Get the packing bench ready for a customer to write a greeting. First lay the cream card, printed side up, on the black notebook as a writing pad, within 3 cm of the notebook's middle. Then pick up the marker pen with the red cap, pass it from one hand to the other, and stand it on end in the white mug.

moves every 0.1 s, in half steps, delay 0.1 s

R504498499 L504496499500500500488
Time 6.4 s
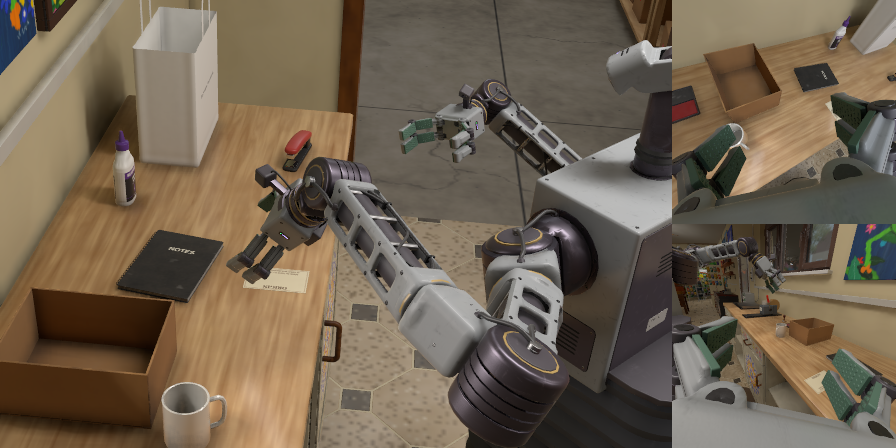C533 R555736681439507421423522561112e668776680 L479721569448573544531468590112e559688455

L503504508500498500500
L500514522502496499476
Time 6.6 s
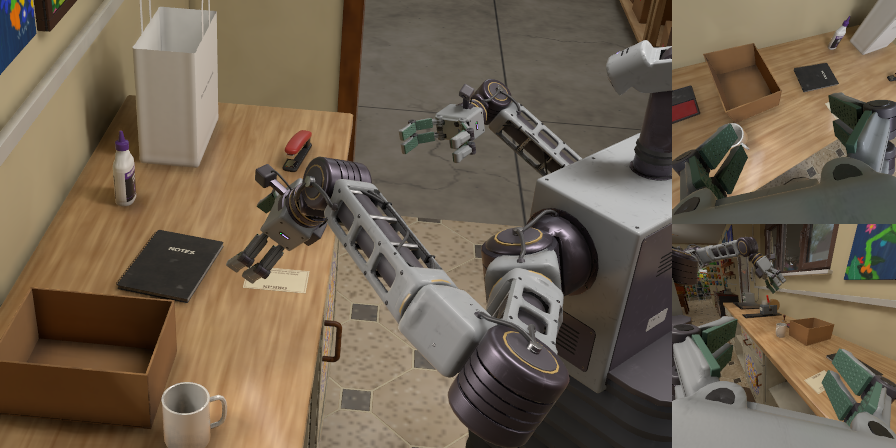C533 R555736681439507421424522561112e668776680 L479722569448573544530468590103e559688455

L496530544500494497500
L494546565502492496481
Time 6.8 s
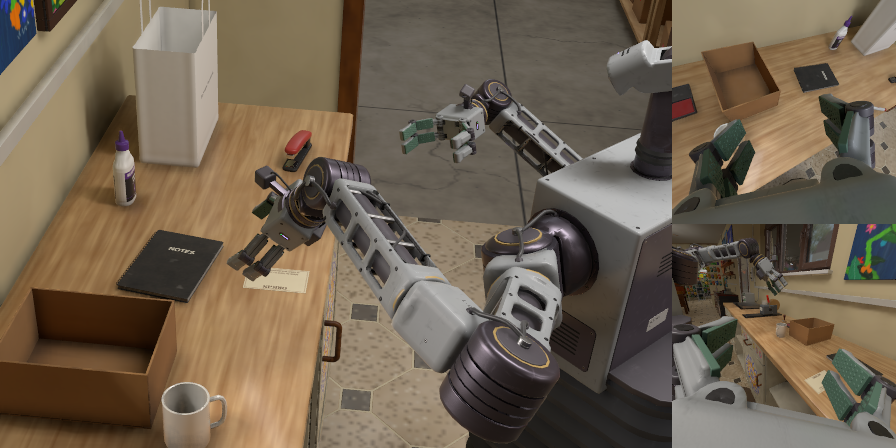C533 R555736681439507421424522561112e668776680 L478724572448573543528467590085e556687456

L493556578504490495500
L496556578505488494500
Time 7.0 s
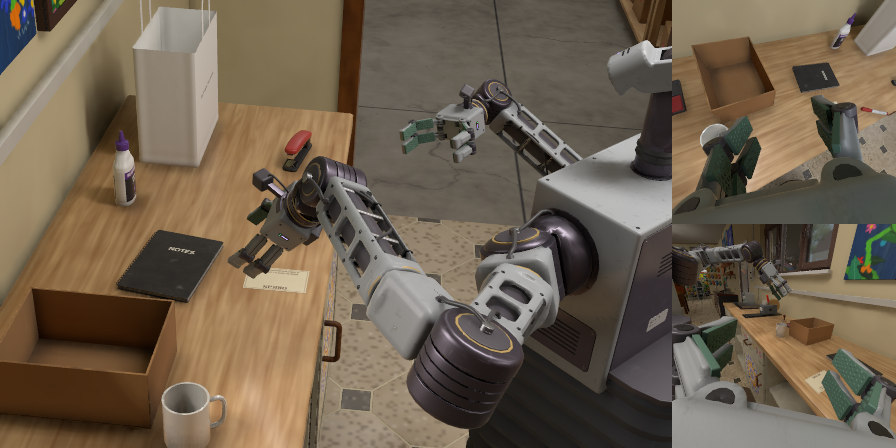C533 R555736681439507421424522561112e668776680 L477730580448574542525466591073e546686459

L497554576505488494491
L498554574508488494500
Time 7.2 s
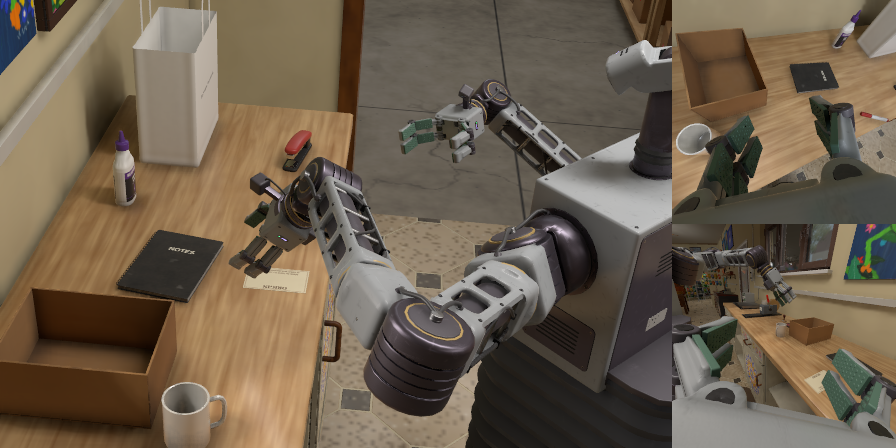C533 R555736681439507421424522561112e668776680 L476737589449575542520463591071e535687465

R504496499 L499554576509488496490
L499554576508486494500
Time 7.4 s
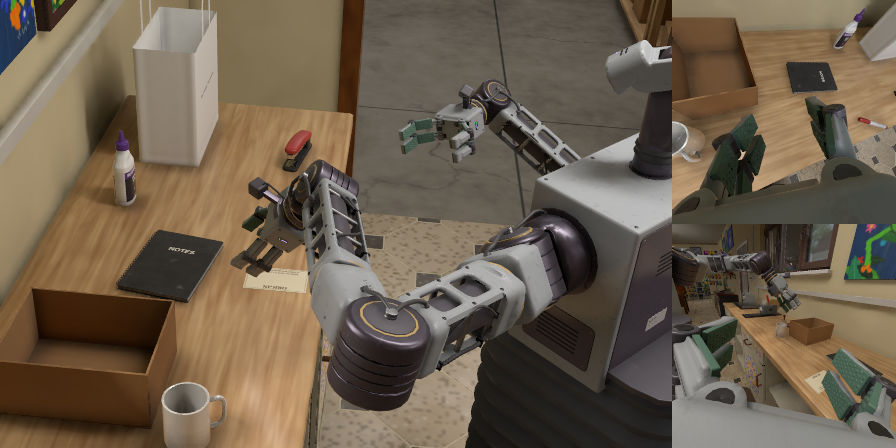C533 R555736681439507421424522561112e668776680 L476742595449575542516461591064e524692471

L500556578510484493500
L500558578511484492491
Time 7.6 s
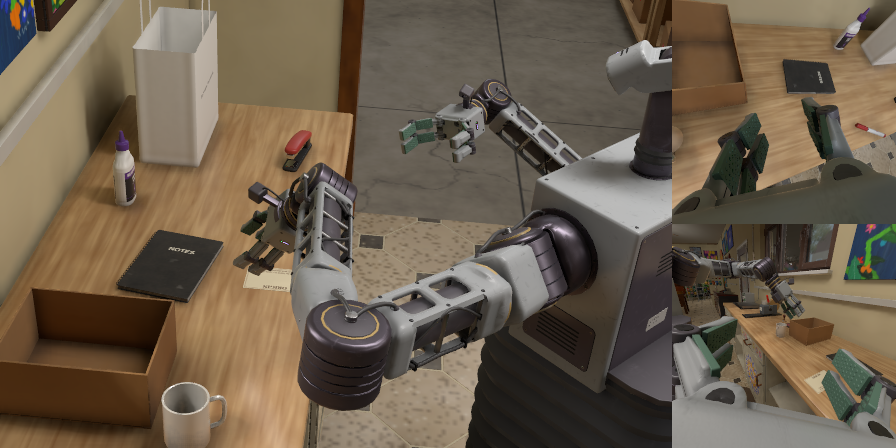C533 R555736681439507421424522561112e668776680 L476750605448575541508456590056e514699478

L500560578513484491500
L500562580513482491489e450578586
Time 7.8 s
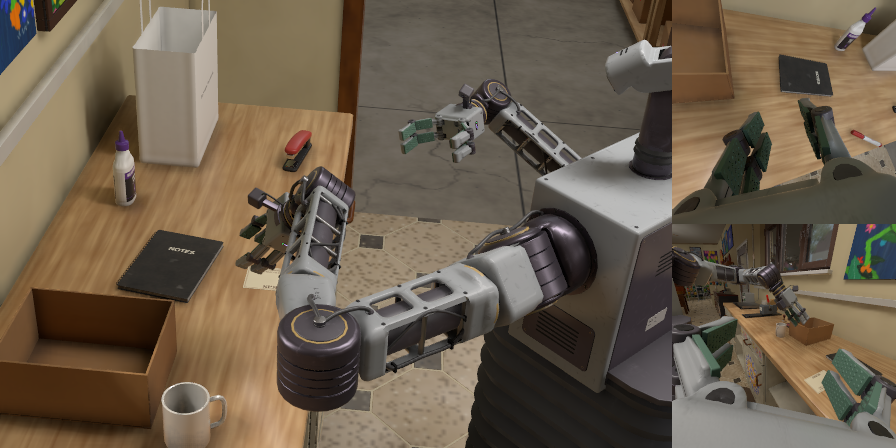C533 R555736681439507421424522561112e668776680 L475757614448575541501452588046e506708487

L502566584512480489500e456576591
L503566588514478488488
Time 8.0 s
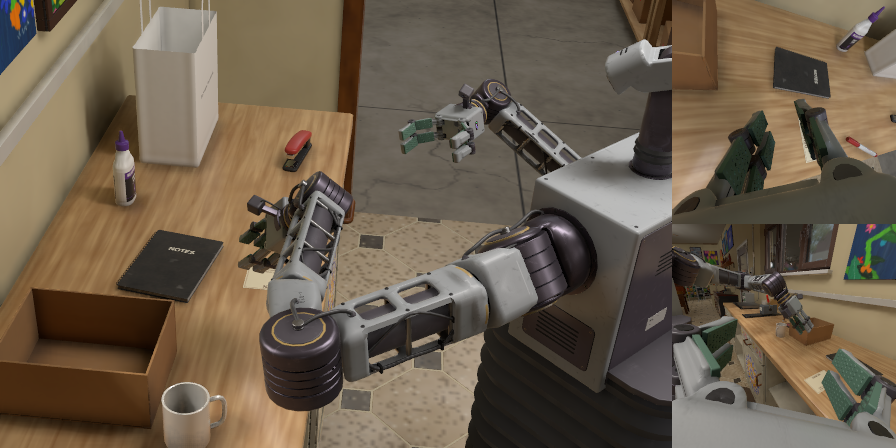C533 R555736681439507421424522561112e669776680 L475764623449575541493448585036e501717495

L504572590515476487500
L505576591517474486483
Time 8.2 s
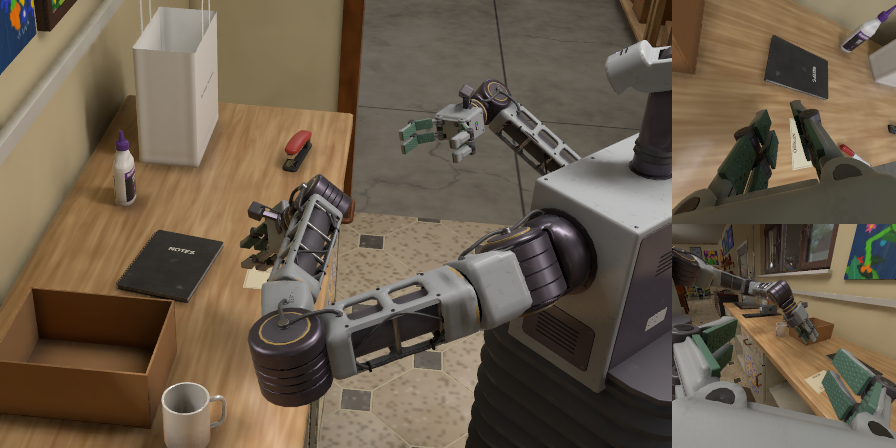C533 R555736681439507421424522561112e669776680 L476772633449576541483445581026e497725505

L507574588517472483500
L508572582516470481481
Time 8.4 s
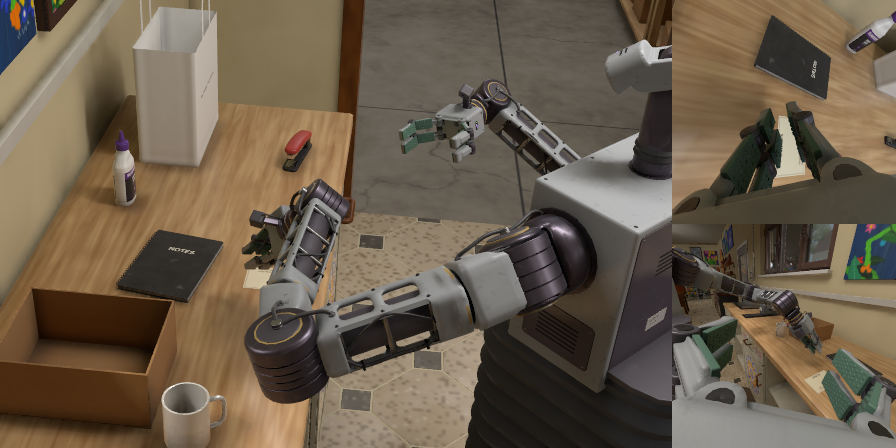C533 R555736681439507421424522561112e669776680 L476781643450576540471441576012e496733516

L509558565514474485500
L508542546512478489500
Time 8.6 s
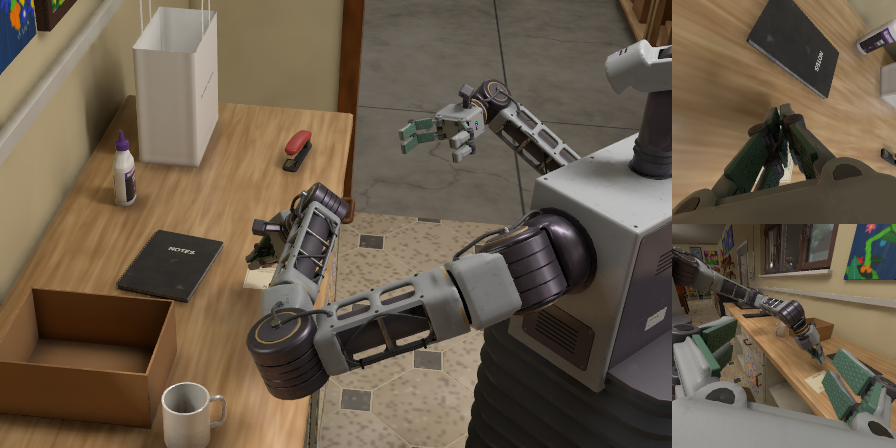C533 R555736681439507421424522561112e669776680 L477789651451578539459440568000e496741526

L504522524507486493500
hold
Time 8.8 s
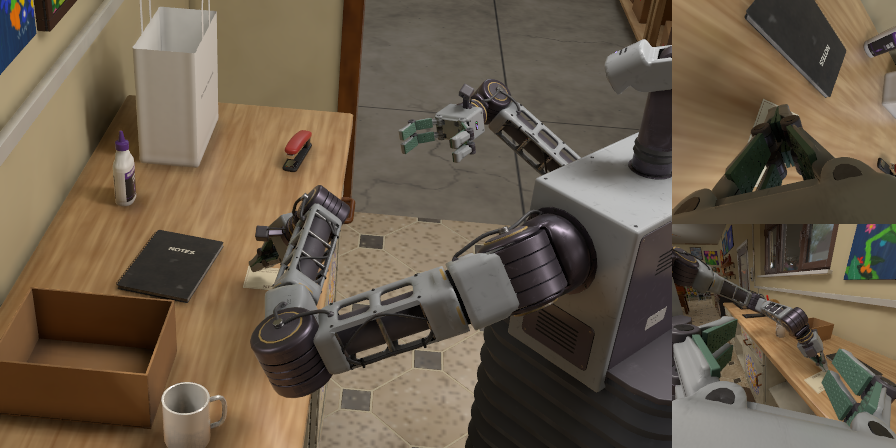C533 R555736681439507421424522561112e669776680 L478794655451578538452439563000e497745531

hold
hold
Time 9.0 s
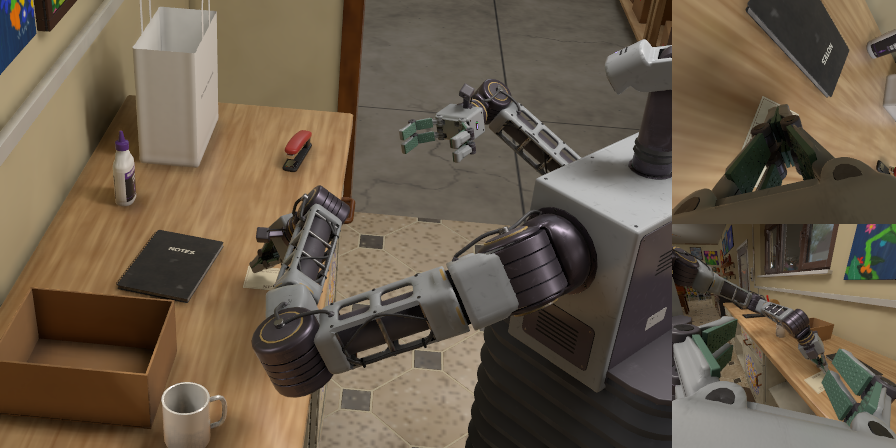C533 R555736681439507421424522561112e669776680 L478794656451579538450439562000e498746533

hold
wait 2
L502494499
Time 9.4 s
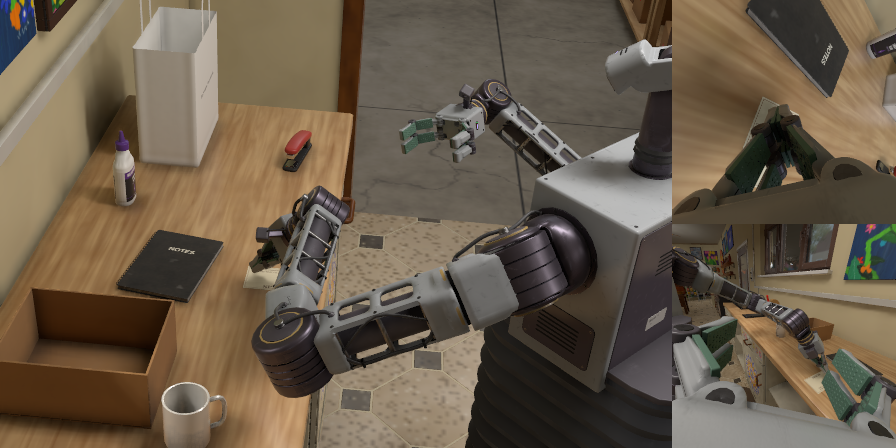C533 R555736681439507421424522561112e669776680 L478794656451579538451439562000e498746533

hold
hold
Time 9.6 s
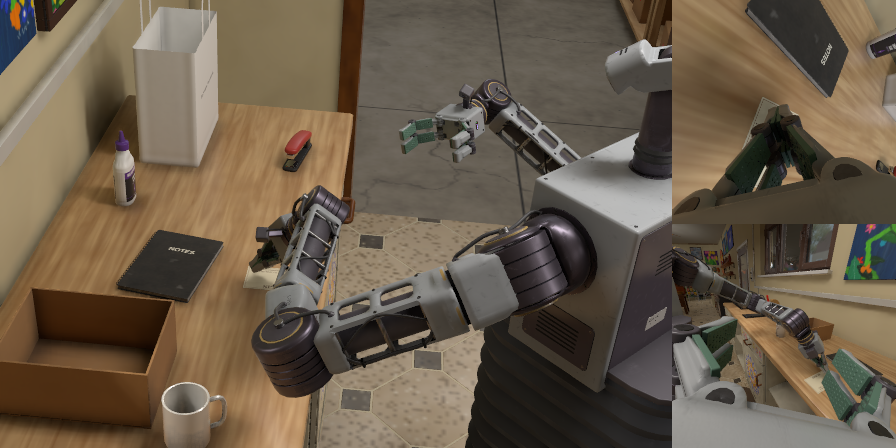C533 R555736681439507421424522561112e669776680 L478794656451579538451439562000e498746533

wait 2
L502500499
L502504499
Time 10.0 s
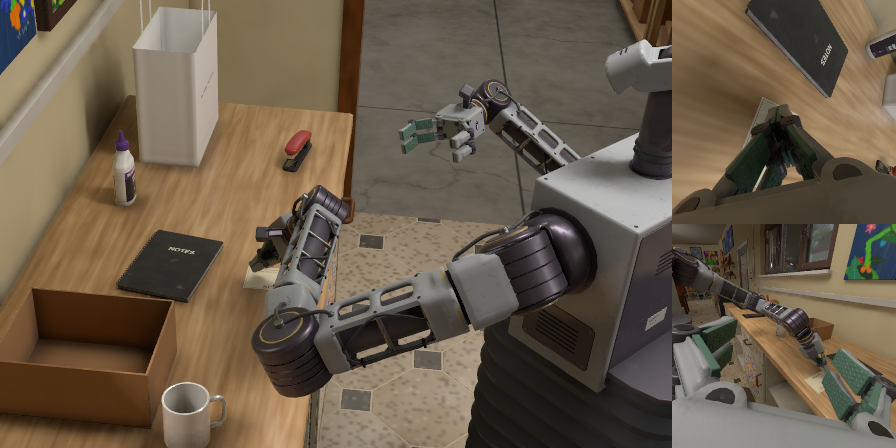C533 R555736681439507421424522561112e669776680 L478794656451579538451439562000e498746533

L502508499
L502508499
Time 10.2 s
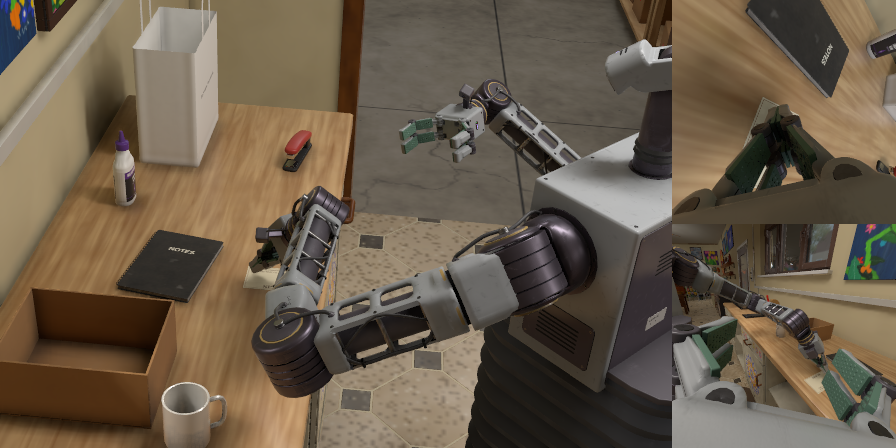C533 R555736681439507421424522561112e669776680 L478794656451579538451439562000e498746533

L502506499
L502506499
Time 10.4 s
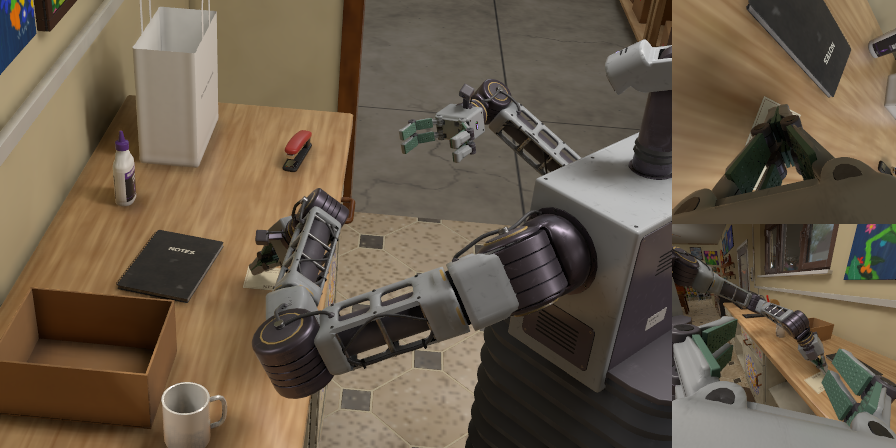C533 R555736681439507421424522561112e669776680 L478795656451579538451439562000e498746533

L502506499
L502508499
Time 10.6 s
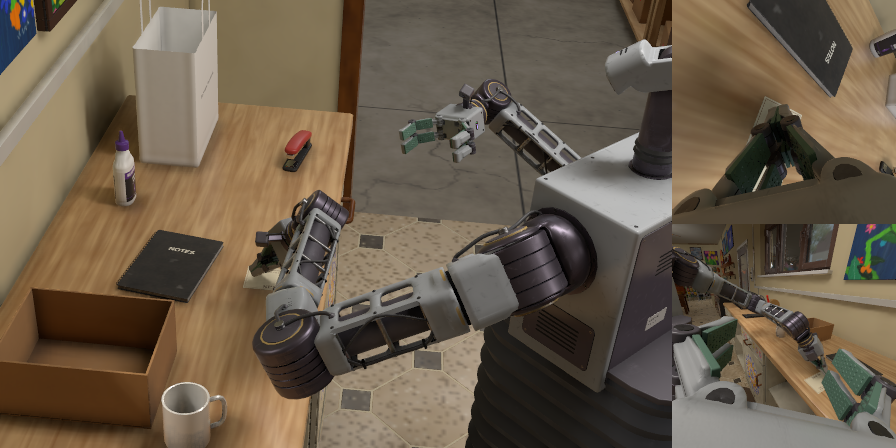C533 R555736681439507421424522561112e669776680 L478797656451579538451439562000e498747533

L502508499
L503508498
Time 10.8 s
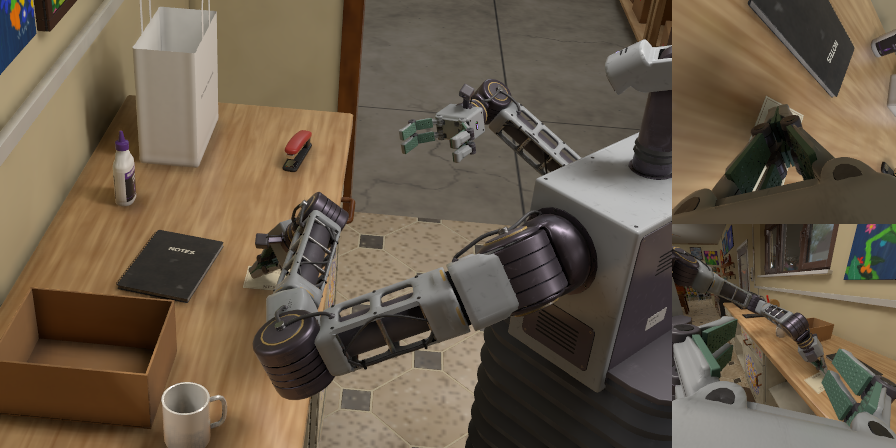C533 R555736681439507421424522561112e669776680 L477798656451579538451439562000e498747533

L503506498
L502506499
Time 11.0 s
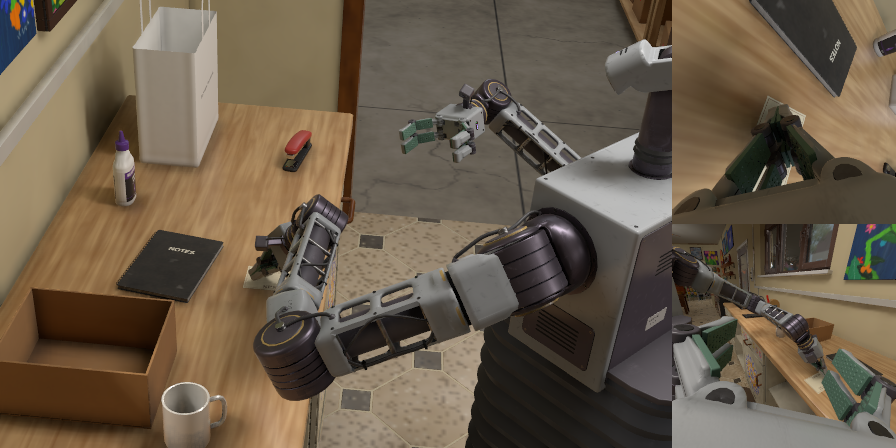C533 R555736681439507421424522561112e669776680 L477799656451579538451439562000e499747533

L503506500
L503508500
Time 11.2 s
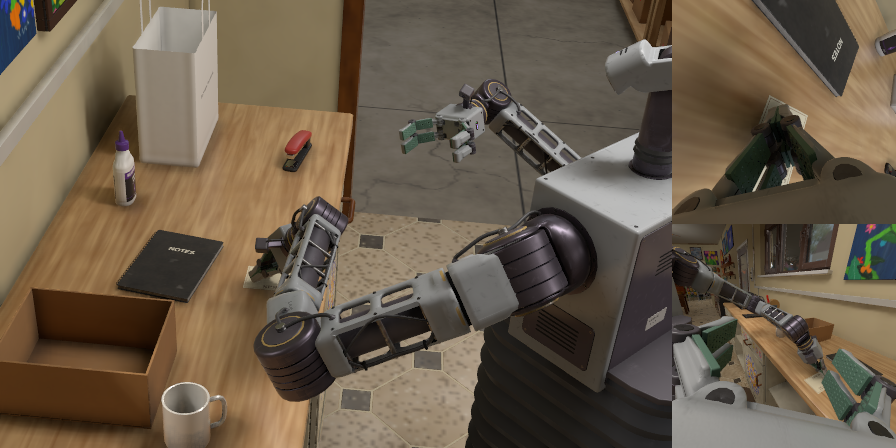C533 R555736681439507421424522561112e669776680 L477800656451579538451439562000e499748533

L502508499
L502506499
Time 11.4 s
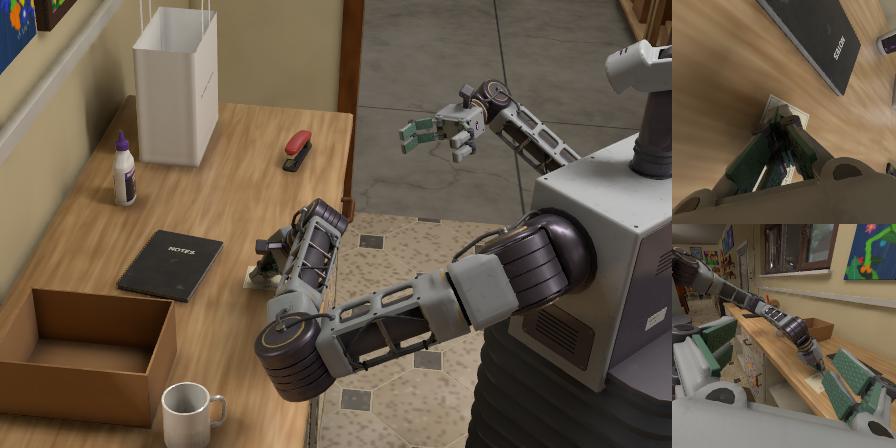C533 R555736681439507421424522561112e669776680 L478801656451579538451439562000e499748533

L502496499
hold
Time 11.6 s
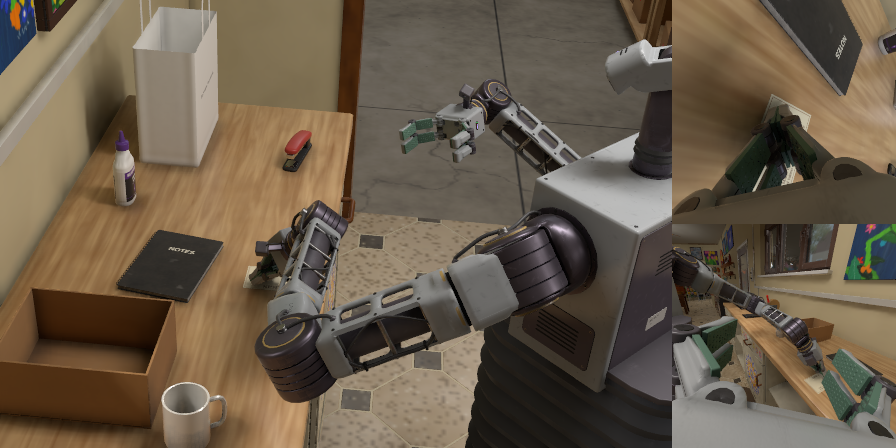C533 R555736681439507421424522561112e669776680 L478802656451578538451439562000e499748533

hold
hold
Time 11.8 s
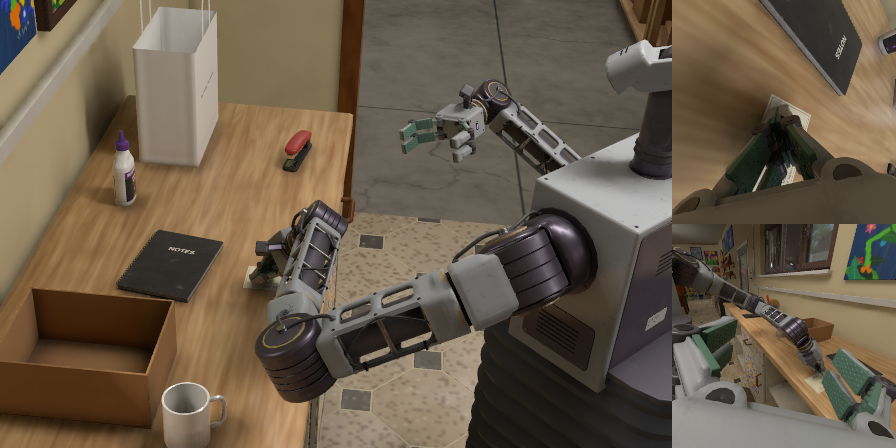C533 R555736681439507421424522561112e669776680 L478802656451579538451439562000e499748533

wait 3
L503498498
L506502498
L515504497
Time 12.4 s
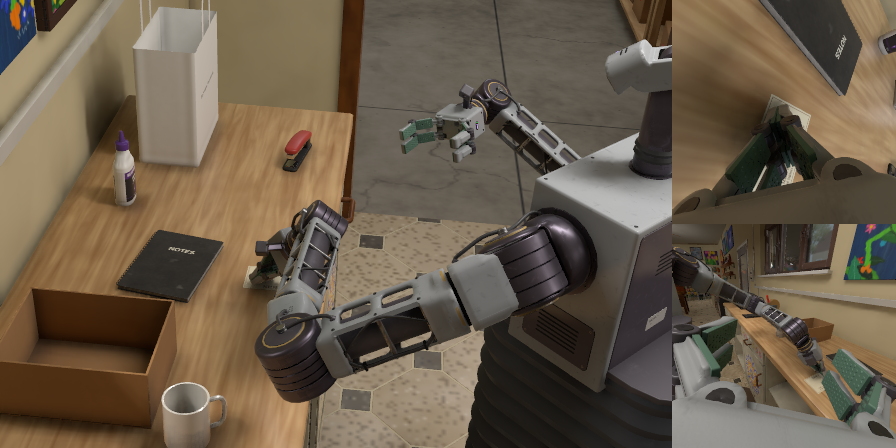C533 R555736681439507421424522561112e669776680 L478802656451579538451439562000e499748533

L528504498
L539504497
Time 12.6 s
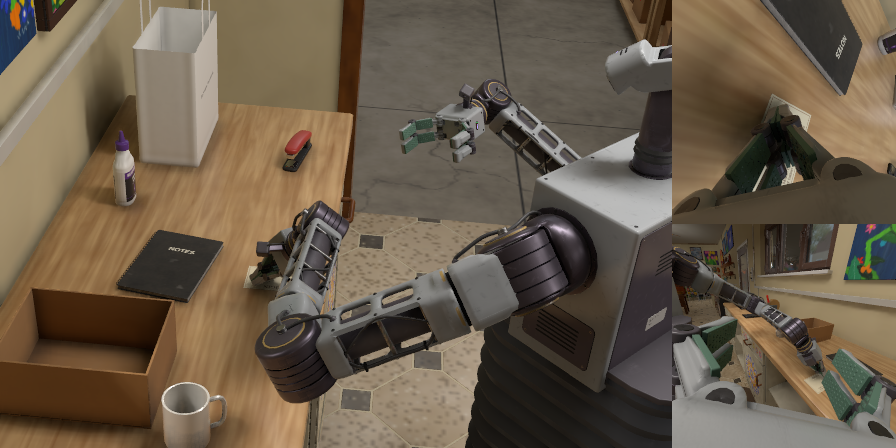C533 R555736681439507421424522561112e669776680 L478802656451578538451439562000e499749533

L547504497
L548504496
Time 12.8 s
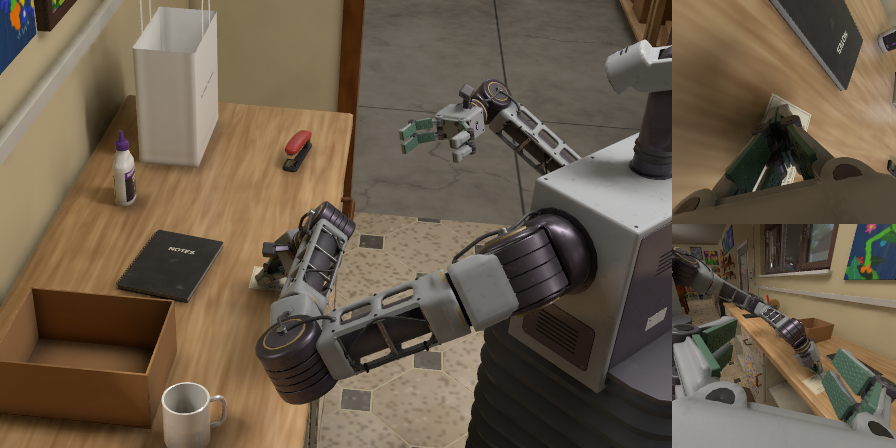C533 R555736681439507421424522561112e669776680 L482802655451578538451439562000e499749533

L548504496
L548504496
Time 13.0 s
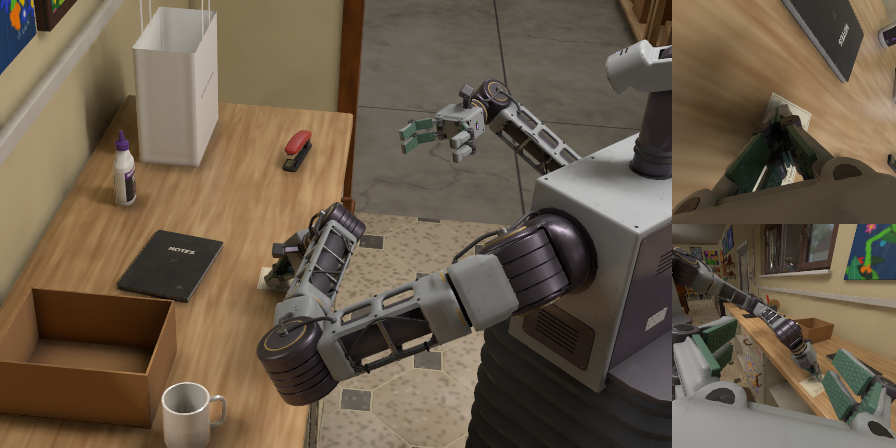C533 R555736681439507421424522561112e669776680 L486802655451578539451439562000e500750533

L548504496
L544504496
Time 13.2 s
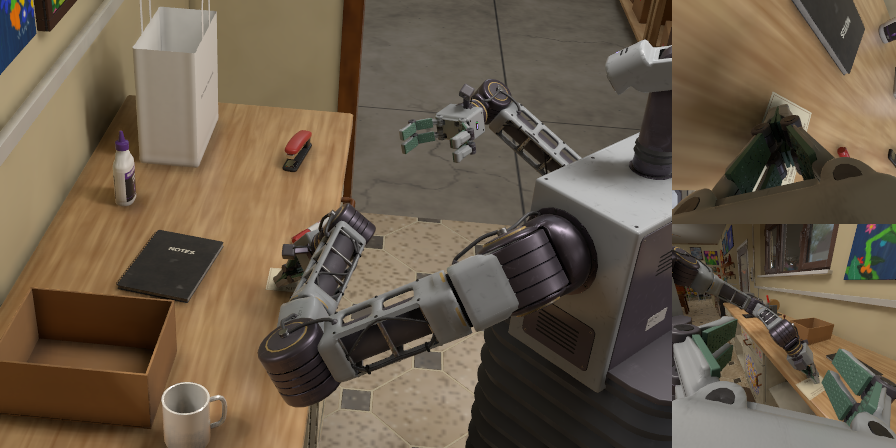C533 R555736681439507421424522561112e669776680 L491802655451578539451438562000e500751533

L538502495
L528502498
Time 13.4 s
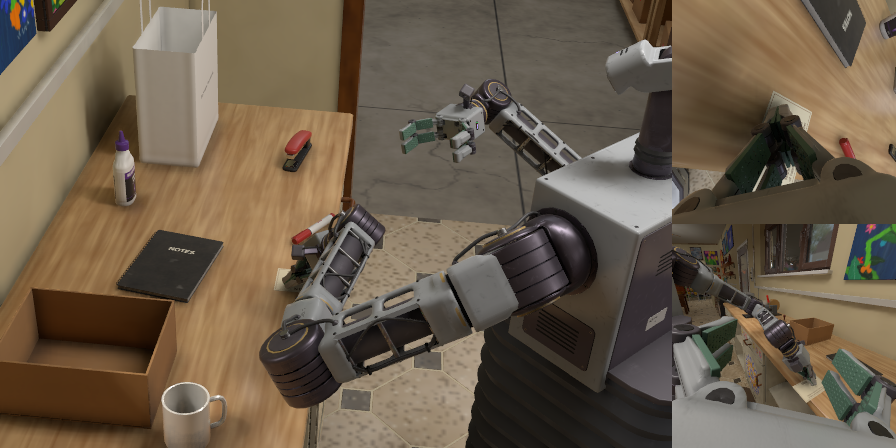C533 R555736681439507421424522561112e669776680 L495802655451578539451438562000e501752534

hold
hold
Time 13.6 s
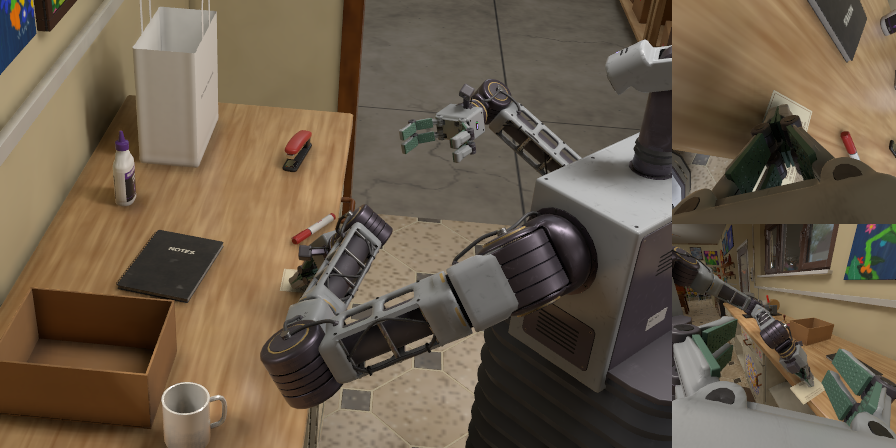C533 R555736681439507421424522561112e669776680 L498801654451578539451439562000e501753534

hold
L506494498500500503500
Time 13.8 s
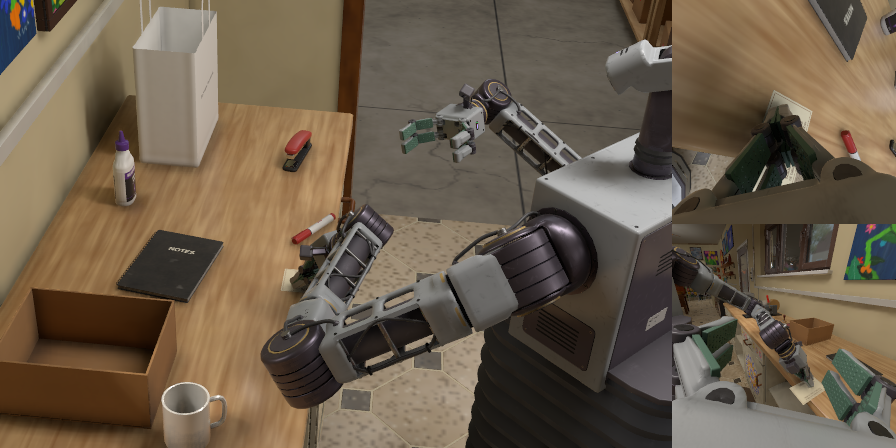C533 R555736681439507421424522561112e669776680 L498801654451578538451439562000e501753534

L510484498502498503500
L519476499509494509500
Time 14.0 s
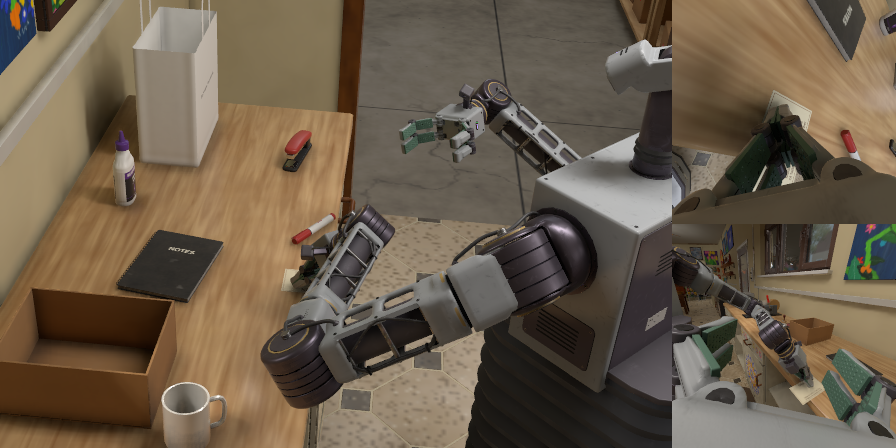C533 R555736681439507421424522561112e669776680 L499801654450578538451438562000e501753534

L528472498513490515500
L540480499517488520500
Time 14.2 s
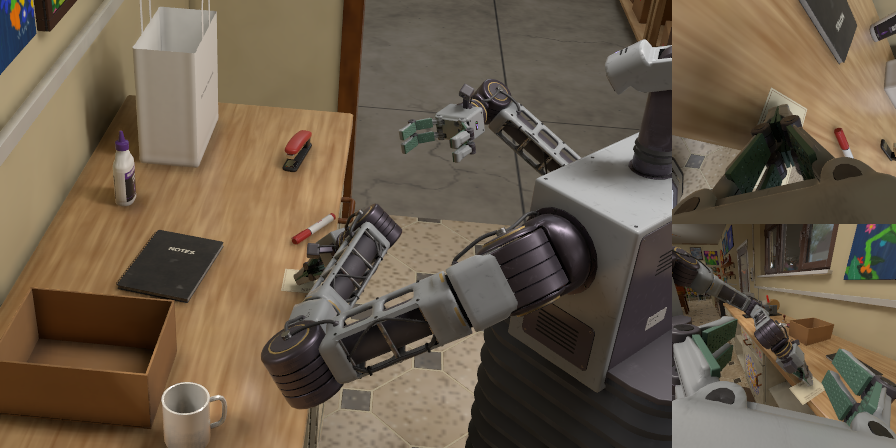C533 R555736681439507421424522561112e669776680 L501798654446574540452434558000e502753535

L547484501518486522510
L553492502520486522507
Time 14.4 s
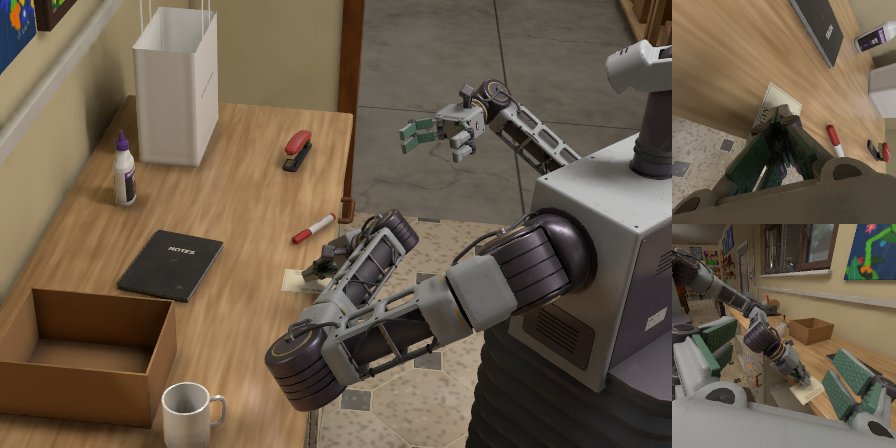C533 R555736681439507421423522561112e669776680 L506796654439567542455427551000e503755536

L553498502522486524511
L553504502522486524500
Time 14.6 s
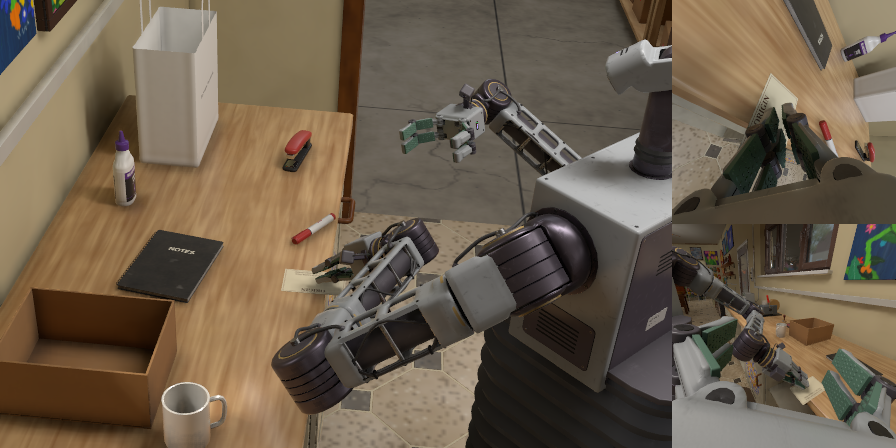C533 R555736681439507421424522561112e669776680 L511796655431558543459420543004e505759538

L553508502520486522518
L548514503520484522500
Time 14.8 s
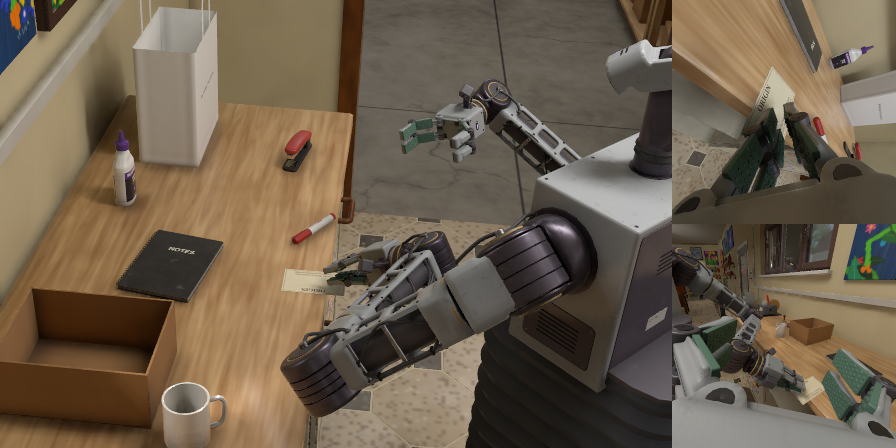C533 R555736681439507421423522561112e669776680 L517797655424549544464413534015e509764541

L546520502520484522511
L537528504520486522500e537532540
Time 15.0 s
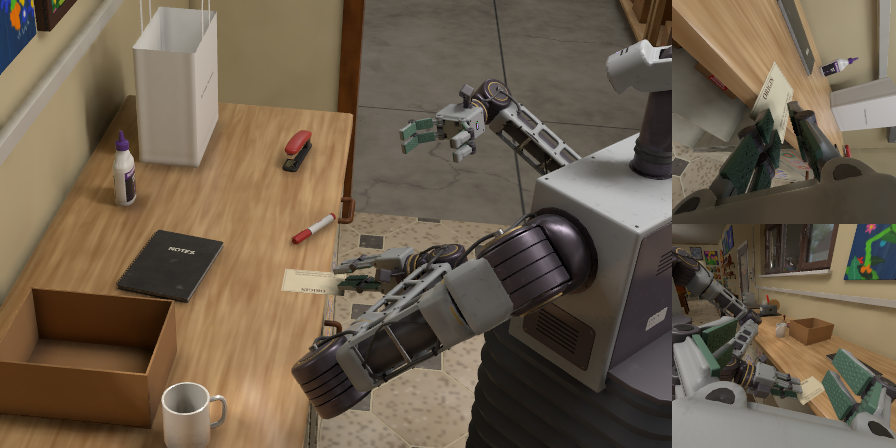C533 R555736681439507421423522561112e669776680 L522799655418539542469408525024e513768545

L528534502519486523508e535528536
L518532502517488520500
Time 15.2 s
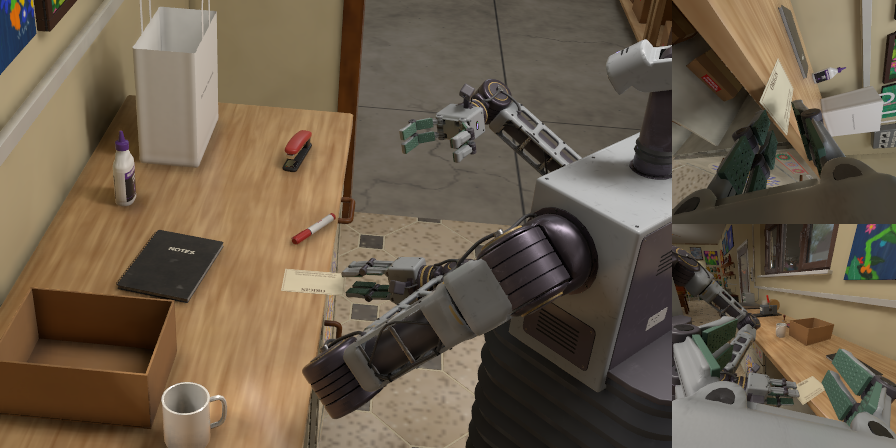C533 R555736681439507421424522561112e669776680 L526802656413529541476404516034e517772549

L510526500512492514500
L503514498507496507500
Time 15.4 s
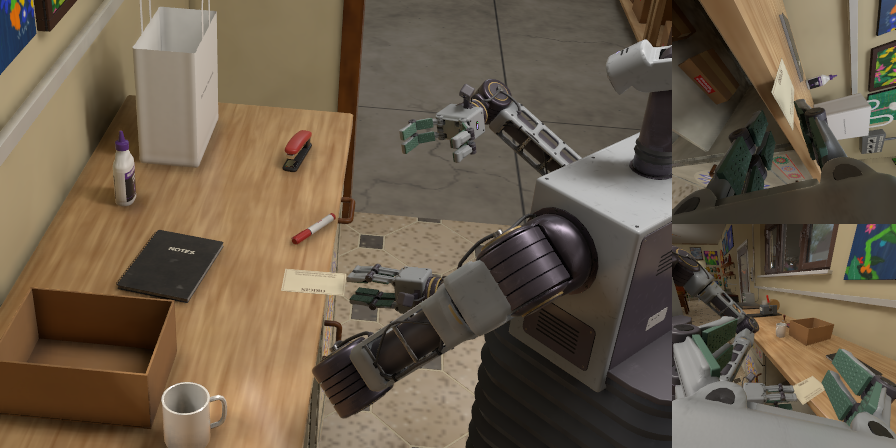C533 R555736681439507421424522561112e669776680 L528806656410520538482402510038e521775553

hold
hold
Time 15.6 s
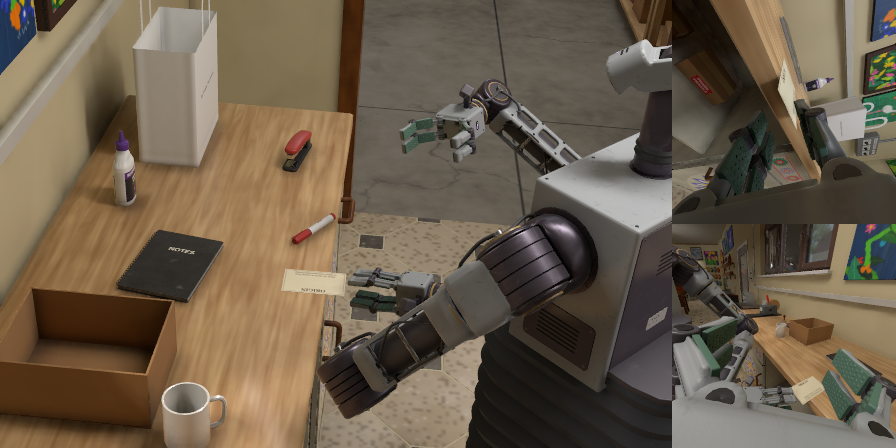C533 R555736681439507421424522561112e669776680 L528807656409517538484401507038e523776554

hold
hold
L499498498
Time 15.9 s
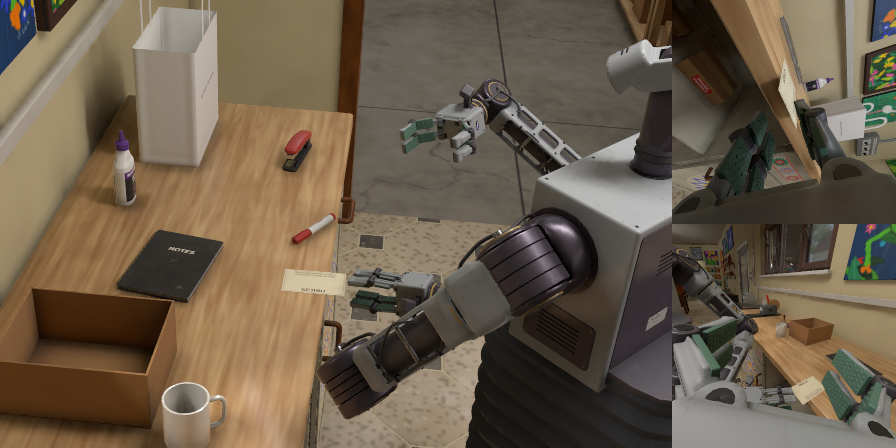C533 R555736681439507421424522561112e669776680 L528807656409518538484402507038e523776554

hold
L499498498
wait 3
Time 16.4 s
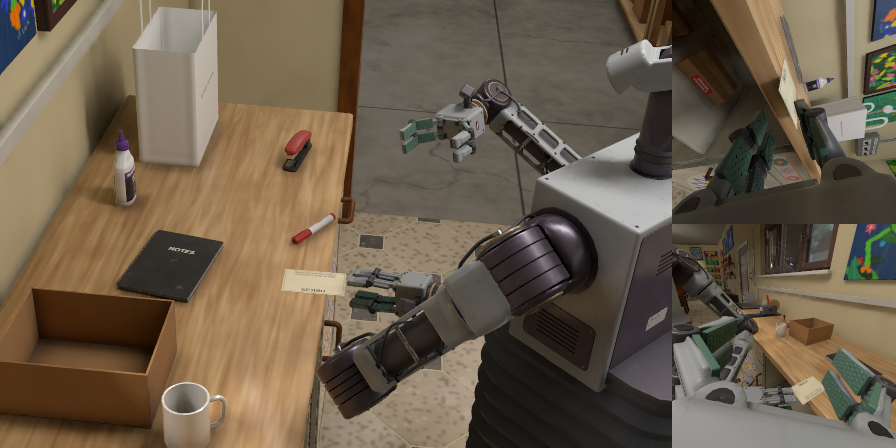C533 R555736681439507421424522561112e669776680 L528807656409518538484402507038e523776554

L489498498
L477498499500500500497
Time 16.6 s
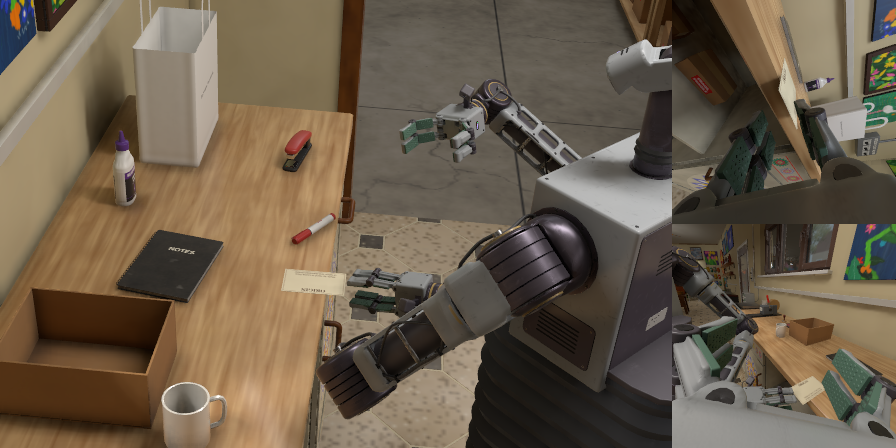C533 R555736681439507421424522561112e669776680 L528807656409518538484402508038e522776554

L467496498
L463496499502500499496
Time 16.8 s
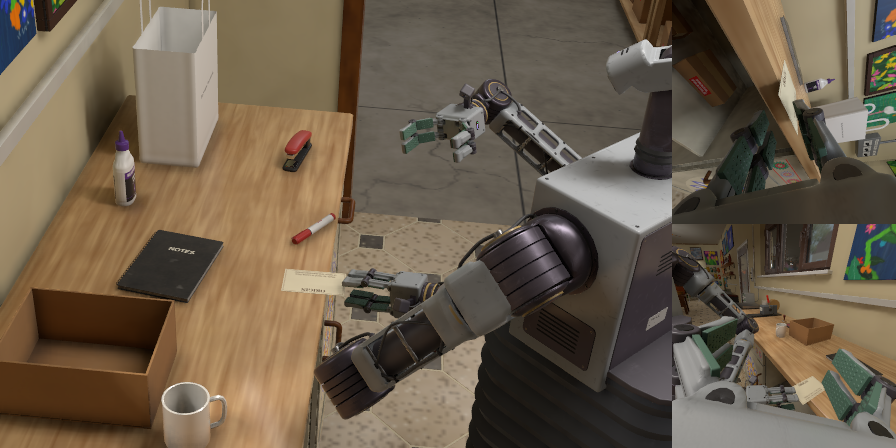C533 R555736681439507421424522561112e669776680 L524807656409518538484402508035e522776553

L466492500
L471484501502498499486
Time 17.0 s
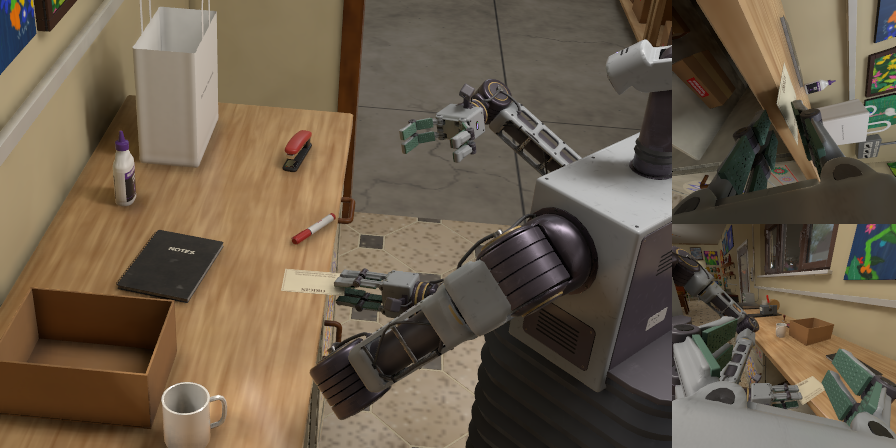C533 R555736681439507421424522561112e669776680 L520807656409518538484402507031e520774551

L483476500
L492472499501500502477
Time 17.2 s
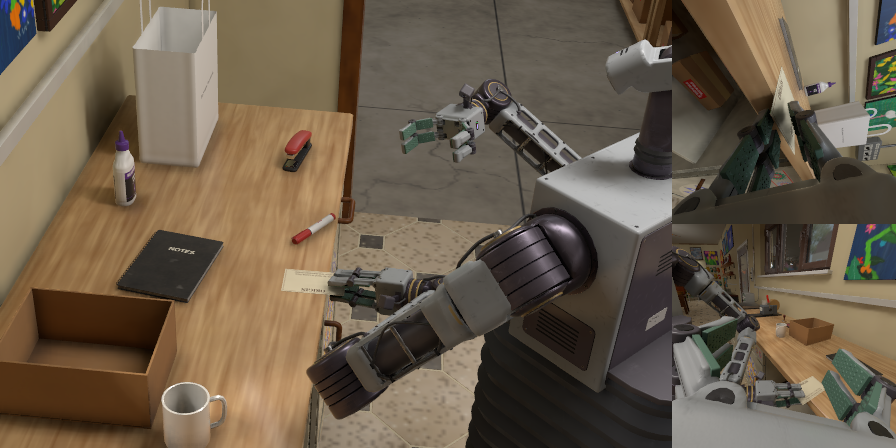C533 R555736681439507421424522561112e669776680 L518806657409518537483402507023e519774551

L498476497
L500482497
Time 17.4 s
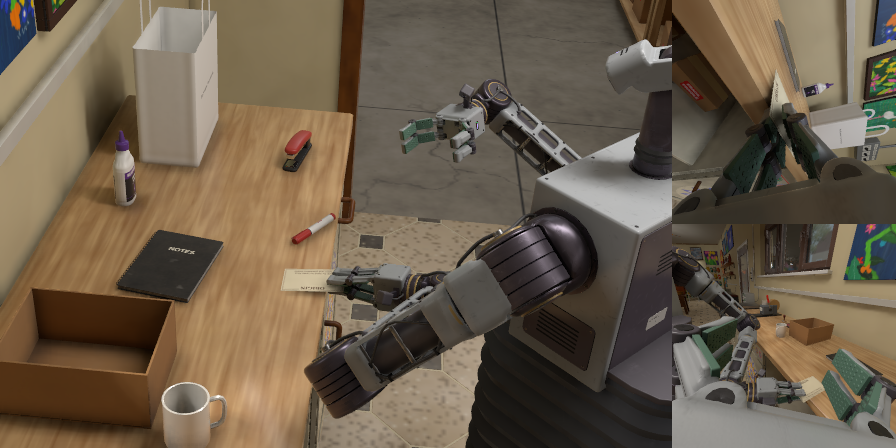C533 R555736681439507421424522561112e669776680 L517803657409517537484402506001e518773550

L503492498
L502492499
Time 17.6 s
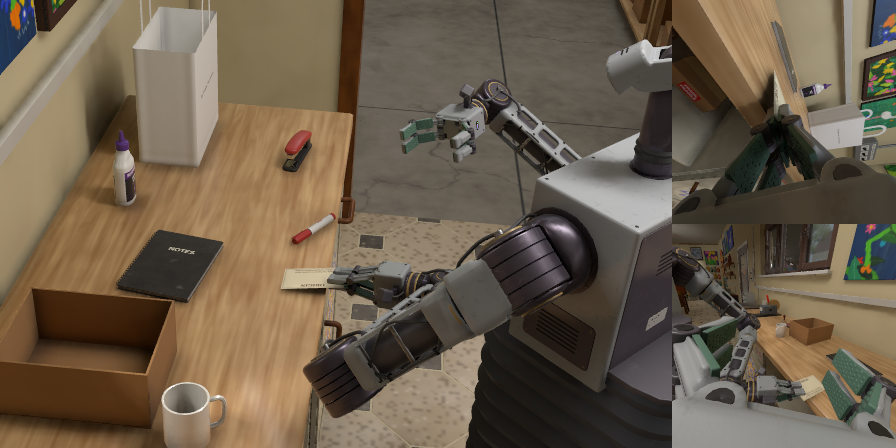C533 R555736681439507421423522561112e669776680 L517801656409517537484401506000e517772550

L502482499e492492506
L502470499
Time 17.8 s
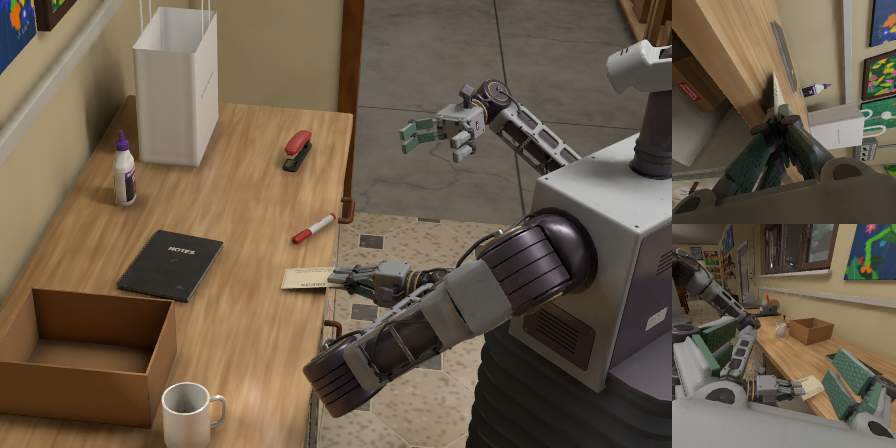C533 R555736681439507421424522561112e669776680 L517801657409517537484401506000e517772550

L502464499
L500466497
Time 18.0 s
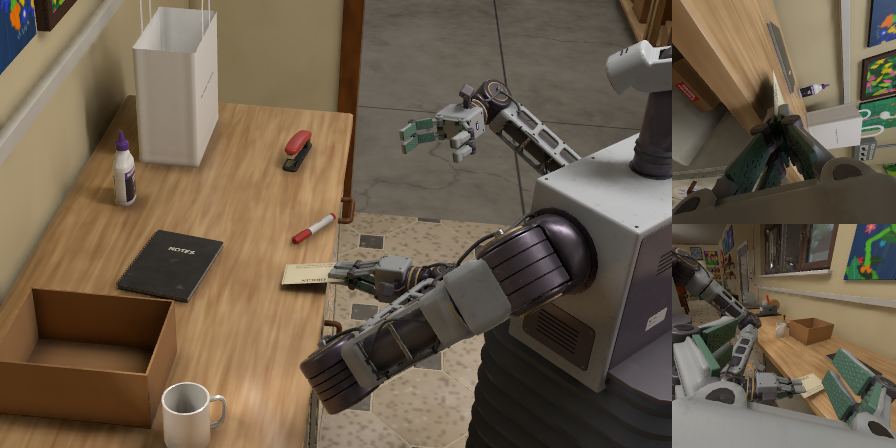C533 R555736681439507421424522561112e669776680 L517798657409517537484402506000e516771551

L500478497
L500490497
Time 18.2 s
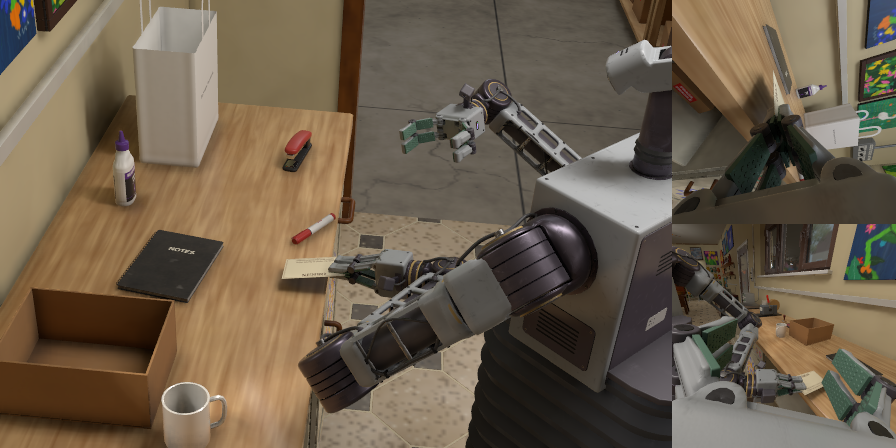C533 R555736681439507421423522561112e669776680 L517794657409517537484402506000e515770551

hold
hold
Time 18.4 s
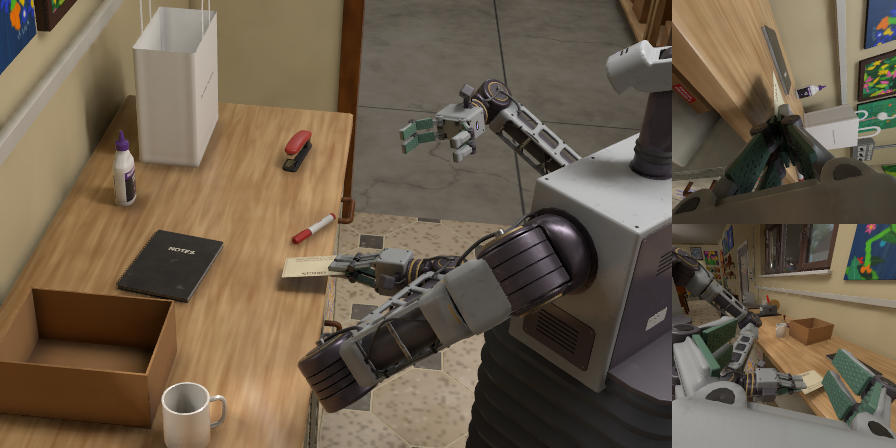C533 R555736681439507421424522561112e669776680 L517794657409517537484402506000e515770550

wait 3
L503498498
hold
hold
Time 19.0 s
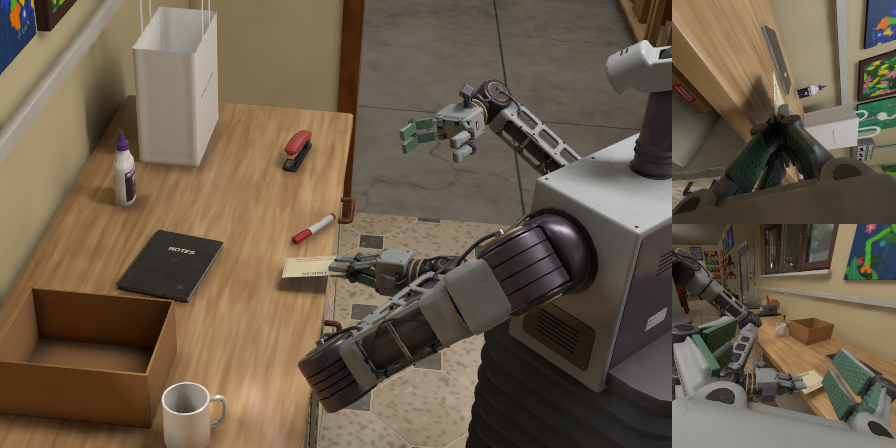C533 R555736681439507421424522561112e669776680 L517794656409517537484402506000e515770550

hold
L477490502499500498500
L450484505500500497500
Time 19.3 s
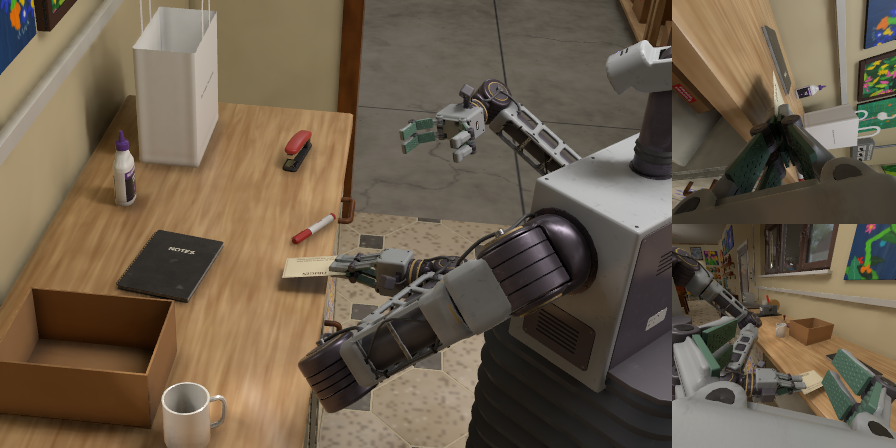C533 R555736681439507421424522561112e669776680 L517794656409517537484402506000e515770551

L426482505502500496500
L411482506504500495500
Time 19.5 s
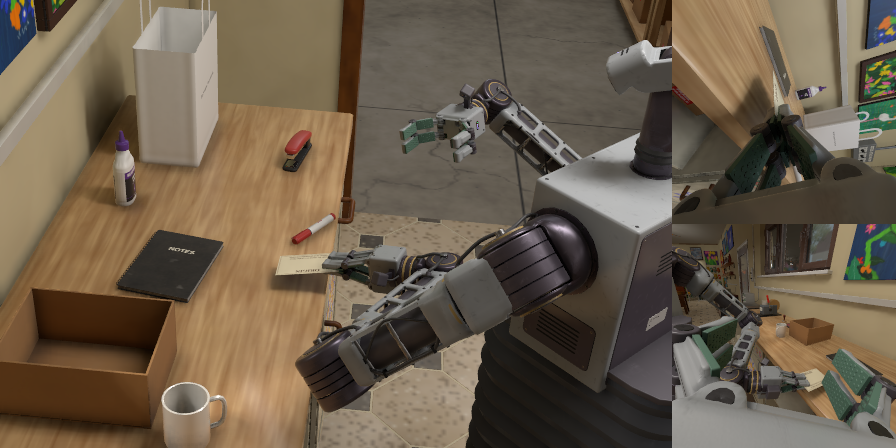C533 R555736681439507421424522561112e669776680 L512793657409518537483402506000e513769549

L402482507503500493500e469464480
L400484507501500494500
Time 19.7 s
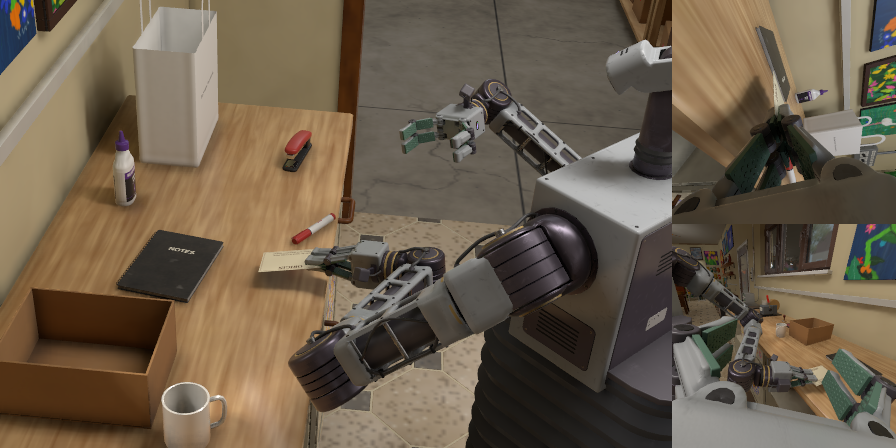C533 R555736681439507421424522561112e669776680 L502791658409519537481402505000e511766546

L400484507502500496500
L401486505502500496500
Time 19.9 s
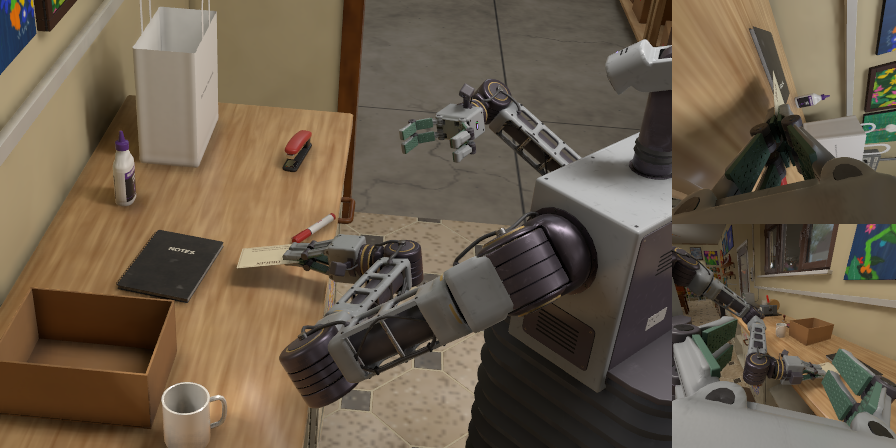C533 R555736681439507421424522561112e669776680 L491790659410521537479402505000e507762544

L401486505504500495500
L401486505504500495500
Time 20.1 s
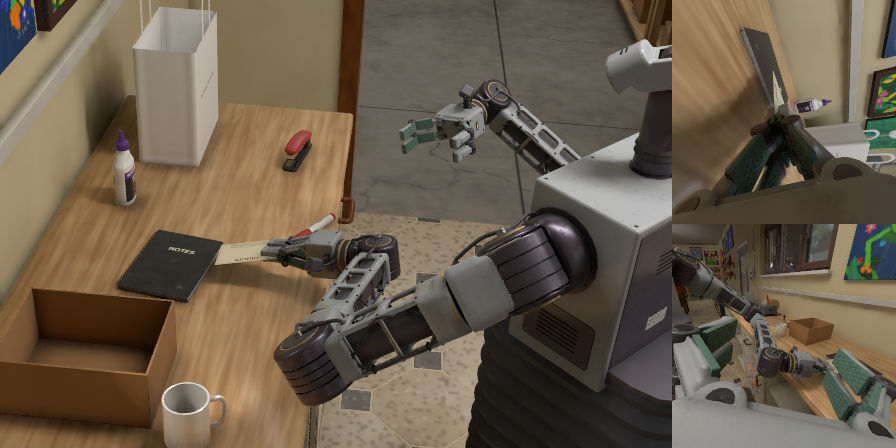C533 R555736681439507421424522561112e669776680 L480789660410522537478403504000e505759543

L401490505501502494500
L401492505501502494500e484474501
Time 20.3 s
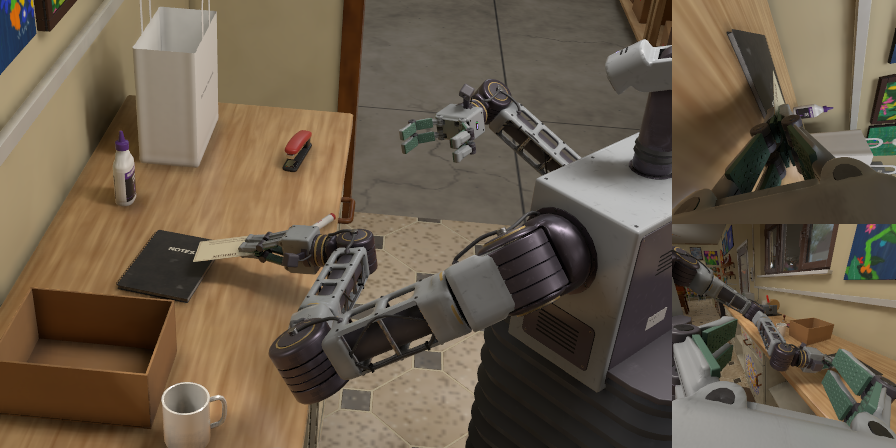C533 R555736681439507421424522561112e669776680 L469788661410523537476403503000e504757541

L403492504502500496500e486476508
L410498504502500496500
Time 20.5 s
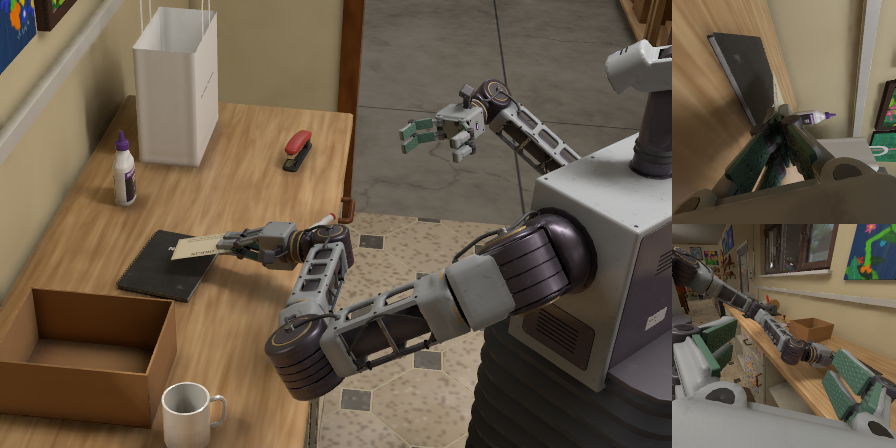C533 R555736681439507421424522561112e669776680 L458787662411525538474404503000e502754541

L428502501502500496500
L448504499502500496500
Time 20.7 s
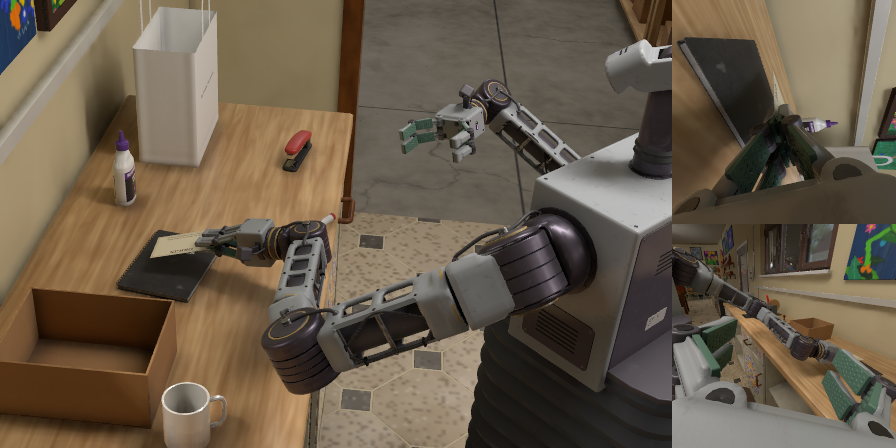C533 R555736681439507421424522561112e669776680 L450787663411526537473404502000e501752542

L476502500
L494498499
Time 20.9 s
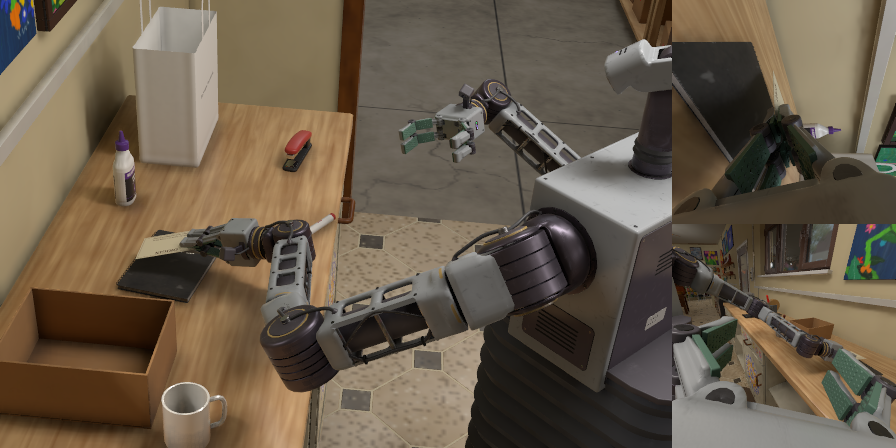C533 R555736681439507421424522561112e669776680 L441788663411527538471404501000e500751542

hold
hold
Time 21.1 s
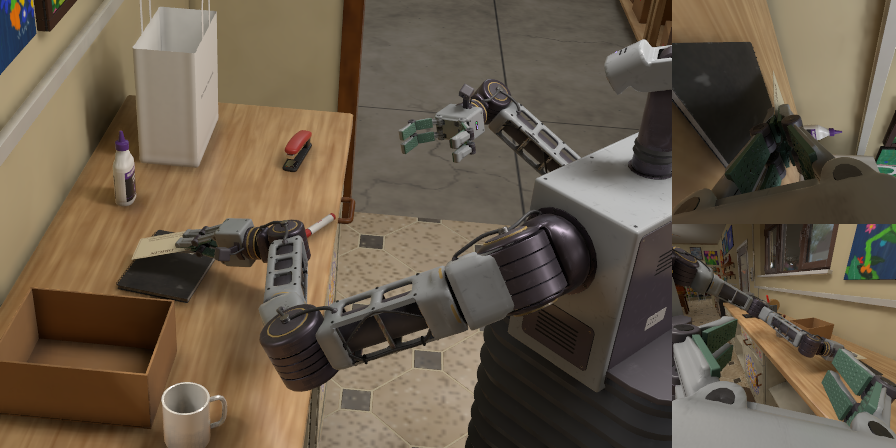C533 R555736681439507421424522561112e669776680 L440789663412528538471404501000e500751542

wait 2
L503498500
hold
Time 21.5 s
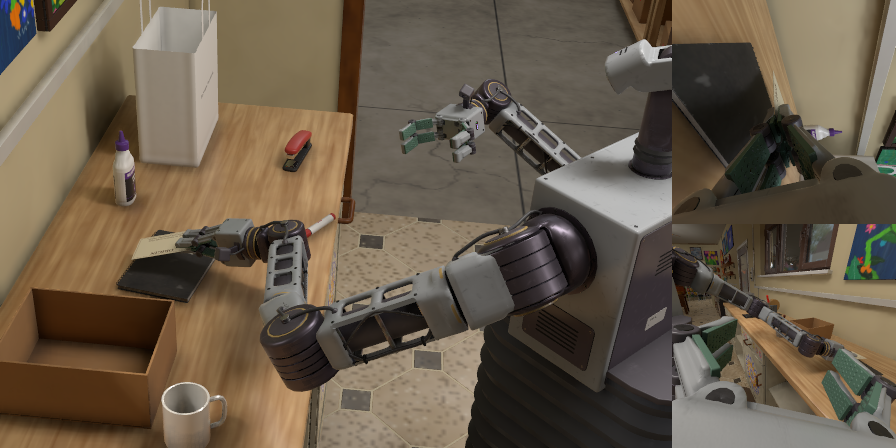C533 R555736681439507421424522561112e669776680 L440789663412528538471404501000e500751542

L504496499
hold
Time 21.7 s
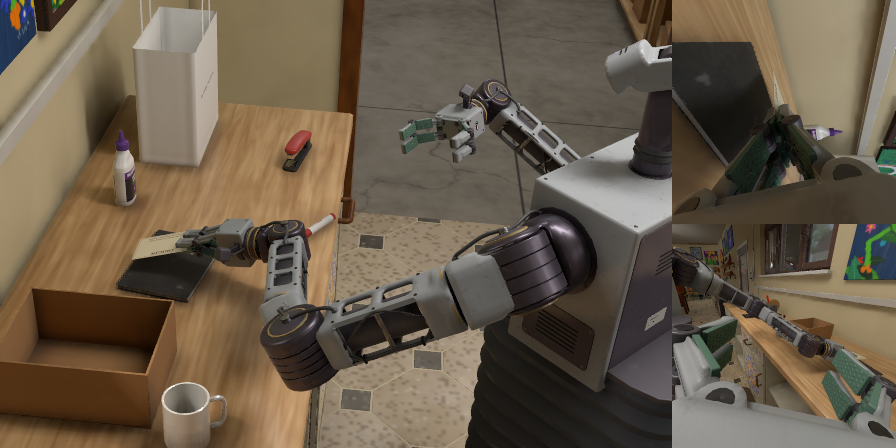C533 R555736681439507421424522561112e669776680 L440789663412528538471404501000e500751542

hold
hold
L503506498
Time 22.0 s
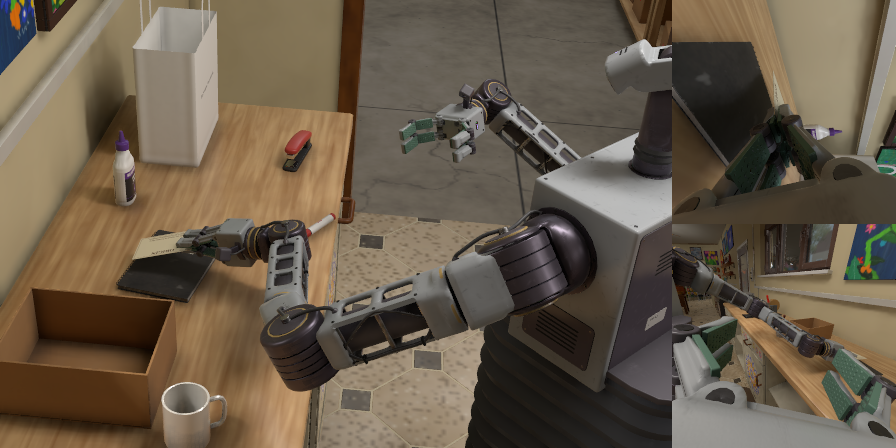C533 R555736681439507421424522561112e669776680 L440789663412528538471404501000e500751542

L503514498500500500509
L505518497
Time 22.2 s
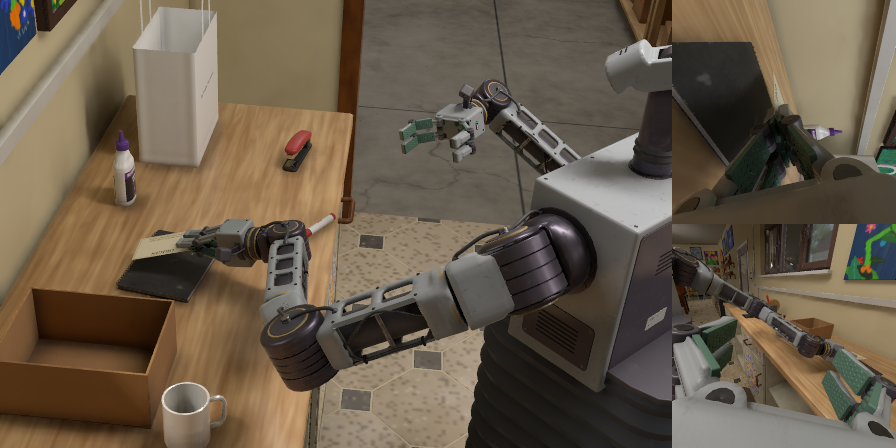C533 R555736681439507421424522561112e669776680 L440789663412528538471404501000e501752542

L506516498500500500512
L510512498500500497500
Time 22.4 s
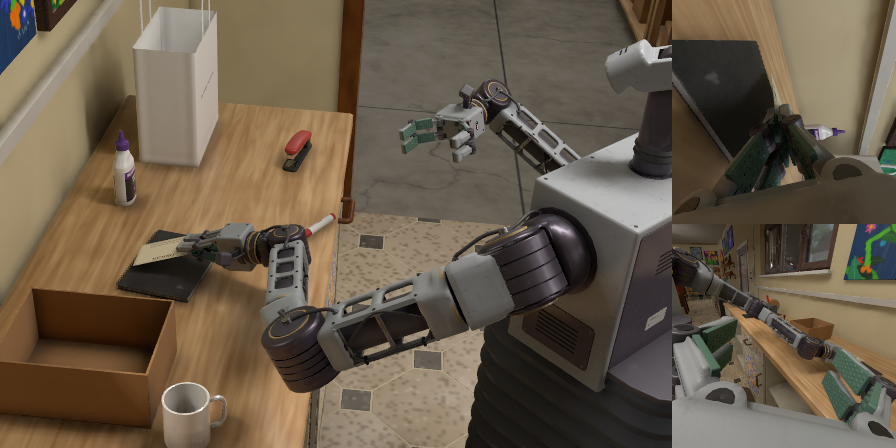C533 R555736681439507421424522561112e669776680 L440791663412528538471404501001e501753542

L516502499500500490508
L528496498500500483500
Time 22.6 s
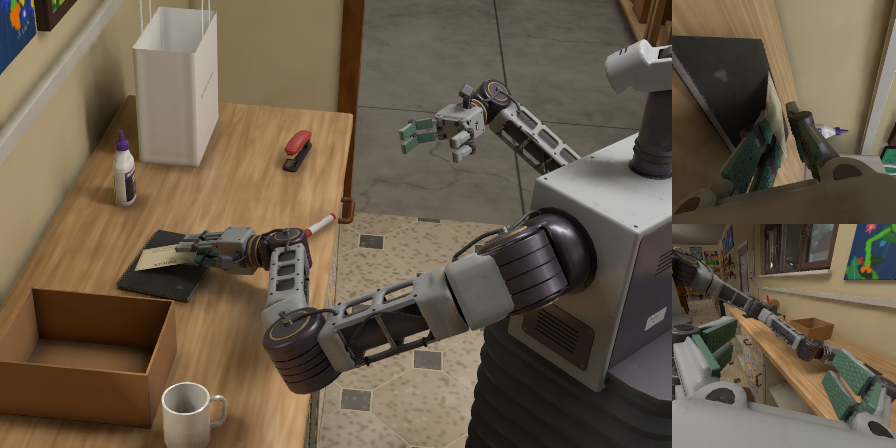C533 R555736681439507421424522561112e669776680 L441794663412528538470405501018e501753542

L538490498500500476505
L541478496498500470500
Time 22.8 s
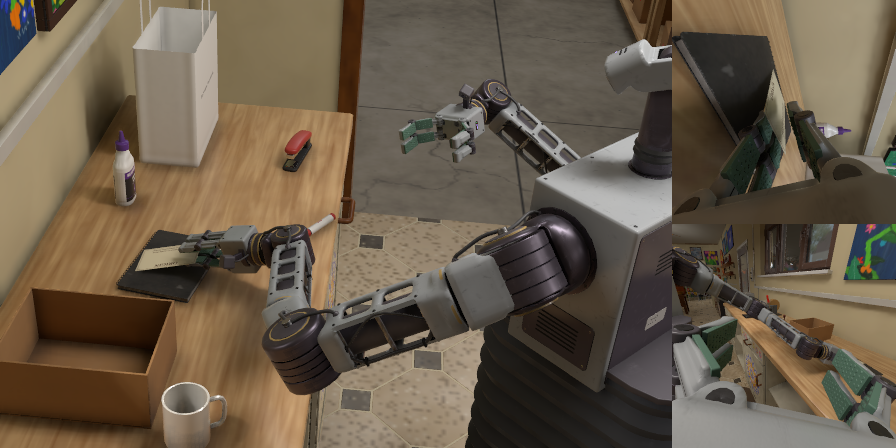C533 R555736681439507421424522561112e669776680 L444794663414534538464407501020e501753542

L538460498497500468504
L532454500498500472500
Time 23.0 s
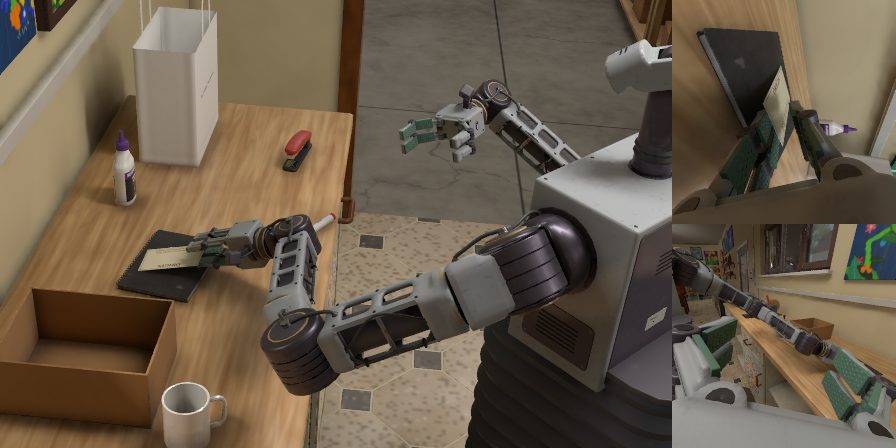C533 R555736681439507421423522561112e669776680 L448792662418543537454411502026e500752540

L522454500500502478500e488476504
L512470499501502487500
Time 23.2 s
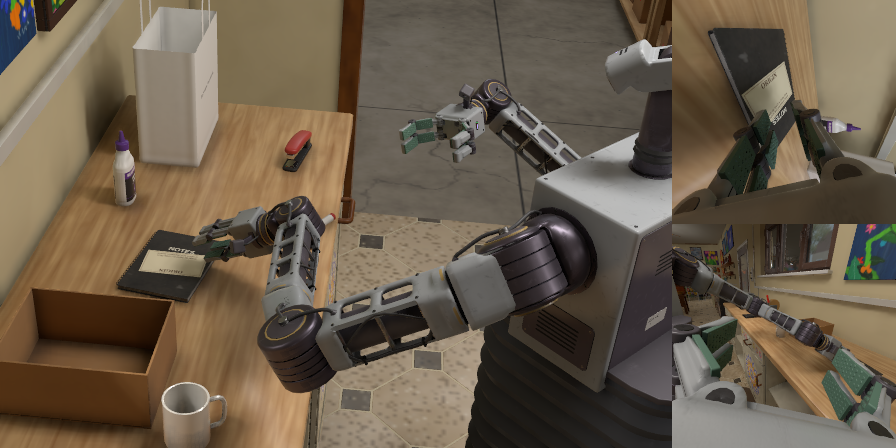C533 R555736681439507421423522561112e669776680 L451789662422550537446416502030e499749540

L504488499499500496500
hold
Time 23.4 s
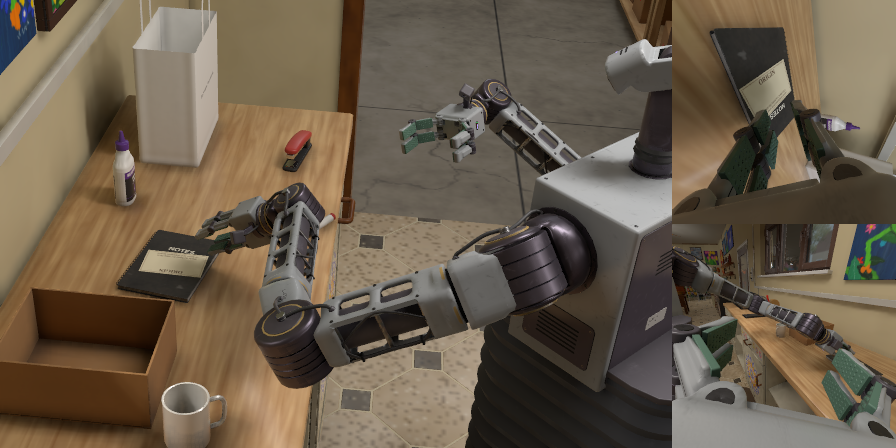C533 R555736681439507421424522561112e669776680 L452784662426556538441419502030e498747539

hold
R488506514510500498490 L504478495500506493500
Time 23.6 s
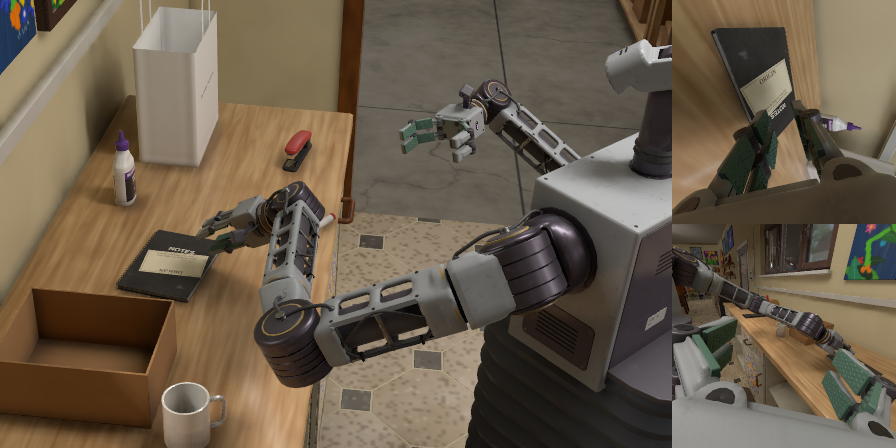C533 R555736681439507421424522561112e669776680 L452784662426557537440420503030e498747539

R470518531524500496479 L505460494500512486503
R449532545534500493500 L506444488501516480500
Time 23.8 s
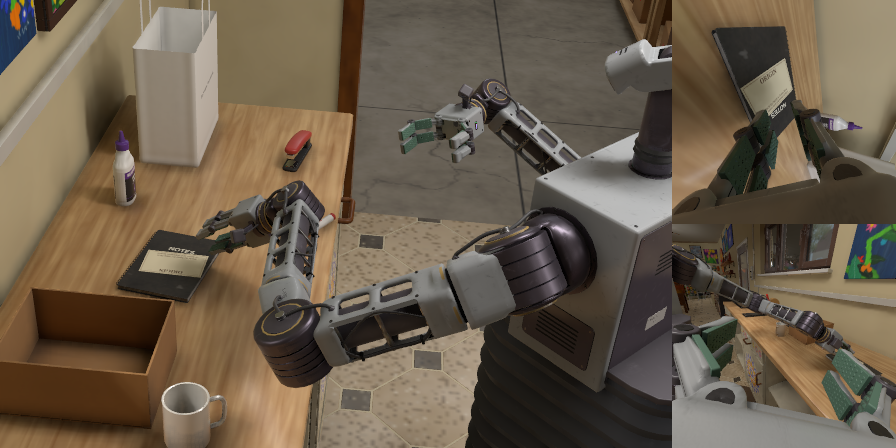C533 R554737682439510421424521561112e668775681 L453783662428558538438421504030e498746539

R430544554541500489480 L511440480500520476503
R421552558544500489500 L513436474501522473500
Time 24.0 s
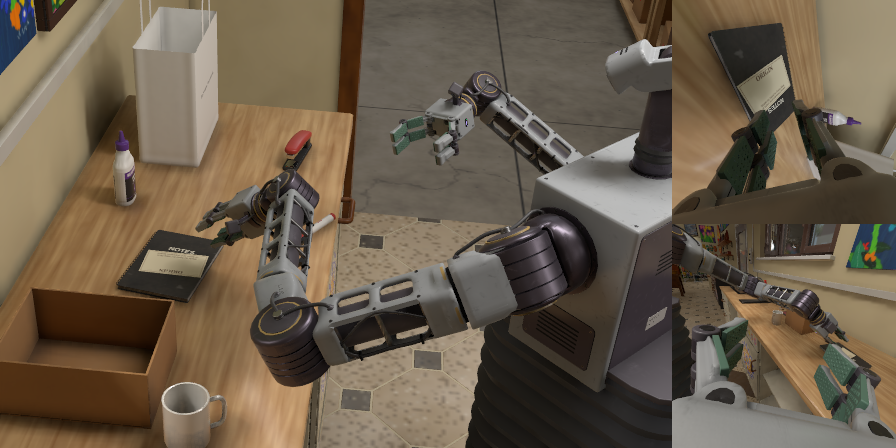C533 R548740687440520423424515563091e663770685 L453778661435563542433426508033e496743535

R417560556545502491492 L516440467501524473500
R419566552544502489500 L520446459499524474500
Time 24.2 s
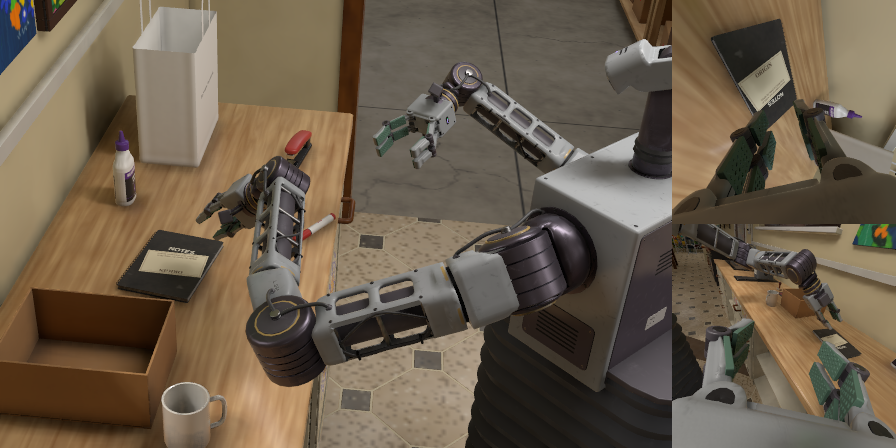C533 R539746694442535427424508564083e656763690 L454771659445569547427433513035e495739531

R422570549544502489492 L524448454499524474504
R426574547545502491500 L525454451501524473500
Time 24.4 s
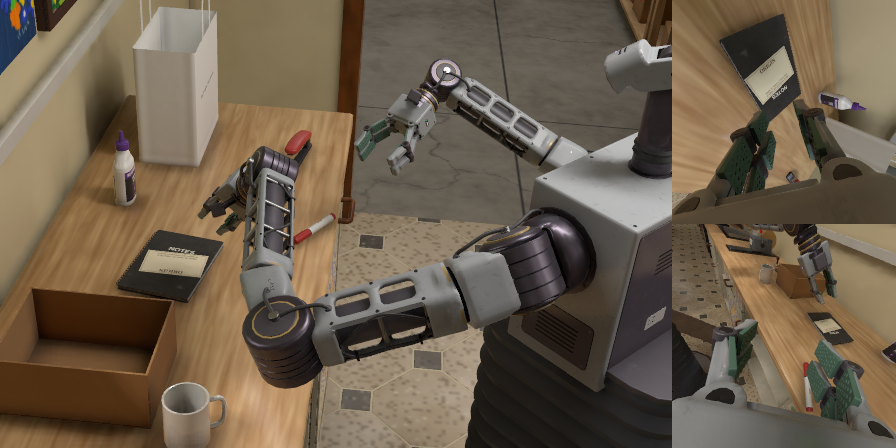C533 R530754699443548433424501565076e648757692 L456766654456574551422440520035e494735525

R428580543545502491492 L525458448501522473503
R433586537545502491500 L527464445498522472500
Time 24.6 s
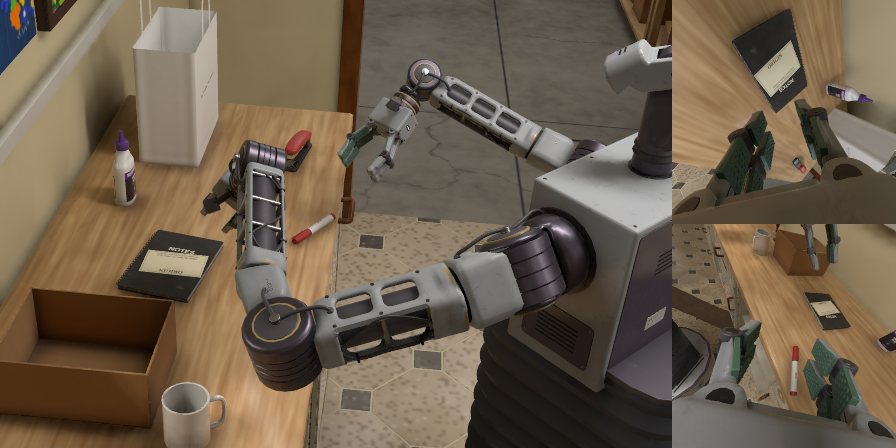C533 R521762705445560442424493565068e641751693 L458761649468578554419448527039e495731519

R440592532545502491492 L528468442499524471503
R453592523542502490500 L529472441499526471500
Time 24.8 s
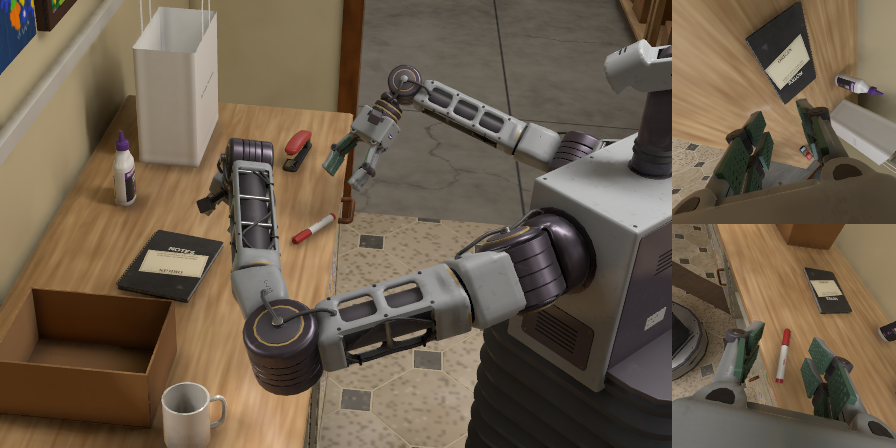C533 R514771709448570452423486563061e634746691 L461757644481581556417456534043e495728514

R466584514536502492497e455494470 L528476442499526471504
R480564507528502495500 L525480451499522474500
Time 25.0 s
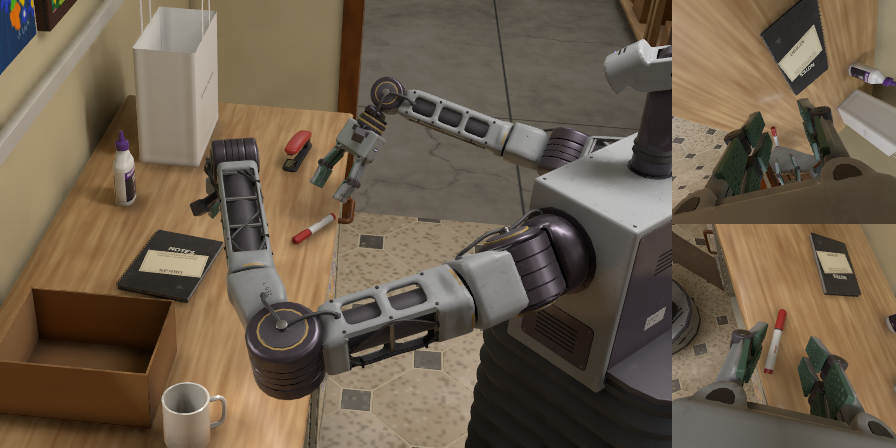C533 R508782712451579463423479560053e628744689 L463755637495582557416465542046e496725509

R493546500519502496500 L519484465500518478500
R499522498512500499500 L513492481498510487500
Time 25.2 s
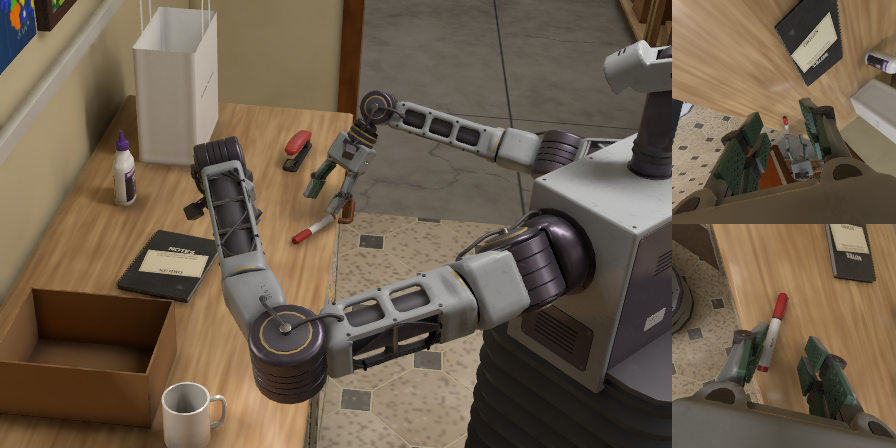C533 R505790713453584472422475558050e625744687 L466753632507582557417474549050e497724506

L505496494499504496500
hold
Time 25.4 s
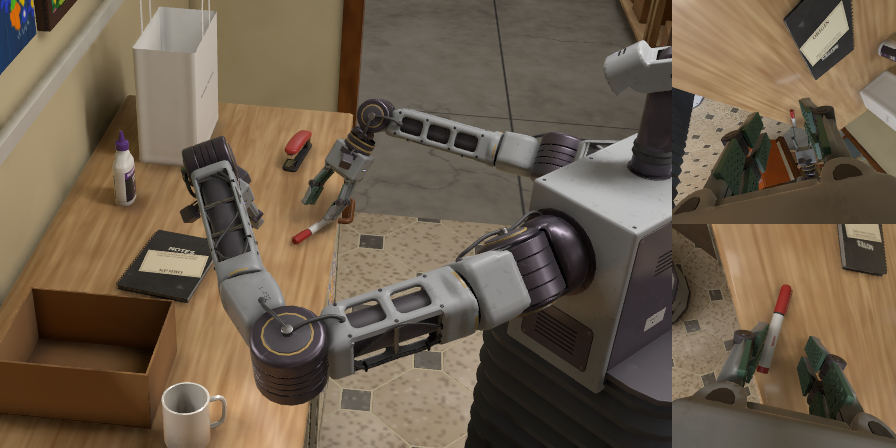C533 R504793713453585476422473557050e625745686 L467752629514581556418478552050e497723505

hold
hold
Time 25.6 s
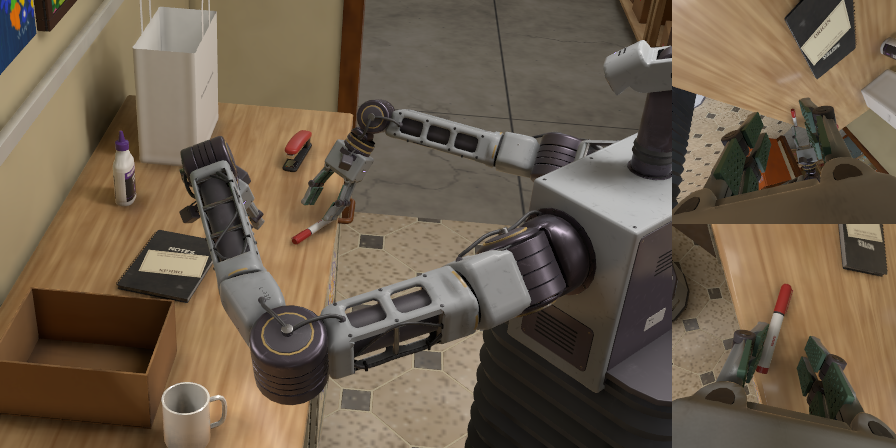C533 R504793713453585476422473556050e625745686 L467752629515581556418478553050e497723505

L503496498
R506496498
R508494497
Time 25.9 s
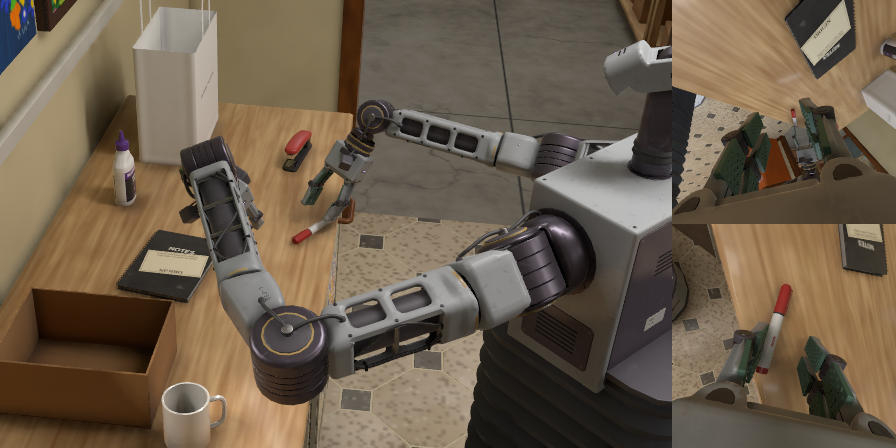C533 R504793713453585477422473556050e625745686 L467752629515581556418479553050e497723505

L504496499
hold
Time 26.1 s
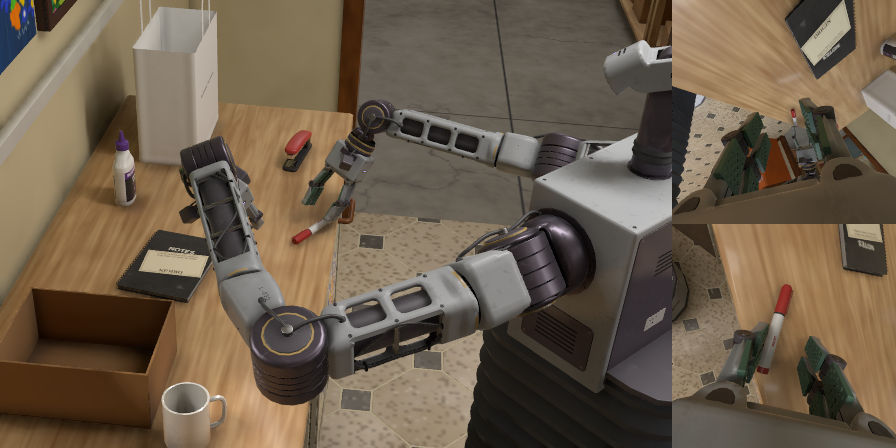C533 R505793712453585477422473557050e626745686 L467752629515581556418479553050e497723505

hold
R504496499500500500497 L503496498
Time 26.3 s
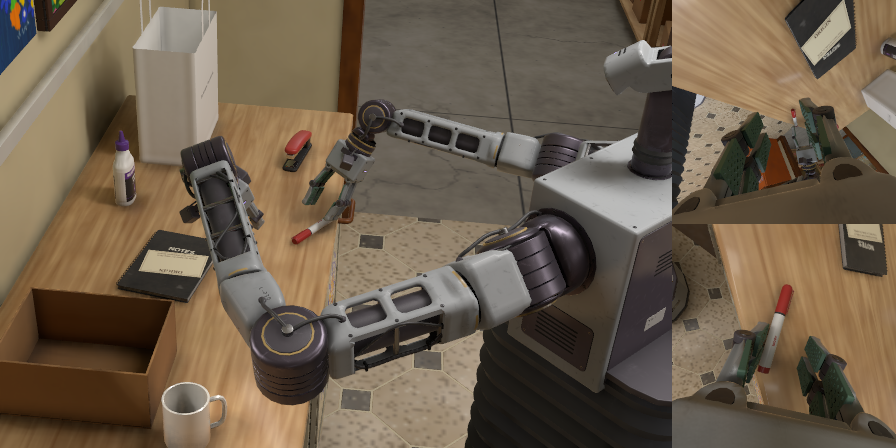C533 R505792713453585477422473557050e626745686 L467752629515581556418479553050e497723505

R505498497499500498500
R505500494496502498500
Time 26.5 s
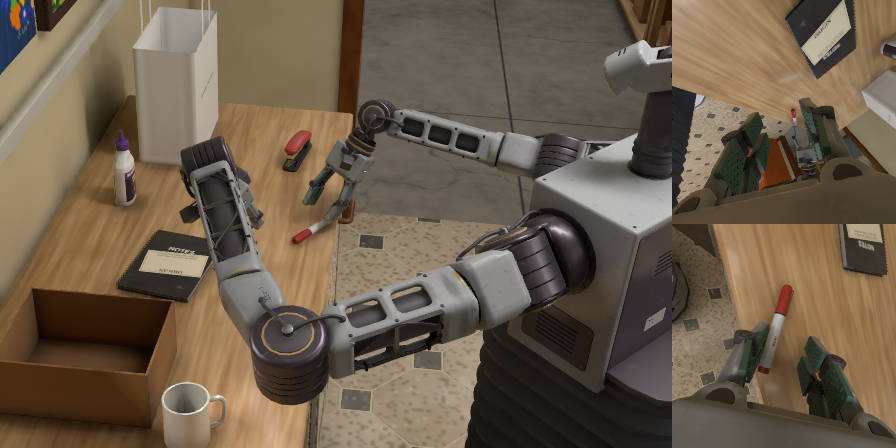C533 R505793712453585477422473557047e626745686 L467752629515581556418479553050e498723505

R506502491495502496496
R508504490495500496500
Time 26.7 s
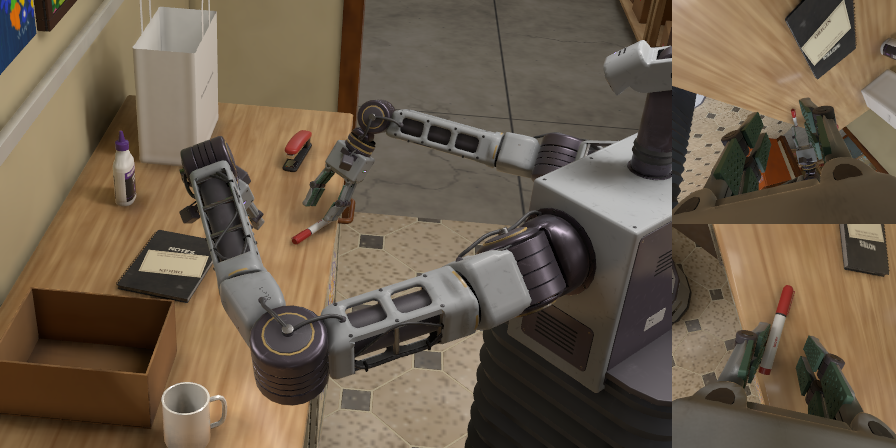C533 R505793712454585476422474557047e625745686 L467752629515581556418479553050e498723505

R508504490495500496497
R506506491495500496500
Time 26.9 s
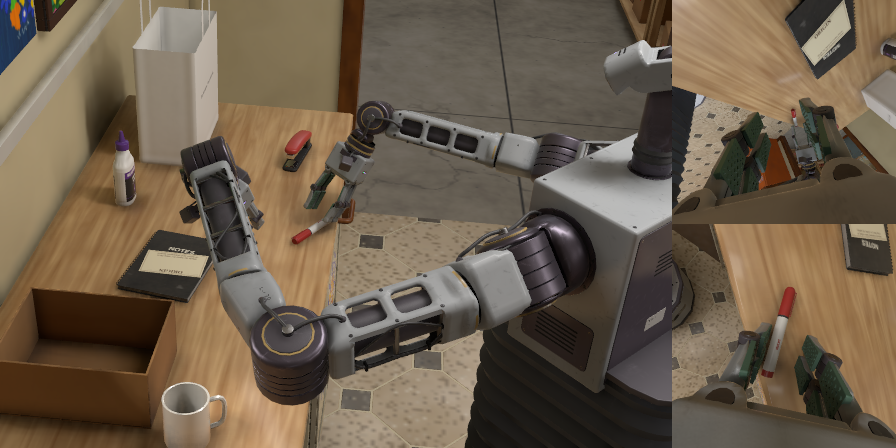C533 R505794711455586474422476558043e625745686 L467752629515581556418479553050e498723505

R506504491496500498500
R505504494497500500500
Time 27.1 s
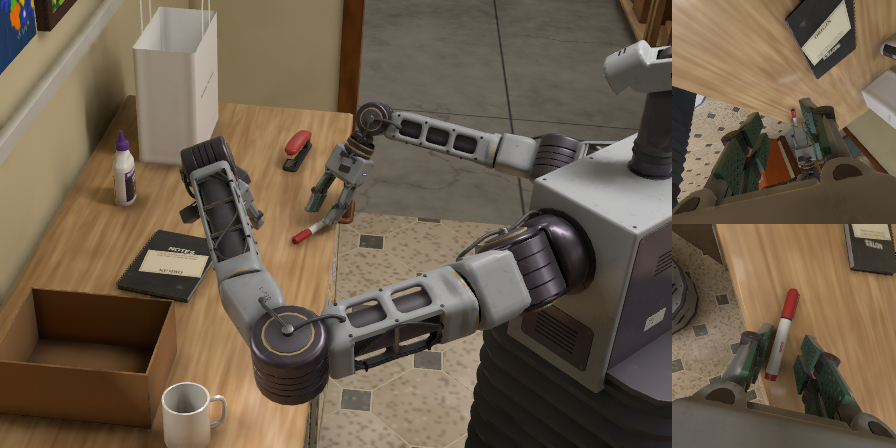C533 R505795710456586473422479558040e624745685 L467752629515581556418479553050e498723505

R506506498
R504506499
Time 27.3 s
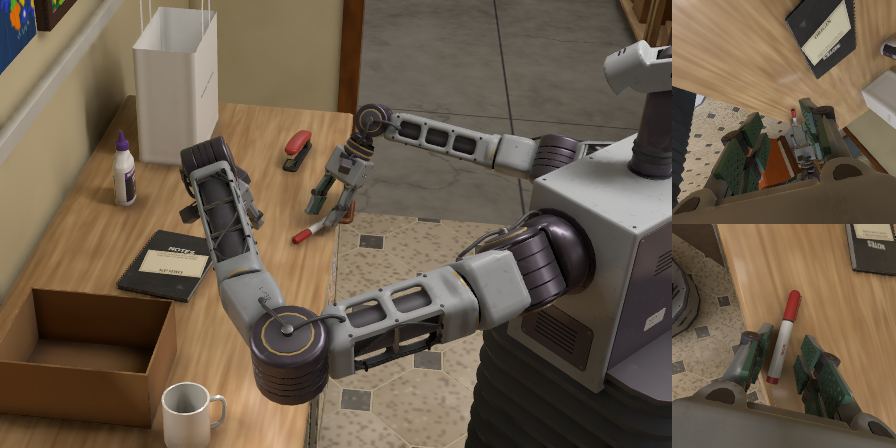C533 R506795709457586472422480559040e624745685 L467752629515581556418479553050e498723505

R504506499
R503506498
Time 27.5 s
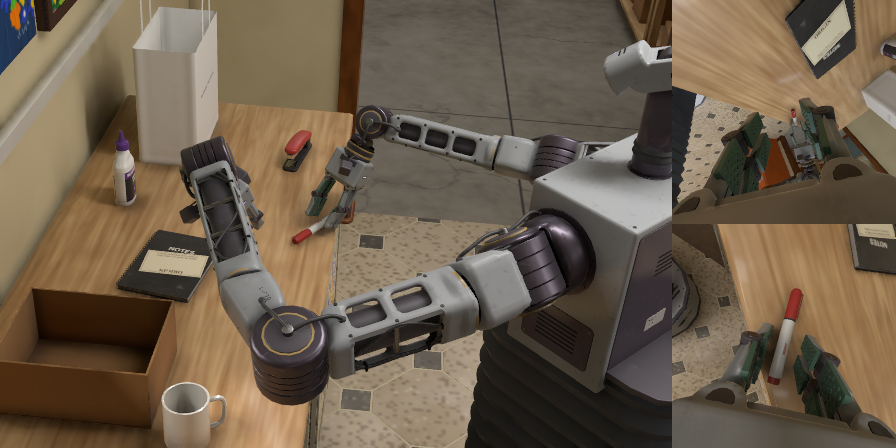C533 R506797710457586471422480559040e624746685 L467752629515581556418479553050e498723505

R504496499
hold
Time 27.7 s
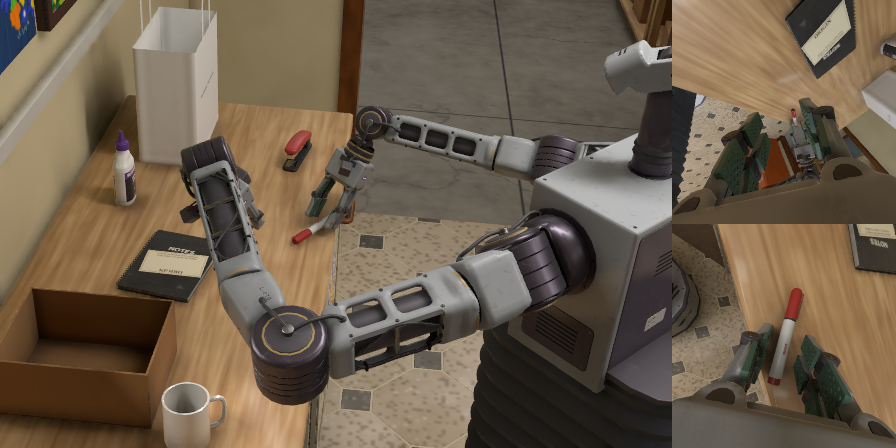C533 R506797710457585471422480559040e624746685 L467752629515581556418479553050e498723505

hold
hold
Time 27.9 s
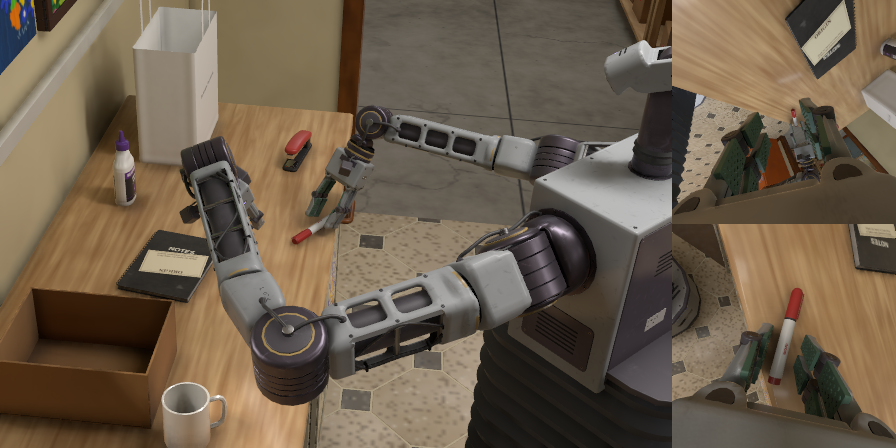C533 R506797710457586471421480559040e624746685 L467752629515581556418479553050e498723505

R503496498
hold
R503496498500500500488
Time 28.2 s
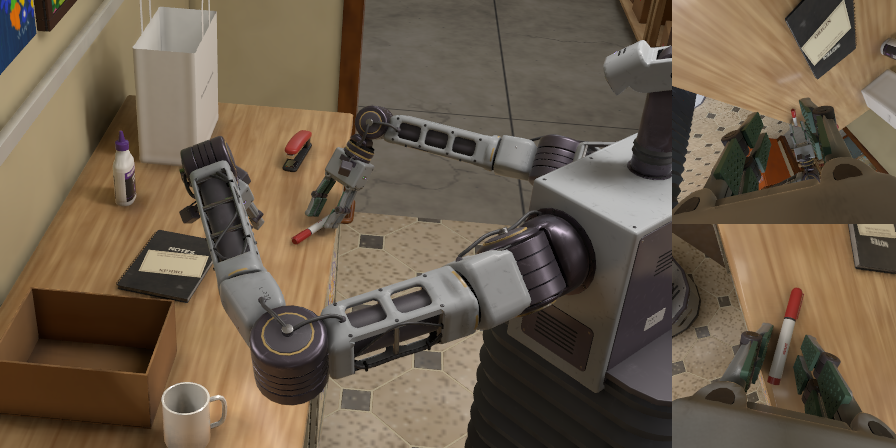C533 R506797710457586471421480559040e624746685 L467752629515581556418479553050e498723505

R504498499
R504498499500500500480
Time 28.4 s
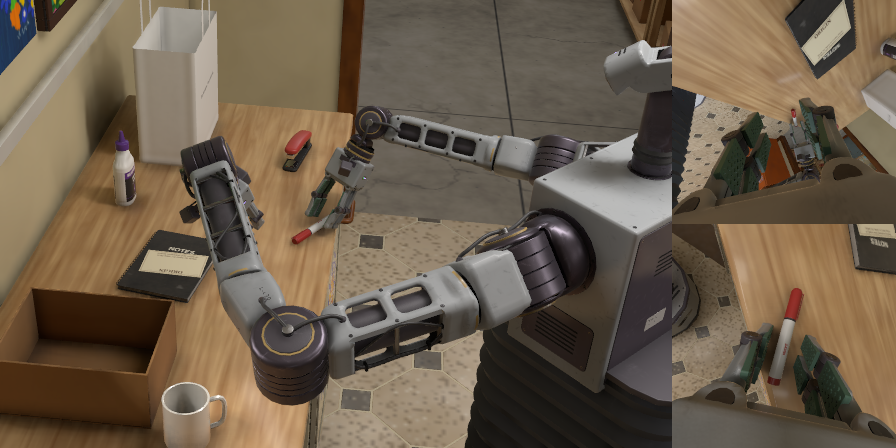C533 R506797710457586471421480559038e624746685 L467752629515581556418479553050e498723505

R504500499
R504500499500500500491
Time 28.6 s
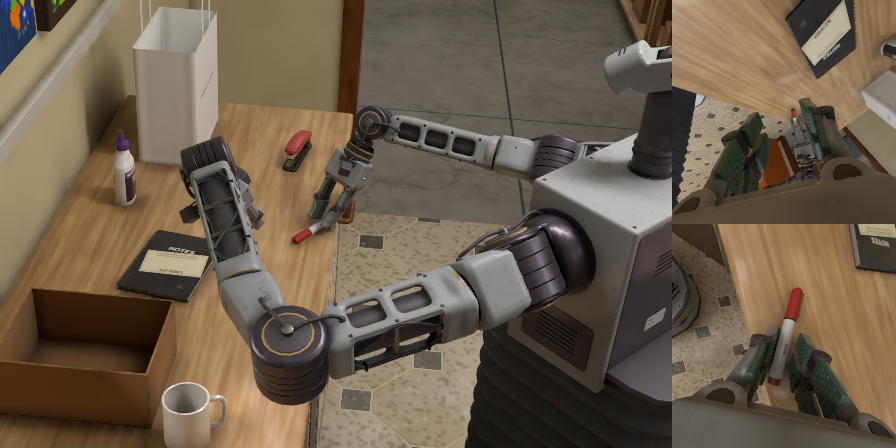C533 R506797710457586471421480559020e624746685 L467752629515581556418479553050e498723505

R503498498
hold
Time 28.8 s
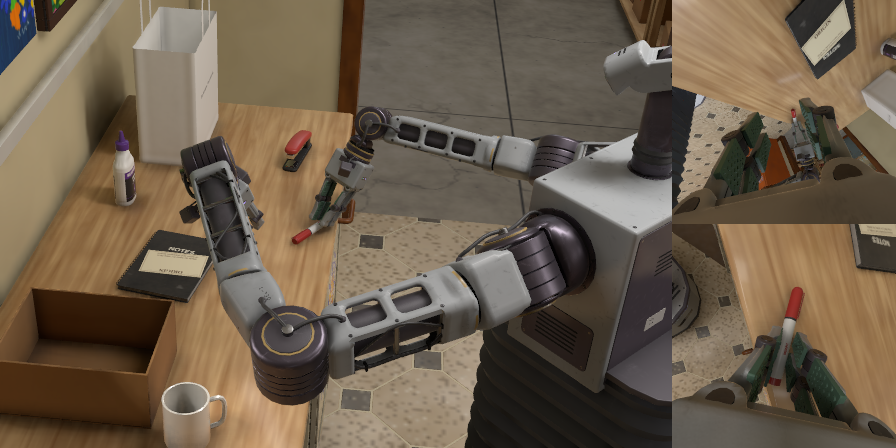C533 R506797710457586471421480559017e623746685 L467752629515581556418479553050e498723505

hold
hold
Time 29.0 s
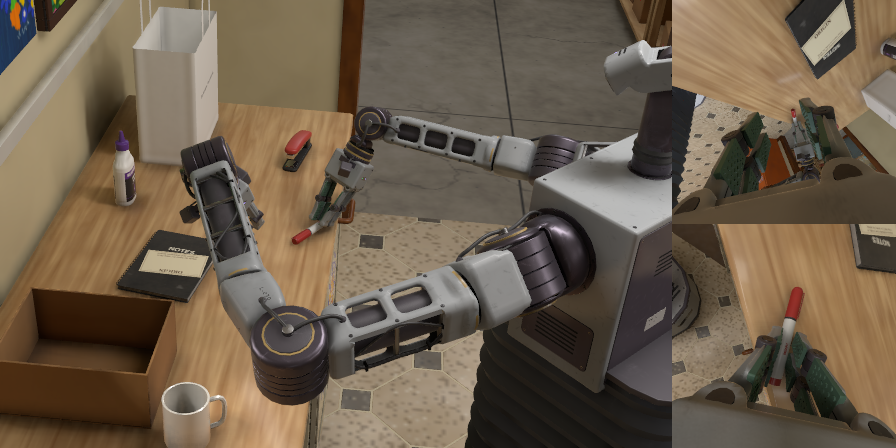C533 R506797709457586471421480559016e623745685 L467752629515581556418479553050e498723505

hold
R504494499
R504488499
R504478499
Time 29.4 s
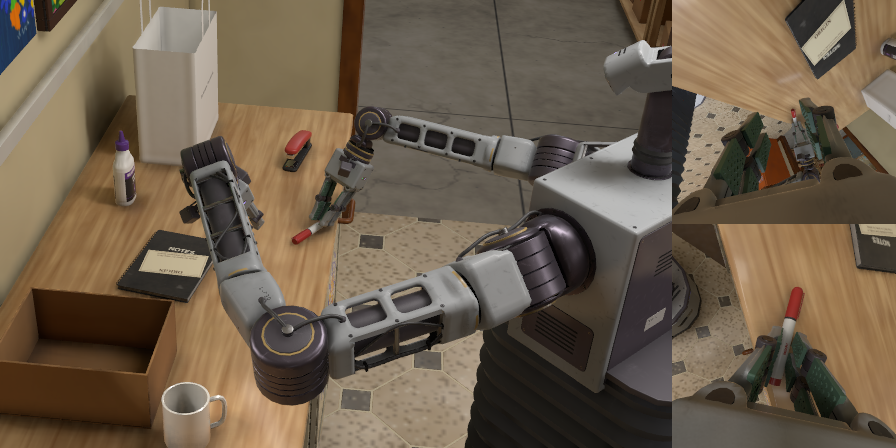C533 R506797710457586471421480559016e623745685 L467752629515581556418479553050e498723505

R504464499
R504456499
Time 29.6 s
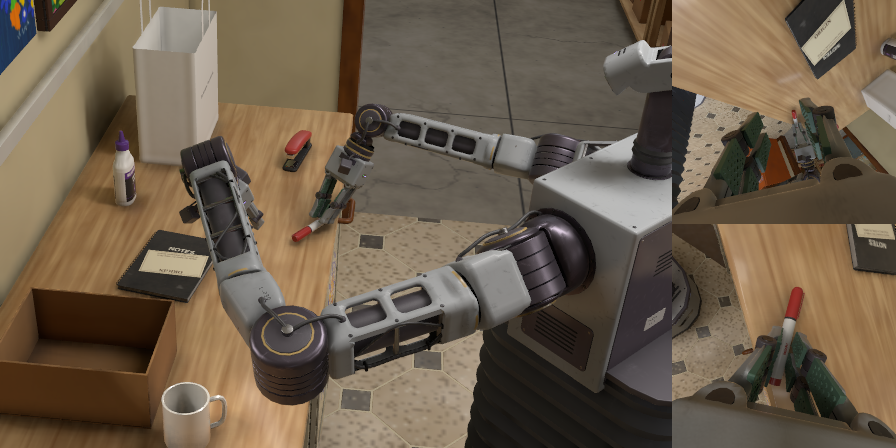C533 R506795710457586471421480559016e624745685 L467752629515581556418479553050e498723505

R504456499
R504464499
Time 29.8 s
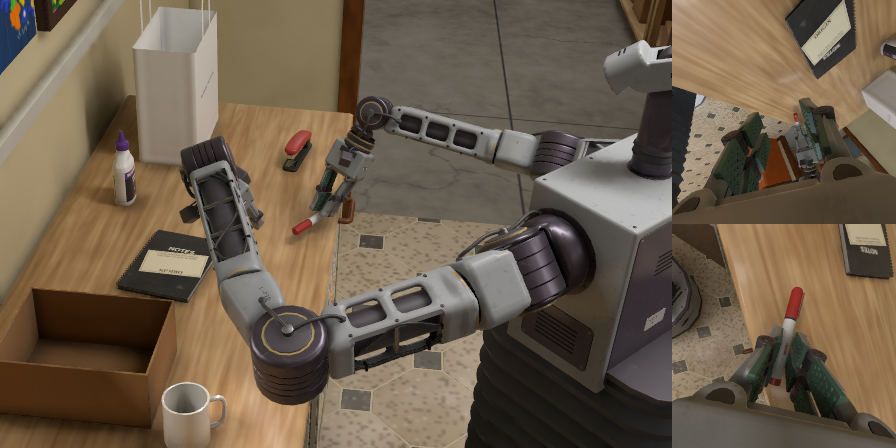C533 R506790710457586472421480559016e624744686 L467752629515581556418479553050e498723505

R504480499
R503492498
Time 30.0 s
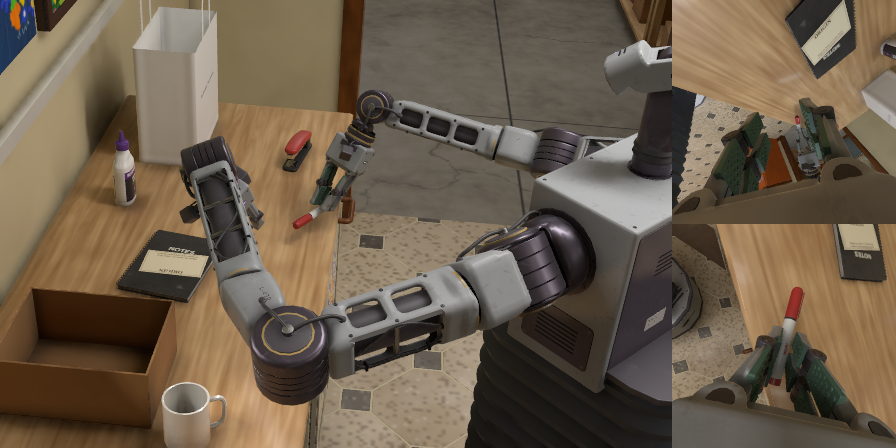C533 R506787710457586472421480559016e624743687 L467752629515581556418479553050e498723505

hold
hold
R495476482496500505500 L504478499500502500500
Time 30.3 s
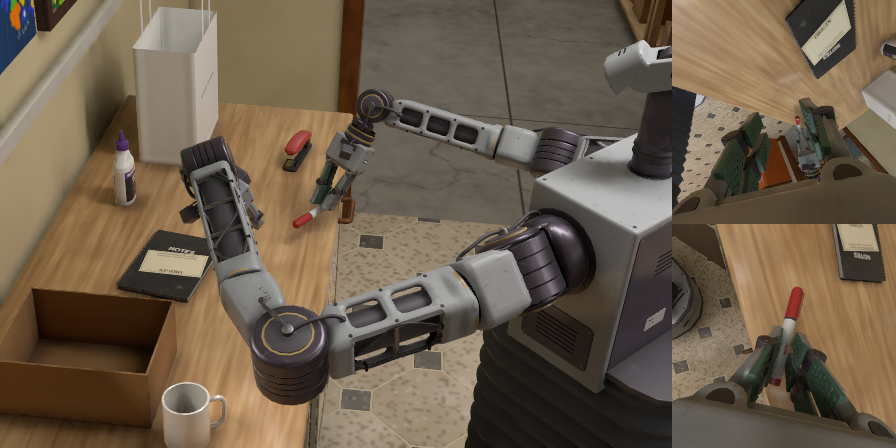C533 R506787710457586471421480559016e624743687 L467752629515581556418479553050e498723505

R487454460492500510500 L504460502500504500500
R477442436489500512500 L500452507501506502500
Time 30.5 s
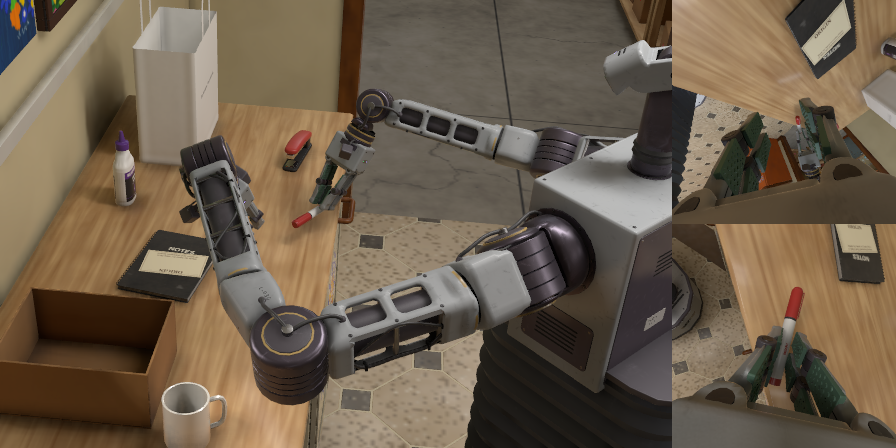C533 R505785708456585470422480559016e625743687 L467751629515581556418479553050e497723505

R468440420488500514500 L500460514501508502500
R461444405487498516500 L498486526503510500500
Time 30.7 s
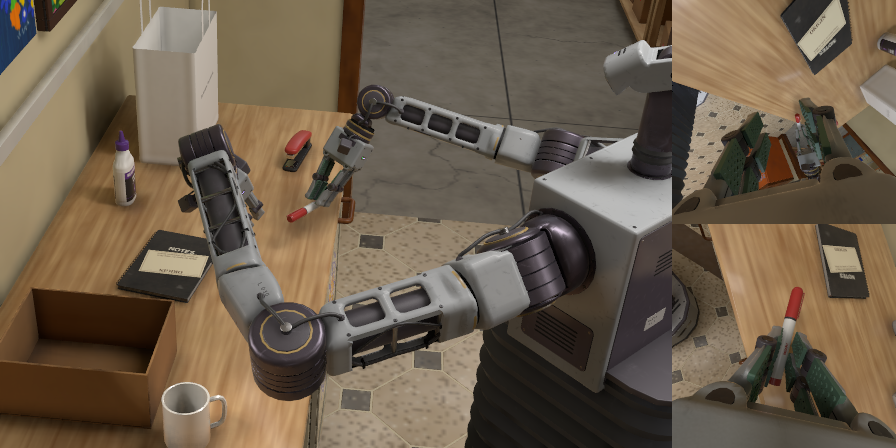C533 R503781704453583469422479559016e625744687 L467747630516581556419479554050e497723507

R460448401485498518500e481520472 L496516532503510500500
R460454401484500516500 L500540534500508500500
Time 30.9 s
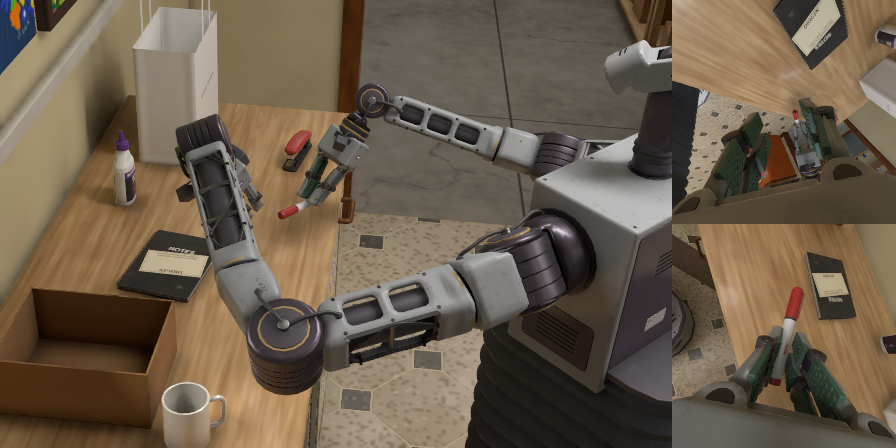C533 R498773692448577464424477560016e624745686 L466744632518581556421478558050e495725511

R460458404486500515500 L506548533500508500500
R467464418489500515500 L511542526501506502500
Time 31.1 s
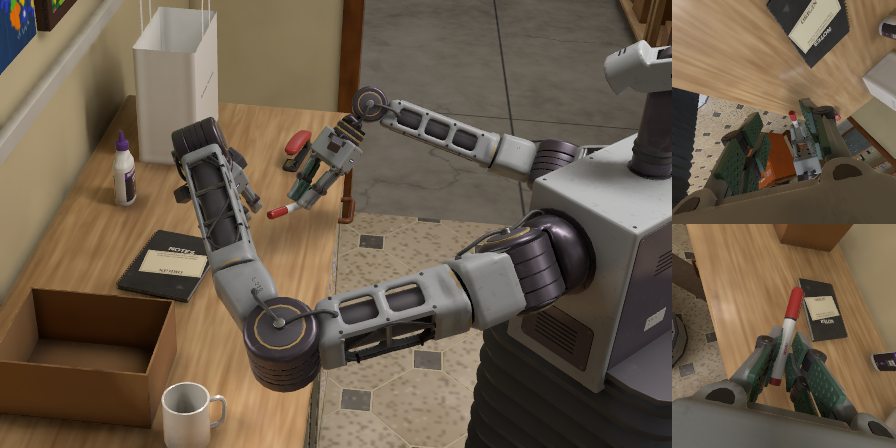C533 R493769681444572459425476562016e623748682 L465748636520581556423478560050e495727515

R478474437491500511500 L511528519501504502500
R490484465495500506500 L507510510
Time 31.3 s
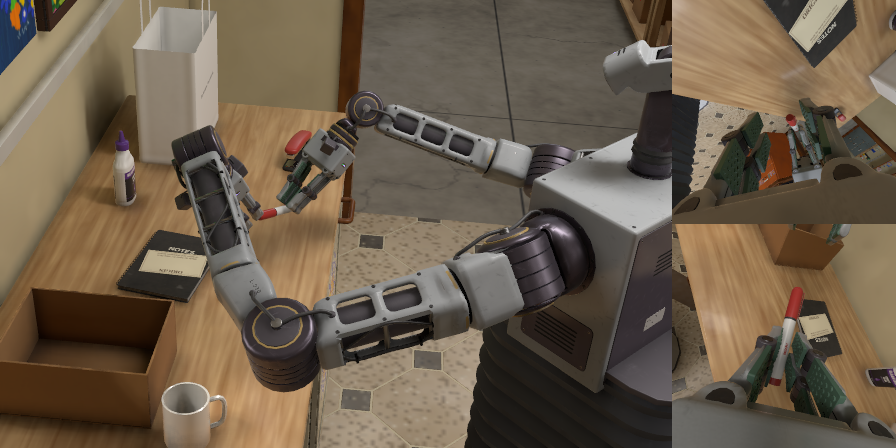C533 R489765672440567456426475563016e621749680 L466754639522581555425478562050e495730517

hold
L503496500
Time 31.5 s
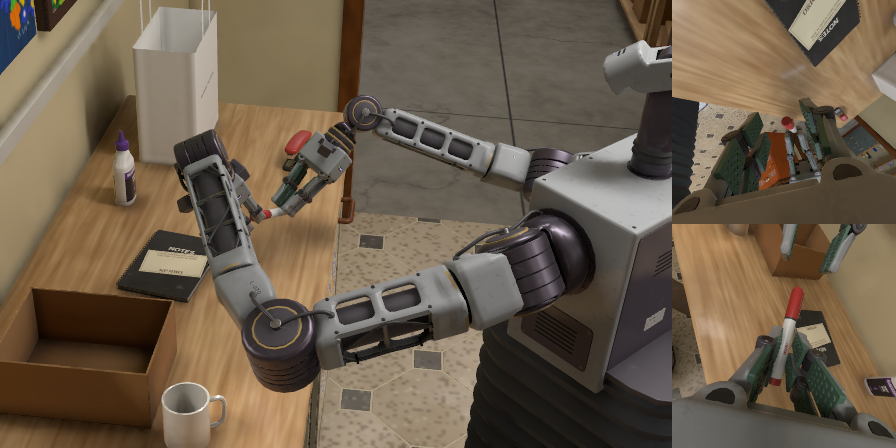C533 R487763667439565455427474563016e620750679 L467756641522580555426478563050e495731519

hold
hold
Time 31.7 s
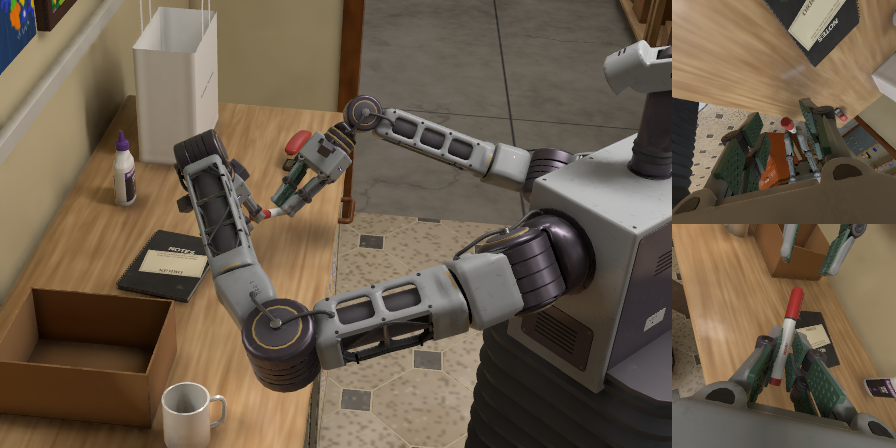C533 R487763667438565455427474563016e620750679 L467756641522580555426478563050e495731519

hold
L508504504500500500497
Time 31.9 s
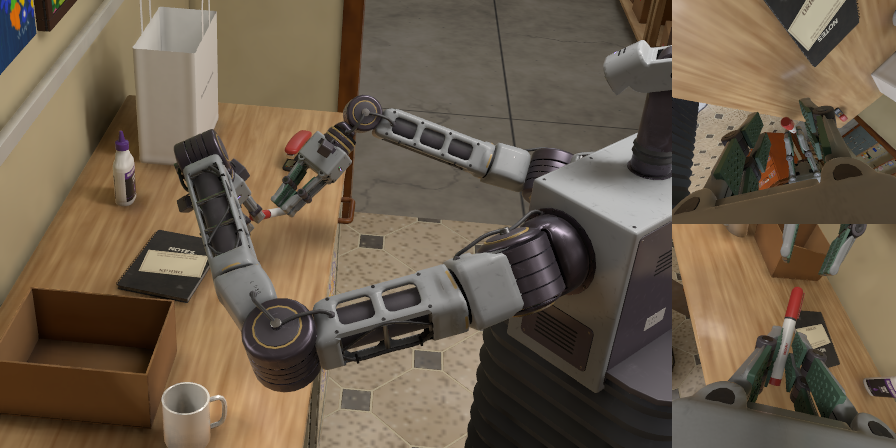C533 R487763667438565455427474563016e620750679 L467756641522580555426478563050e495731519

L511510512502500499495
L514516520
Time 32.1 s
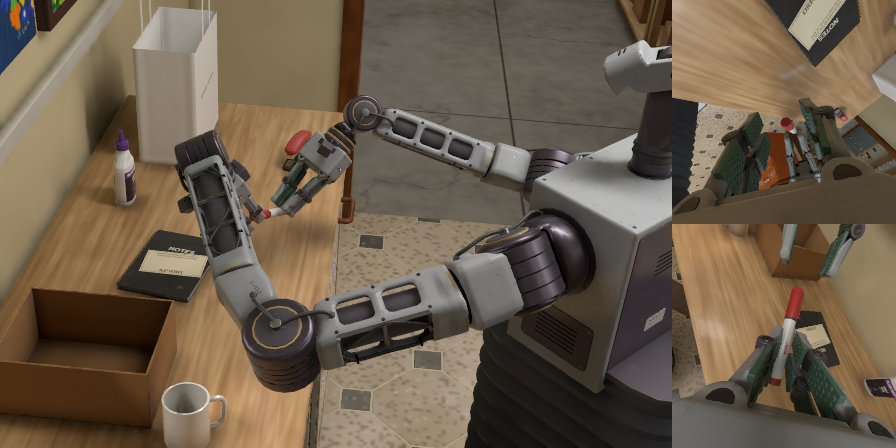C533 R487763667438565455427474563016e620750679 L467757642522580555425478563046e495731519

L515520521
L517524525501500502497
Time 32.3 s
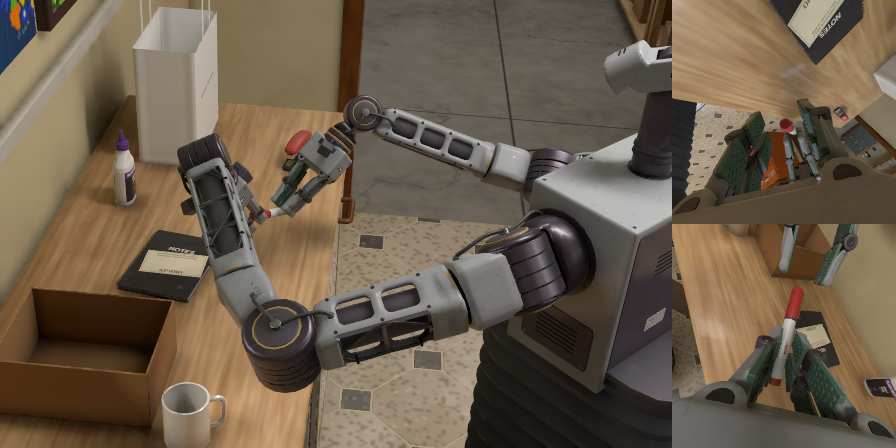C533 R487763667438565455427474563016e620750679 L468759644523580556425478563045e495732520

L517522525501500502493
L515518521500500500500
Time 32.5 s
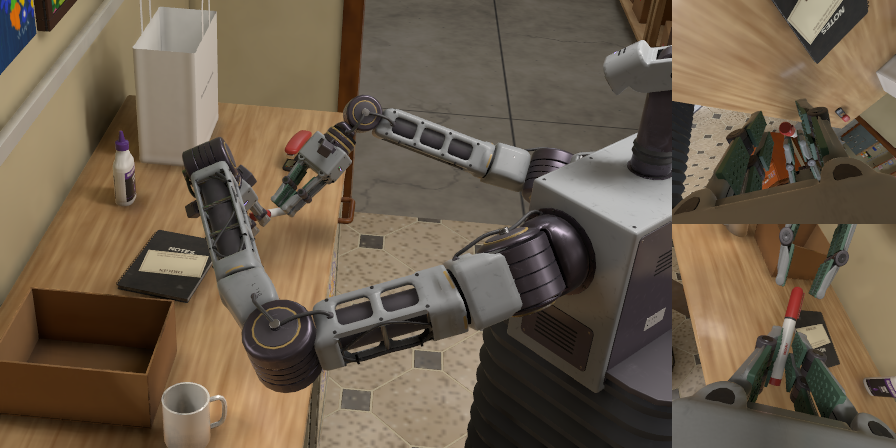C533 R487764667438565455427474563016e620750679 L470762647523580556426477563040e495734522

L513514518500500500484
L509510513
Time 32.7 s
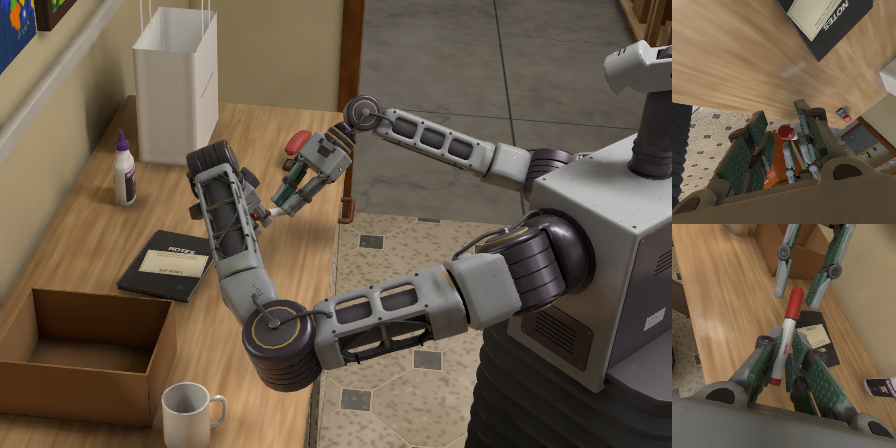C533 R487763667438565455427474563016e620750679 L471764649523580556426477563036e495735523

hold
L503498500
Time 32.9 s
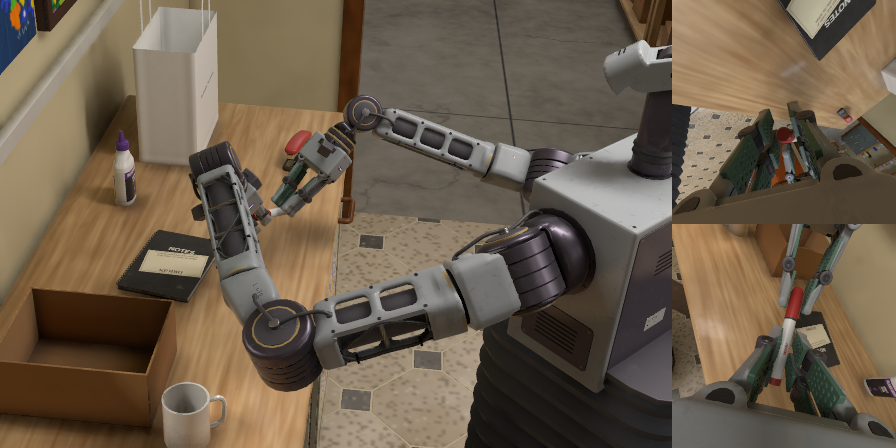C533 R487764667438565455427474563016e620750679 L472766650523580556426477563022e495736525

L504498499500500500489
hold
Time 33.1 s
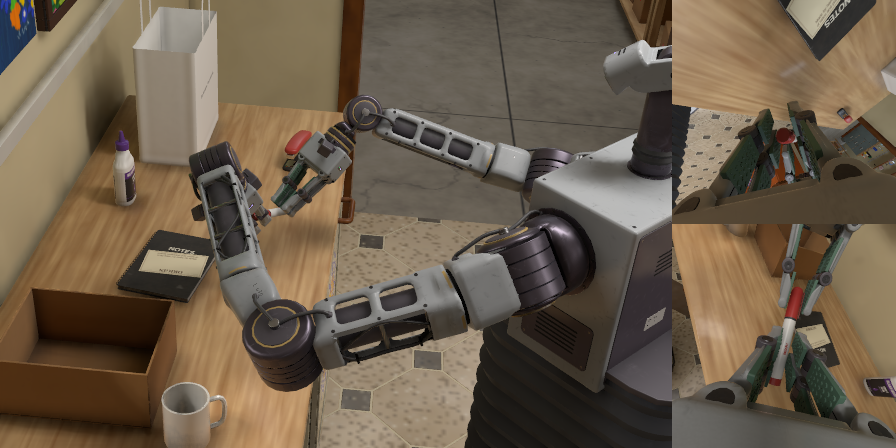C533 R487763667438565455427474563016e620750679 L472766650523580556426477563020e495736525

L504496499
hold
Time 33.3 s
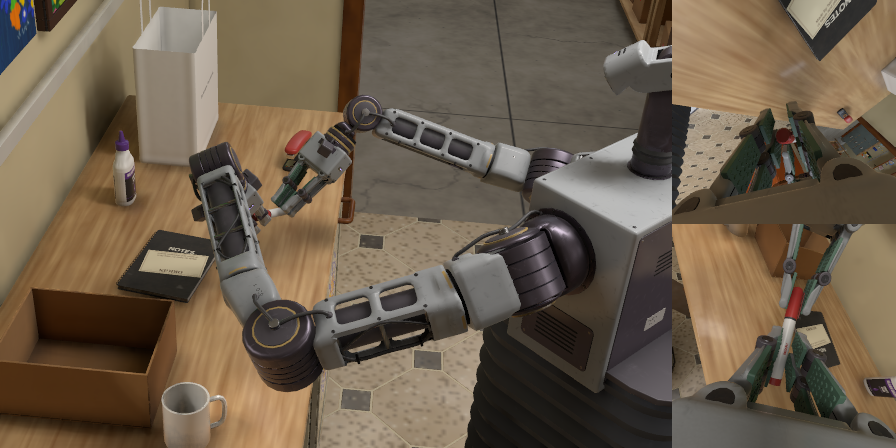C533 R487764667439565455427474563016e620750679 L472766650523580556426477563019e495736525

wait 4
R503496498498500501510
R503496498498500501506
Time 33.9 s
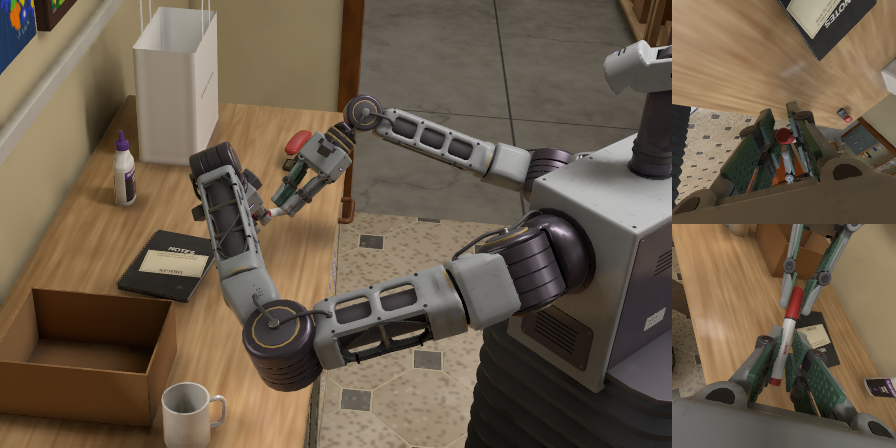C533 R487763667439565455427474563016e620750679 L472766650523580556426477563019e495736525

hold
hold
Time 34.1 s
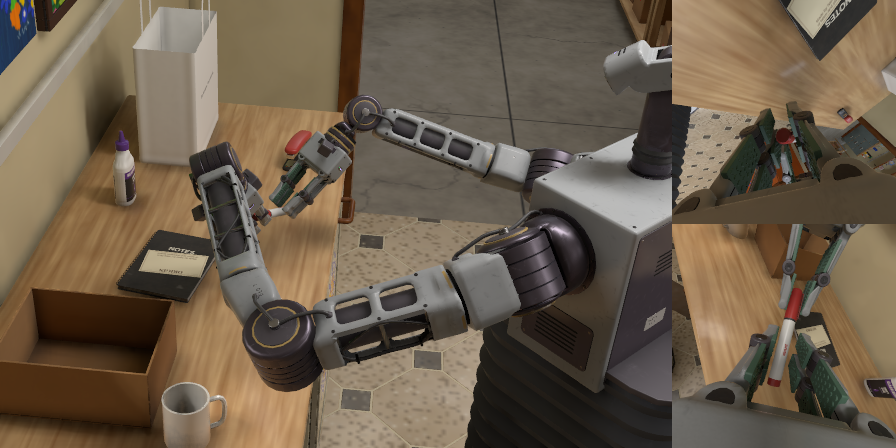C533 R487763667438564454427475563026e620750679 L472766650523580556426477563019e495736525

R506498501501500502520
R507496503
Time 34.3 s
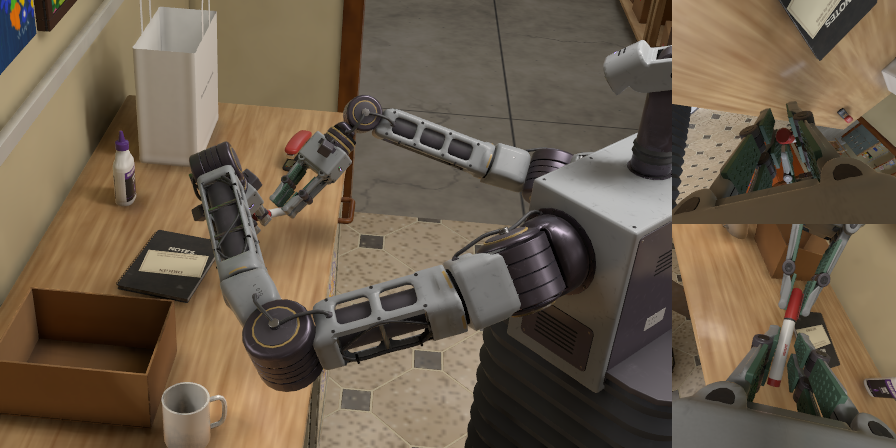C533 R487763667438564454427475563022e620750679 L472766650523580556426477563019e495736525

R515492511500500500531 L501496494
R529486524 L498494487497498502500
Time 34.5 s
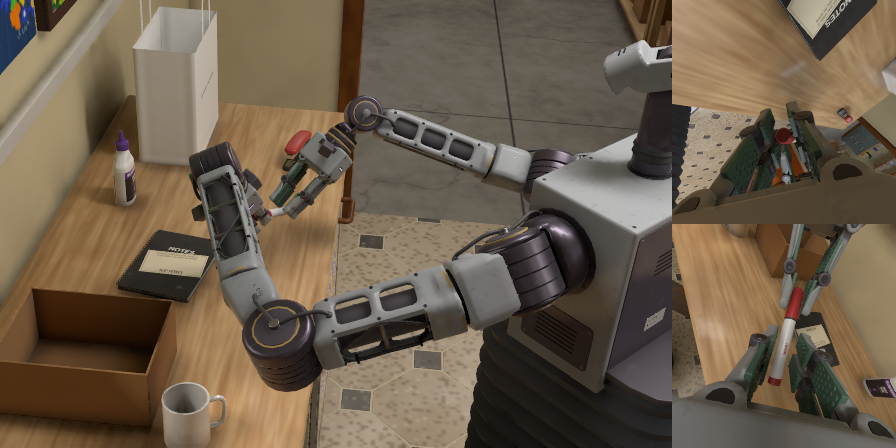C533 R487763667438564455427474563033e621751679 L472766650523580556426477563019e495736525

R546484531500500500508 L494490467489498505500
R563482534e539514521 L492484442481496511500e492470479
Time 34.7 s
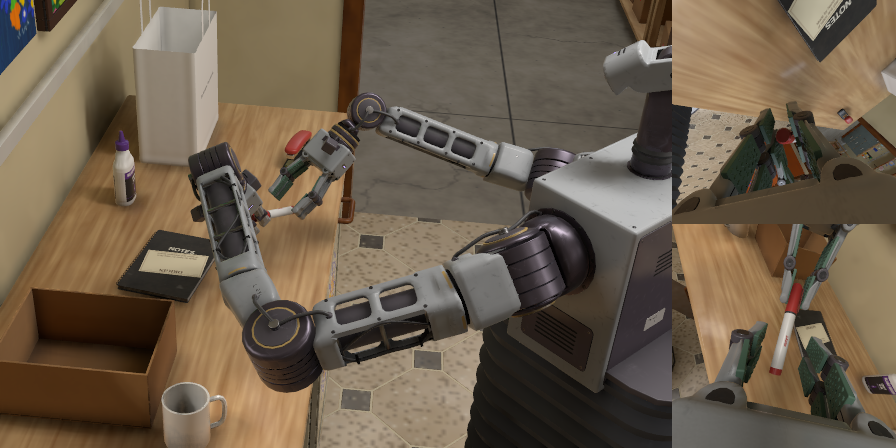C533 R490762670438564455427474563053e623751680 L471766649522581555425478563019e495735524

R569482530500500500520e544518521 L488478420476496514500
R567486519 L483476402471496515500
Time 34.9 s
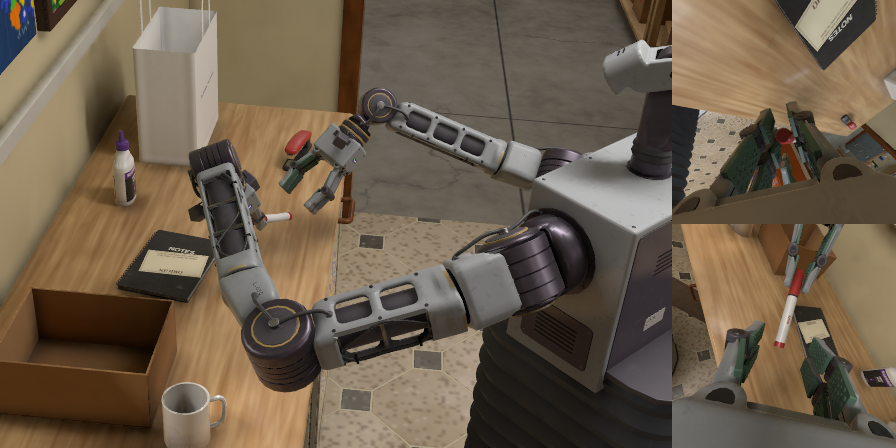C533 R496761674438564455427474563060e628753683 L470764643518585550425479563019e494732521

R553492509500498500522 L481478396470494513500
R537496504 L480480394470494513500
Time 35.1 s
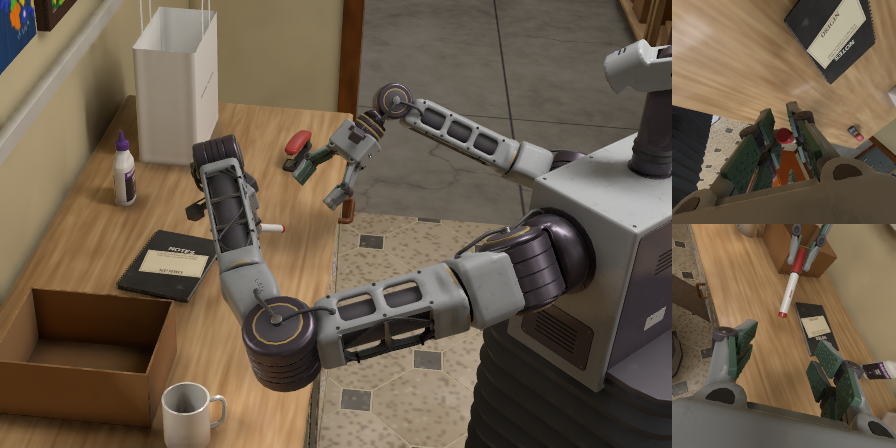C533 R501760676438564455427474563076e634755686 L468762636514589544426480564019e495728515

R520496501 L482480393471496515500
L482478393471496515500
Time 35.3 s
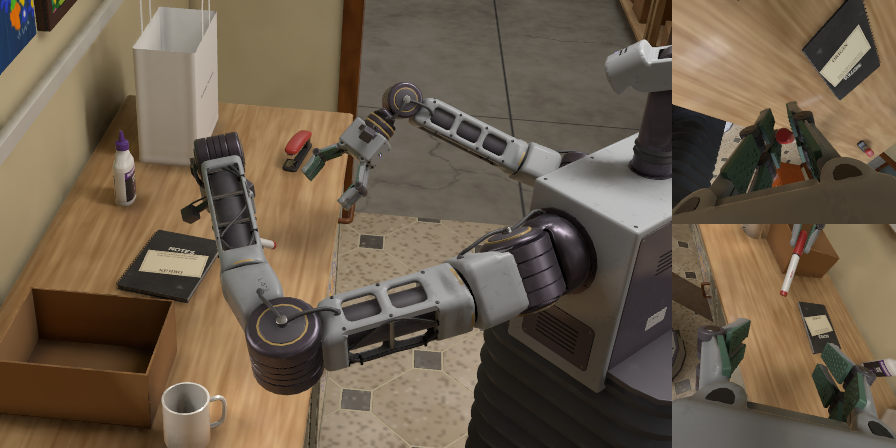C533 R507759677438564455427474563090e637756687 L465760622506595532425484564019e496724509

L483476392470494513500
L484476394470494513500
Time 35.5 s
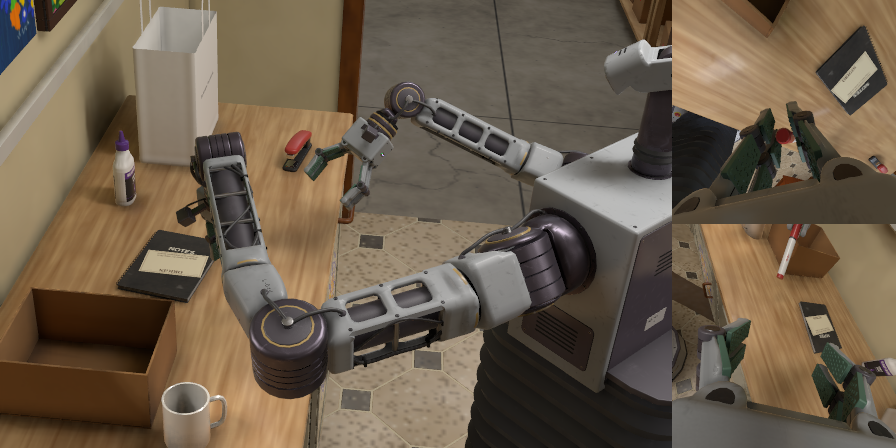C533 R508759677438564455427474563090e638756687 L463758610500598522425486564019e497720503

L484478394473496514500
L484480394473496514500
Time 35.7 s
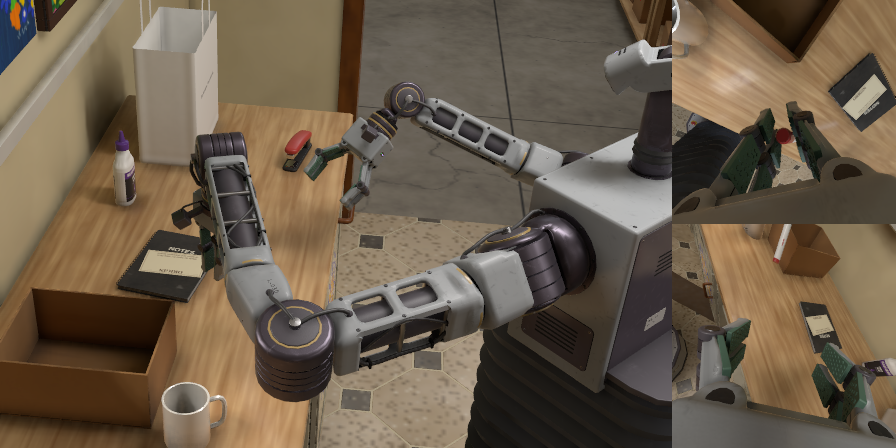C533 R508759677438564455427474563090e637756687 L461756599495599511424489564019e500716498

L485480391471496515500
L485480391470494513500
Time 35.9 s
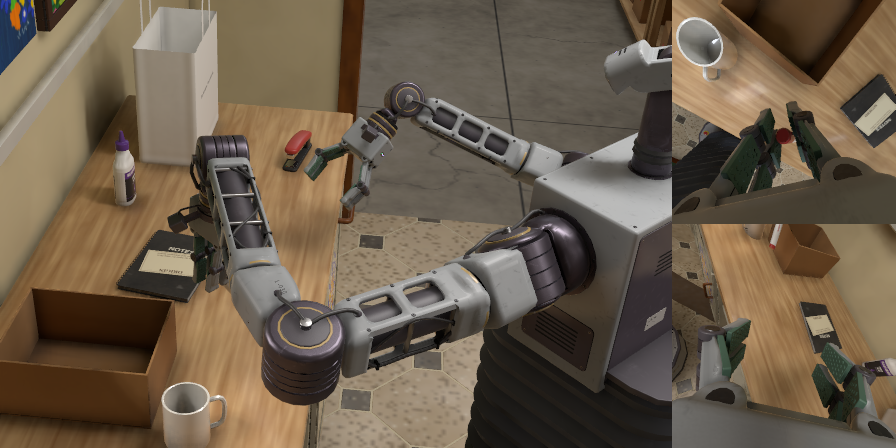C533 R508759677438564454427474563090e637756687 L459754587489599502424491564019e502712493

L483480392470494513500
L484482394471494515500
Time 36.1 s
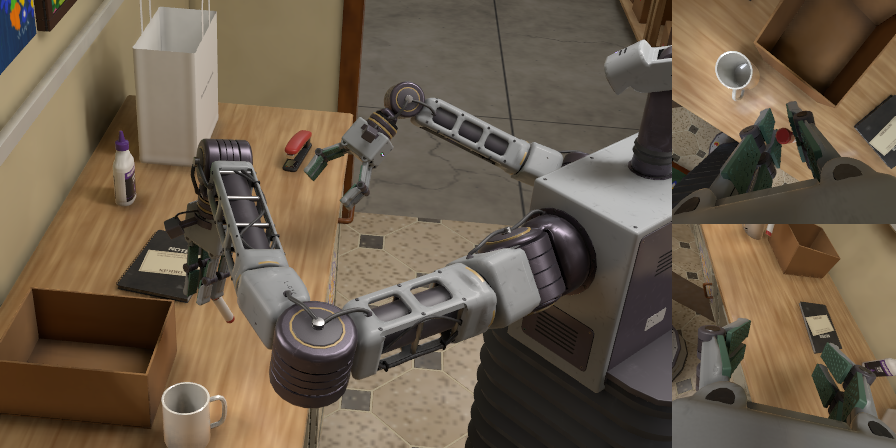C533 R508759677438564454427474563090e637756687 L457752575484598491423493563019e506708487

L484484394471494515500
L487486397469496515500
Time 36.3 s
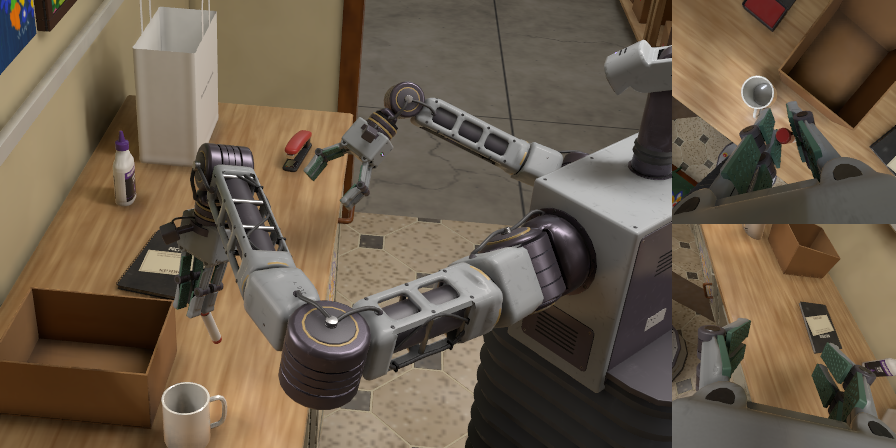C533 R508759677438564454427474563090e637756687 L454750564479596481422495562019e510703483

L489490410471496515500e522482480
L492496432476496512500
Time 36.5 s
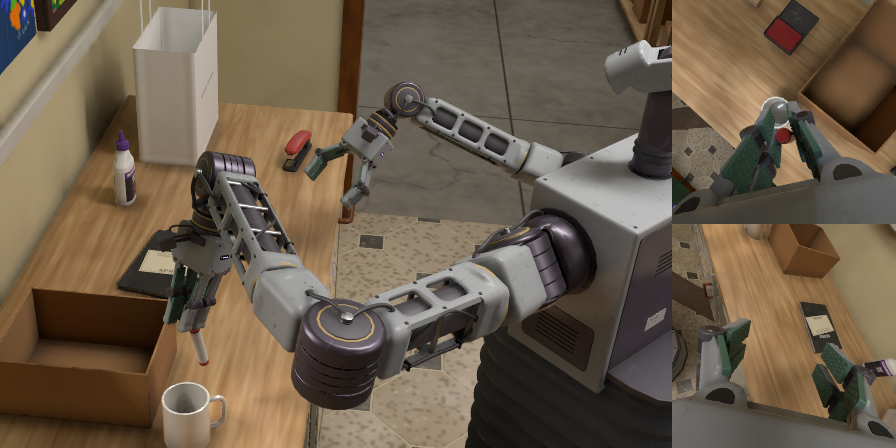C533 R508759677438564454427474563090e637756687 L453749552474592470421498561019e514699479

L495498457486496508500
L500496483493498505500
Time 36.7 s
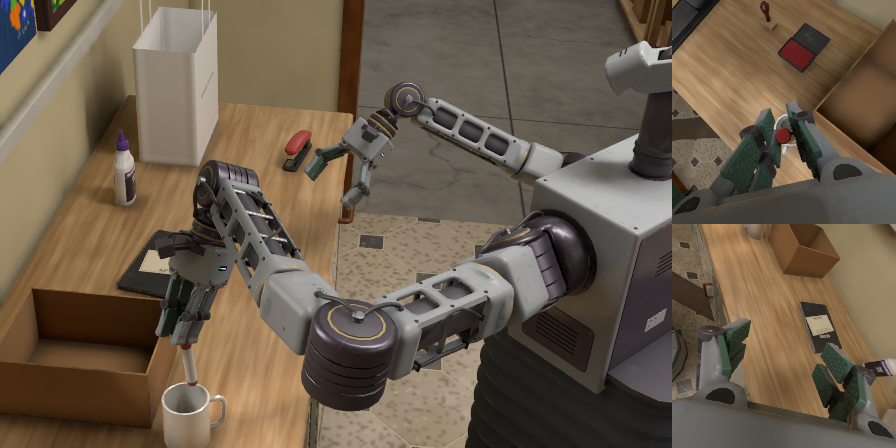C533 R508759677438564454427474563090e637757687 L451749545470587461420499560019e516698477

hold
R504498499
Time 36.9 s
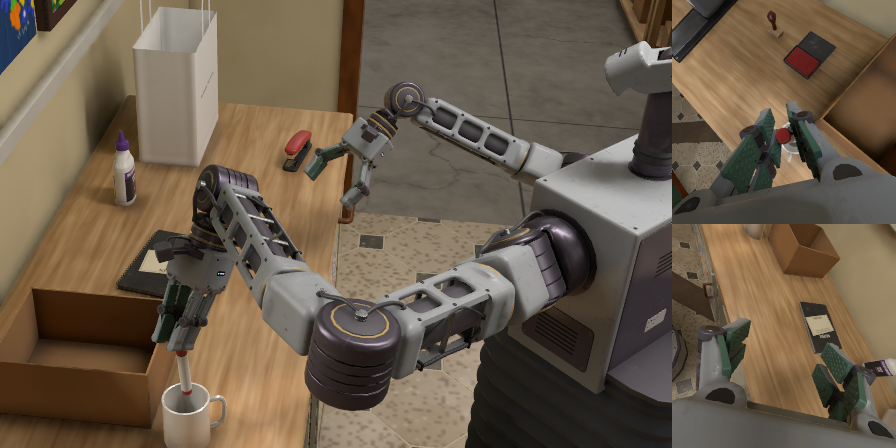C533 R508759677438564454427474563090e637757687 L451748542469586459420500560019e517697476

hold
hold
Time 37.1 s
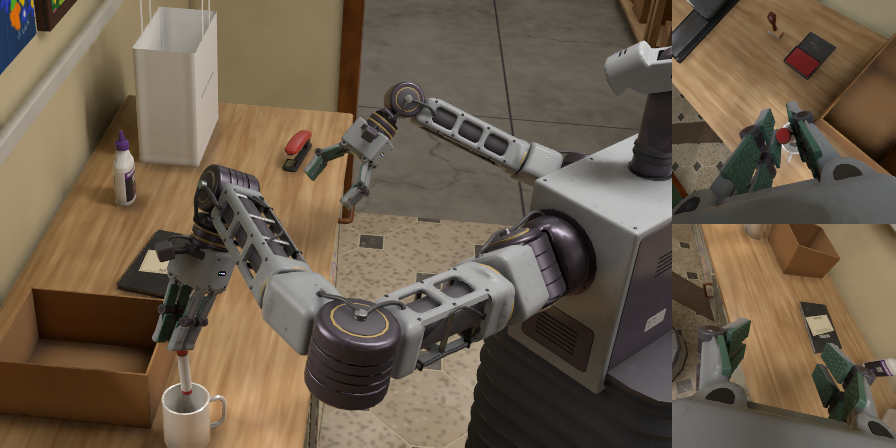C533 R508759677438564454427474563090e637757687 L451748542469586459420500560019e517697476

hold
L503498500
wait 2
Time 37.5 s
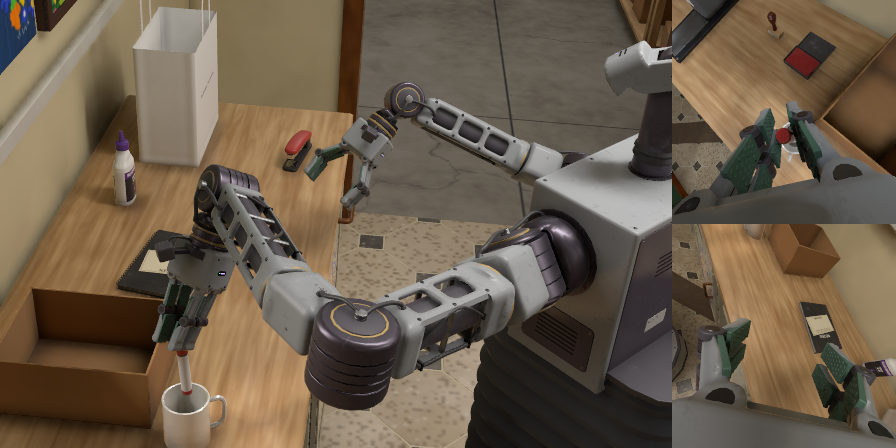C533 R508759677438564454427474563090e637757687 L451749542469586459420500560019e517697476

hold
L503516500
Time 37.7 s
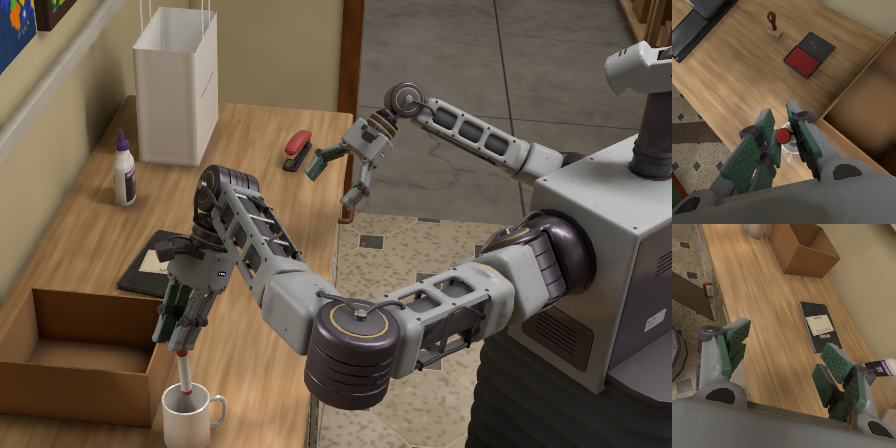C533 R508760677438564454427474563090e637757687 L451749543469586459420500560019e517697476

L502540499
L502562499
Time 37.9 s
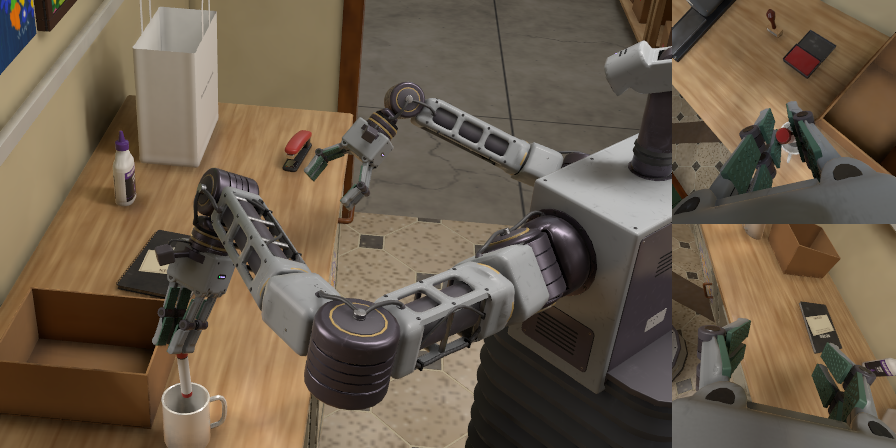C533 R508759677438564454427474563090e637757687 L451752543469586459420500560019e516697476

L503570500500500500500
L504568499
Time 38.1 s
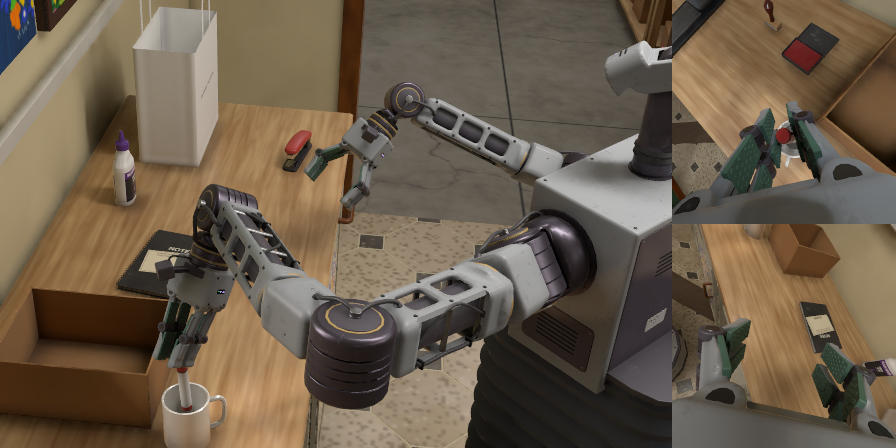C533 R508760677438564455427474563090e637757687 L451759543469586458420500560019e516697477

L504558499500500500500
L504540499
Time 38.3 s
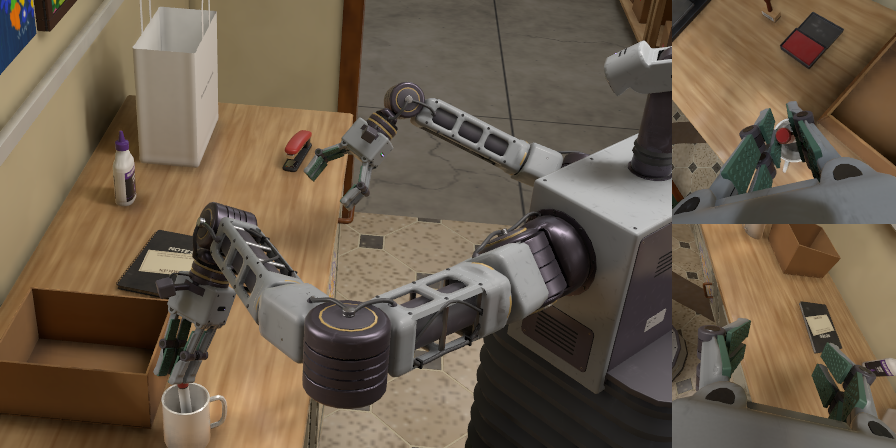C533 R508760677438564455427474563090e637757687 L451767542469586458420500560019e515698477

L504526499
L503510500
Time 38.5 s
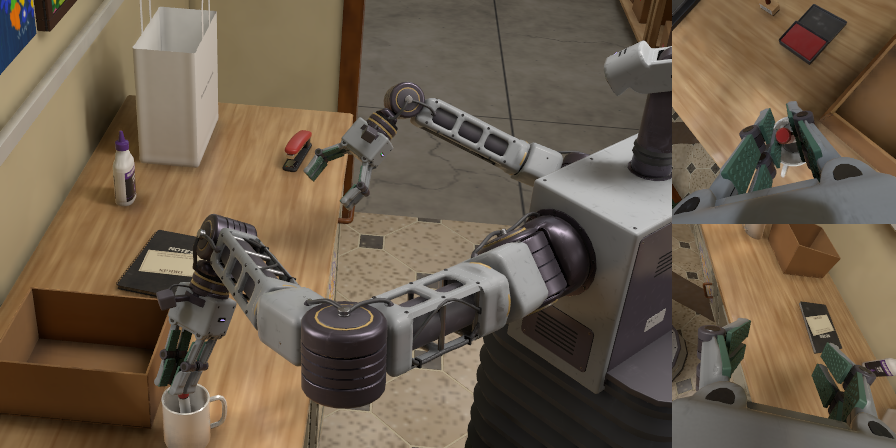C533 R508759677438564454427474563090e637757687 L451771542469585458420500560019e514699478

hold
hold
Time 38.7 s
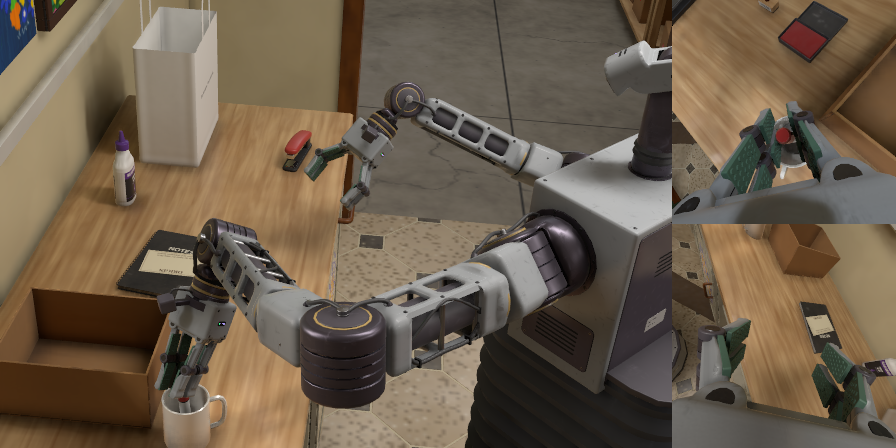C533 R508759677438564454427474563090e637757687 L451773542469586458420500560019e514699478

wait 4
L503494500
hold
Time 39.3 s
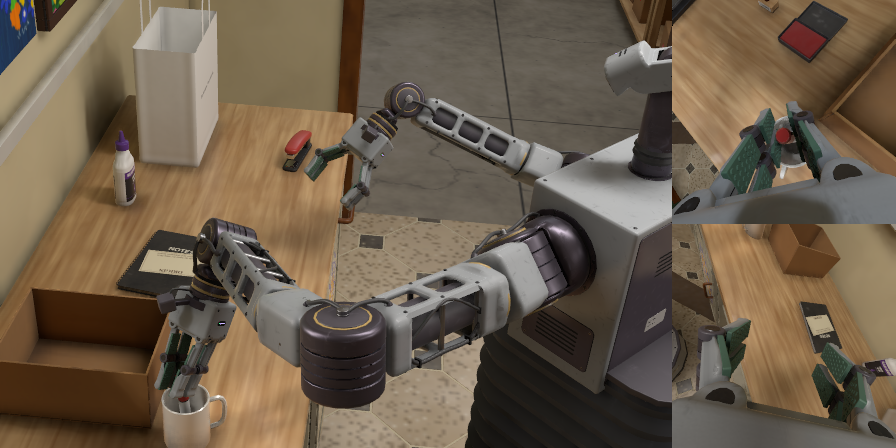C533 R508760677438564454427474563090e637757687 L451773542469586458420500560019e514699478

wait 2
L503498498
L503502498
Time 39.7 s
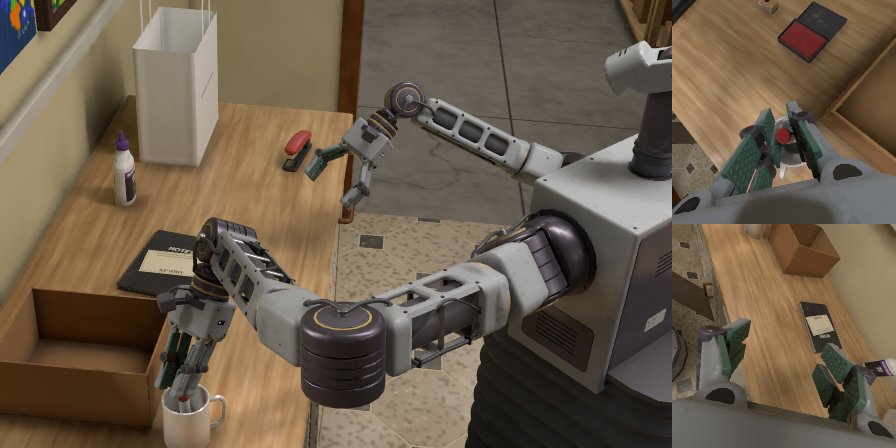C533 R508760677438564454427474563090e637757687 L451772543469586458420500560019e514699478

L504504499
L503506500
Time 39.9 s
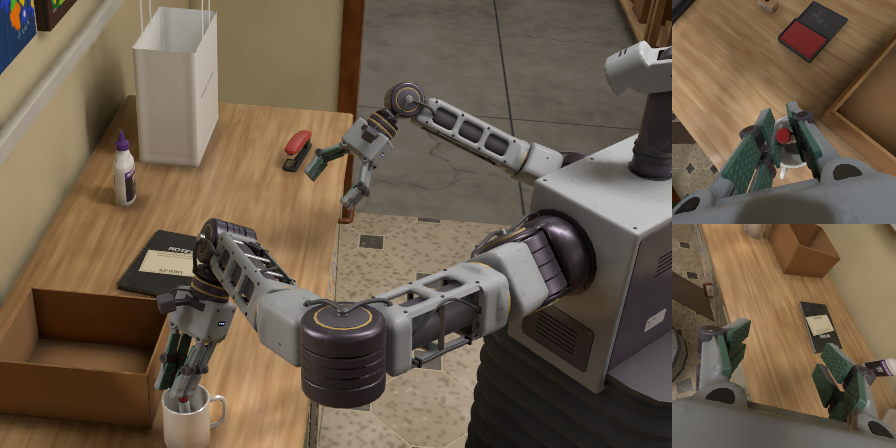C533 R508760677438564454427474563090e637757687 L451773542469586458420500560019e514699478

L503506500
L503506500
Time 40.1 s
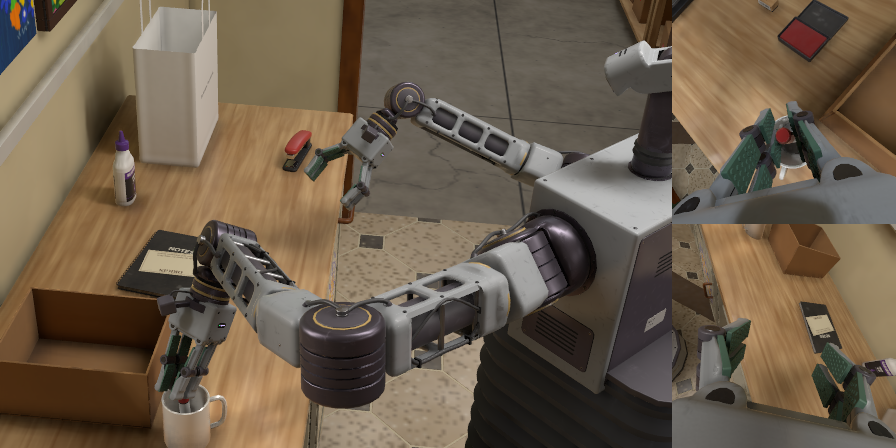C533 R508759677438564454427474563090e637757687 L451774542469586458420500560019e514699478

L504496499
hold
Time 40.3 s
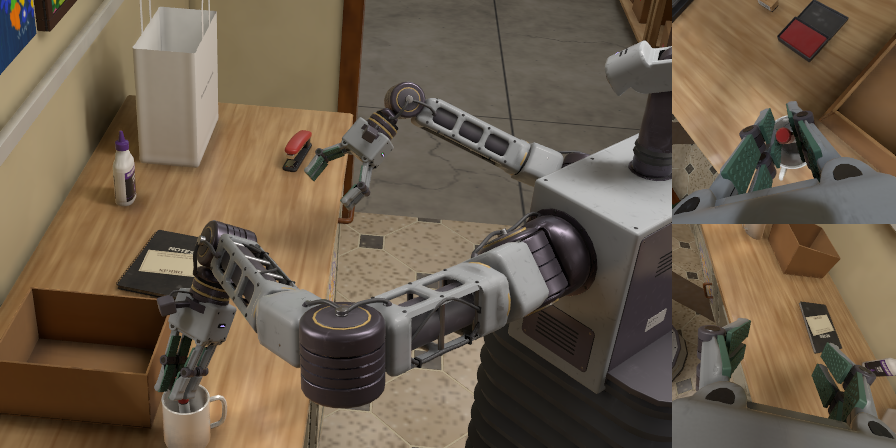C533 R508759677438564454427474563090e637757687 L451774543469585458420500560019e514699479

hold
hold
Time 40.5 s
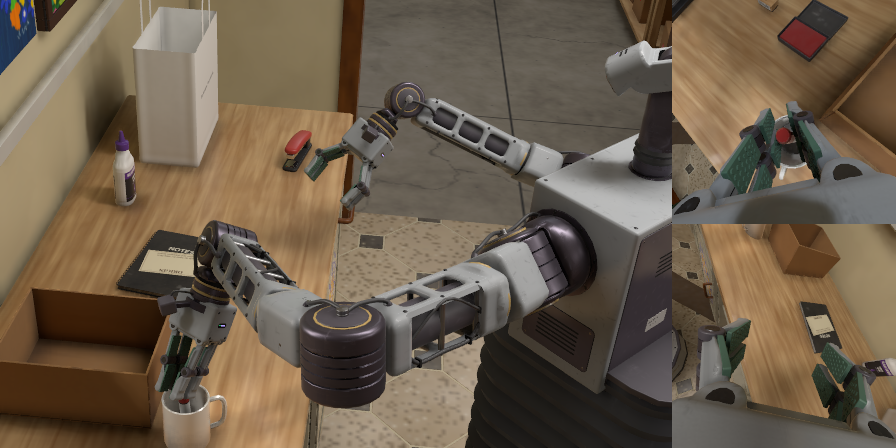C533 R508760677438564454427474563090e637757687 L451774543469586458420500560019e514699478

hold
hold
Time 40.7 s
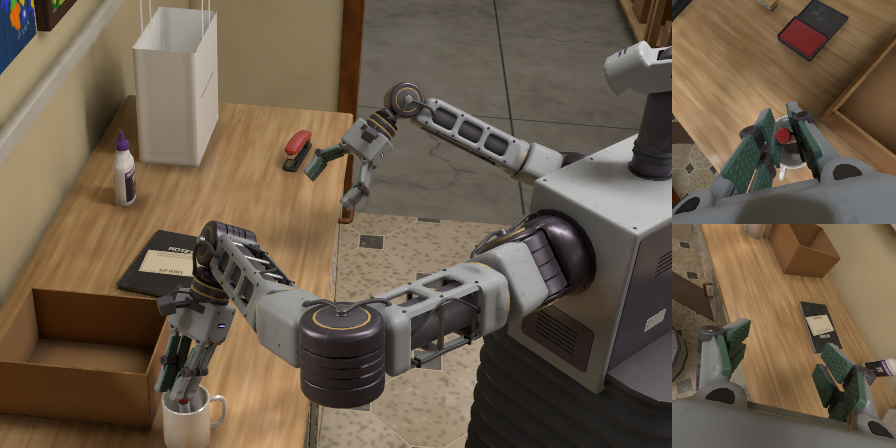C533 R508760677438564454427474563090e637757687 L451774542469586458420500560019e514699478

L503496500500500500511
hold
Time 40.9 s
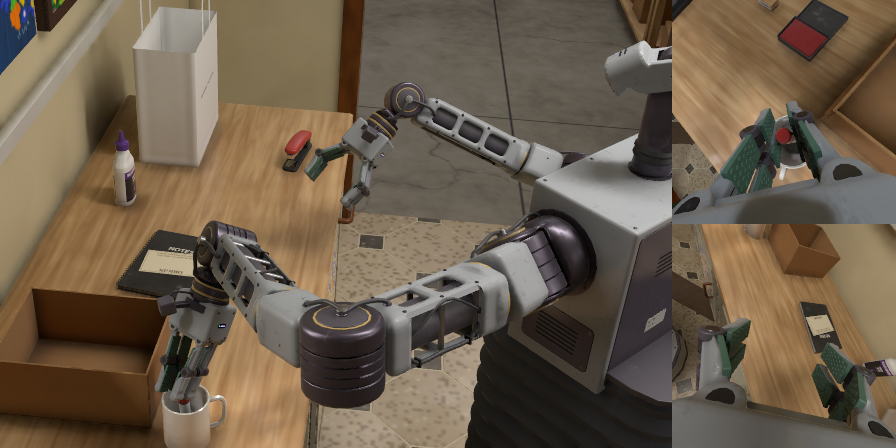C533 R508759677438564454427474563090e637757687 L451774542469586458420500560019e514699478

hold
hold
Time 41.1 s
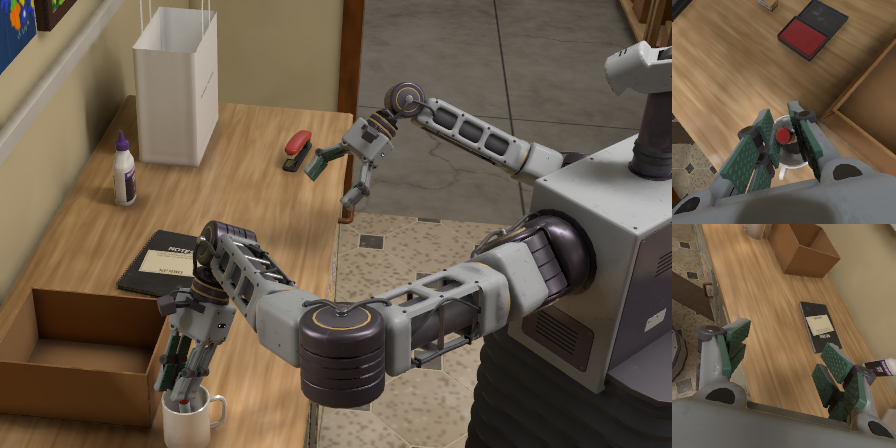C533 R508759677438564454427474563090e637757687 L451774543469586458420500560022e514699479

L503496498500500503520
hold
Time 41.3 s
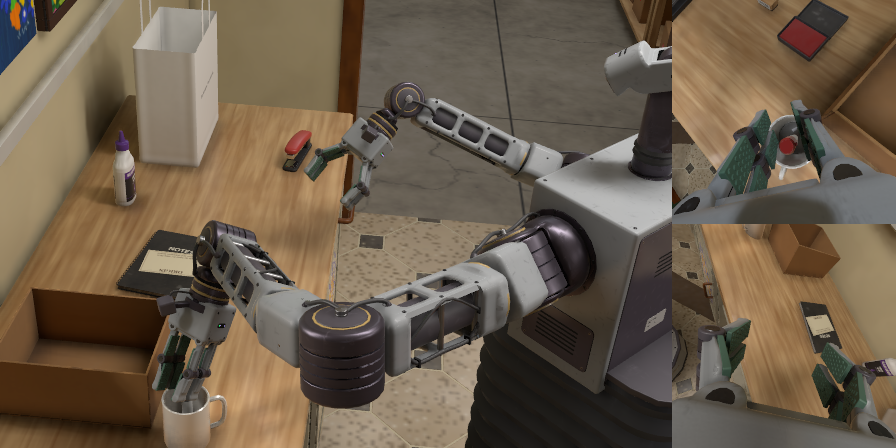C533 R508760677438564454427474563090e637757687 L451774543469586458420500560030e514699479

L504496499500500500500
L503496500
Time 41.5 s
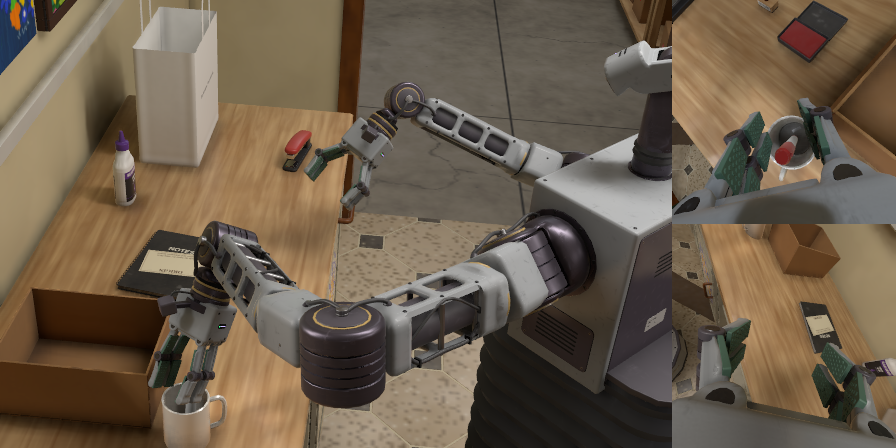C533 R508760677438564454427474563090e637757687 L451774542468585458420500560050e514699478

L504486502500500500506
L505468504
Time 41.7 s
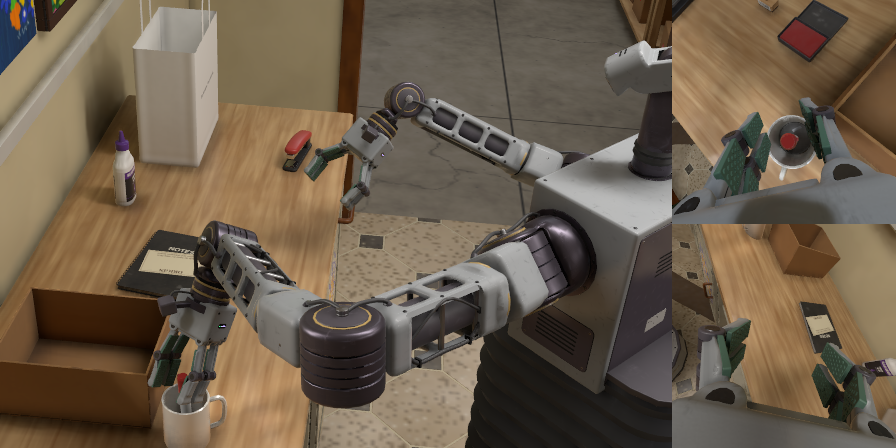C533 R508759677438564454427474563090e637757687 L451774542469585458420500560050e514699478

L510444508500500500512
L512424511
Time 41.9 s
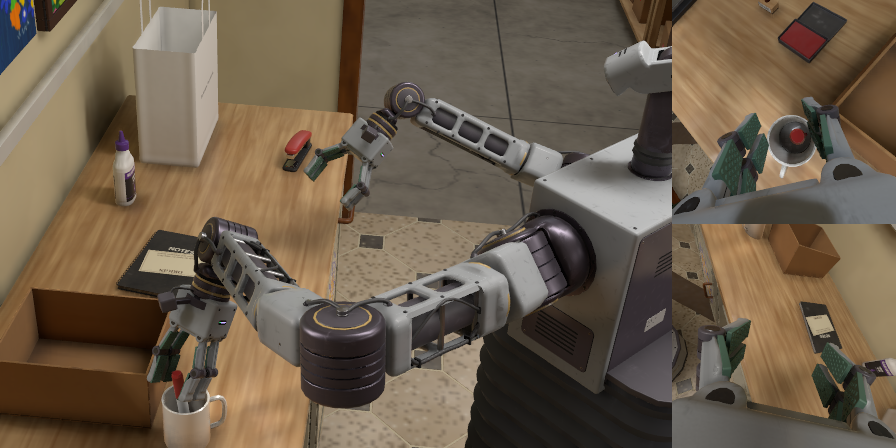C533 R508760677438564454427474563090e637757687 L451771543469585458420500560056e514699478

L516412516500500500518
L518408519
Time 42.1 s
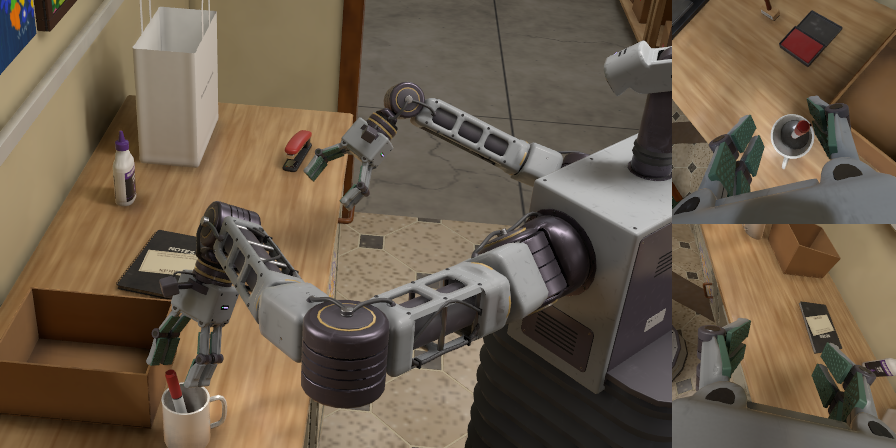C533 R508759677438564454427474563090e637757687 L452763544469585458420500560068e515698478

L518416519500500500514
L516430516
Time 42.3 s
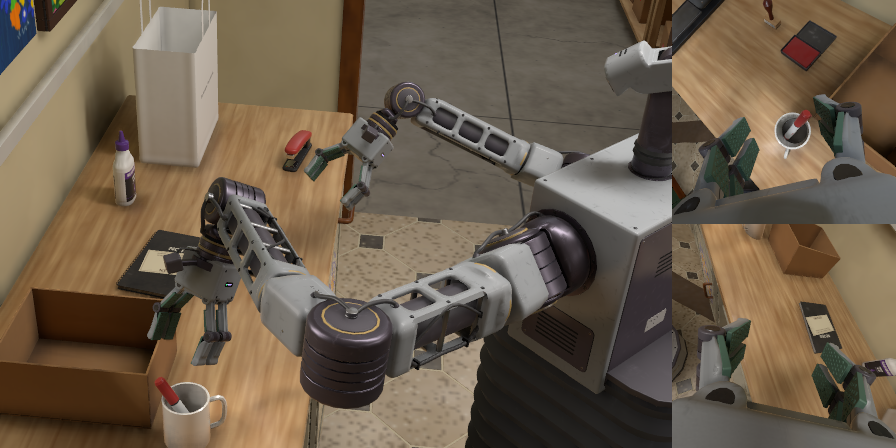C533 R508759677438564454427474563090e637757687 L453756546469586459420500560082e515698478

L511452509
L507476503
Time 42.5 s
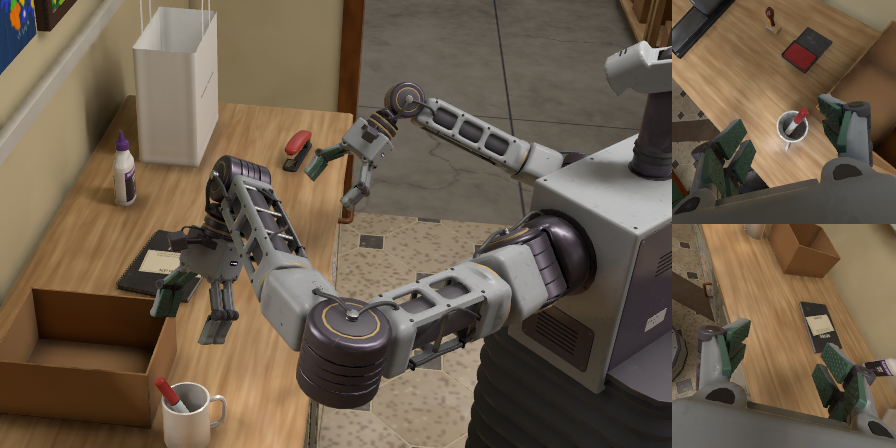C533 R508760677438564454427474563090e637757687 L455746548469586459420500560090e514699479

hold
L503498500
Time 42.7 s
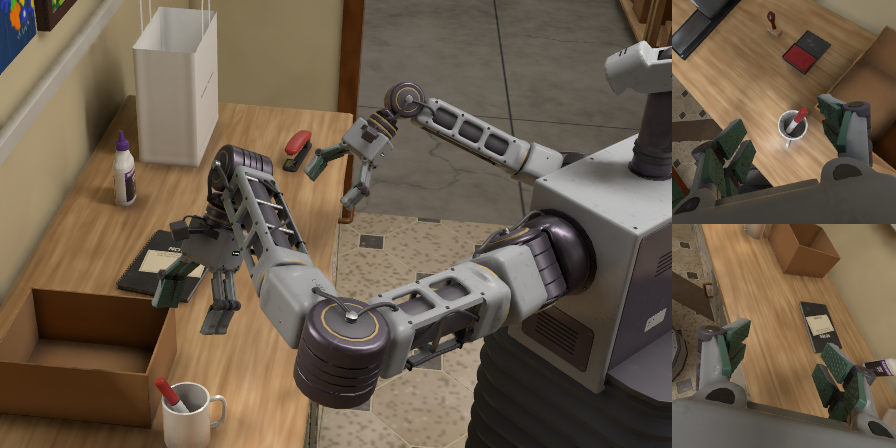C533 R508760677438564454427474563090e637757687 L455743549469586459420500560090e514699479

hold
hold
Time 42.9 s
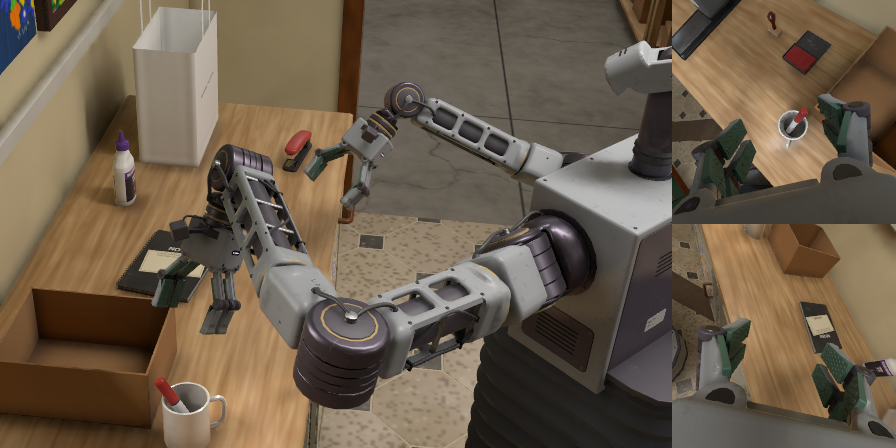C533 R508759677438564454427474563090e637757687 L455743549469586459420500559090e513699479

hold
hold
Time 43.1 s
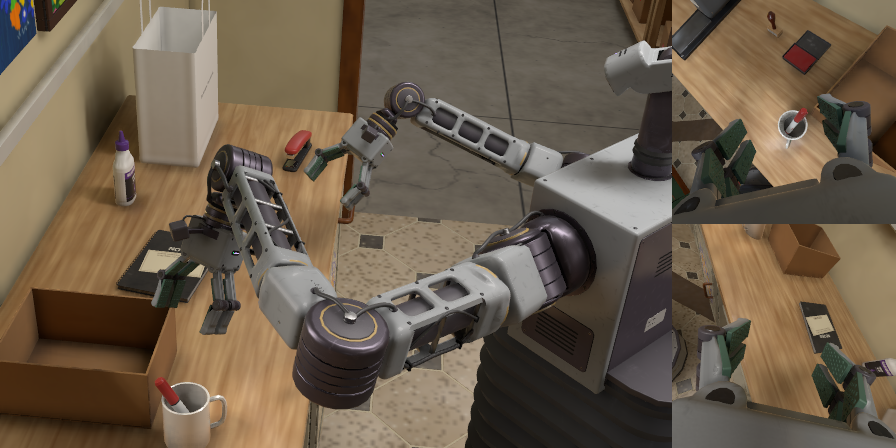C533 R508759677438564454427474563090e637757687 L455743549469586458420500559090e513699479

hold
hold
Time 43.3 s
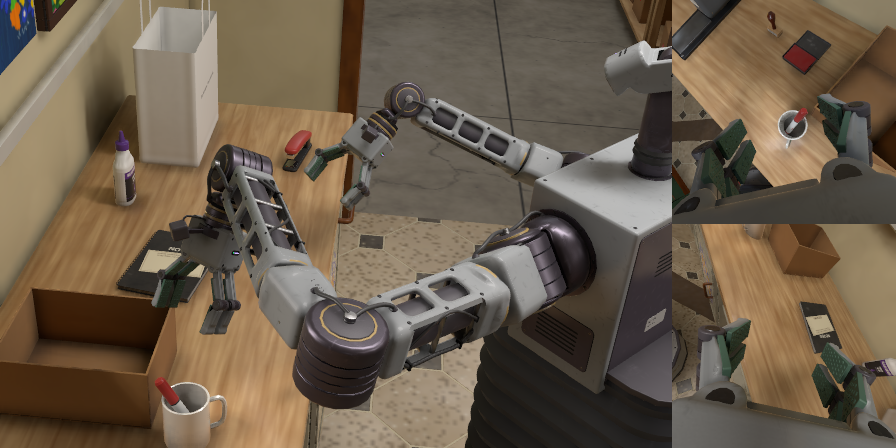C533 R508759677438564454427474563090e637757687 L455743549469586458420500559090e513699479

hold
hold
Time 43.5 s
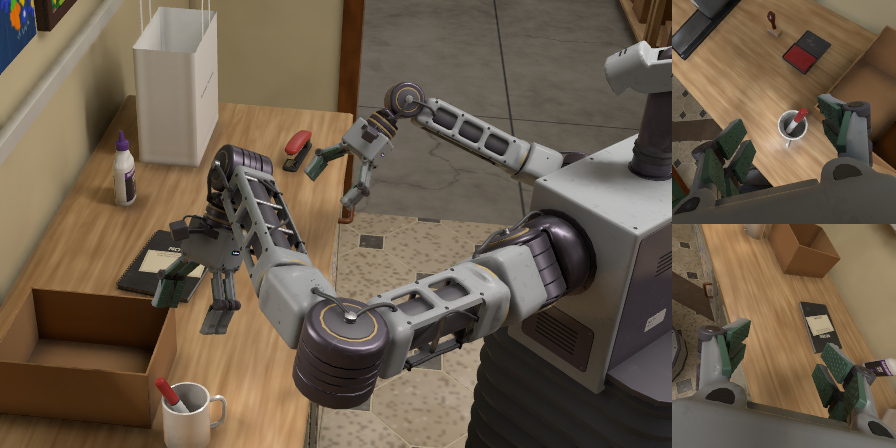C533 R508759677438564454427474563090e637757687 L455743549469586458420500559090e513699479

hold
hold
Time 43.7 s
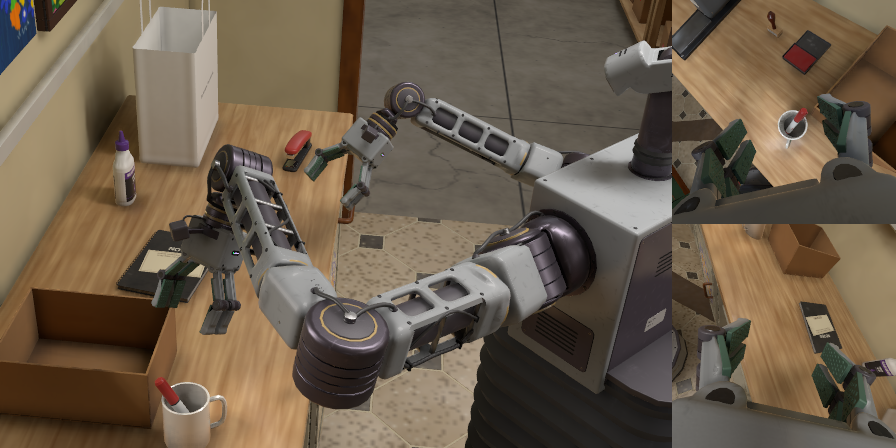C533 R508759677438564454427474563090e637757687 L455744549469586458420500559090e513699479

done
